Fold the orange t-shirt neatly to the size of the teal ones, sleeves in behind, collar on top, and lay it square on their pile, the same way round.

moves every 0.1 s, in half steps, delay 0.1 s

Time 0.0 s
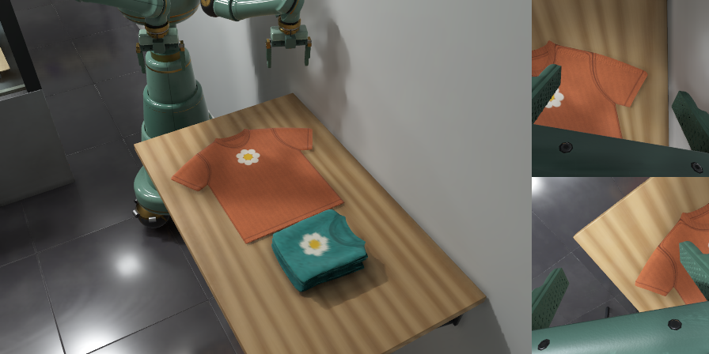C545 R418733599501600500599499510110e349663614 L515741621500600500599500511110e455706657

hold
Le506506507
Le516512518
L499500502e522516524
R499498502 Le524518525
Le522514520
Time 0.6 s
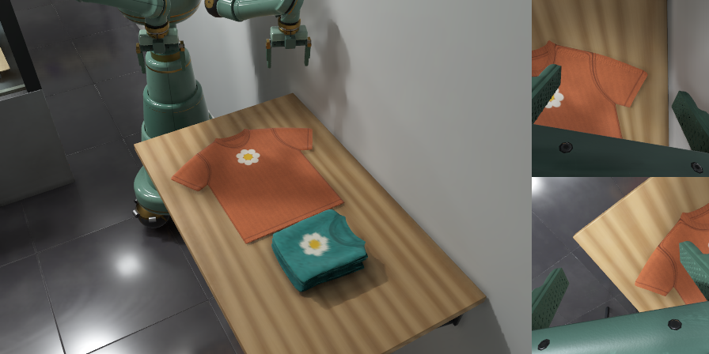C545 R418733599501600500599499510110e349663614 L515741621500600501599500511110e458708661

L497498501
hold
hold
hold
hold
B502496505
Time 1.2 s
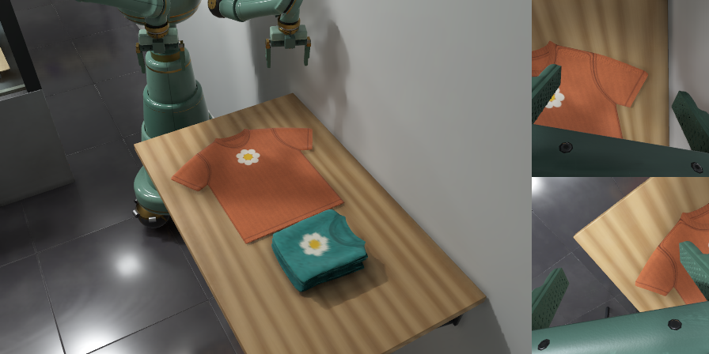C545 R418733599501600500599499510110e349663614 L515741621500600500599500511110e460710663

B505488514
B509480524
L494498498500500500500 B513472534
B517464543
B520458551
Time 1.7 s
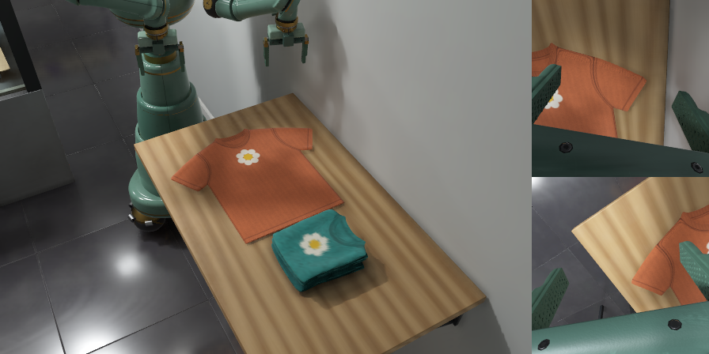C545 R418733595501600500599499517110e347663605 L513741625500600500598500518110e455710663

B523452558
B526448564
B528444569
B529441571
L500500500 B530439573
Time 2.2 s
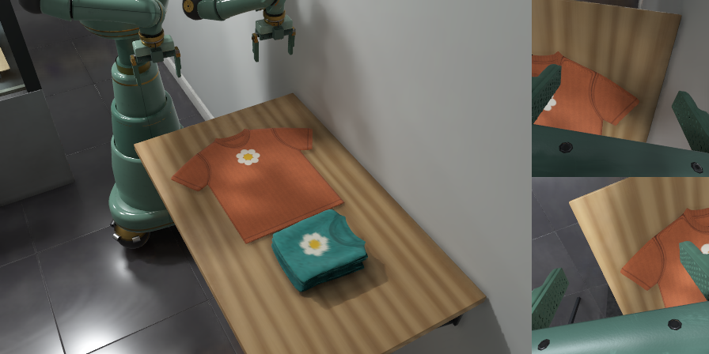C545 R417733584501600500592499539110e346663578 L503741635500600500592500540110e438710658

B531439574
B530440574
B529442571
B528445567
B525449562
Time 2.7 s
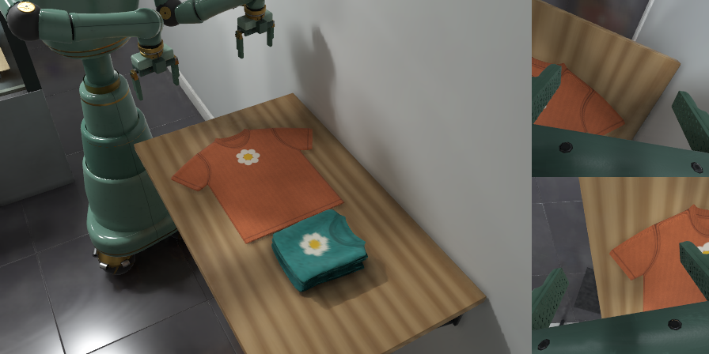C545 R419733571501600500577499563110e353663545 L487741643500600500577500564110e419710648

B522454556
B519459549
L501500503 B516466540
B512474531
B508482522
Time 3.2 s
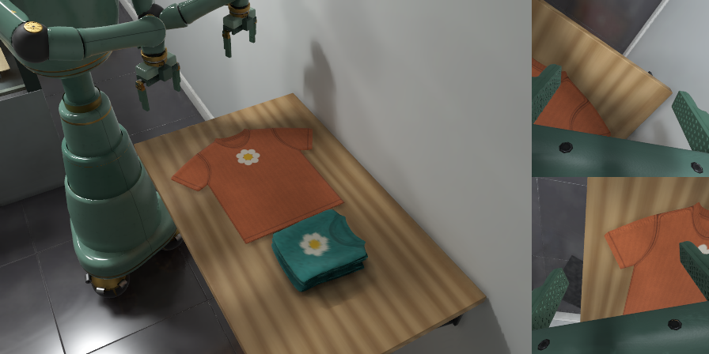C545 R423733561501600500563499578110e363663523 L475741646500600500562500578110e407710637

B504491512
hold
hold
hold
hold
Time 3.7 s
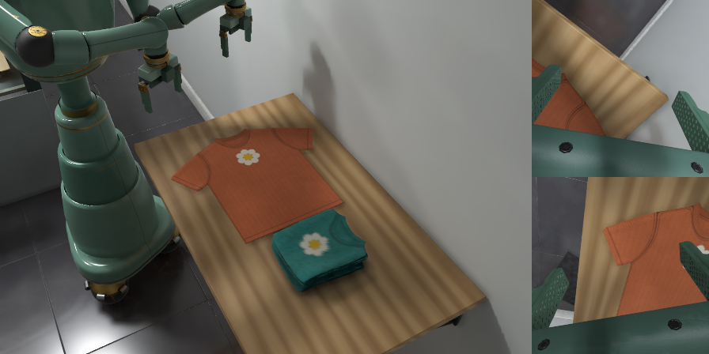C545 R424733560501600500560499580110e366663519 L473741647500600500559500581110e405710635

hold
hold
hold
hold
B502496504
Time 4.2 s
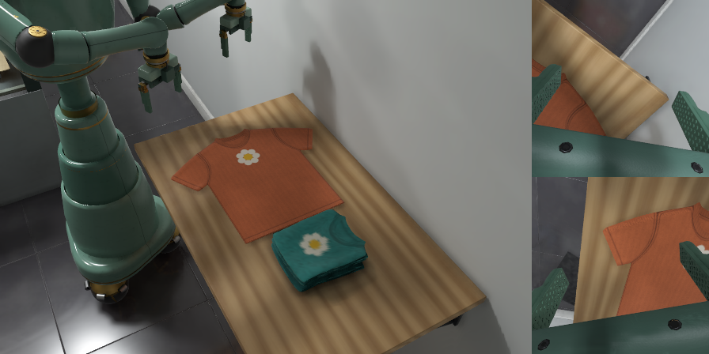C545 R424733560501600500560499580110e366663519 L473741647500600500559500581110e405710635

B504490512
B507484521
B510477529
B513471538
B516465545
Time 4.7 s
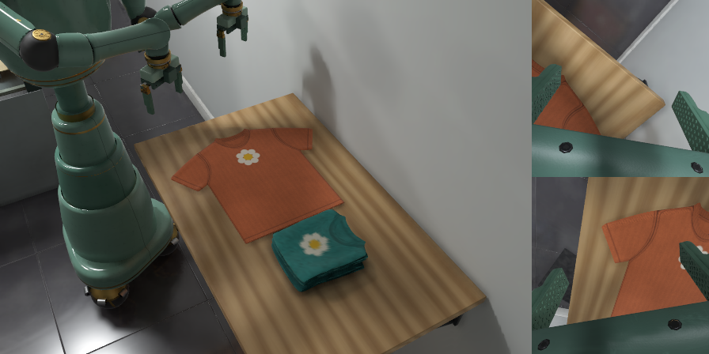C545 R426733558501600500555499584110e370663514 L469741648500600500554500584110e402710632

B519459552
B521455559
B523451564
B526446569
B528443574
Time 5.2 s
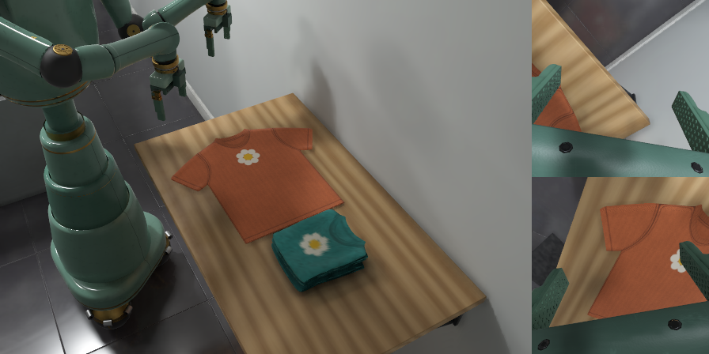C545 R432733553501600500536499593110e387663498 L456741649500600500535500594110e394710620

B529441577
B529440578
B530438580
B531438581
B531439580
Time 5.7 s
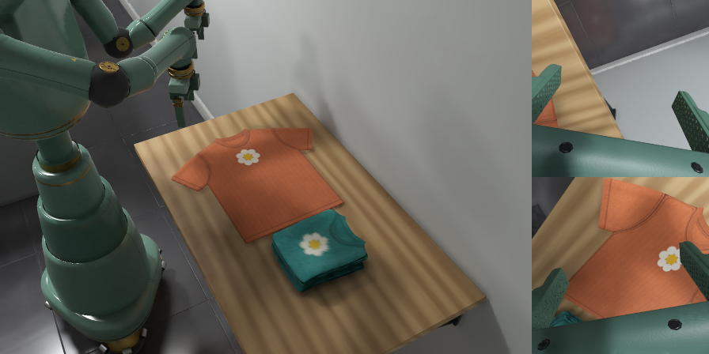C545 R443733547501600501507499600110e417663481 L437741647500600500506500600110e387710600

B530439579
B528441576
B527444573
B525448568
B523451563
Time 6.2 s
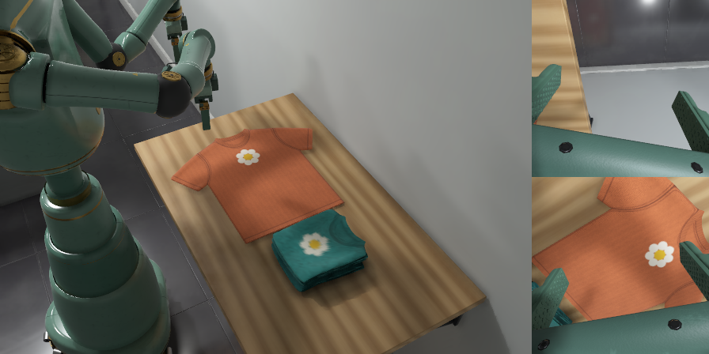C545 R455733544500600501477499597110e449663474 L421741638500600500477500597110e386710579

B521455557
B519461551
B516466544
B512472536
B509478527
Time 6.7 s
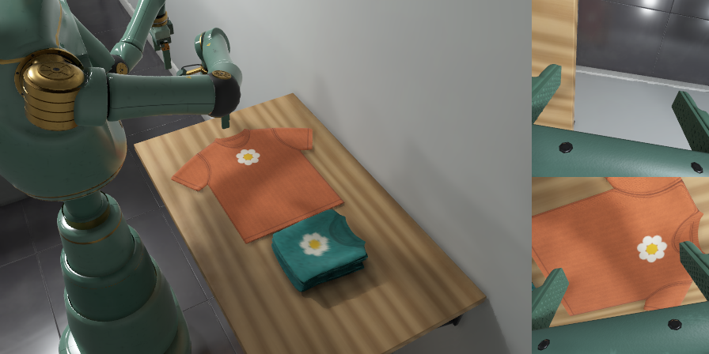C545 R465733545500600501457499590110e473663475 L411741630500600500457500590110e389710564

B507485519
B504492511
hold
hold
hold
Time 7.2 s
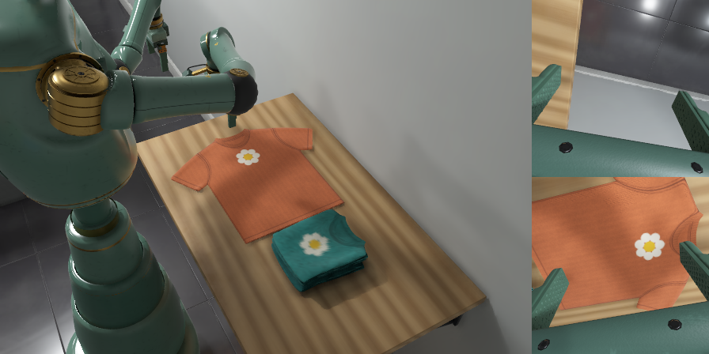C545 R467733546500600501452499587110e480663477 L408741627500600500451500587110e391710560

hold
hold
hold
hold
hold
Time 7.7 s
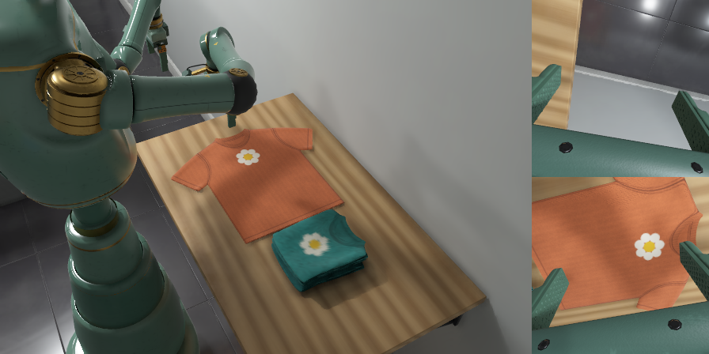C545 R467733546500600501452499588110e480663477 L408741627500600500451500587110e391710560

hold
hold
hold
R496500500501502503500
R490500502502506505500
R485498505504510510500e502500494
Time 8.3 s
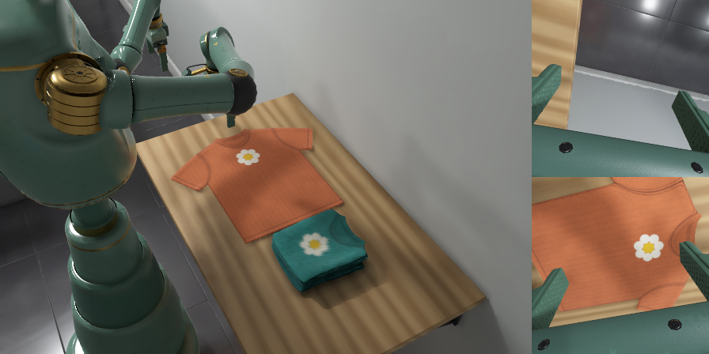C545 R466733546499600501453498588110e480663477 L408741627500600500451500587110e391710560

R480496507506514516500e506496492
R473496508509518519500e506498490
R465494511510524524500e505502487
R460488514511528531500e505506487
R458484517511534535500e507510479
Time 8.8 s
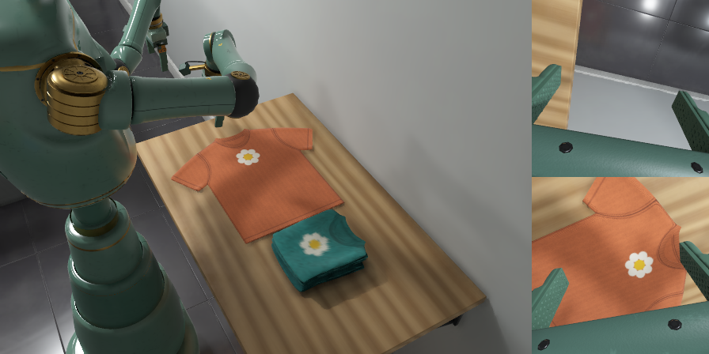C545 R459732549482598510471484594110e481663474 L408741627500600500451500587110e391710560

R456476523511540541500e507508477
R454466526510546548500e508504480
R457456530509550551500e508506475
R461446536507556557500e508508471
R470436540504562564500e508508471
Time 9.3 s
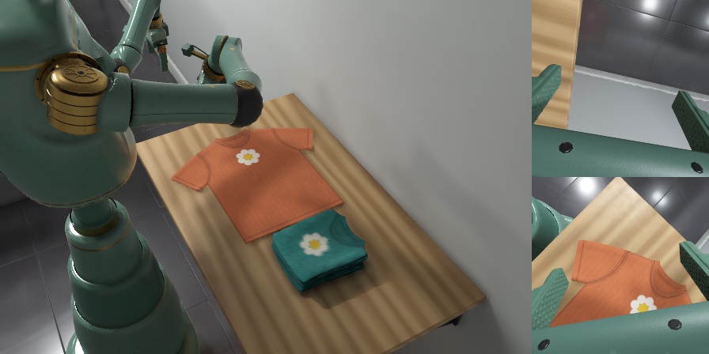C545 R447723557452581534522474594110e483665469 L408741627500600500451500587110e391710560

R483426541501566570500e509508467
R501418544499568575500e508510466
R521414543496572583500e506512464
R540414540491574589500e506510464
R561418536489574595500e505510461
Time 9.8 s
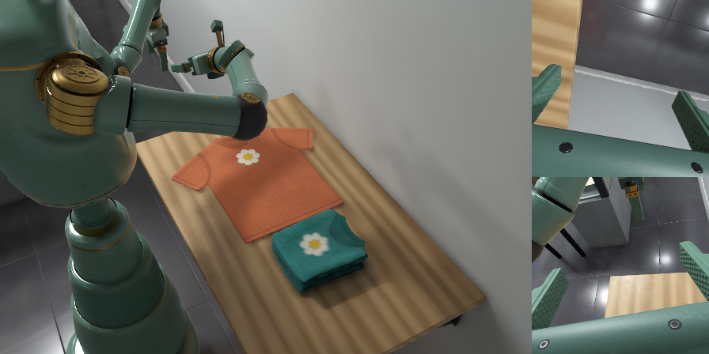C545 R448702568442542570580516557110e486666460 L408741627500600500451500587110e391710560

R583424530487574599500e504510458
R604438520486574602500e504510460
R619456506487574605500e502510458
R627476492486576607500
R631498477485574609500
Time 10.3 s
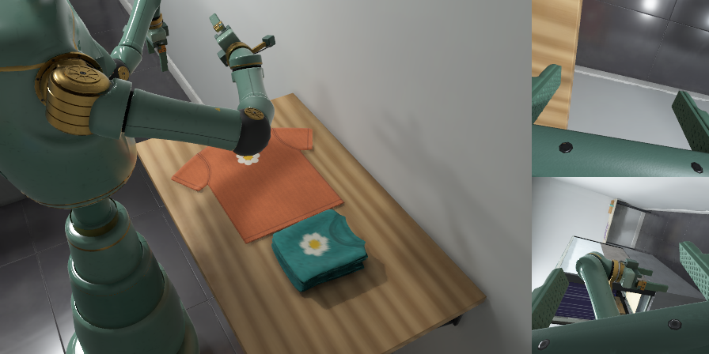C545 R475686573479512597545589499110e487667450 L408741627500600500451500587110e391710560

R629520461485574609500
R621540444485574609500
R610558429487574605500e498504458
R598570415487576599500e497502460
R583578400485578593500e497502460
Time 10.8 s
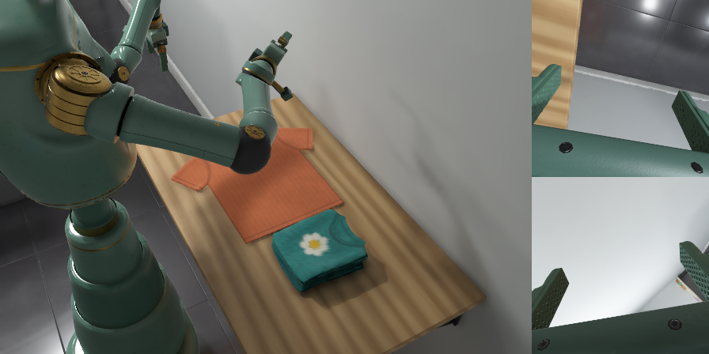C545 R508695558530530591441580493110e487669439 L408741627500600500451500587110e391710560

R562580387484576586500e495500459
R540580382482574579500
R519574380480572574500
R497568382478566569500
R482558386479560561500e494498467
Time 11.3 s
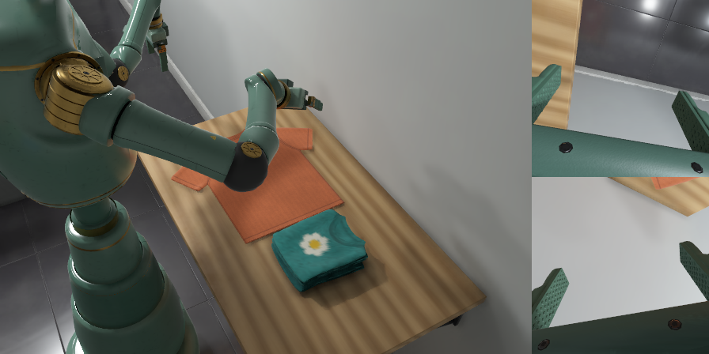C545 R520716527543572555412520542110e486669427 L408741627500600500451500587110e390710560

R473548393478556554500e493500469
R466536399476550548500e494496474
R462526408476544542500e495496476
R460516418478538536500e494496478
R463512426478532532500e495496481
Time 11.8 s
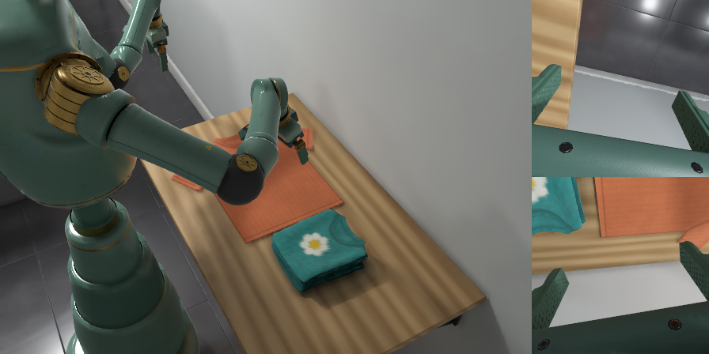C545 R511727500522595522439496579110e484668418 L408741627500600500451500587110e391710560

R466506436480528526500e495496485
R468502446482522523500e496498488
R475498455486518518500e496496488
R480498466488514514500e498498490
R485498474489510511500e500498496
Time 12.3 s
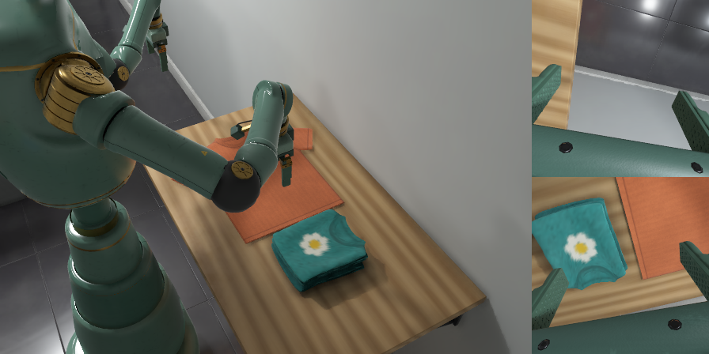C545 R503728484504600504459498591110e482667413 L408741627500600500451500587110e391710560

R490498483493506506500e499498497
hold
R497500497499500502500
hold
R500500500
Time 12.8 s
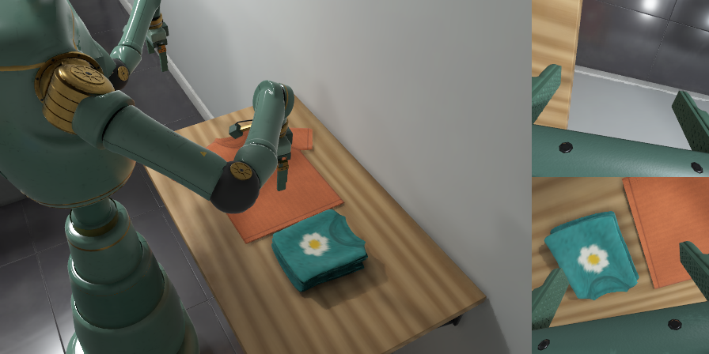C545 R501728481500600500463500593110e482667412 L408741627500600500451500587110e391710560

hold
R500502500 L500502500e508502497
R498514499e503508499 L500514500e523506492
R498530499e504520500 L500528500e533516488
R500542500e504532500 L500542500e533524488
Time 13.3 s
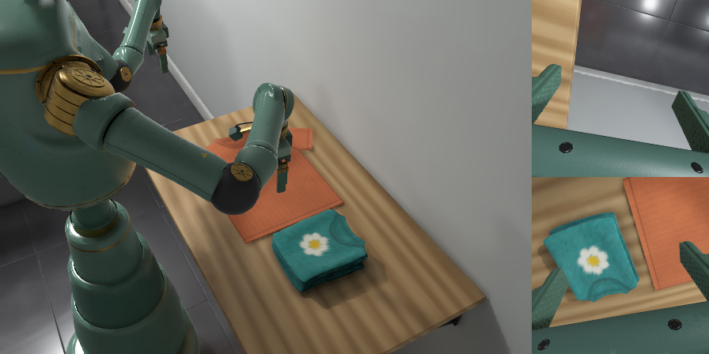C545 R501730481500600500462500593110e482668412 L408744627500600500451500587110e393711559

R502552501e504540502 L499552502e527530487
R500548500e504540502 L499548502e524530490
R498542499e504538500 L498542499502500501500e523530492
R498538499e504536500 L498538499e523530492
R500538500e504536500 L500538500e524528495
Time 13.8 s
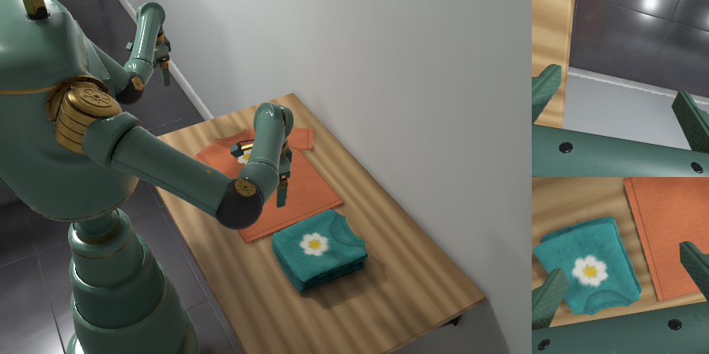C545 R501743481500600500462500593110e483678412 L408757627500600500451500587110e400718557

R500536500e504534500 L500536500e526526496
R498526499e507530499 L499526502e531520498
R498512499 Le529504497
hold
R500498500
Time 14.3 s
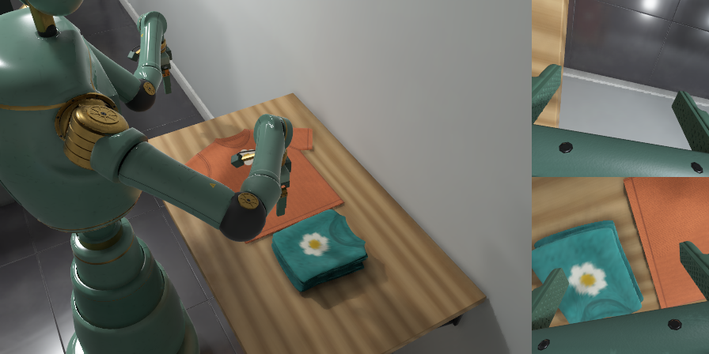C545 R501750481500600500462500593110e485686412 L408764627500600500451500587110e408724556

hold
hold
hold
Le488512502
Le472524506
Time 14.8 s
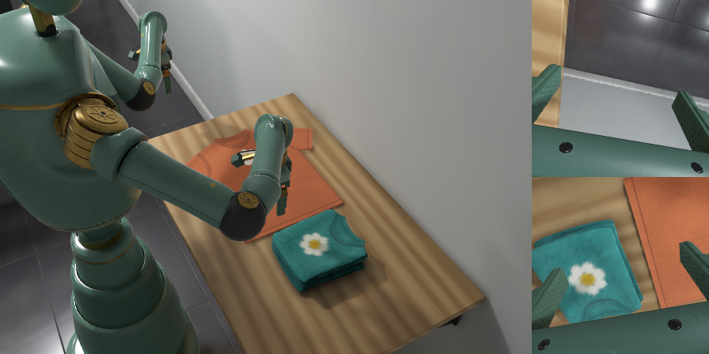C545 R501750481500600500462500593110e485686412 L408764627500600500451500587110e408723555

L498500499e462528508
Le461526510
R499506502500492500495 L508504490498508499495e469520502
R498514506500480500500 L521510476498520499500e477516488
R498514506500478500500 L521510476500522500500e478516486
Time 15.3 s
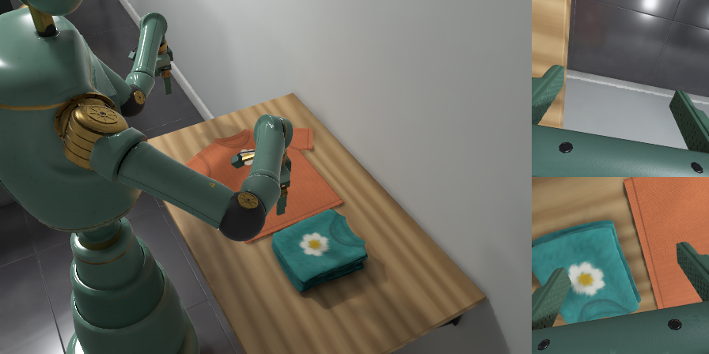C545 R501751482500600500458500591105e485686412 L409764626499600500455500589105e399730557

R499508502 L512504488e477514497
R500502500501496498495 L503500497499502497495e480510507
R498506504501490498500 L508504490499510497500e483508499
R498514506500476500495 L521510476498522499495e480510492
R500520506500468500500 L529512467500530500500e474514489
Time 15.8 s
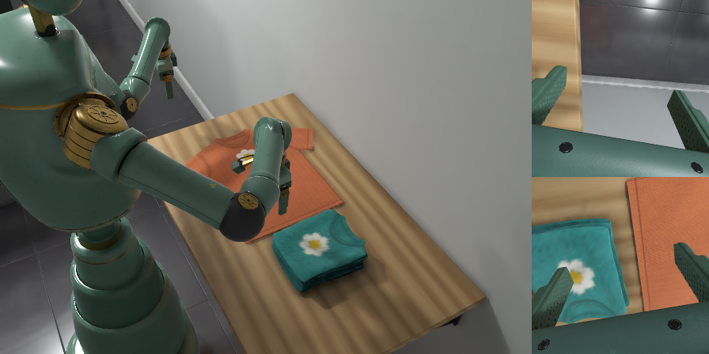C545 R501754483500600500446500584095e485688413 L413766622500600500467500594095e393733556

R499522508500468500495 L531512467500532500495e471516492
R499522508500468500500 L531514467498532499500e476512494
R498522510501466498495 L531514467499532497495
R499522508501466498500 L529512467499532497500
R500522506500468500496 L529512467500530500496
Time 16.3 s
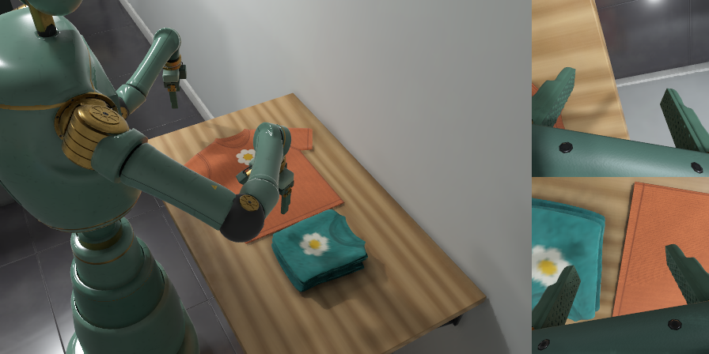C545 R501760485500600500422500563085e484692416 L422770613500600500498500600085e387737553

R497520507500468500500 L531512467500530500500
R498520510501466498495 L531512467499532497495
R499522508501466498500 L529514467498532499500
R497522507500468500495 L531514467500532500495
R499520508500468500500 L531512467501532498500
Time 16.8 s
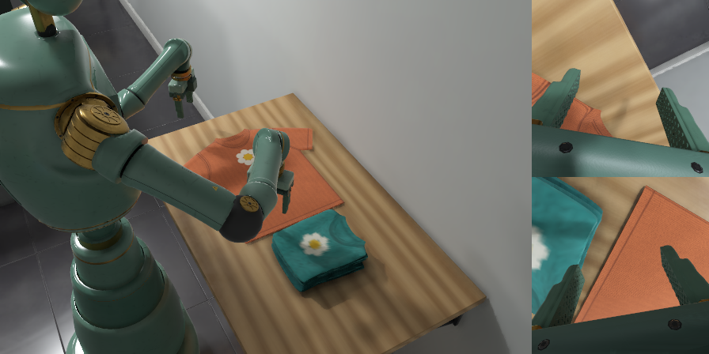C545 R500766487500600500406500535071e484696419 L431773604499600500528500596071e384738552

R499520508502468501495 L531512467499530497495
R499522508500468500500 L531512467498530499500
R499522508501466498495 L531512467500532500495
R499522508501466498500 L531512467500532500500e492502514
R499520508501468498495 L529512467498532499495e494500515
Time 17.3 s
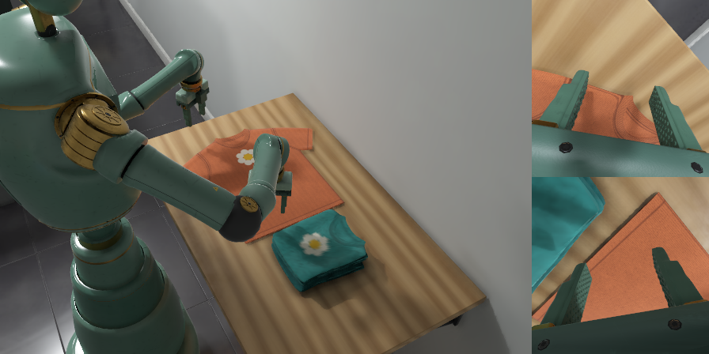C545 R500773490500600500400500503061e483699422 L440777595499600500555500583061e382738553

R499520508500468500500 L528512468499532497500
R499522508500468500495 L530512469501530498495
R498522510501468498500 L531512467501530498500
R499520508501468498495 L531510467498532499495
R500520506500466500500 L531510467498532499500
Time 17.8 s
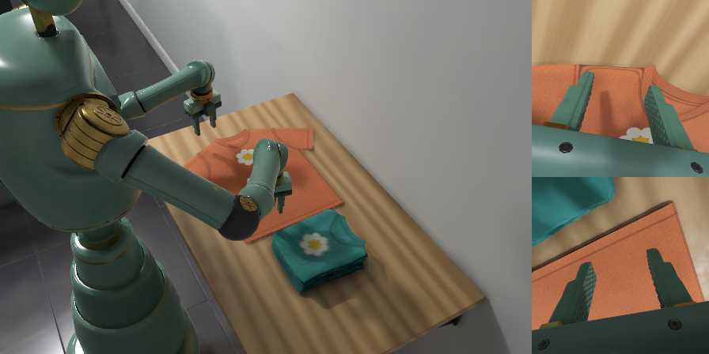C545 R500779492500600500404500472046e482703425 L448781586500600500578500563046e382738556

R499522508502466501500 L528512468501530498500
R498516506503478499500 L520508478501520498500
R499504502501492498500 L508502492498508499500
L501500498498502499500
hold
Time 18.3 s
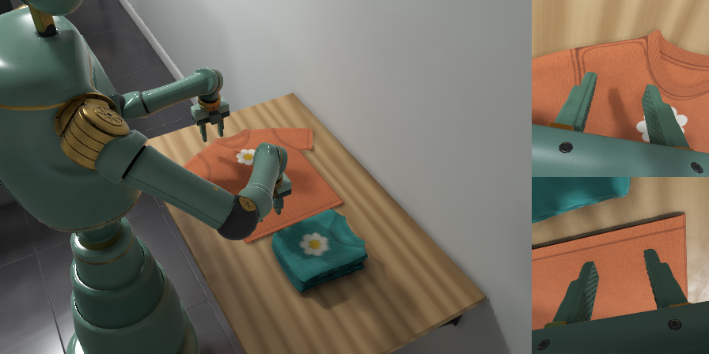C545 R500783493500600500412500453046e481705428 L454783581500600500588500547046e385737558

hold
R498510499 L497510501
R496524498 L495524502
R494534498 L493532501
R495534496 L491534501
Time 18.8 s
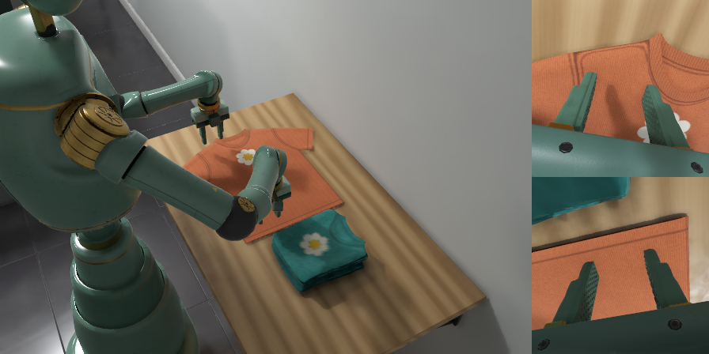C545 R499786493500600500412500453046e480706428 L453786581500600500588500547046e384737559

R496534494 L490534502
R495534496 L492534503
R496526498 L495526502
R500512500 L497514501
R500506500 L500506500
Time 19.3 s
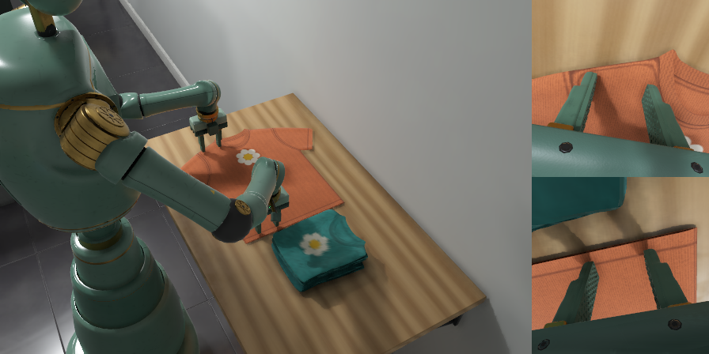C545 R498795492500600500412500453046e478710430 L451795582500600500588500547046e381737562

R498506499 L501504498
R498504499
L498502499
hold
hold
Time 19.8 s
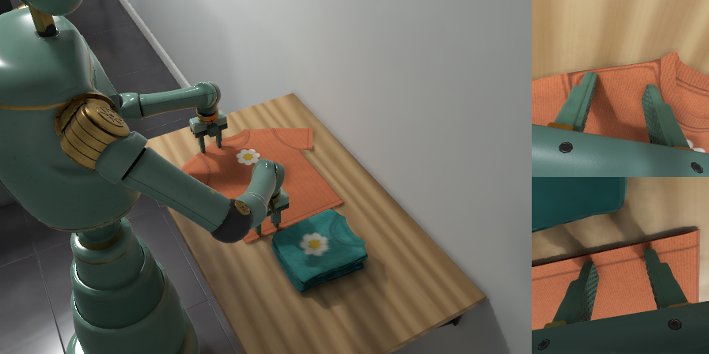C545 R498796492500600500412500453046e478711430 L451796581500600500588500547046e381737562

R500502500 L500502500
R500504500 L500504500
R500504500 L500504500
R500504500 L500506500
hold
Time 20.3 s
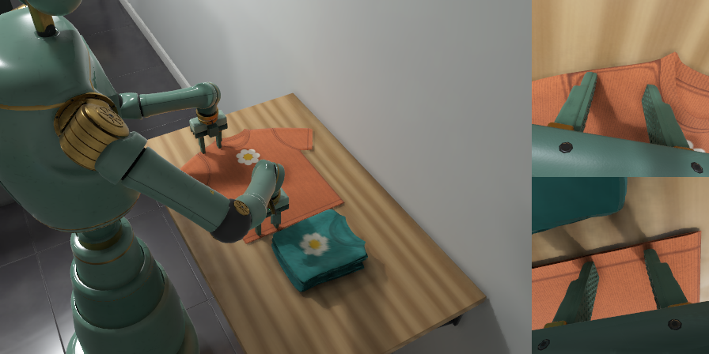C545 R498797492500600500412500453046e477711431 L452796582500600500588500547046e381737562

L498506499
hold
R500500500
hold
R500502500
R500504500
R500504500
R500506500
hold
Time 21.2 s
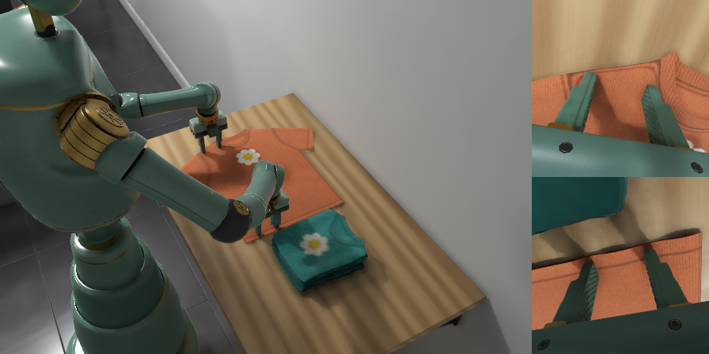C545 R498797492500600500412500453046e477711431 L452796582500600500588500547046e381737562

hold
R500506500500500500496 L498506499500500500496
hold
L500506500499500502497
R500506500500500500497
hold
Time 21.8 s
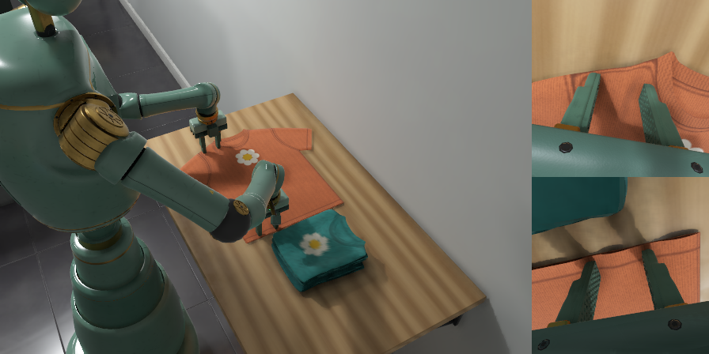C545 R498797492500600500412500453043e477712431 L452796582500600500588500547039e381737562

L498506499
R500506500500500500497 L498506499500500500497
hold
hold
hold
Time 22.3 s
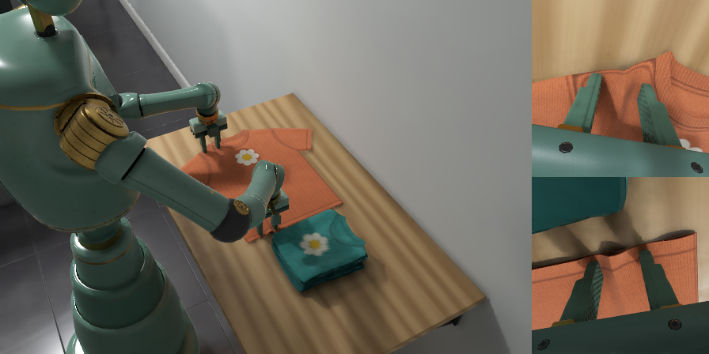C545 R498797492500600500412500453037e477712431 L452796582501600500588499547036e381737562

R500506500500500500495 L498506499499500502496
hold
L498506499500500500497
hold
R500506500500500500495 L498506499499500502497
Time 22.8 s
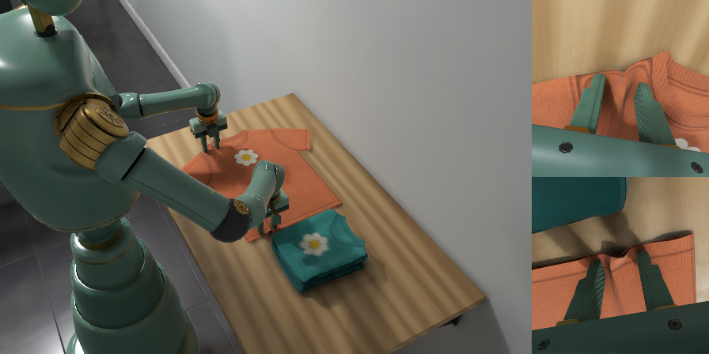C545 R499797492500600500412500453033e477712431 L452796582501600500588499547030e381737562

hold
hold
hold
R499506497500500500495 L498506499500500500496
hold
L498506499499500502497
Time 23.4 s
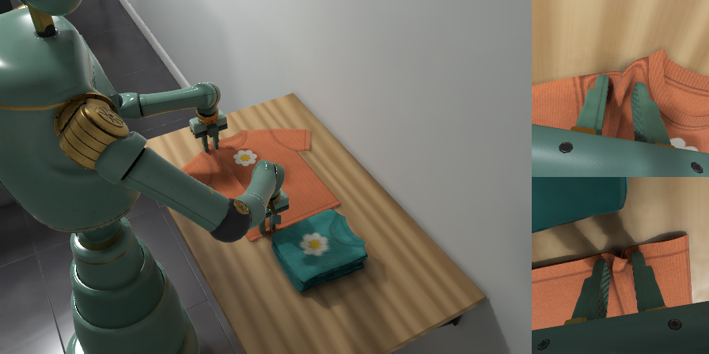C545 R498797492500600500412500453023e477712431 L452796582501600500589499547024e381737562

hold
R500506500500500500496 L498506499500500500497
hold
R501506498500500500497
hold
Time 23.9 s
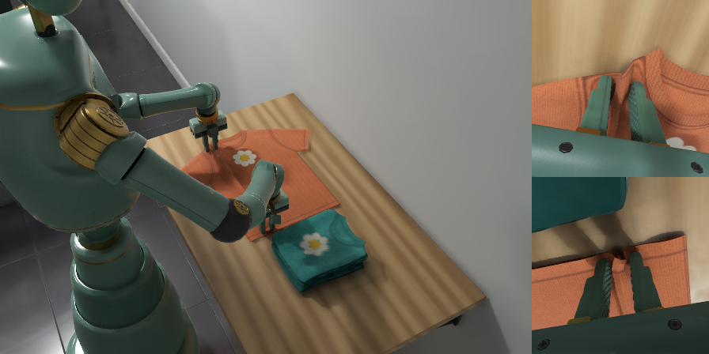C545 R498797492501600500412500453020e477712431 L452796582501600500589499546018e381737562

R499506497499500502497 L498504499499498502495
hold
hold
hold
R501506498500500500495 L500504500500500500496
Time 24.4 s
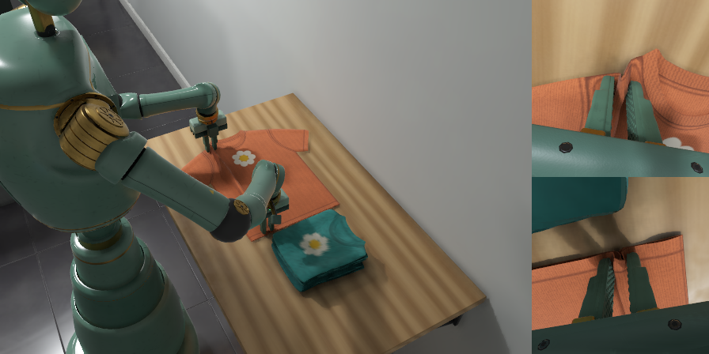C545 R498797492500600500412500453015e477712431 L452796582501600500588500547014e381737562

hold
L498504499499500502497
hold
R499506497500500500497
hold
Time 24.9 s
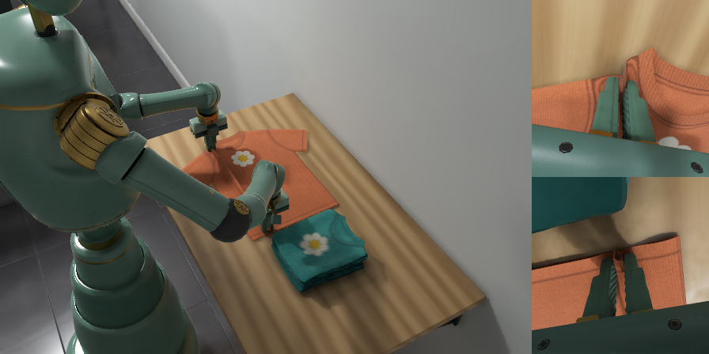C545 R499797492500600500412500453005e477712431 L452796582500600500588500547006e381737562

hold
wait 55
Le496498516
Le491494542
Le489488558
Le493482564
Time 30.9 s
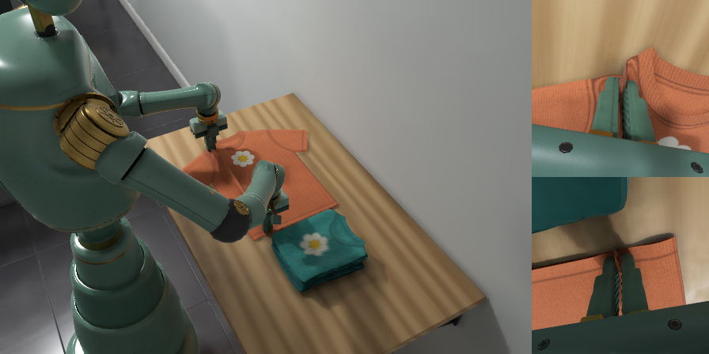C545 R499797492500600500412500453005e477712431 L452796582500600500588500547006e380737566

L498506499e496478566
Le500474563
Le503470560
L496506498e507466557
Le511464552
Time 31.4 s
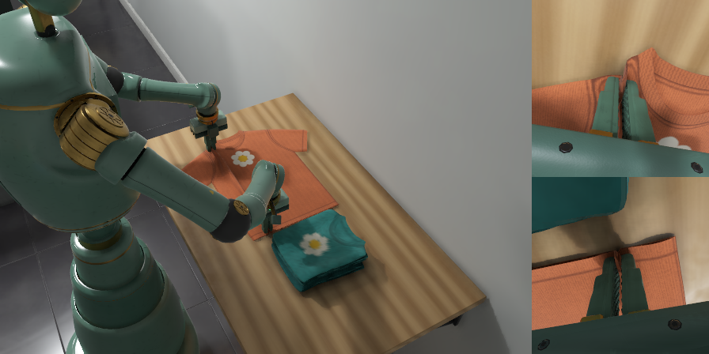C545 R499797492500600500412500453005e477712431 L452796582501600501588499547006e380730583

Le515462547
L496506500e518460544
Le521458539
R499500497 L496502500e516466528
R499492497 L495492502e506482518
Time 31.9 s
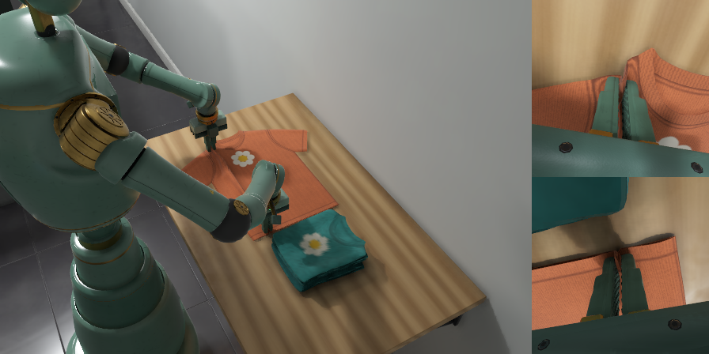C545 R499797492500600500412500453005e477711431 L452796581501600500588499547006e384719596

R501484498 L495484502e499490513
R501478498 L497478503499500502495
R497470497 L496472498
R494462493 L494462498
R492456494 L491456496
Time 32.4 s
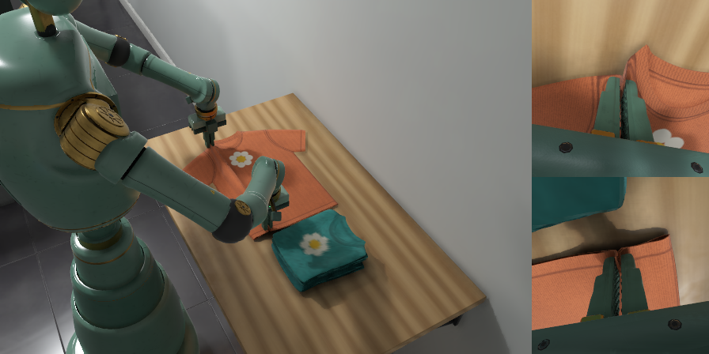C545 R498793492500600500412500453005e478709429 L451791582500600500588500547004e384716600

R490456494 L491456496
R490456494 L491456496
R492456494 L490456494
R492456494 L491454496
R490456494 L491454496
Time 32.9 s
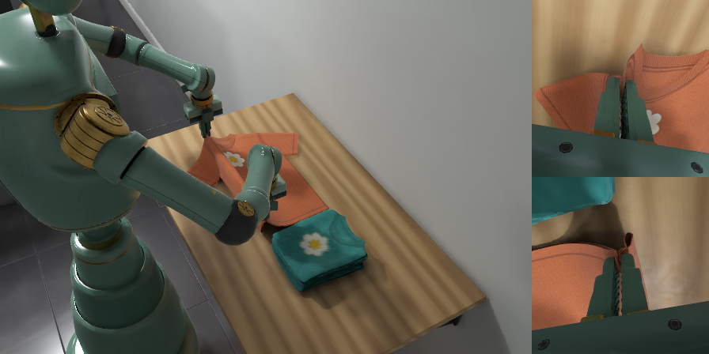C545 R496780490501600500412501453005e481704423 L449779580500600500588500547004e382711606

R492454494 L489456495
R489456495 L492456494
R488456493 L490456494
R489456491 L487456495
R486458492 L485458494
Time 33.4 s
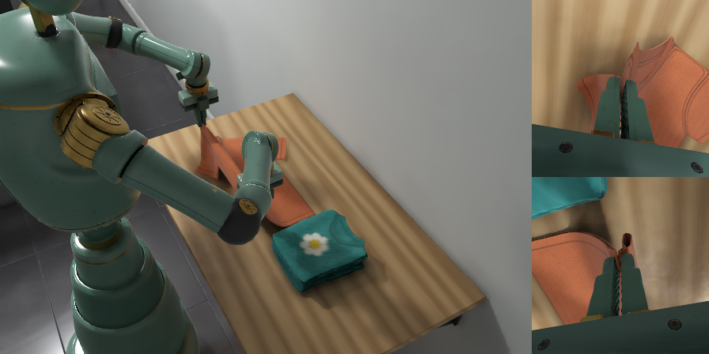C545 R493768489500600501412501453005e483698419 L446766579501600500588499547004e381706610

R484458491 L483458493
R484458491 L484458491499500502500
R486458492497500501500 L486456492
R486458492 L486456492
R485458489 L485458494
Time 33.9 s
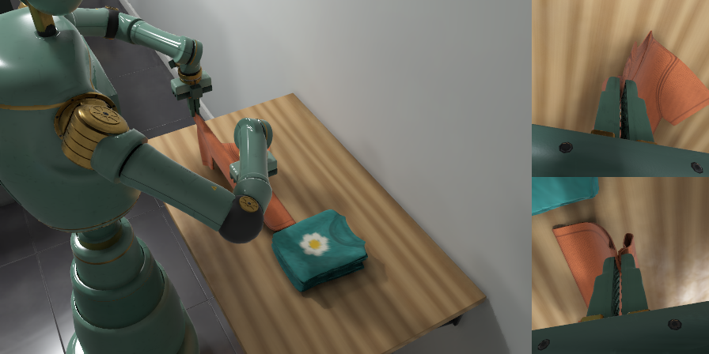C545 R490756487500600500412500453005e484692416 L442754577501600500588499547004e380700614

R485456489 L483458493
R484456491 L484458491
R484458491 L485456494
R486458492 L485456494
R486458492 L483458493
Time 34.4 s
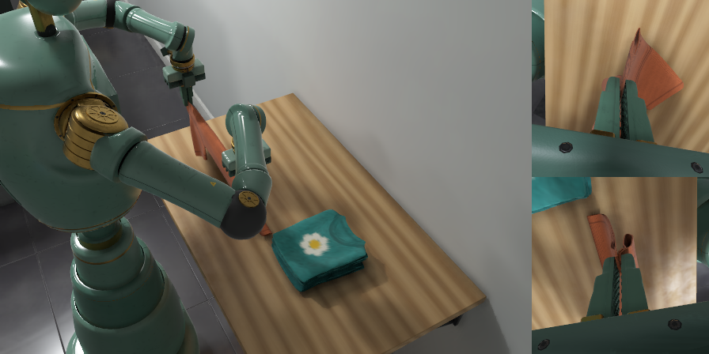C545 R486744485500600500412500453005e485686413 L438742575501600500588499547004e380692618

R484458491 L484458491499500502500
R484456491 L486456492
R484456491 L485456494
R484458491 L485458494
R487458490 L486458492
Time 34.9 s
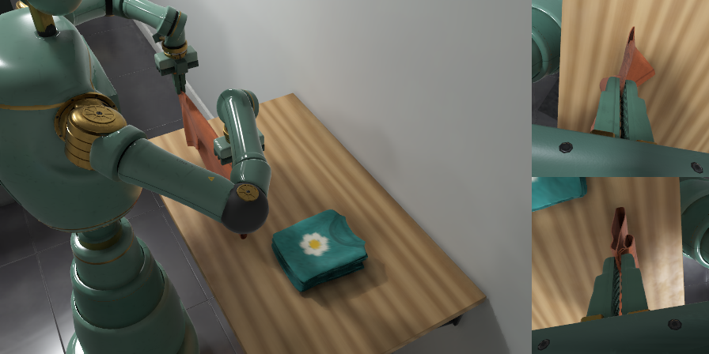C545 R481732483500600500412500453005e486679411 L434731573501600500588500547004e380684620

R487458490 L484456491
R484458491 L483456493
R484458491 L485456494
R484456491 L485456494
R488462493 L487462495
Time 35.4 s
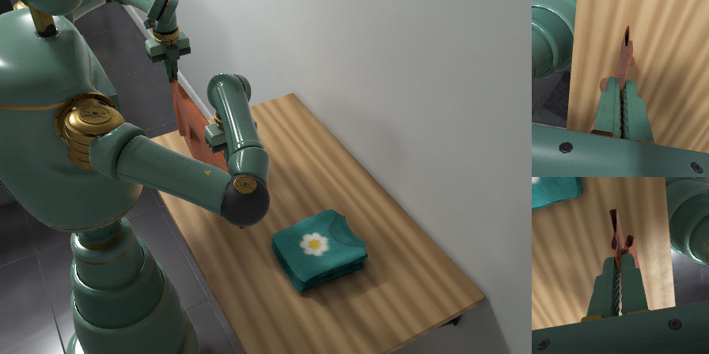C545 R477720481500600501412501453005e487671409 L430719571501600500588499547004e380675622

R492470494 L492470494
R495476496 L495476496
R497478497 L494478498
R495484496 L494482498
R496492498
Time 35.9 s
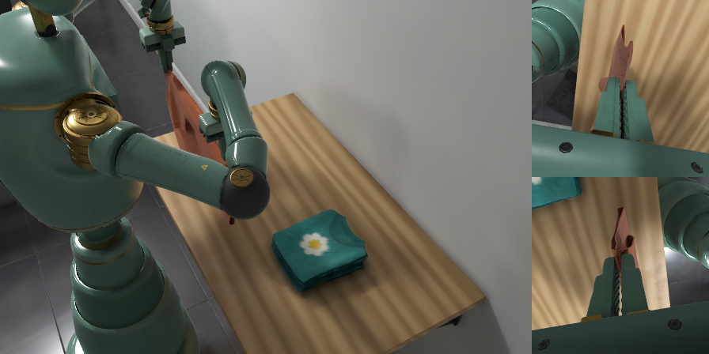C545 R475712479500600501412500453005e487666409 L428710569501600500588500547004e381668623

hold
hold
hold
hold
hold
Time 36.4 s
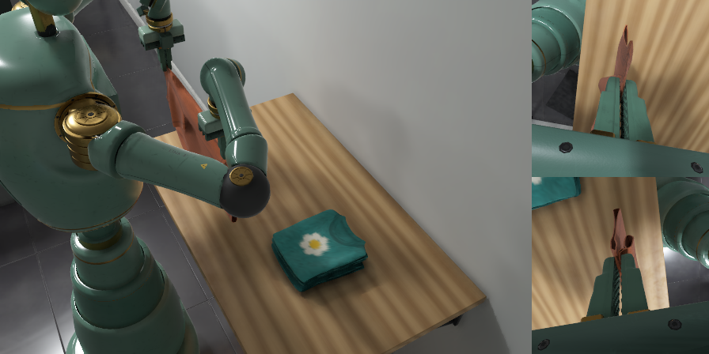C545 R475711479500600501412500453005e487665409 L428709569500600500588500547004e381667623

hold
hold
hold
hold
hold
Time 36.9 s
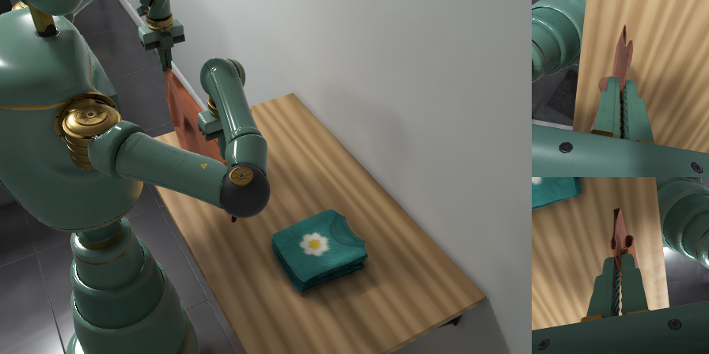C545 R475711479500600501412500453005e487665409 L428709569501600500588500547004e381667623

hold
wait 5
R500500500 L499500502
R504508502 L503508503
R507518503 L507518505
R509522504 L509522504
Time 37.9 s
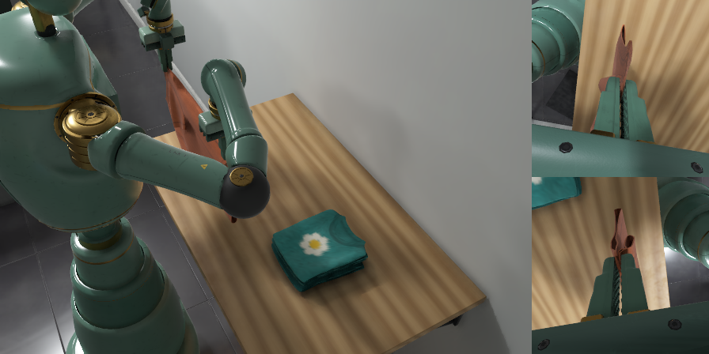C545 R476712480500600500412500453005e487666409 L428711569500600499588500547004e381668623

R511520505 L511520505
R518514510 L518516510
R526510515 L524512514
R530508517 L530510517
R531508515 L530508517
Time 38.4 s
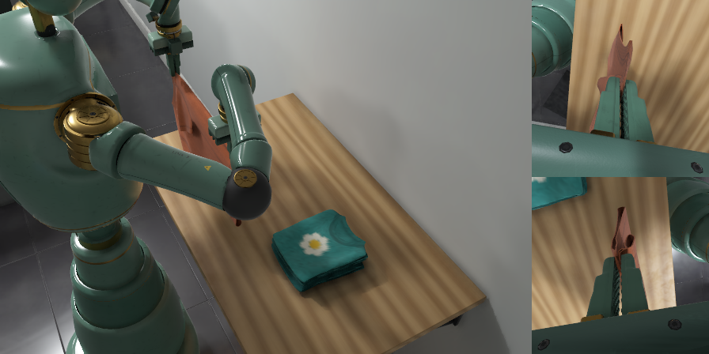C545 R481717482500600500412500453005e487669411 L433716572500600499588500547004e382672622

R529508514 L528506516
R529508514 L529508514
R528508516 L529508514e514516493
R528508516 L528510516
R527512513 L526514515
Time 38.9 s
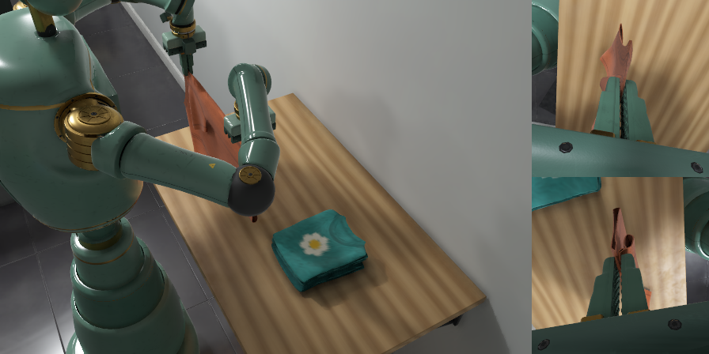C545 R489720487500600500412500453005e489671415 L442718576500600499588500547004e385675620

R523516512 L523518512
R520518510 L520518510
R520520510 L520518510
R521520511 L521520511
R521520511 L521520511
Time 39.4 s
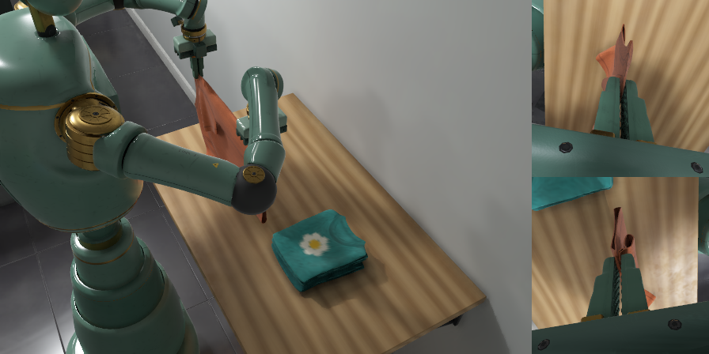C545 R495725490500600500412500453005e490675418 L448723580500600499588500547004e388679619

R521520511 L521520511
R521518511 L521520511
R521518511 L520520510
R521520511 L520520510
R521522511 L521520513
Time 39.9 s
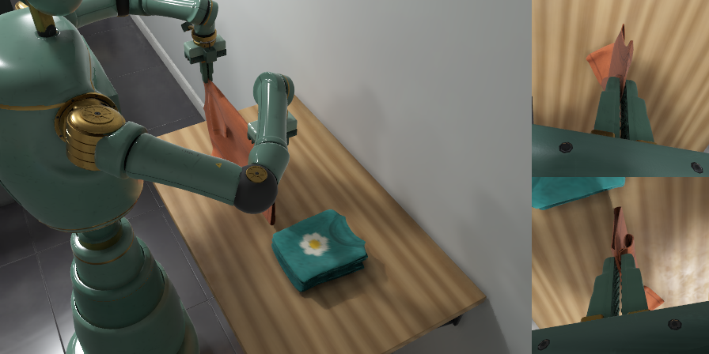C545 R502730493500600500412499453005e490678422 L454729583500600499588501547004e391683616

R521522511 L521522511
R521522511 L521524511
R521522513 L521524513
R521522511 L521524511
R523522512501500498500 L521524511
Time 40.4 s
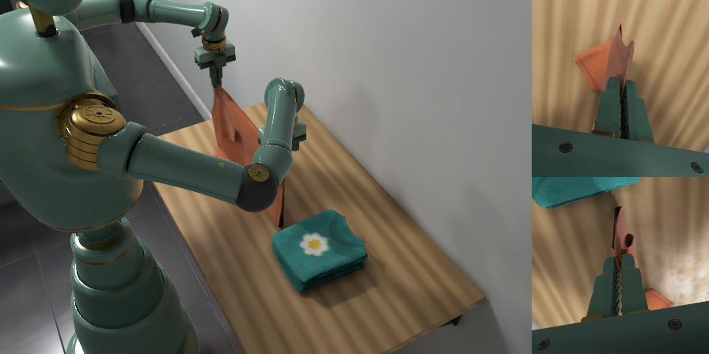C545 R508737497499600500412499453005e490682427 L460736587499600499588501547004e393687614

R523524512 L521522511e511522485
R521524513 L521522511
R521522511 L521524513503500499500
R521522511 L521524511
R521524511 L521524511501500498500
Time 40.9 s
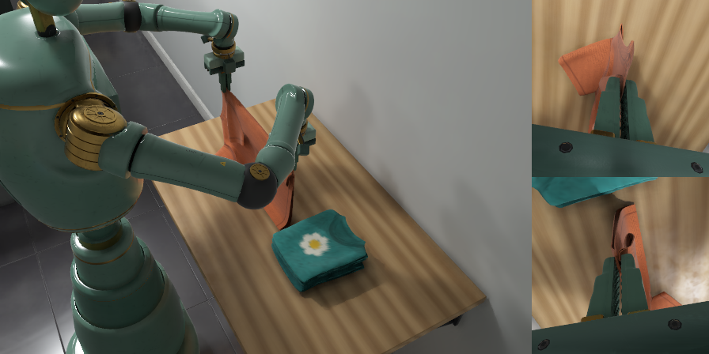C545 R514744500500600500412499453005e490686432 L467743590499600500588501547004e397692609

R521524511 L521524511
R521522513 L521524513
R522522514 L521522511
R521522511 L521522511
R520522510501500498500 L520522510
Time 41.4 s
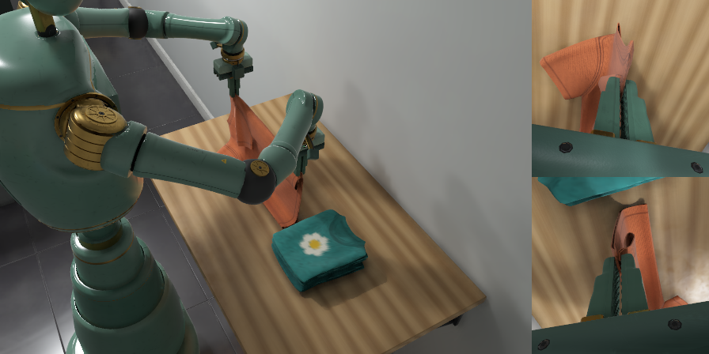C545 R520751503499600499412499453005e490690438 L473749593499600499588501547004e401695605

R513512505 L512512507
R504502502
hold
hold
hold
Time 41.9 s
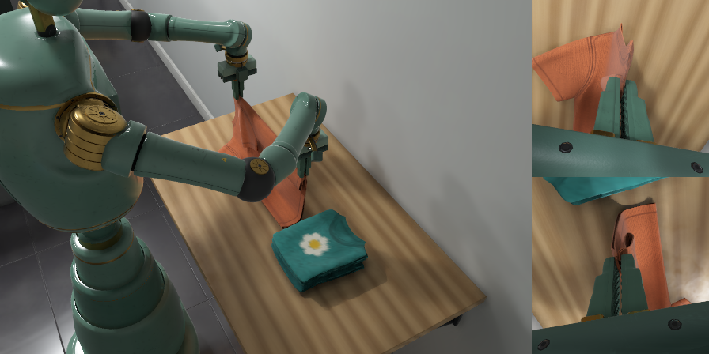C545 R522753504500600500412500453005e489691441 L475752594500600499588500547004e403696603

hold
hold
hold
hold
hold
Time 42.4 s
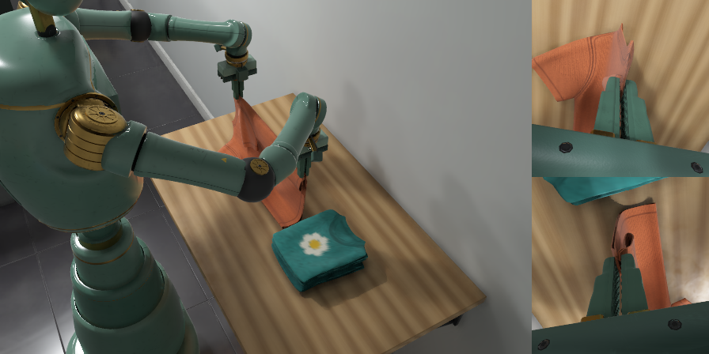C545 R522753504500600500412500453005e489691441 L475752594500600499588500547004e403696603

hold
hold
hold
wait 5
R504506502 L504508502
R507514503 L507516505
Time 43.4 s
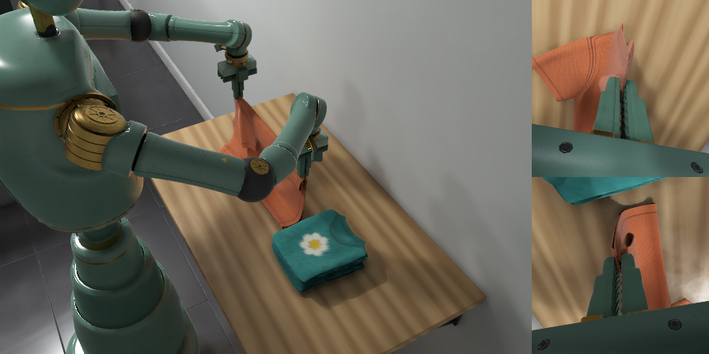C545 R523753504500600500412500453005e489691441 L475752594500600499588500547004e403696603

R508518506 L508518506
R508518506 L508516506
R506514502 L504514502
R500512500 L500512500
R496512498 L498512499
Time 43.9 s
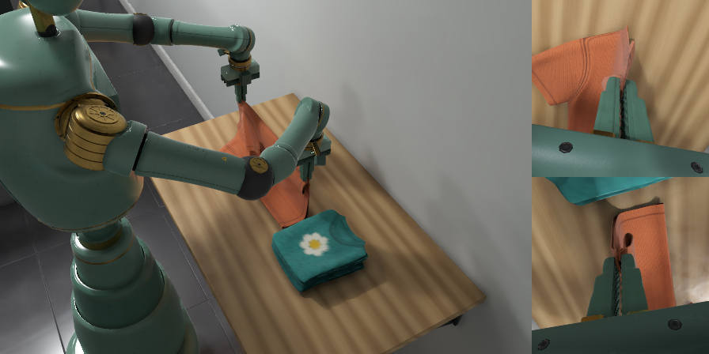C545 R525758506500600500412500453005e489693444 L477757595500600499588501547004e405698600

R495512496 L494512498
R490508494 L488508493
R482504490 L480504490
R477502488 L475502487
R477502488 L475502487
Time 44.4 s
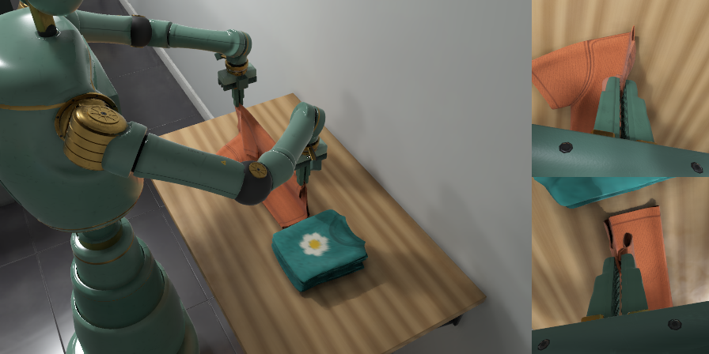C545 R522761504500600500412500453005e488695442 L474759594500600500588500547004e403700601

R479504489 L475504487
R481504488 L477504488
R479504489 L477502488
R479504489 L477504488500500500500
R480508490501500498500 L479508489501500498500
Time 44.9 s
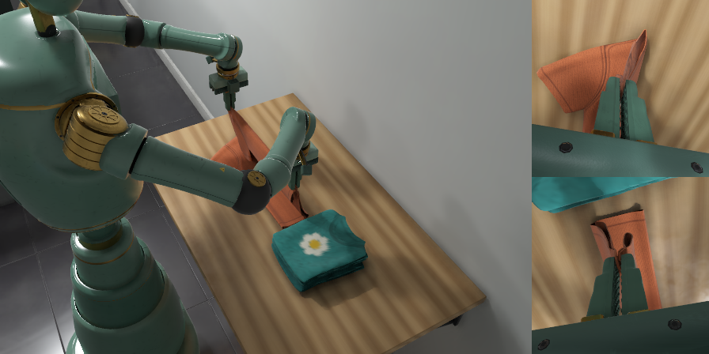C545 R516762501500600500412500453005e487696437 L468760591500600500588500547004e397702604

R482512490503500497500 L482512490502500496500
R484514491504500495500 L482514490502500494500
R486512492502500494500 L482512490502500494500
R484512491502500494500 L482514492504500495500
R484514491504500495500 L482514490502500494500
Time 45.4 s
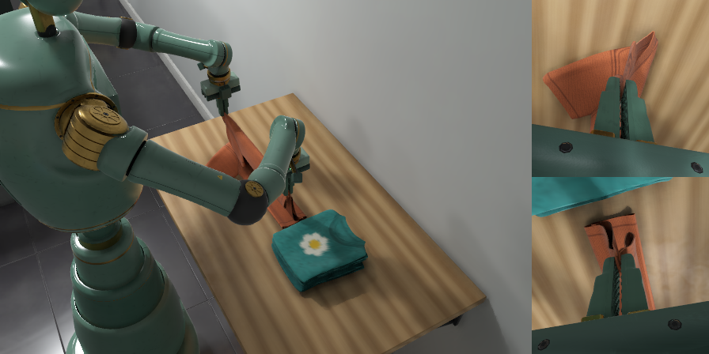C545 R512765499504600502412505453005e486698431 L463764588504600502588495547004e392704606

R484514491504500495500 L482512490502500494500
R484514491502500494500 L482512490502500494500
R484514491502500494500 L482514490503500493500
R486514492502500494500 L482514492505500493500
R484514491502500494500 L484512491504500495500
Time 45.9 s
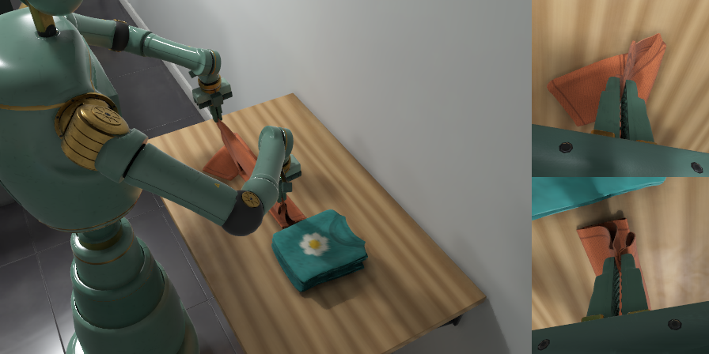C545 R508770497510599505412511453005e484700426 L458768586510599505588488547004e386707607

R484512491505500493500 L482514490502500494500
R484514491504500495500 L482514490502500494500
R486512492502500494500 L484512491502500494500
R492508494 L490506494
R496502498 L496502498
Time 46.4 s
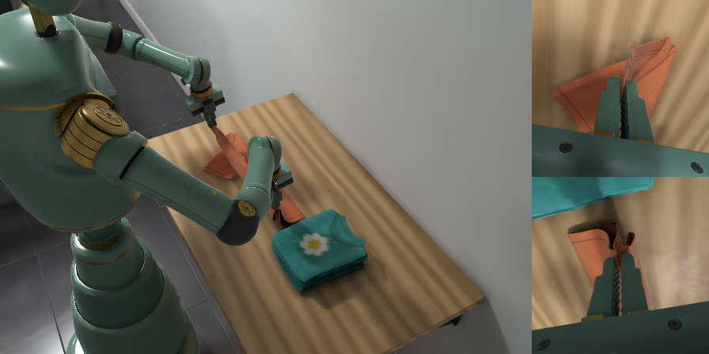C545 R504773494515599508413517454005e481702422 L454772583515599508587483547004e380710608

hold
hold
hold
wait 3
R494500498501500498500 L493500497502500496500
R490500494502500496500 L487498495502500494500
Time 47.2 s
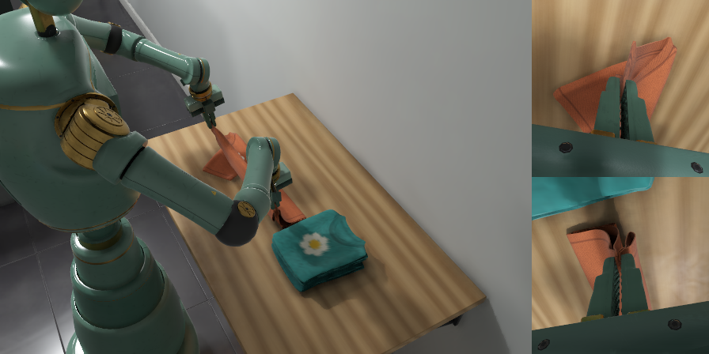C545 R504773494515599508413517454005e481702422 L454772583515599508587483546004e380710608

R488498493502500494500 L487498495504500495500
R488498493504500495500 L488498493503500497500
R490500494504500495500 L488500493502500496500
R490500494502500494500 L488500493502500494500
R487500495502500494500 L487500495502500494500
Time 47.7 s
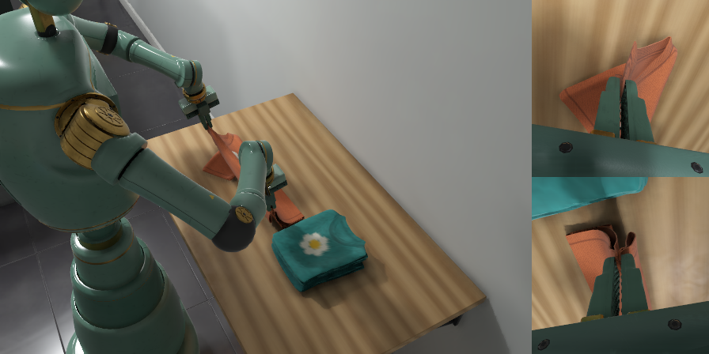C545 R501773493519597511414522454005e480703418 L451772581519598510586478546004e376710608

R487500495 L487498495502500494500
R490500494502500496500 L488498493502500494500
R492498494502500494500 L490500494
R493498495 L493500497501500498500
hold
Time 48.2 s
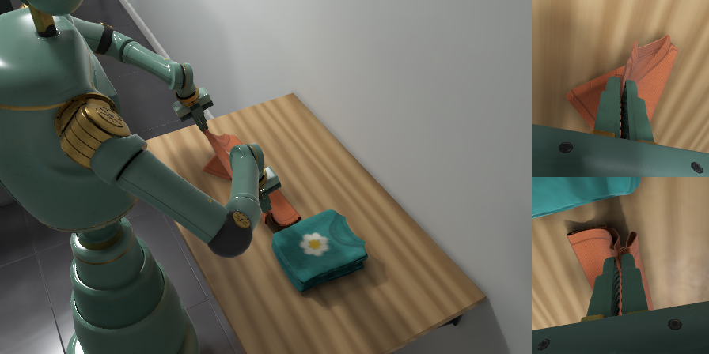C545 R498773491524596513415527455005e478703415 L448772580524596512585473545004e373711609

hold
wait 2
L500498500
R500500500 L500500500503500499500
R500506500505500493500 L498506499505500493500
R498514499508500486500 L496514498508500486500
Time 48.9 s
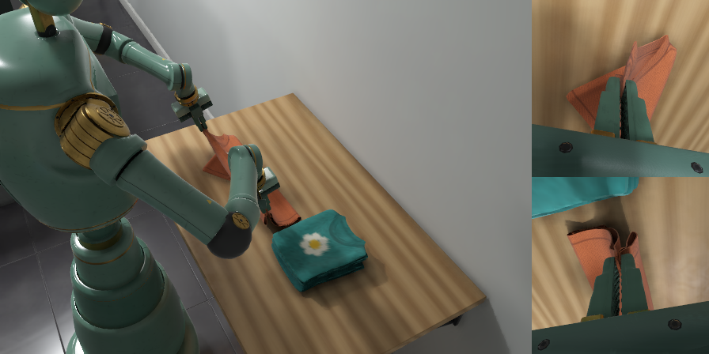C545 R498773491524596513415527455005e478703415 L448772580524596513585472545004e372711609

R498516499510500482500 L494516498510500482500
R498518499510502482500 L494516498510500482500
R498518499510500482500 L497518497508500482500
R498516499510500482500 L496518498508502482500
R498516499510500482500 L494516498510502482500
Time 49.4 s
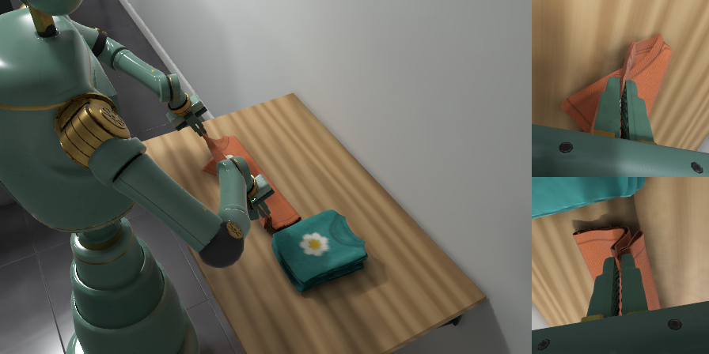C545 R498778491538590520420543458005e474707411 L447777579538590520579457543004e366715607

R498518499510500482500 L494516498510500482500
R498518499510500482500 L496516498510500480500
R498516499510500482500 L496516498510500482500
R498516499510500482500 L494516498510500482500
R498514499509502484500 L495516496510500482500
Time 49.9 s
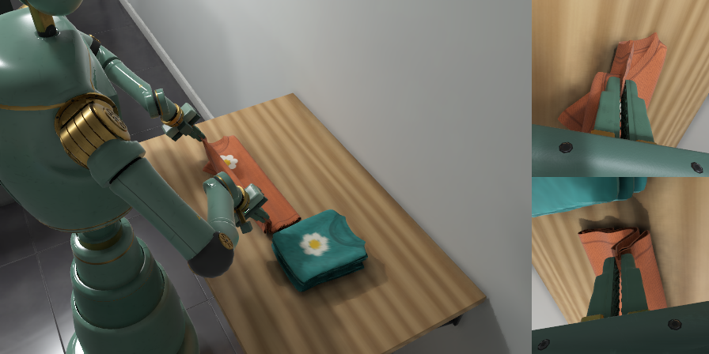C545 R497783491553580528429560462005e469712409 L446781579553580528571440537004e360719604

R498508499506502490500 L497510497505500489500
R500502500
hold
hold
hold
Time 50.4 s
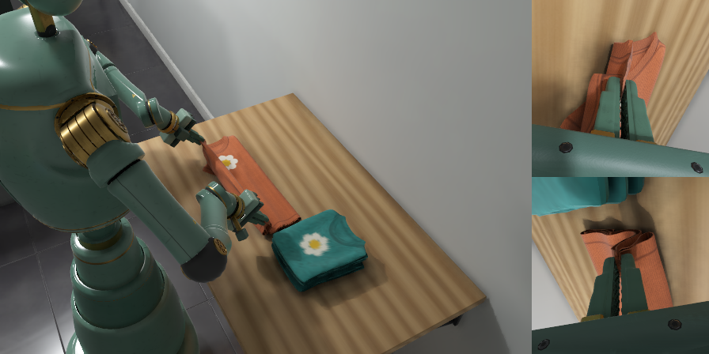C545 R497785491559574531434567466005e466714408 L446784579559575531566433535004e358720603

R498504499 L496502500
R497508497 L496506500
R495510496 L496510498
R495508496 L495508496
R493506497501500498500 L493506495501500498500
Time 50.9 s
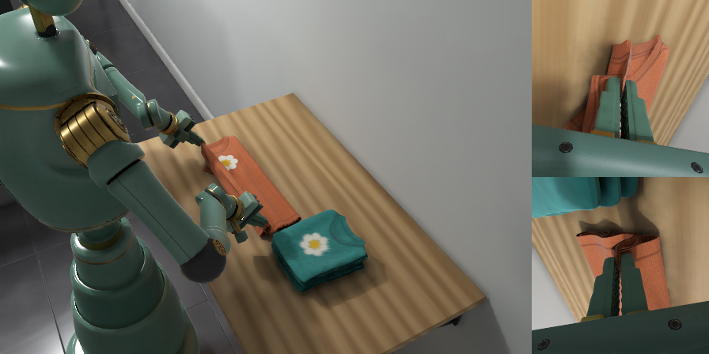C545 R497787490559575531434567466005e465715408 L445785578559575531566433535004e358721602

R491504496 L493504497
R489502495501500498500 L491504496501500498500
R490502494 L493502497
R490504494501500498500 L493502497503500499500
R490504494 L493504497
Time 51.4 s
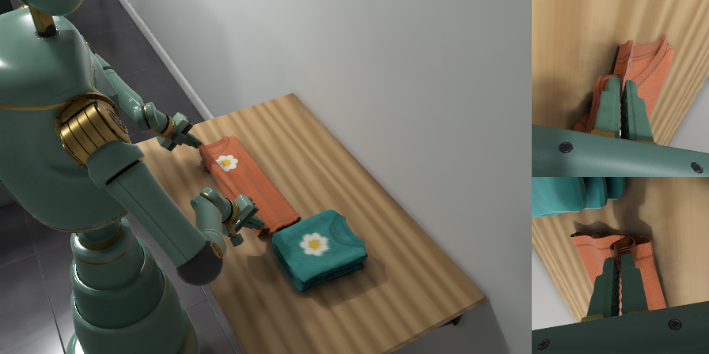C545 R494788489560574532435568466005e464716407 L443786577560574531565432534004e356721602

R490504494501500498500 L493504495502498496500
R490504494 L492504494
R490502494501500498500 L491502496501500498500
R490502494 L493502497
R491506496501500498500 L494506498501500498500
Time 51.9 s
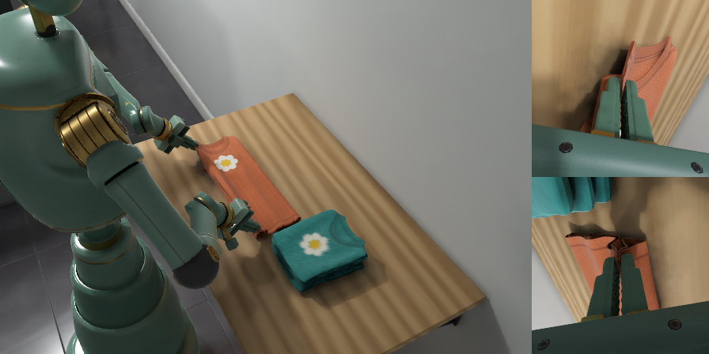C545 R491789488561572532436569466005e462716406 L441788576561572532564431534004e354722600

R491510496501500498500 L494510498
R491512496501500498500 L494510498501500498500
R492512494 L494510498
R493510495501500498500 L495510496501500498500
R493510497 L497510497
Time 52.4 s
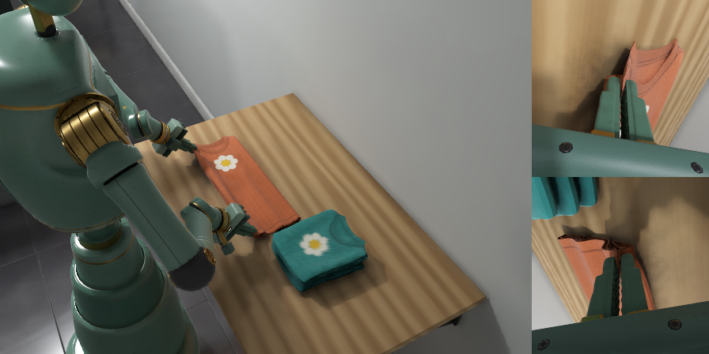C545 R489792486562571533437570467005e460718406 L440790576562571533563430534004e353723599

R494506498 L498506499
hold
hold
hold
hold
R496500498 L498500499
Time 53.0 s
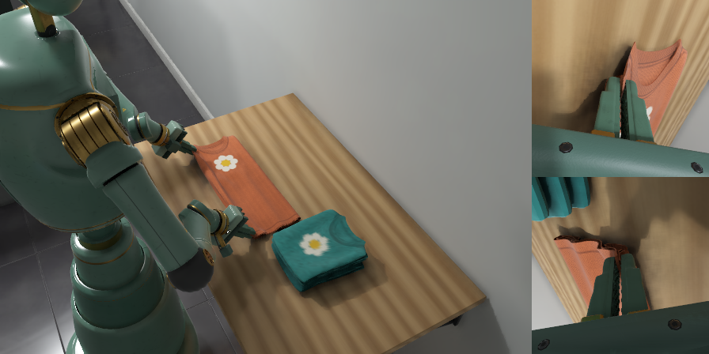C545 R488793486562571533437570467005e459718406 L439792575562571533563430533004e353724599

R493500495 L496500498
R492500494 L494500498
R493500497
R496500498 L498500499
R498500499
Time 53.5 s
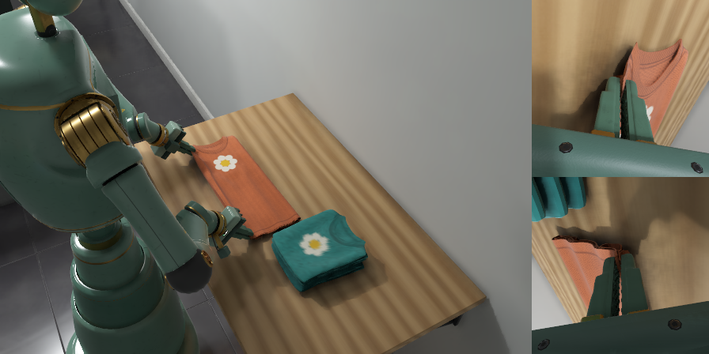C545 R487793485562571533437571467005e458718405 L438792575562571533563430533004e353724599

hold
hold
R500498500500500500517 L500498500500500500518
R498498499 L498498499
R493496495 L493496497
R486494492 L486494492
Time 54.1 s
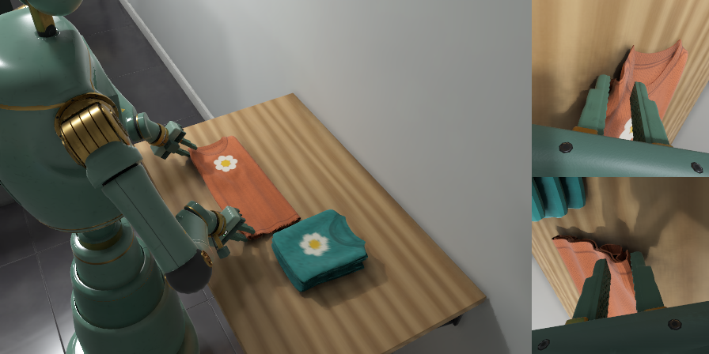C545 R486793485562571533437570467022e458718405 L438792575562571533563430533022e353724599

R482494490 L484494491
R482496490 L484494491
R482496490 L483496493
R482496490500500500503 L484496491500500500503
R482494490 L484494491e495496502
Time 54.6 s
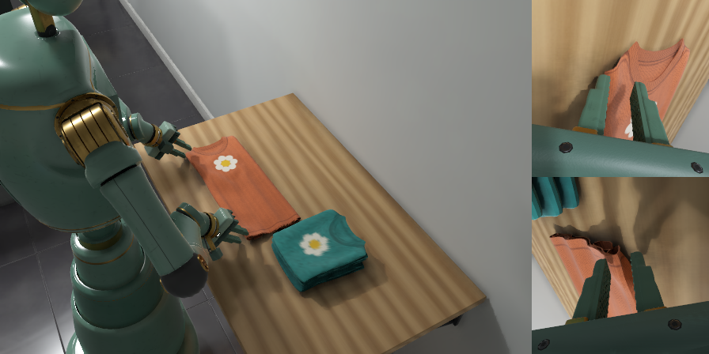C545 R481792482562571533437570467022e456718402 L434790573562571533563430533022e350724598

R484494491500500500505 L484494491500500500503
R488488493498500504500 L488488493498500504500
R489480495494500508503 L491480496497500507503
R491476496494500510500e515486495 L493476497496500509500
R493476495494500508504e515484495 L491476496494500510504
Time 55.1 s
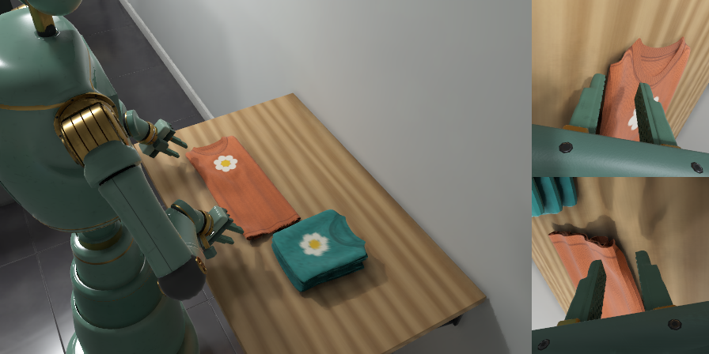C545 R478788480559574531435567465031e456716400 L430787571560574532565432534031e348722600

R493478495496500509500 L493476497494500510500
R492478494495500511504 L493476497495500511503
R491476496494500510500 L492478494495500511500
R493478497494500508500 L493480495496500509500
R494486498498500506500 L496486498
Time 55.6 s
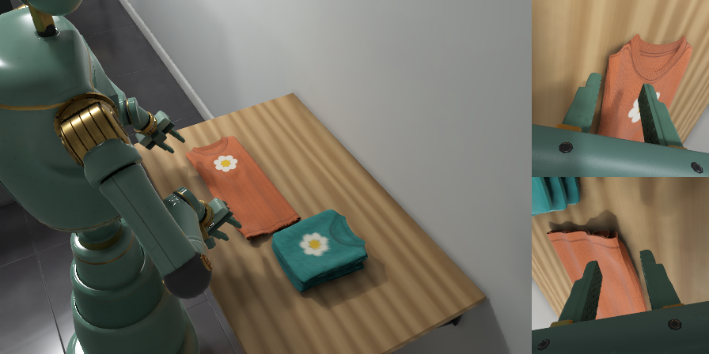C545 R475782479552581528429559462039e459712398 L428780569552581527572441538038e348720602

L498494499499500502500
hold
hold
R504494521493486501500 L511496489495486502500
R510488543488474504503 L520490478488474504503
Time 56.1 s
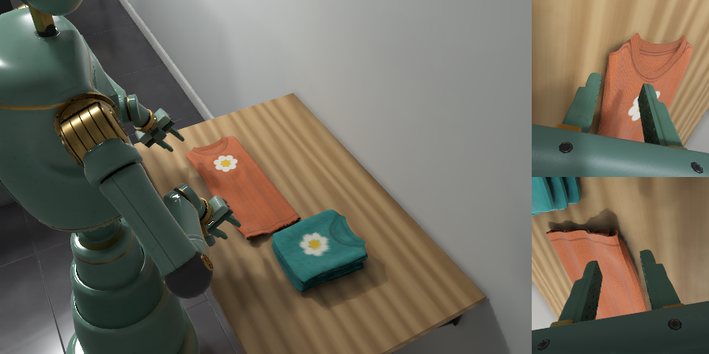C545 R475781479550582527428557460039e460711398 L428779569550582527572443539038e348719603

R514486549488470504500 L525488476488468504500
R512486548488468504500 L525488476488468504500
R510488548488468504500 L523488475487470505500
R510486548488470504500 L522488474487470505500
R510486548488470504500 L524488473488468504500
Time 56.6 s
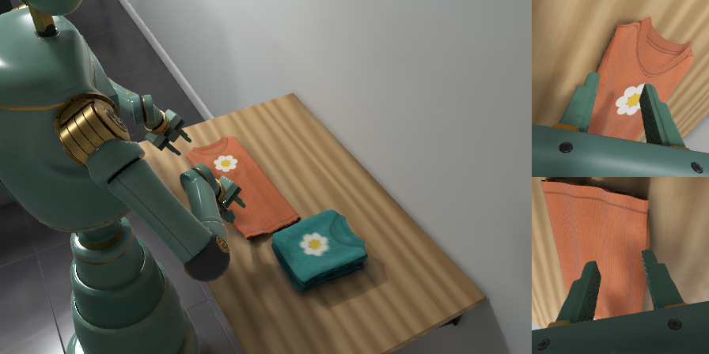C545 R478777493539587529442548434042e467711407 L434776562539588529559452566041e355729591

R510486548488468504503 L526488474488468504504e534530445
R511488546488468504500 L524488473487470505500e534526445
R511488546488470504503 L524486473488470504505e532524440
R511486546488470504500 L524488473490470504500e531520435
R511486546488470504500 L523488475490470504506e532518433
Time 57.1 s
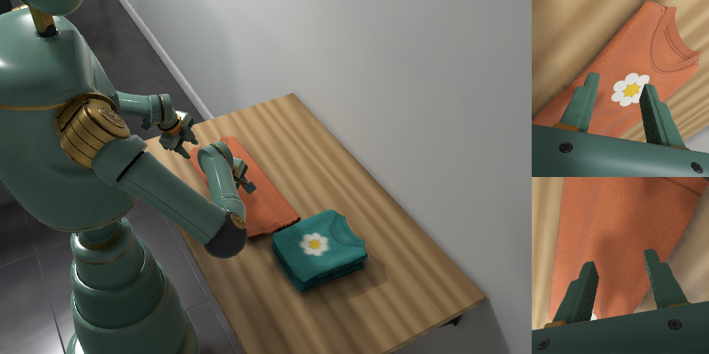C545 R482774506527592528463537415046e476710420 L441773555527592528537464585046e363737576

R511486546488470504500 L524486473488468504500e530514432
R511486546488470504500 L522486472488468504500
R511484546488470504500 L524486473488470504500
R510486543488472504503 L522488474488472504500
R506492526493482501500 L513494484492482503500e528494494
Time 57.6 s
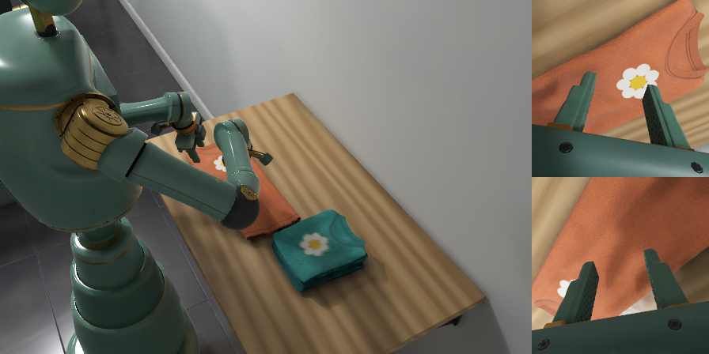C545 R485770519516596522488524404047e482706435 L448770547516596522511476596047e372740557

Le526488552
Le523484575
R500498500 Le526476578
L498500499e532468578
L497500501e535462577
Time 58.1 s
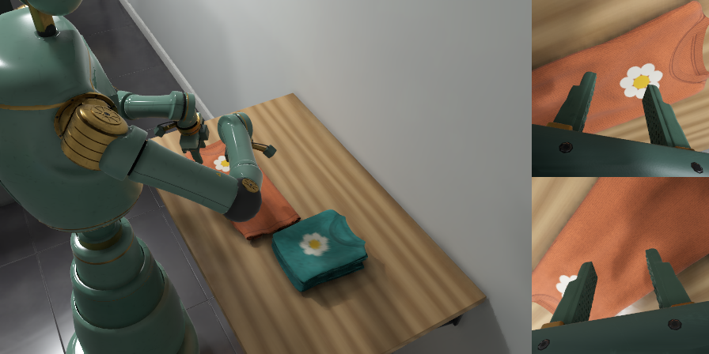C545 R486770521514597521493522403049e483705439 L449769546515597521506478597047e380737566

Le538456574
L496500500e542450570
R502496510497492501500 L502498496497494503503e545452549
R508490527490480502500 L512494486491480505500e541468515
R511488541488472504503 L521488476487472505503
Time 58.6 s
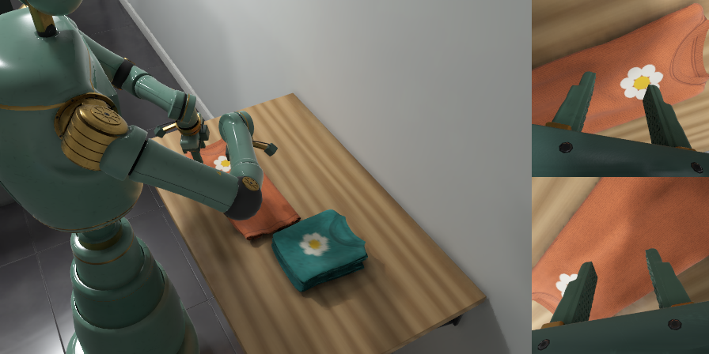C545 R486769523512597520497520402049e483704440 L450769545513597520502479598050e391725584

R511486546488470504500 L524486473487470505500
R513484547488470502500 L523486471487470505500
R514484545488470502500 L523486471488470504500
R512486544488470504500 L525488471488470504500
R514486545488470504500 L524488473488470504500
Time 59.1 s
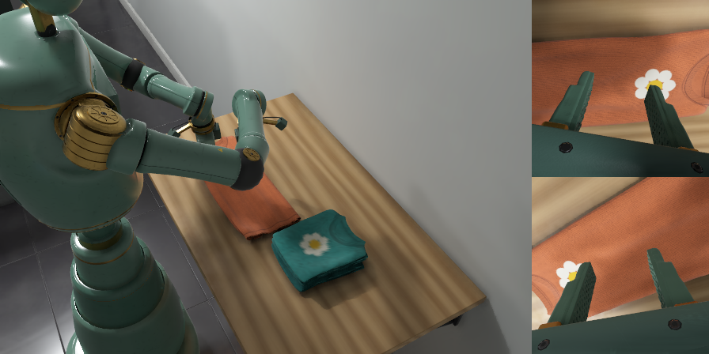C545 R490766536504599510525509404052e484700457 L457765537504599511474491596051e400723579

R514484545488468502503 L525486471486470503504
R514484545487468501500 L525486471486470503500
R510486534490478502500 L518488477490476502500
R502494516496490500500
L502498496
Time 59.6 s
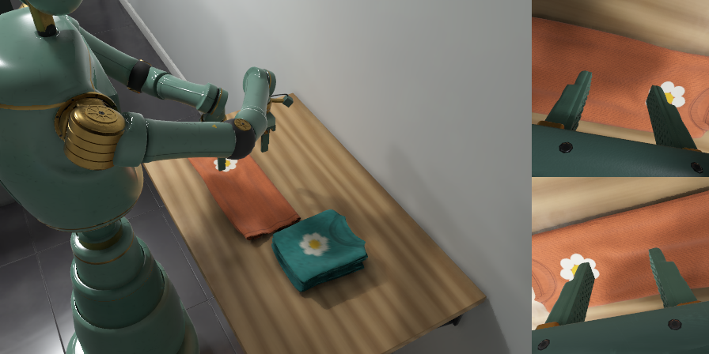C545 R493763546499600500549500413055e479695476 L463762530500600500451500587055e406720573

L500500500500500500500
hold
hold
hold
R500498500
hold
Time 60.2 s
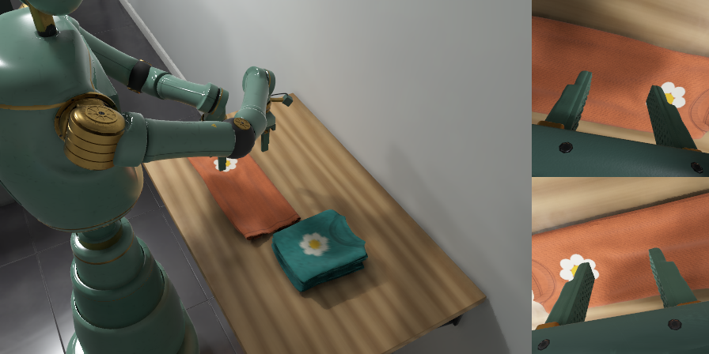C545 R493763546500600499549499413055e479695477 L463762531500600500451500587055e406720573

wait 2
R498500499
R498510499e499516497 L500510500e508496516
R498526499e499542497 L500526500e521494533
R499542502e496560498 L500542500e526502537
R502550501e496564498 L500550500e525506534
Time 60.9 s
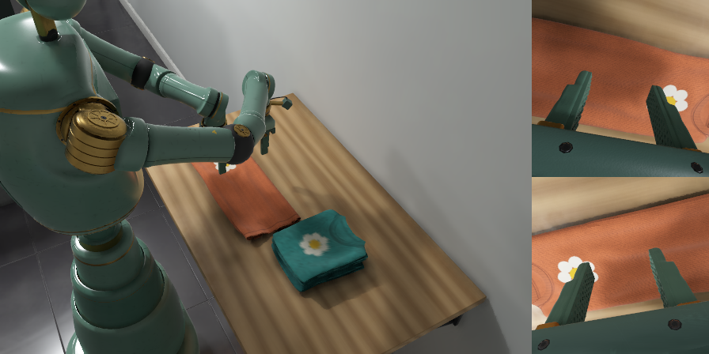C545 R493767546500600500549500413055e479699477 L463767530500600500451500587055e408720576

R500550500500500500500e498560499 L498550499e523508529
R498544499e501554498 L497542501e520510524
R498538499e503552497 L499536502e521508522
R500526500e509546495 L500528500e525500523
Re508530497 Le525488519
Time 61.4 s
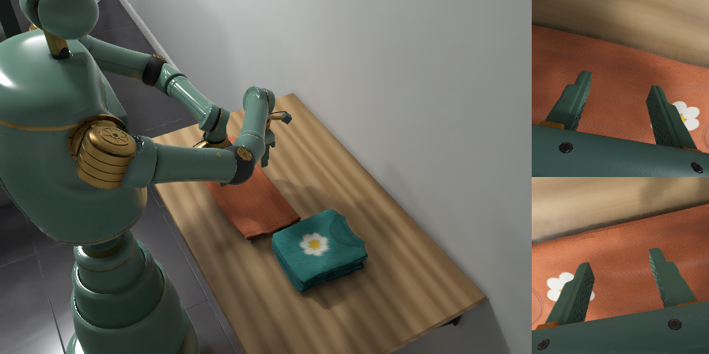C545 R493780546500600500549500413055e478716477 L463779530500600500451500587055e414722584

hold
hold
hold
hold
R501518498 L500516500
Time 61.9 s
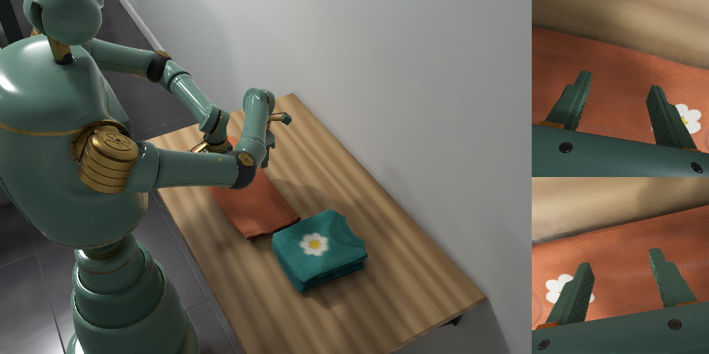C545 R493780546500600500549500413055e479719476 L463780530500600500451500587055e417721586

R500534494 L498530499
R500538494 L498534499
R500536494 L498534499
R502536494 L498534499
R500536494 L498534499
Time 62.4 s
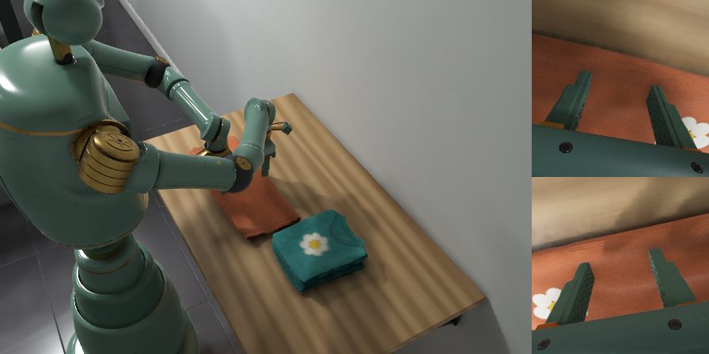C545 R493789545500600499549499413055e477722476 L463788530500600500451500587055e416724584

R500526496 L498524499
R501514498 L498514499
R500508500 L500508500
R500508500 L500508500
R498506499
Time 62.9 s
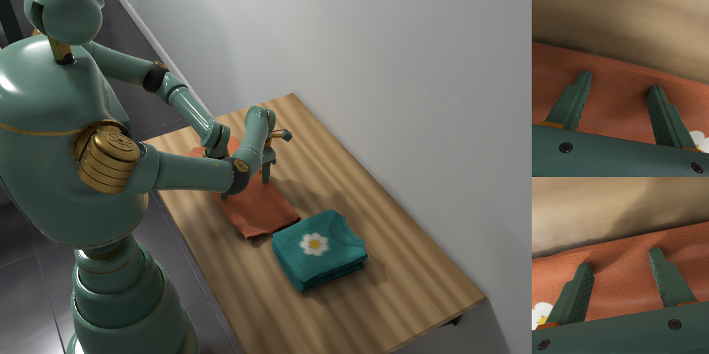C545 R493794544500600499549499413055e475725477 L463793530500600500451500587055e414727583

hold
hold
L498500499
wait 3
R500502500 L500502500
R500506500 L500506500
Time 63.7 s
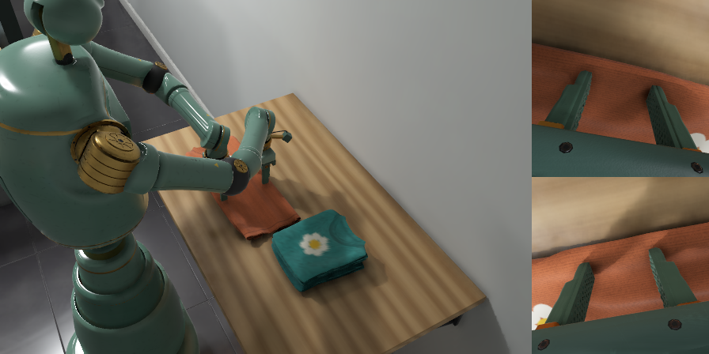C545 R493795544500600499549499413055e475725477 L463794530500600500451500587055e414728583

R500508500 L498508499
R500506500 L498506499
L500504500
hold
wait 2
R500502500 L498504499
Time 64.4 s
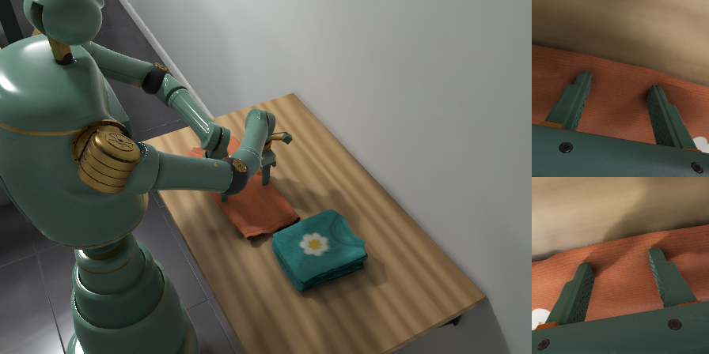C545 R493797544500600499549499413055e475725477 L463795530500600500451500587055e414729582

R500504500502500501494 L498504499500500500494
hold
hold
L500504500
R498502499500500500495 L500504500498500499494
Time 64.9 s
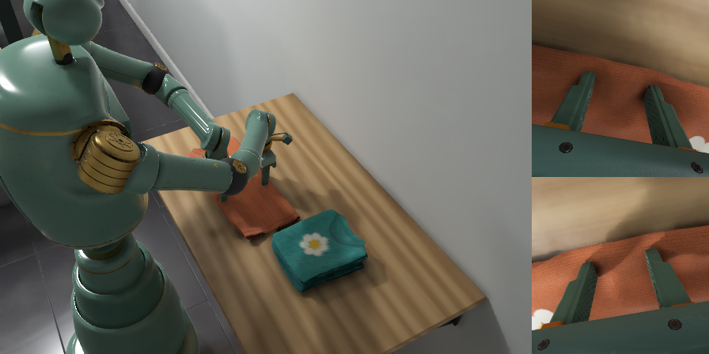C545 R493797544500600500549500413049e474726477 L462796530500600500451500587049e414729582

hold
R500500500 L498504499500500500500
R500500500500500500494 L498504499500500500495
hold
R500500500500500500495 L500504500500500500494
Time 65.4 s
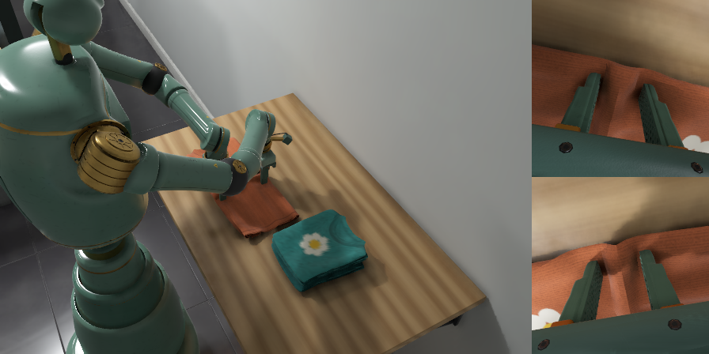C545 R493797544500600500549500413039e474726477 L463796530500600500451500587039e414729582

hold
R500500500500500500497
hold
R500502500500500500497 L500504500500500500494
hold
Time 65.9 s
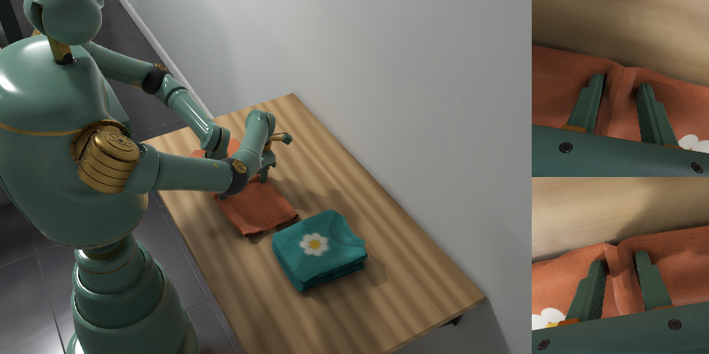C545 R493797544500600500549500413028e474726477 L463796530500600500451500587027e414729582

hold
R500500500500500500494 L499504502498500499494
hold
hold
hold
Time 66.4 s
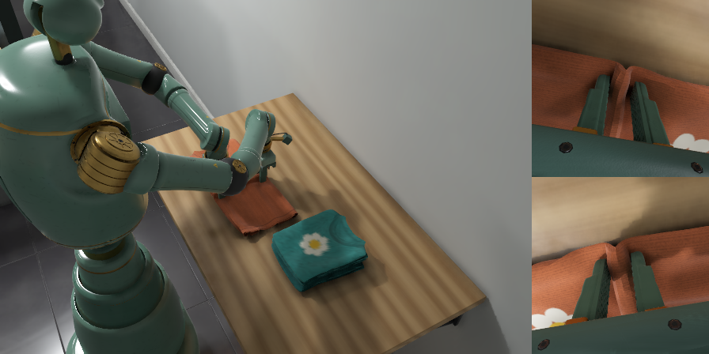C545 R493797544500600500549500413022e474726477 L463796530501600500451501587022e414729582

R500502500500500500494 L498504499502498501494
hold
L498504499499500502500
hold
R498502499500500500494 L499504502500500500494
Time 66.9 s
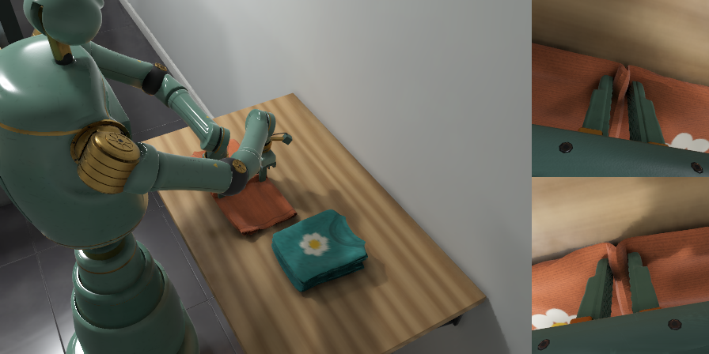C545 R493797544500600500549500413017e474726477 L463795530500600500451500587016e414729582

hold
hold
R500502500
R500502500500500500496 L500504500500500500496
hold
hold
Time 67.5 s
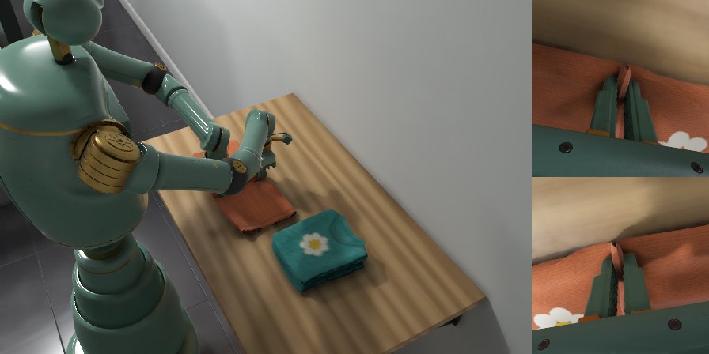C545 R493797545500600500549500413008e474726477 L463795530500600500451500587008e414729582

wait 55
R500490500 L497492501
R501478498 L497480501
R500474500 L498474499
R500472500 L499472497
R498464499 L500464500
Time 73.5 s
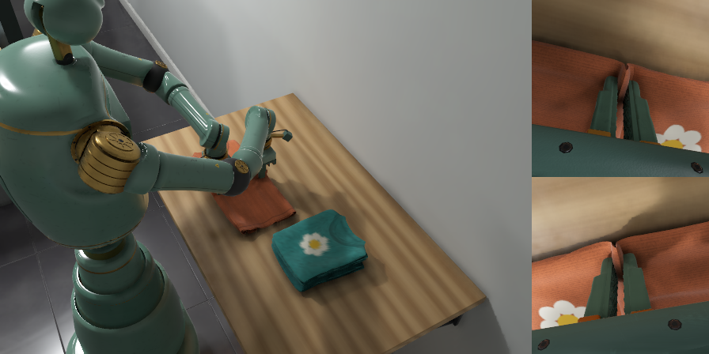C545 R494793544500600500549500413008e476725476 L462792530501600500451500587008e414727583

R499458497 L500458500
R500456500 L500456500499500502500
R500456500 L500456500
R498454499 L500454500
R498454499 L498454499
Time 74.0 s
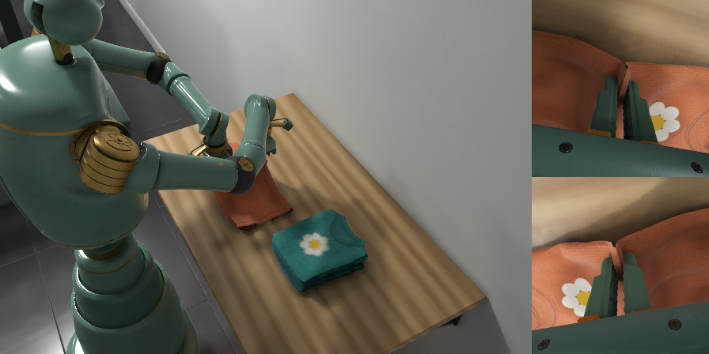C545 R494782545500600500549500413008e479721474 L462781530500600500451500587008e417721586

R498456499 L500454500
R500456500 L500454500
R499456497 L500456500
R499454497 L498456499
R498454499 L498454499
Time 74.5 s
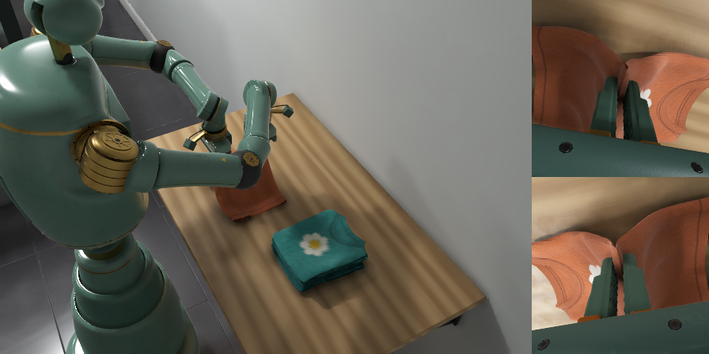C545 R494770545500600500549500413008e483716473 L462768530500600500451500587008e420713589

R500454500 L500454500
R500456500 L500456500
R498456499 L498456499
R498454499 L498456499
R499454497497500501500 L500454500e507470503
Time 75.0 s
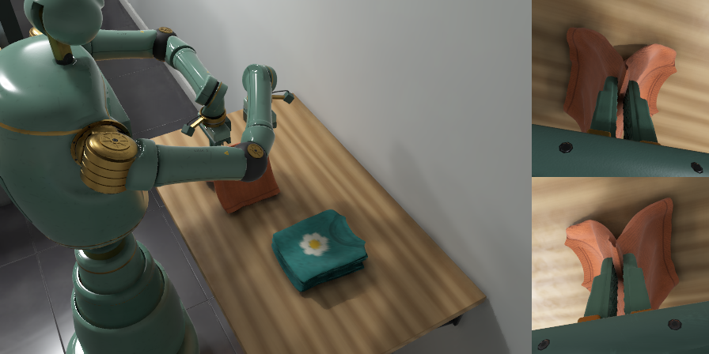C545 R493757545500600501549500413008e486709473 L462756530501600500451500587008e423703591

R498454499 L500454500e506472500
R500456500 L499456502
R505462498502508501500 L503462508502508501500
R512470496504516502500 L507468514504516502500
R516472498504518502500 L508472516506518502500
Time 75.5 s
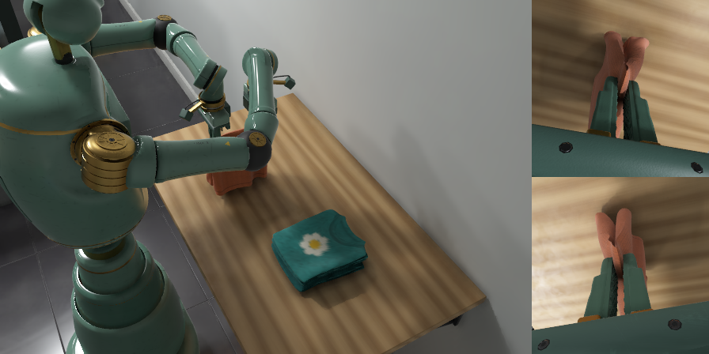C545 R494745544500600500547500412008e489701473 L463744531500600500453500588008e425695592

R516470498504518502500 L508472518506518502500
R514470497504518502500 L508472518504518502500
R516470498504518502500 L508472518504518502500
R516472498504518502500 L509472519504518502500
R517472496506520502500 L509472519506518502500
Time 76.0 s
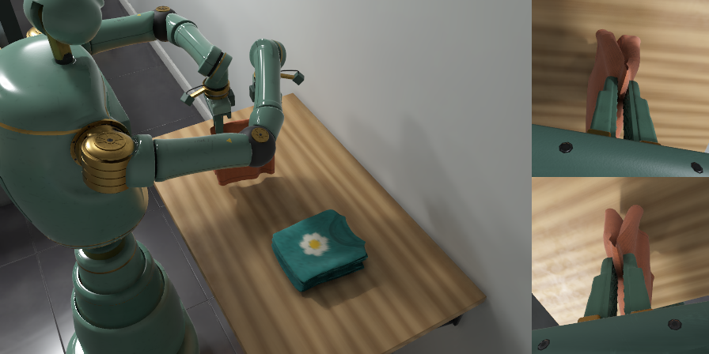C545 R499737544499600504531504405008e491696471 L465736536499600504470495595008e425689593

R517478496506522500500 L510478522506520500500e503490499
R516486498506522500500 L514486523506522500500e500502500
R517488501506522500500 L517490527506522500500
R519488501506522500500 L519488527509522499500
R518488499507522499500 L518488525509524499500
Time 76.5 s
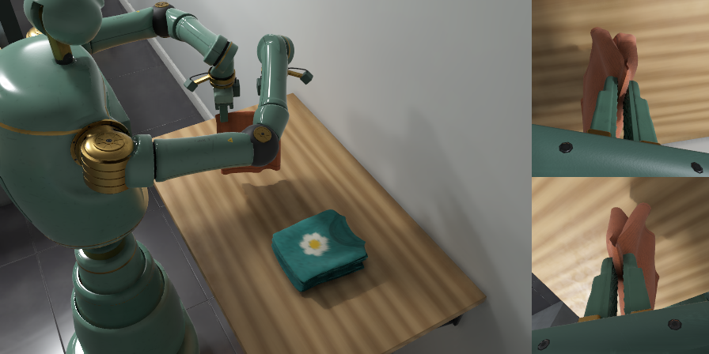C545 R504732543499599510511510401008e492693469 L469731542499599510489490599008e425686593

R516488498509522499500 L518488525507522499500
R518488499508522501500 L518488525507522499500
R518488499506522500500 L517488527507522499500
R518486499507522499500 L517488527509522499500
R517488501509522499500 L518490525509522499500
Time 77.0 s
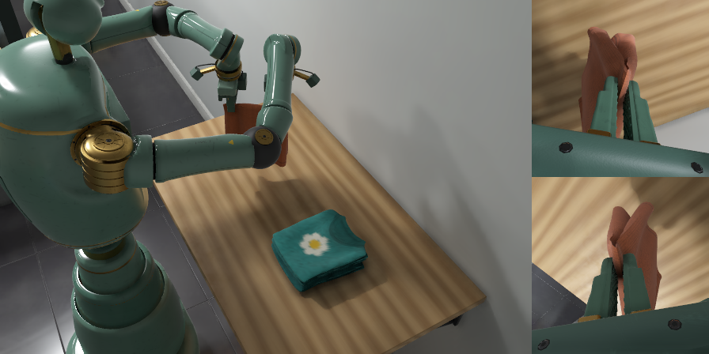C545 R509729543502599517489517402008e493692465 L474728550502599517510483598008e425685593

R513490499507522499500 L519490523507522499500e501514498
R511494500505522498500 L520494524505522498500e497520501
R508496501507522499500 L520496524506522496500
R508494501508522497500 L520494526509522495500
R509494499508520497500 L519494523508522497500e495502507
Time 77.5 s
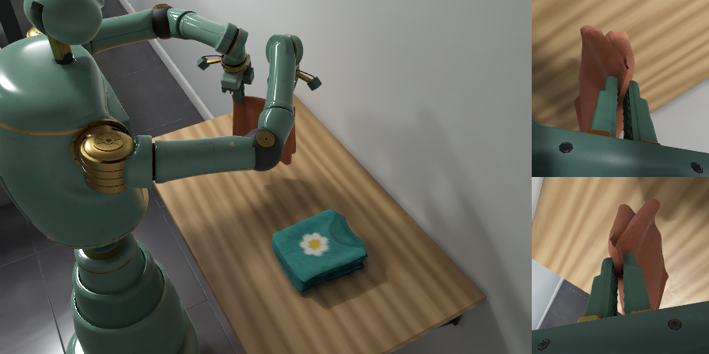C545 R513727543508597523469524408008e494691463 L480726557508597522530476592008e425688593

R509494499506520496500 L520494524506522496500e495502507
R511496500505522498500 L520496524506522496500
R510494502507522499500 L519496523508522497500
R509494499508522497500 L521494522508522497500
R507494499506520496500 L520494519506520496500
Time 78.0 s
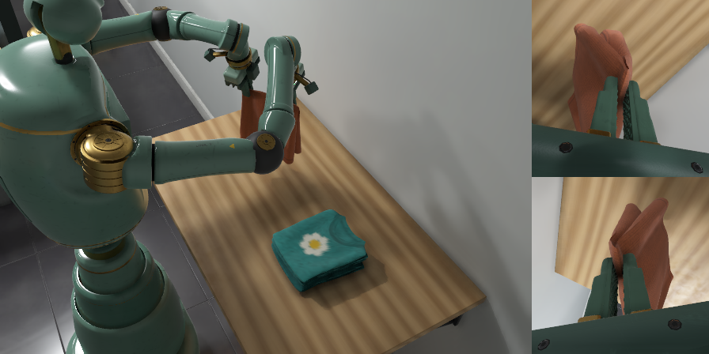C545 R516726544516595526452531418008e495691461 L485724564516595526548469582008e424691594

R504496500503512497500 L510496513503512497500
L502498505
L498500499501500498500
L499500497
hold
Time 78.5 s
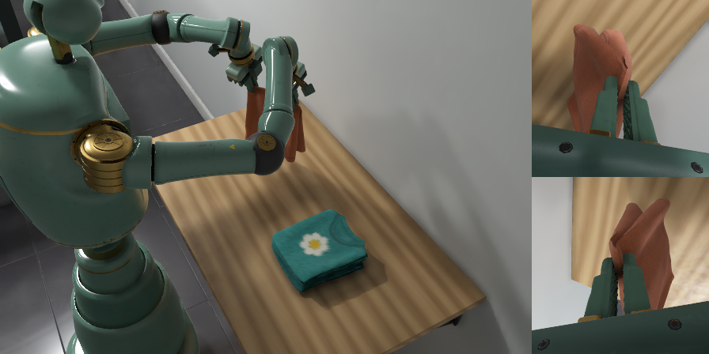C545 R517725544520594527445534424008e495691460 L488724567520594527555466576008e423693595

hold
L498498499
hold
hold
hold
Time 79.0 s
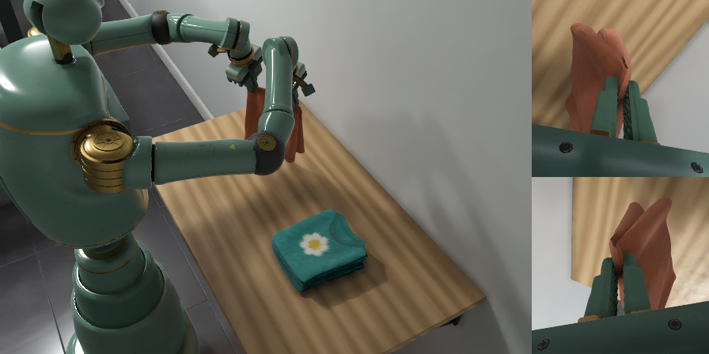C545 R517725544520594527445534424008e495691460 L488724567520594528555466576008e423693595

hold
hold
hold
hold
hold
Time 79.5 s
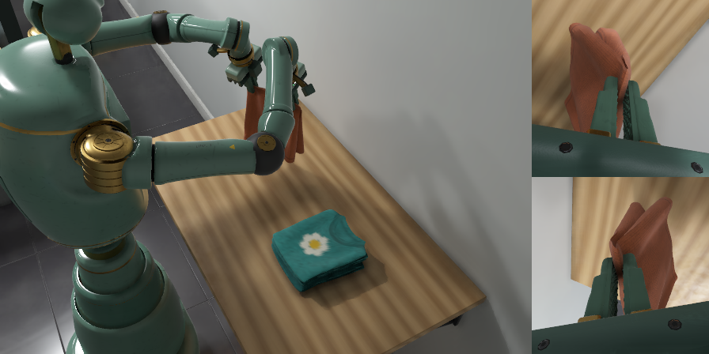C545 R517725544520594527445534424008e495691460 L488724567520594528555466576008e423693595

hold
hold
hold
B500500499
B502497494
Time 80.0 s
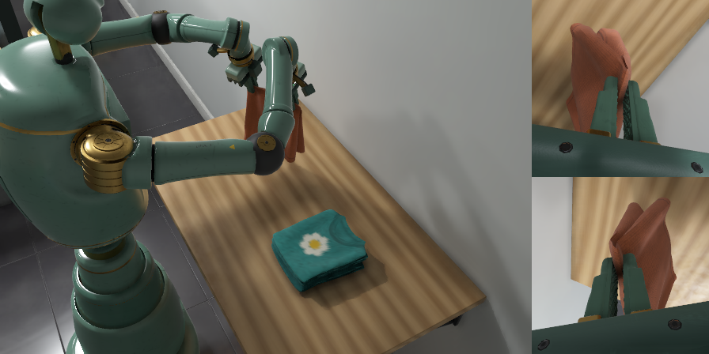C545 R517725544520594527445534424008e495691460 L488724567520594528555466576008e423693595

B506493485
B510488475
B514484465
B517481458
B518478452
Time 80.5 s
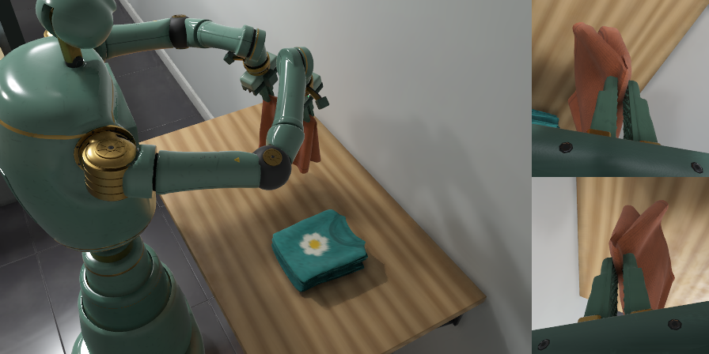C545 R529725528523594525438534429008e498691449 L502724553523594526562466571008e437693589

B520475447
B521474445
B521474446
B520475448
B518478452
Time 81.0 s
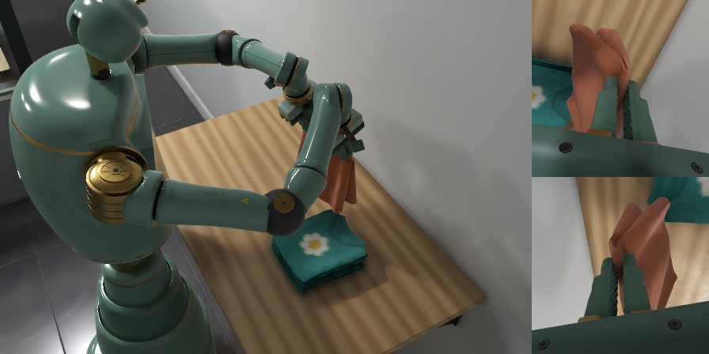C545 R549725489527594520425534443008e503691419 L528724520527594521575466557008e471693568

B516481458
B513484466
B510488475
B506493485
hold
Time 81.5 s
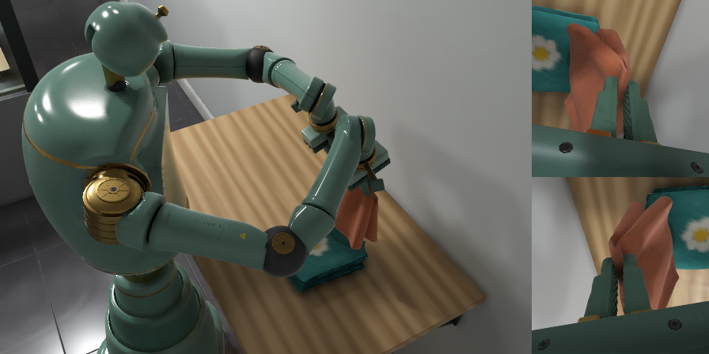C545 R558725462530594517418534453008e503691396 L541724495530594517582466547008e493693549

hold
hold
hold
hold
hold
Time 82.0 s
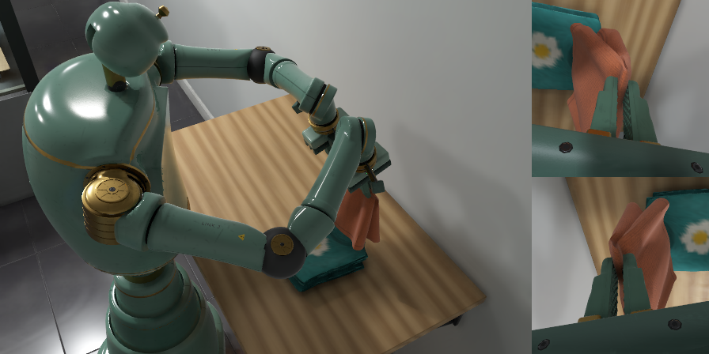C545 R558725462530594517418534454008e503691395 L541724495530594517582466546008e494693547

hold
hold
hold
hold
hold
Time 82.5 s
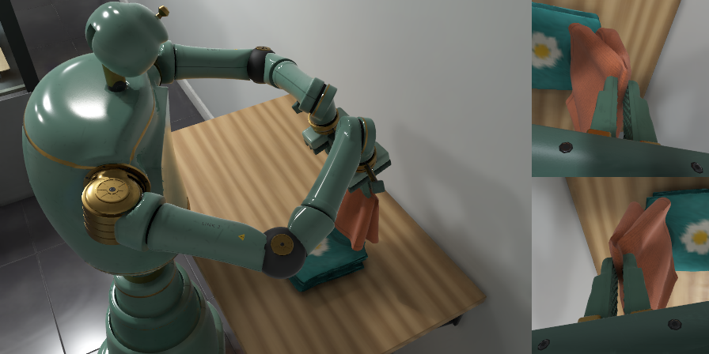C545 R558725462530594517418534454008e503691395 L541724495530594517582466546008e494693547

hold
hold
hold
hold
hold
R510500508502500496500 L510500506502500496500
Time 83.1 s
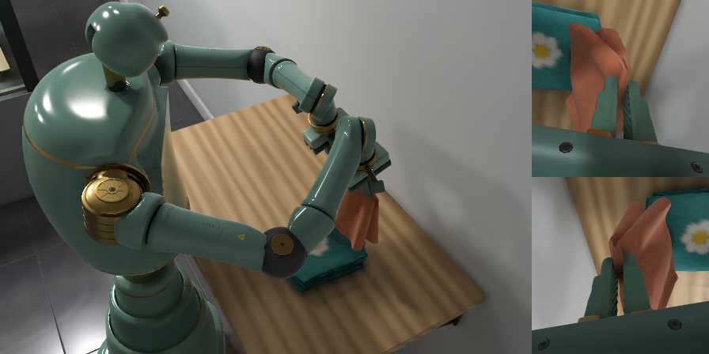C545 R558725462530594517418534454008e503691395 L541724495530594517582466546008e494693547

R520502515503500493500 L520504515503500493500
R524504516506500492500 L524506516506502492500
R524504516506502492500 L524504516506502492500
R522502516504502491500 L524502514504500491500
R522502516504500491500 L524502516504500491500
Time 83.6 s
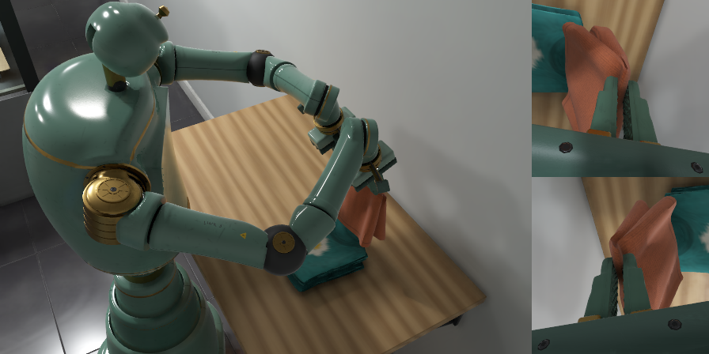C545 R564726466536591519420541455008e503693398 L547725498536591520580459545008e493696548

R523504518506500492500 L523504518504502491500
R524504516506500492500 L524504516504502491500
R522502516506500492500 L524504516506500492500
R522502516504502491500 L524502514506500492500e497516497
R524502516504502491500 L524502514504500491500
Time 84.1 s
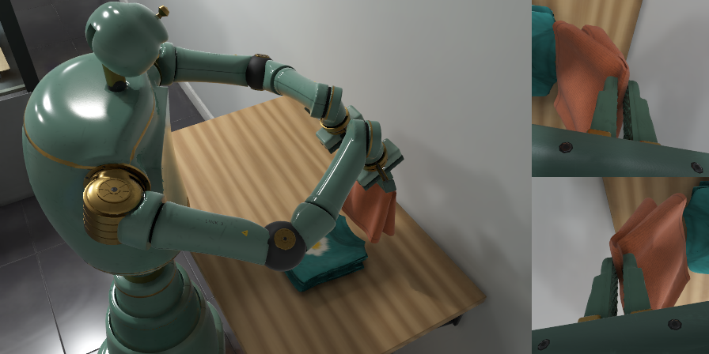C545 R570728470542588523424548457008e503695402 L554726503542587524576451542008e492699548

R522504516506500492500 L522504516504500491500
R515508511505500493500 L516510513503500493500
R508516508502500494500 L510516506502502494500
R507520505502500494500 L507520503502502494500
R507518505502500494500 L506520502502500494500
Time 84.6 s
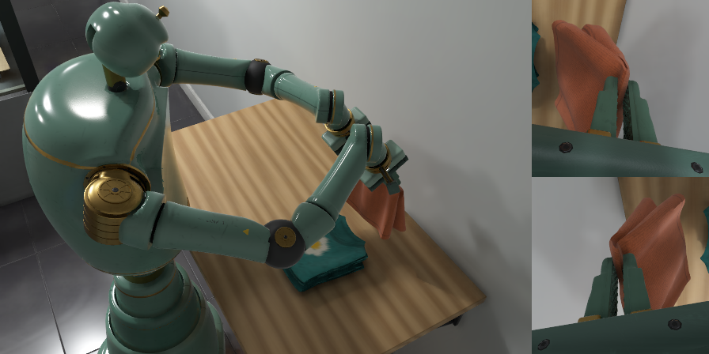C545 R575731473548584526426554459008e503697405 L559729506548584526573446540008e492703548

R507518503502500494500 L505520504
R506520502 L505518504502500496500
R500518500503500497500 L500518500
R492516499503500499500 L493518497501500498500
R491518496 L489518495
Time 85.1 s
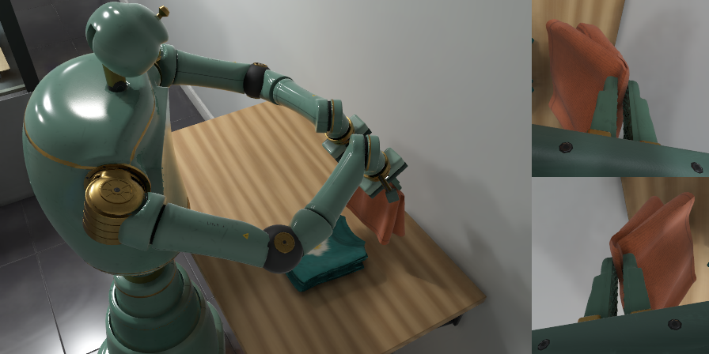C545 R576737474550582527428557460008e502701405 L560735507550582527572443540008e490706549

R492518494 L492516494
R491516496 L492516494
R489516495 L489516495
R484512491 L483512493
R480508490501500498500 L480508490501500498500
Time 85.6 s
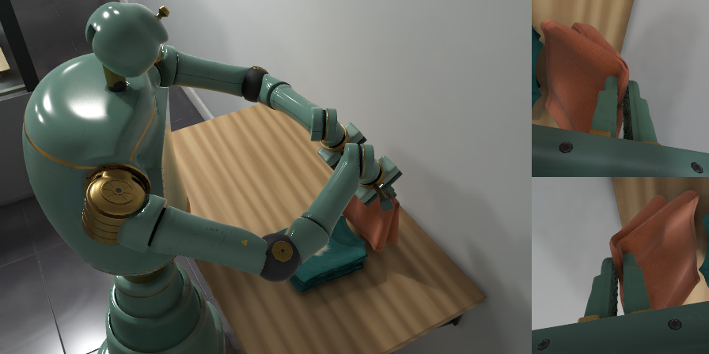C545 R574742472550582527428557460008e501705402 L557740506550582527571443540008e489709549

R477506488 L477506488
R477506488501500498500 L477504488
R479506489501500498500 L479504489501500498500
R479506489 L477506488
R477506488501500498500 L477506488503500499500
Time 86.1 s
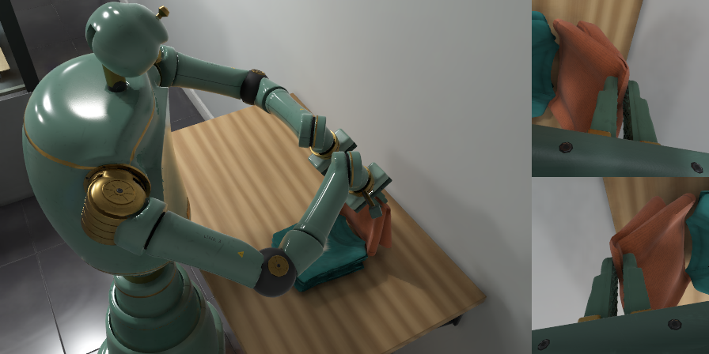C545 R568743469552581528429559461008e499707396 L552742502552581528571441539008e488712549

R477506488 L479506489503500499500
R479506487503500499500 L477506488
R479504489 L477504488501500498500
R477504488501500498500 L477504488
R477506488 L479506489501500498500
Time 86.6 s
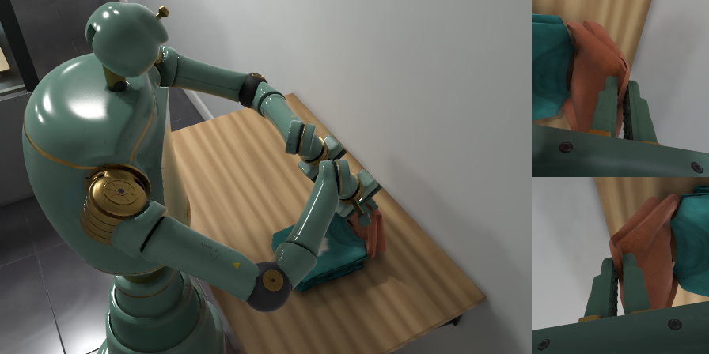C545 R562745466553580529430560462008e496710390 L546744499553580529570440539008e487714548

R479506489501500498500 L479506489
R479506489 L478506491503500499500
R479508489501500498500 L478508491
R479510489 L479510489501500498500
R479512489501500498500 L479512489502500496500
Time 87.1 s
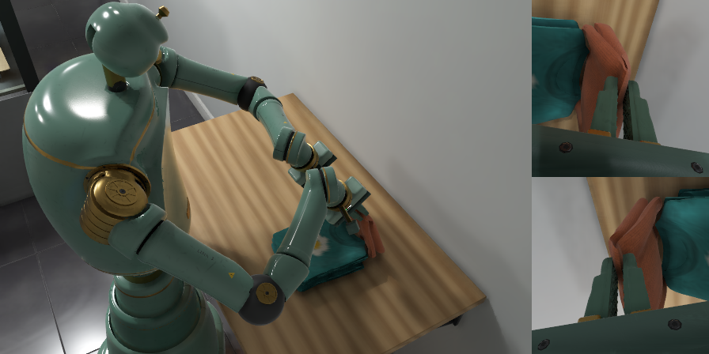C545 R556747463555578529431562462008e493712384 L540746496554579529569438538008e487716547

R480512492503500497500 L479512489
R480512490 L479512489501498498500
R479512489501500498500 L479512489502500496500
R479512489502500496500 L479510489
R479512489 L478510491503500499500
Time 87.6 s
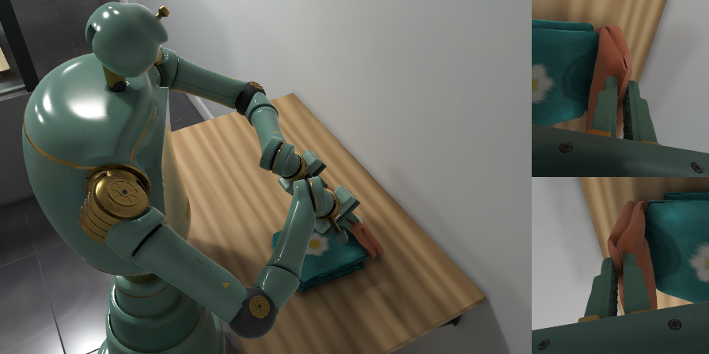C545 R551751460557577530433564463008e490715379 L534749493557576530567436537008e485719545

R480512490501500498500 L479512489503500497500
R480512490502500496500 L480512490
R478514491 L480512492501500498500
R480512490503500499500 L480510492501498498500e500500494
R487506495 L488506493e502494494
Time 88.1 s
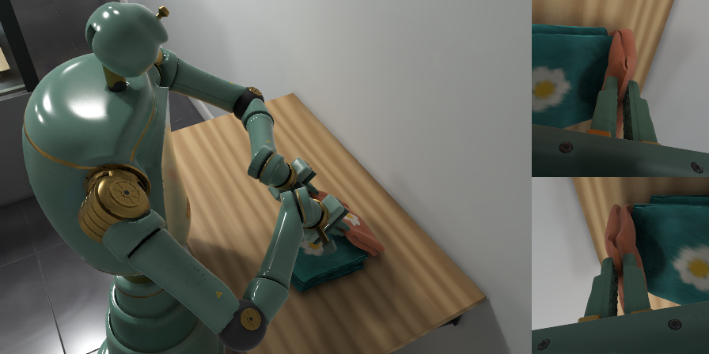C545 R545754457558575531435566464008e485718374 L529753490558575532566434536008e484722543

hold
hold
hold
hold
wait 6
R493504497502500496500 L493504497502500496500e503498499
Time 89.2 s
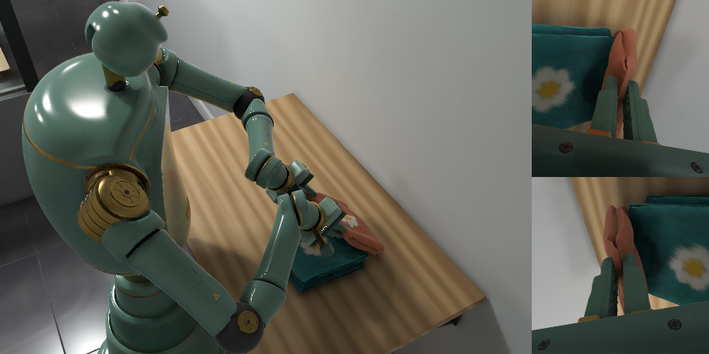C545 R544755457558575532435567464008e484718373 L528754490558575532565434536008e485721543

R488510493502500494500 L487510495502500494500e505494498
R487512490502500496500 L486510492502500494500e505494493
R486510492502500496500 L486510492502500496500e505492493
R486512492502500494500 L486512492503500497500e506492492
R486512492502500494500 L486510492504500495500e506492490
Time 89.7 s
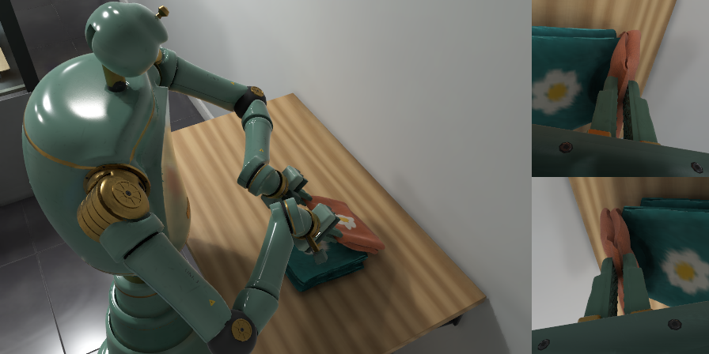C545 R541758455561572533437570465008e481720370 L525756488561572533562430535008e486720541

R486512492504500495500 L486510492e504492491
R486510492504500495500 L486510492502500496500e504492491
R486510492502500496500 L486512492502500494500e505492489
R486510492502500496500 L486512492e507492488
R486512492502500494500 L488510493502500496500e505492487
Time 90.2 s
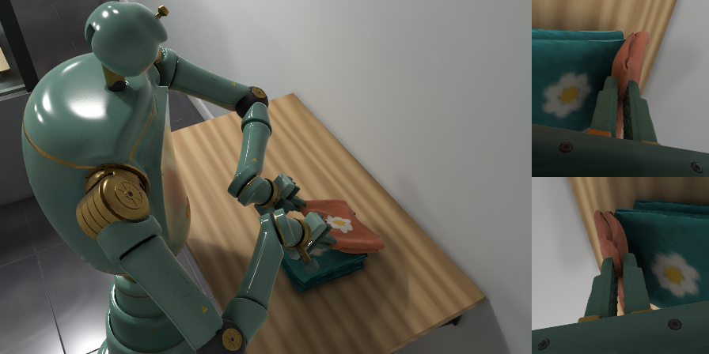C545 R538761452564568535440573467008e476722367 L521760485564568535559427533008e487718538

R486512492504500495500 L487510495504500495500e506492485
R486510492503500497500 L485510494504500495500e505490483
R486510492502500496500 L486512492502500496500e505490483
R487512490502500494500 L486510492502500496500e505490483
R486512492502500494500 L486510492502500496500e504492480
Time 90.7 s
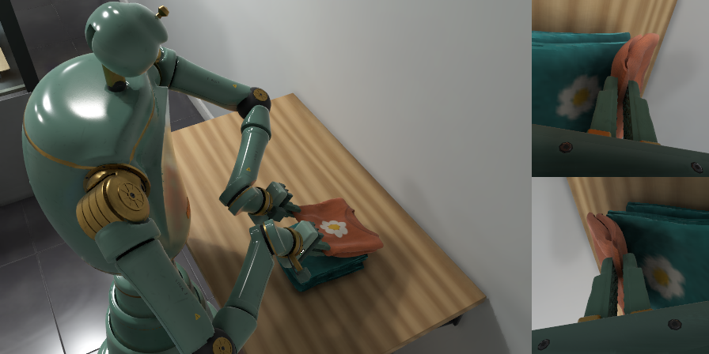C545 R534765450567565536444576468008e471724364 L518763483567565537556424532008e488715534

R486510492502500494500 L486510492502500496500e504492480
R486510492504500495500 L487512495504500495500e503490477
R488512493504500495500 L488512493504500495500e503490477
R487512495502500494500 L490512494502500494500e502492479
R490512494502500494500 L489512495502500494500e502492479
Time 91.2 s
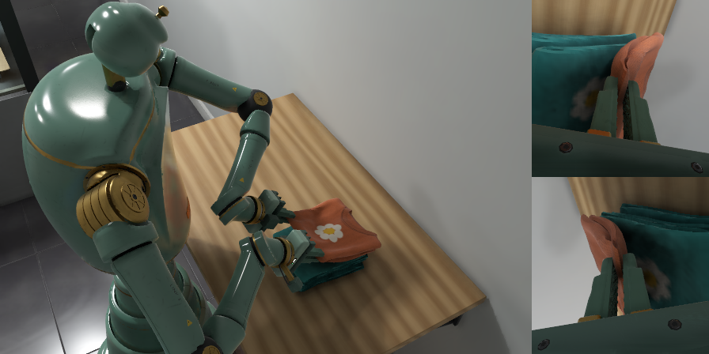C545 R531768448570560538447580470008e466726361 L515767481570560538553420529008e489713528

R492512494504500495500 L489512495502500494500e501492477
R490514494504502495500 L489512495502500494500e500492474
R490514494503502493500 L489512495504500495500e499494476
R489512495503500493500 L489512495504500495500e497500477
R489512495502500494500 L489512495502500494500
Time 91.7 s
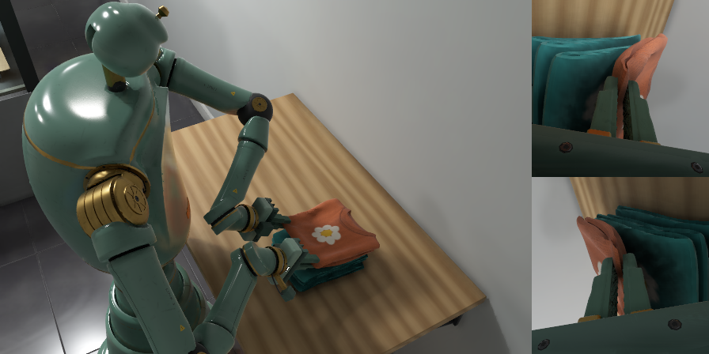C545 R528772446574555539452583473008e461729359 L512770480573555540548417527008e490711522

R489512495504500495500 L489512495502500494500
R489514495504500495500 L487512495502500494500
R490512494502500494500 L489512495502500494500
R490512494503500493500 L489512495504500495500
R489512495503500493500 L489512495504500495500
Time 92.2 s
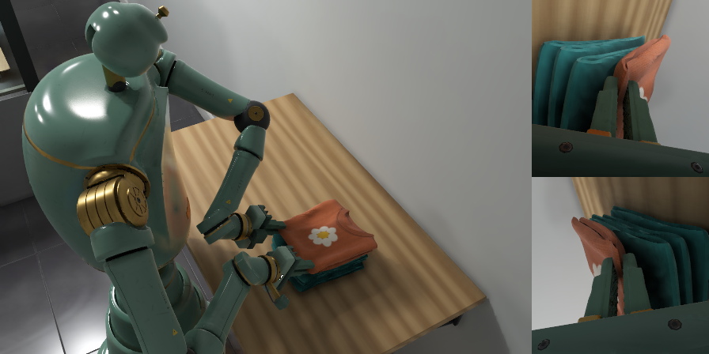C545 R525775445576550541456586475008e456731358 L509774478576550541544414525008e488713516

R489512495502500494500 L490510494502500494500
L493506497
L498502499501500498500
hold
hold
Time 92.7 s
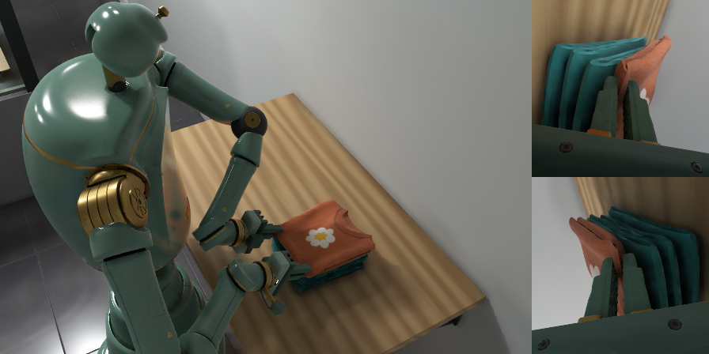C545 R523778444578547542459588477008e452732358 L507776477578547542541412523008e486714513

R498500499500500500517 L498500499500500500516
hold
R493500497 L493500497
R487502495 L487502495
R484500491 L483500493
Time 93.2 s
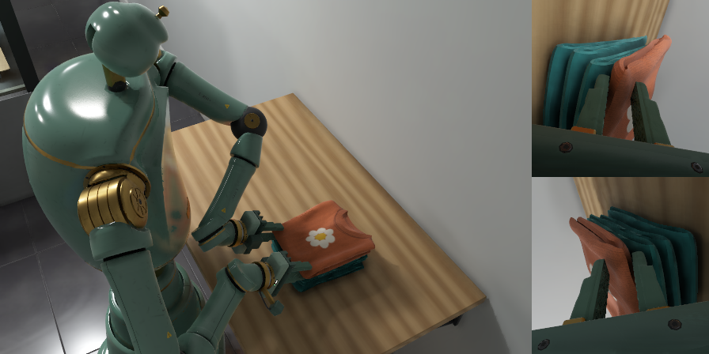C545 R522778444578547542459588476025e452732358 L507776477578547542541412523023e486714512

R484498491 L483498493
R486498492 L486496492
R486498492 L486498492500500500503
R486498492 L483500493
R486498492 L485498494
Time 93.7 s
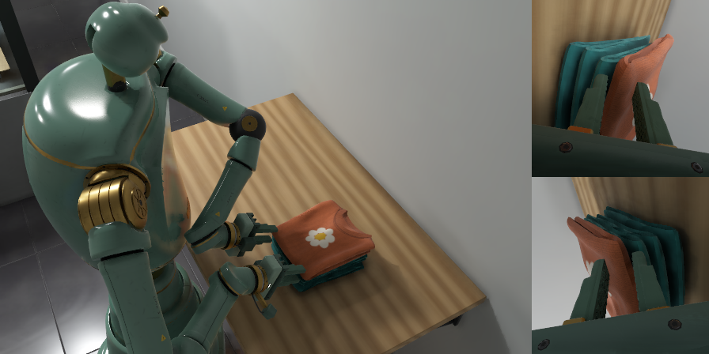C545 R518778441578547542459588476025e449731355 L502776475578547542541412523027e485713508

R485500494 L486498492
R485500494 L486498492
R486498492 L485498494
R486498492 L485498494
R491500496 L491498496
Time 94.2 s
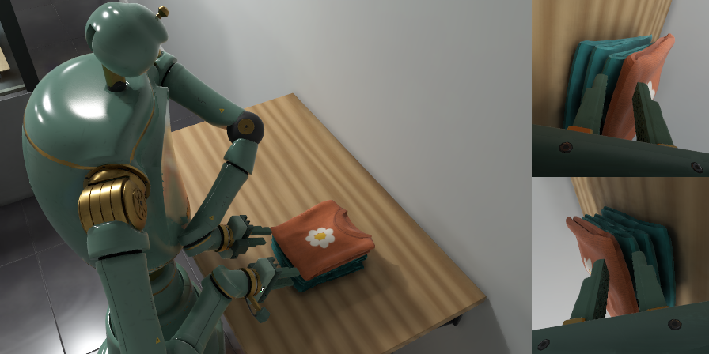C545 R515777439578547542459588476025e446729353 L498776473578547542541412523027e484711503

hold
L500500500
hold
hold
R497492501e497494501 L498492499e498492499
R499478502e488486502 L500480500e497478497
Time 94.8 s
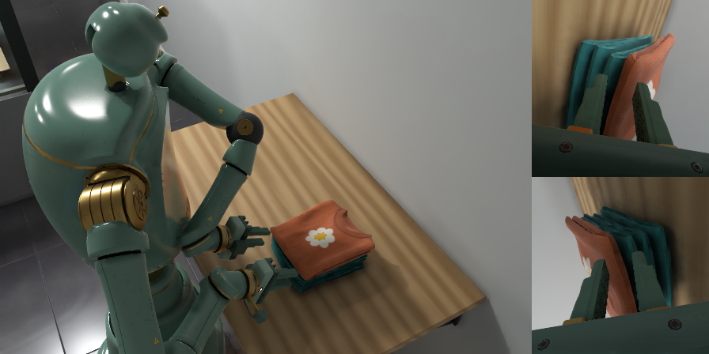C545 R514777439578547542459588476025e445729352 L498776472578547542541412523027e484710502

R500466500e481478505 L500468500e494464498
R498458499e481470505 L497458501e494454498
R500450500501500498500e483466504 L497450501e495444496
R500448500e486464503 L500448500e497444497
R500454500e488464504 L502454501e496452498
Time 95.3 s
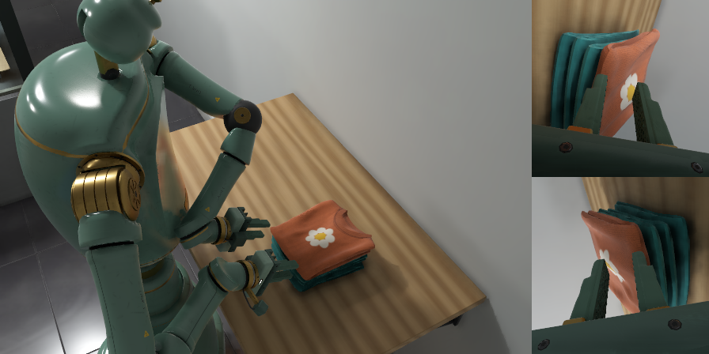C545 R514767439578547542460588477025e441722353 L498766472578547542541412523027e483699501

R499458502e490466504 L500460500e494458500
R499460502e490466504 L500460500e494458500
R500458500e492464503 L499458502e496456500
R500458500e492464503 L499458502e496458500
R500460500e492464503 L500460500e496460500
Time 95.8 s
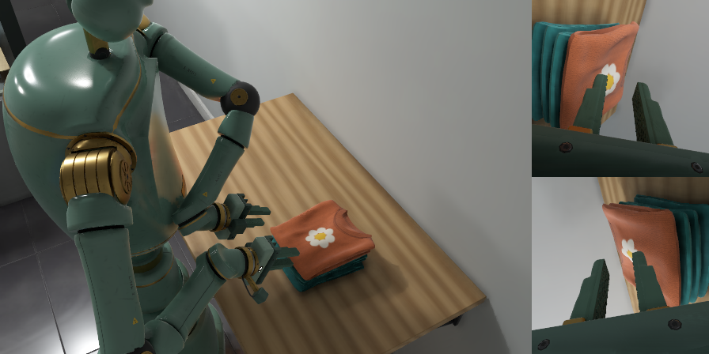C545 R514755439578547542460588477025e438712354 L498754472578547542541412523027e482686501

R498462499e492464503 L500462500e494460500
R498460499e492464503 L500460500e496458498
R499460502e491466505 L498460499e496460498
R499460502e491466505 L498460499e496458500
R500460500e490466504 L499460502e496460500
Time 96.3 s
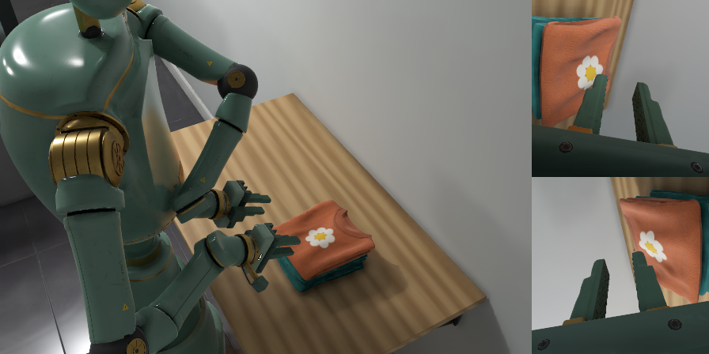C545 R514744439578547542460588477025e436702355 L498743472578547542541412523027e480674501

R500466500e489468506 L500466500e495466502
R500478500e488478508 L500480500e495478502
Re491494507 Le497492501
hold
hold
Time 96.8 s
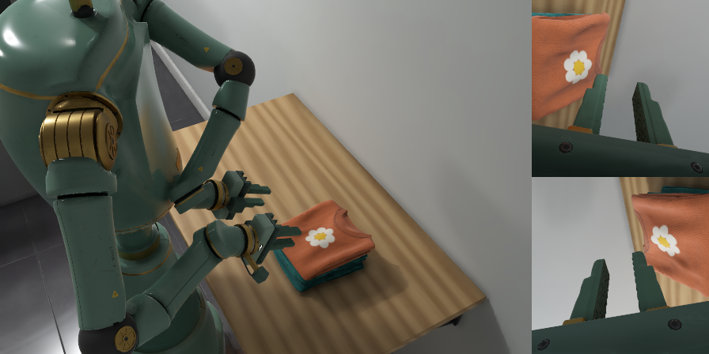C545 R514737439578547542460588476025e433696357 L498736472578547542541412523027e479667501

L500496500
hold
R499498502499500502511 L499498502499500502509
R509496504495500513500 L505496509495500513500e513510542
R522492505488500523519 L513494516488500523518e523518581
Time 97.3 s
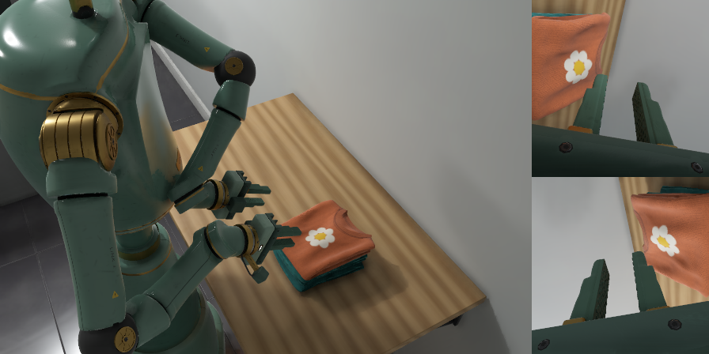C545 R514737439577547542459588476026e433696357 L498736472577548542542412523027e480667501

R526490506485500526500 L517494522485500526500e522514587
R523492507484500528509 L516492524485500526527e519504579
R521490507484498528500 L513490521485500526500
R520490504484498528510 L512490518485500526510
R522490505484500528500 L514490519484500528500
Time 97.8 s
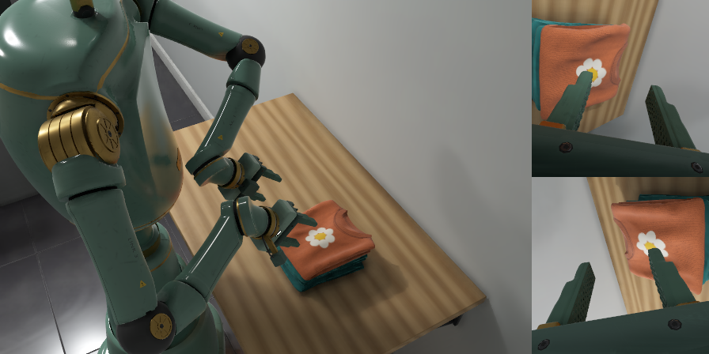C545 R520735440564569534440572466054e450691359 L502734478563570534561428534054e485669523

R523490507484500528509 L514490519486500529509
R521488507486500529500 L514490519485500526500
R520488504486500529509 L514490519485500526509
R520488504484500528500 L512488518485500526500
R520486504484500528510 L512488518485500526510
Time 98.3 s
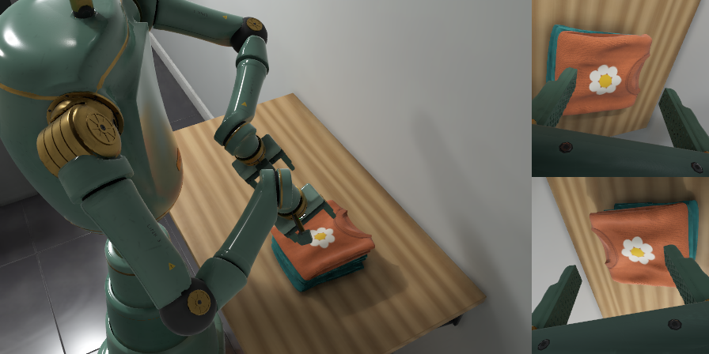C545 R527733441542588523423548458082e466687367 L506731483542588523577452543081e486667540

R522486505484500528500 L513488521485500526500
R522486505485500526509 L513486521487500527509
R520486504485500526500 L512486518484500528500
R521484502484500528509 L512486518484500528509
R520484504484500528500 L512486518485500526500
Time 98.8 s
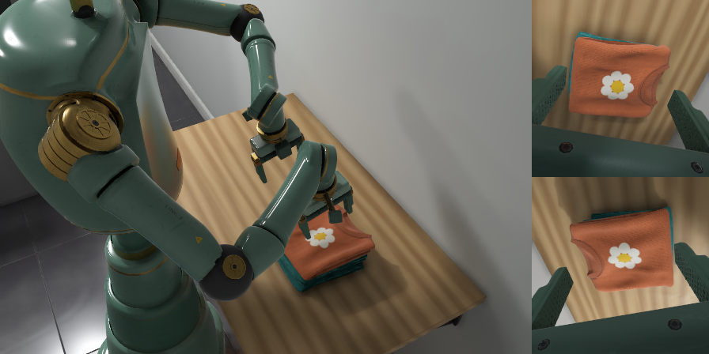C545 R533729442518598509414520453101e481681379 L509728488517598509586480547100e484666553

R520484504486500524500 L512486518487498525500
R512490503492500514500 L506492511491498516500
L501496503
R497498497500500500500
hold
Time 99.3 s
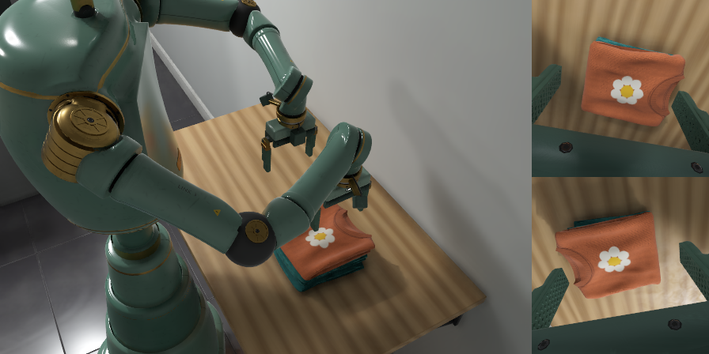C545 R537727443500600500412500452110e489674389 L512725492499600499587501549109e482665558

R500500500
hold
R499508502e500508500 L500508500e503504499
R498522499e503516497 L498520499e505510498
R498536499e504524495 L498534499e507520499
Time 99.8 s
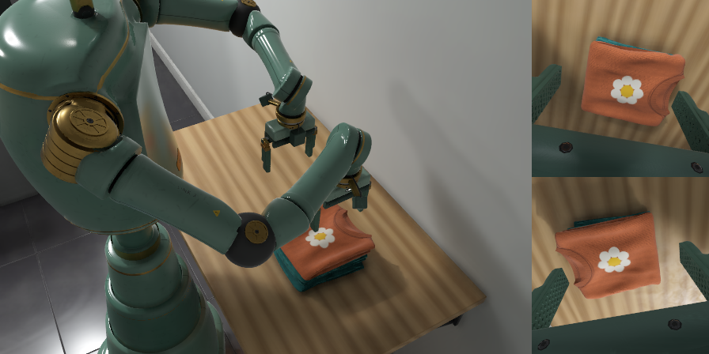C545 R537727443500600500412500452110e489675389 L511726492500600499587500549109e482666558

R500544500e504530495 L500546500e507526499
R500544500e504534495 L502546501e507528499
R500542500e504536495 L499542502e506532500
R498540499e506536496 L497538501e506532500
R498538499e506534496 L498538499e506532500
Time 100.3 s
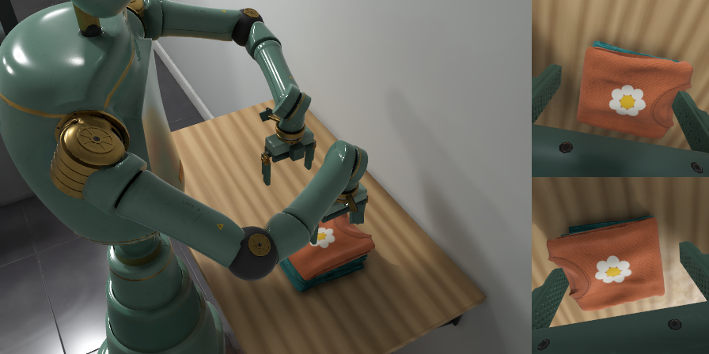C545 R537739443500600500412500452110e490684388 L511738492500600500587500549109e484673558

R500536500e506534496 L500536500e507532499
R500538500e506536496 L500538500e507532499
R498540499e506536496 L500538500e508532501
R498540499e506536496 L498540499e508532501
R498536499e509532495 L497538501e508528501
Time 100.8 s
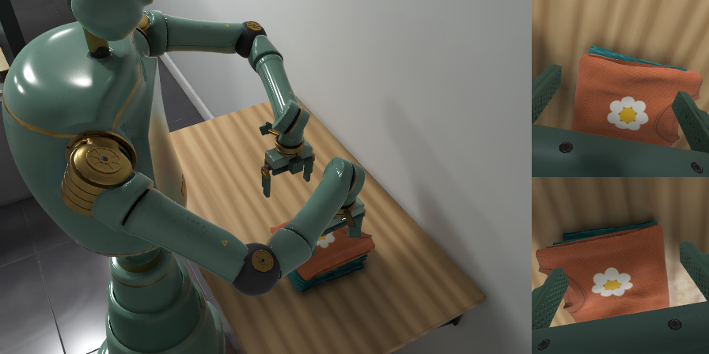C545 R536750443500600500412500452110e491694387 L511749492500600500587500549109e486682558

R498528499e509526493 L499528502e510522502
R498516499e509516495 L500514500e508512501
R500502500 Le504502500
hold
R497500501 L497500501
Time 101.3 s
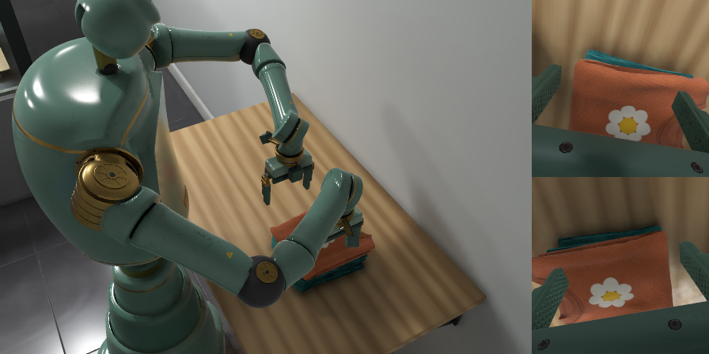C545 R537756443500600500412500452110e493699385 L512755492500600499587500549109e488687559

hold
hold
R515508506503500493488 L512508512500500500489
R532516511508500486476 L526514522500500500477
R540520514509500484500 L532518526
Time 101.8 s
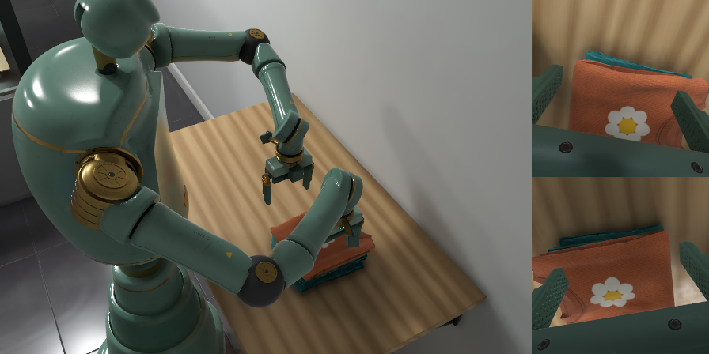C545 R538757443502600501412503452103e493700386 L512756493500600500587500549098e488687559

R540520514509500484488 L532518526501500498488
R538518512510500482500 L530516526
R538516512510500482489 L530516526500500500488
R538518514510500482500 L530516528
R540518514510500482488 L532516528501500498488
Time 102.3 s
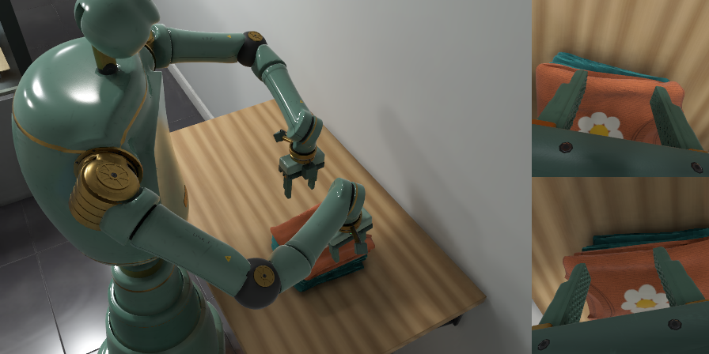C545 R548763447517598509414519452063e492705388 L521761500500600500587501549063e486690561

R538518512510500482500 L532516526
R538516512510500482488 L530516526500500500488
R538518514510500482500 L530516526
R536520513507500483500 L529518525
R523530507505500489500 L517530516501500498500
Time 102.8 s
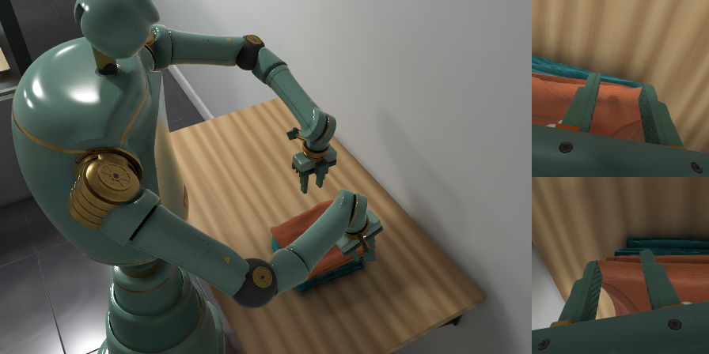C545 R559768451531593517418536455039e490709391 L530765508499600500587501549039e485693561

R507542503 L505542504
R501546498 L499546497
R501546498 L498548499
R500548500 L500548500
R499544502 L500544500
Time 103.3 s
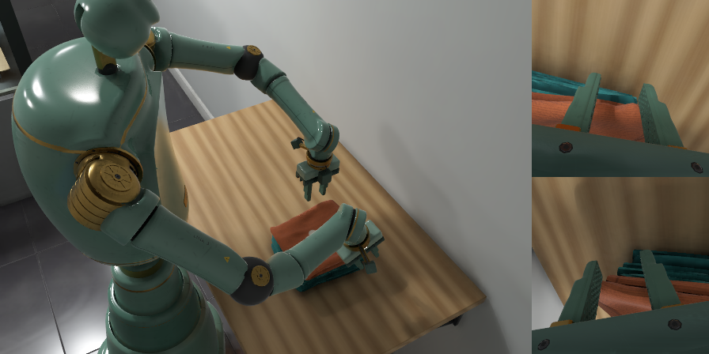C545 R562779451535592519420540455039e489714396 L532777509499600500587501549039e484700558

R498526499 L498526499
R499506497501502498500
hold
hold
hold
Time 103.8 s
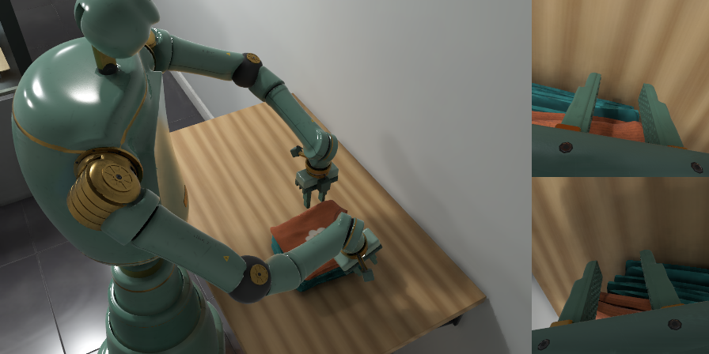C545 R562786451536591519420541456039e487716398 L532783509500600500587500549039e483703556

R500500500
R499500502 L501498498
R497498503 L502498494
R496498505 L504500491
L505500489
R496500505 L505498489
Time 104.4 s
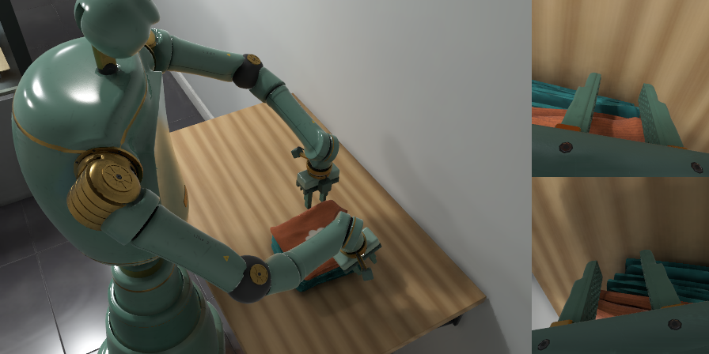C545 R562786452536591519420541456039e487716398 L533783508500600500587500549039e484703555

R496500505 L504498491
R498498506 L504498491
R498498506 L505498489
R497498503 L505500489
R496500505 L504500491
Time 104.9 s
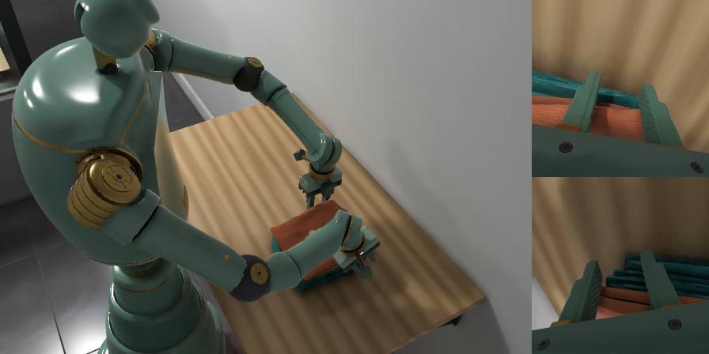C545 R561785453536591519420541456039e487716399 L535783505499600500587500549039e485703551

R496500505 L504498491
R496498505 L505498489
R497498503 L506498490
R498498504 L506500492
R498500506 L503500493
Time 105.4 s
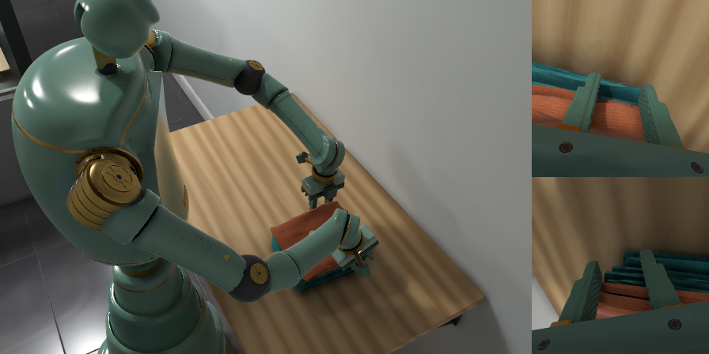C545 R560785454536591519420541456039e487717399 L536783503499600500587500549039e486703548

hold
hold
hold
hold
R502498496 L496498505
R504498491 L491498511
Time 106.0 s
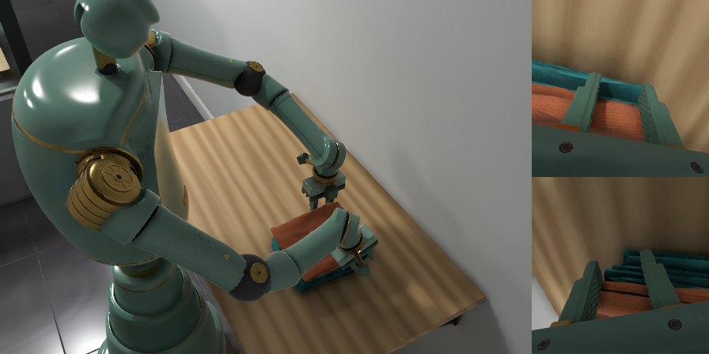C545 R560786455536591519420541456039e487717399 L536783502499600500587500549039e486704547

R505498487 L491498516
R505498487 L491498516
R507496488 L491498516
R507496488 L489498515
R505498487 L489498515
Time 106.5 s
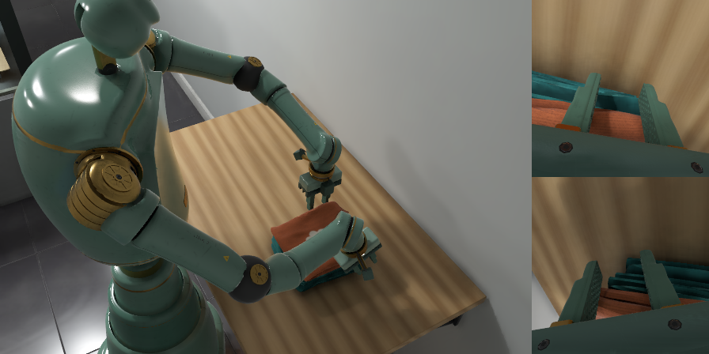C545 R562785452536591519420541456039e488716398 L534782506500600500587500549039e485703552

R505494489 L492494514
R504470491 L494472510
R502446494 L495446507
R500436494 L497436507e506458526
R498436495499500502511 L494436504500500500512
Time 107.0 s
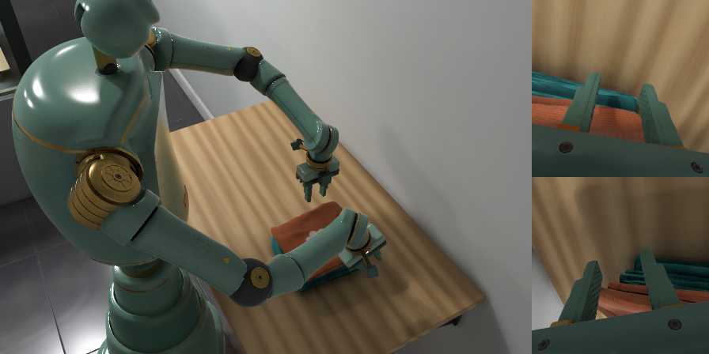C545 R563777449536591519420541456039e488714395 L533774509500600500587500549039e484700558

R484436491497498507500 L483436495
R469436487492498514512 L470436483499500502511
R464434483490500518500 L465436479
R461436484490500518512e515458480 L463436480501500503512
R460436486490500518500 L463436480
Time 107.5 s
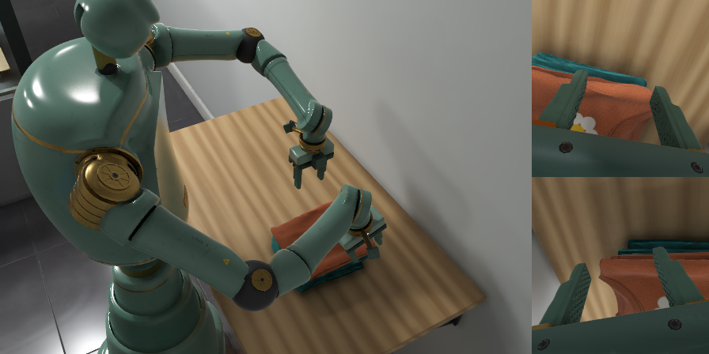C545 R557759446527595515417531454074e491706388 L526757506501600500587500549074e485689564

R460434486490500518512 L465434481499500502512
R461434484490500518500 L465434481
R461434484490500518512 L464436478502500501512
R461434484490500518500 L464436478
R461434484490500518512 L464436478499500502512
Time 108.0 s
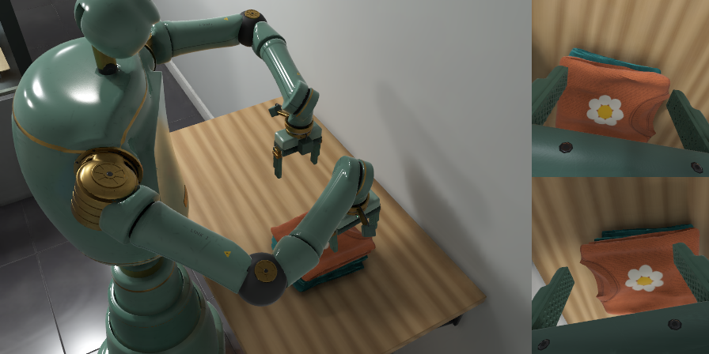C545 R547741442513599507413514452099e494694383 L516739501501600500587499549098e486677566

R461434484490500520500 L465436479
R462438486490500518500 L466440482
R478460491494500510500 L479462489
R491486496
hold
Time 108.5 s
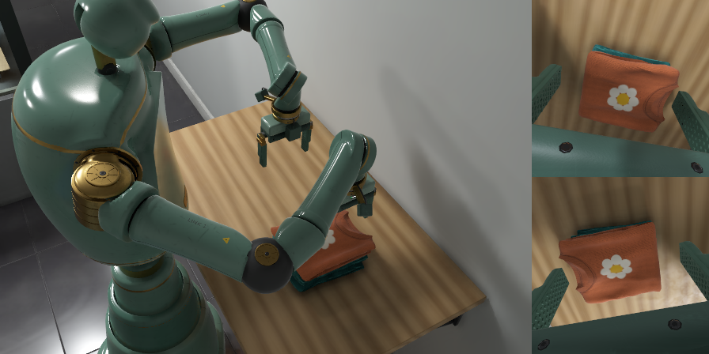C545 R539726438501600500412501452110e496681381 L509725496501600500587500549110e487666565

L500500500
hold
hold
hold
hold
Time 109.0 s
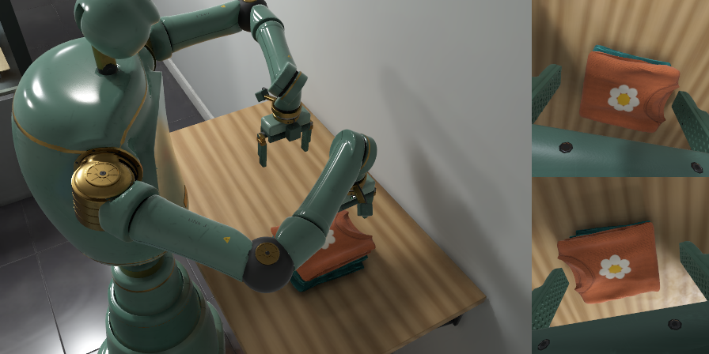C545 R539727439500600499412500452110e496681381 L509725496500600500587500549110e487666565

hold
hold
hold
hold
hold
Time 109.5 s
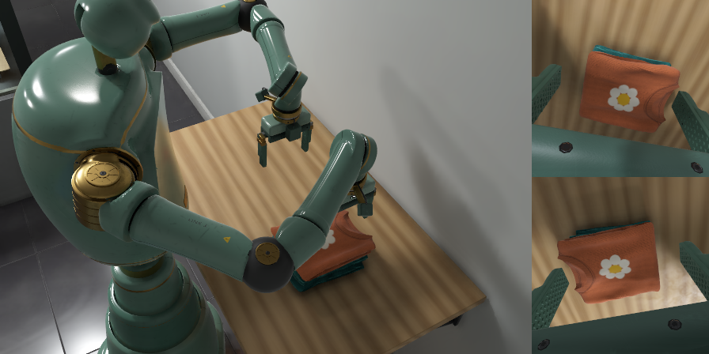C545 R539727439500600499412500452110e496681381 L509725496500600500587500549110e487666565

hold
hold
hold
hold
hold
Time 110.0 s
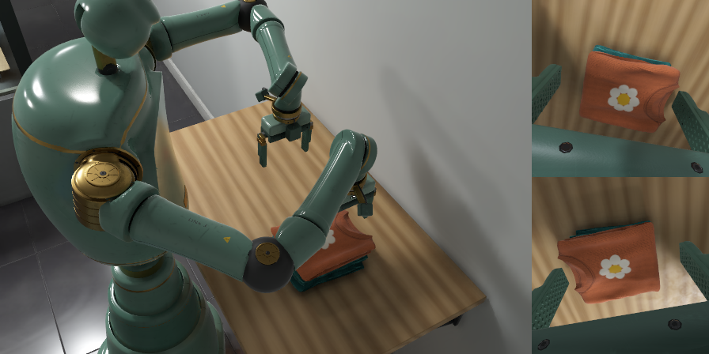C545 R539727439500600499412500452110e496681381 L509725496500600500587500549110e487666565

done
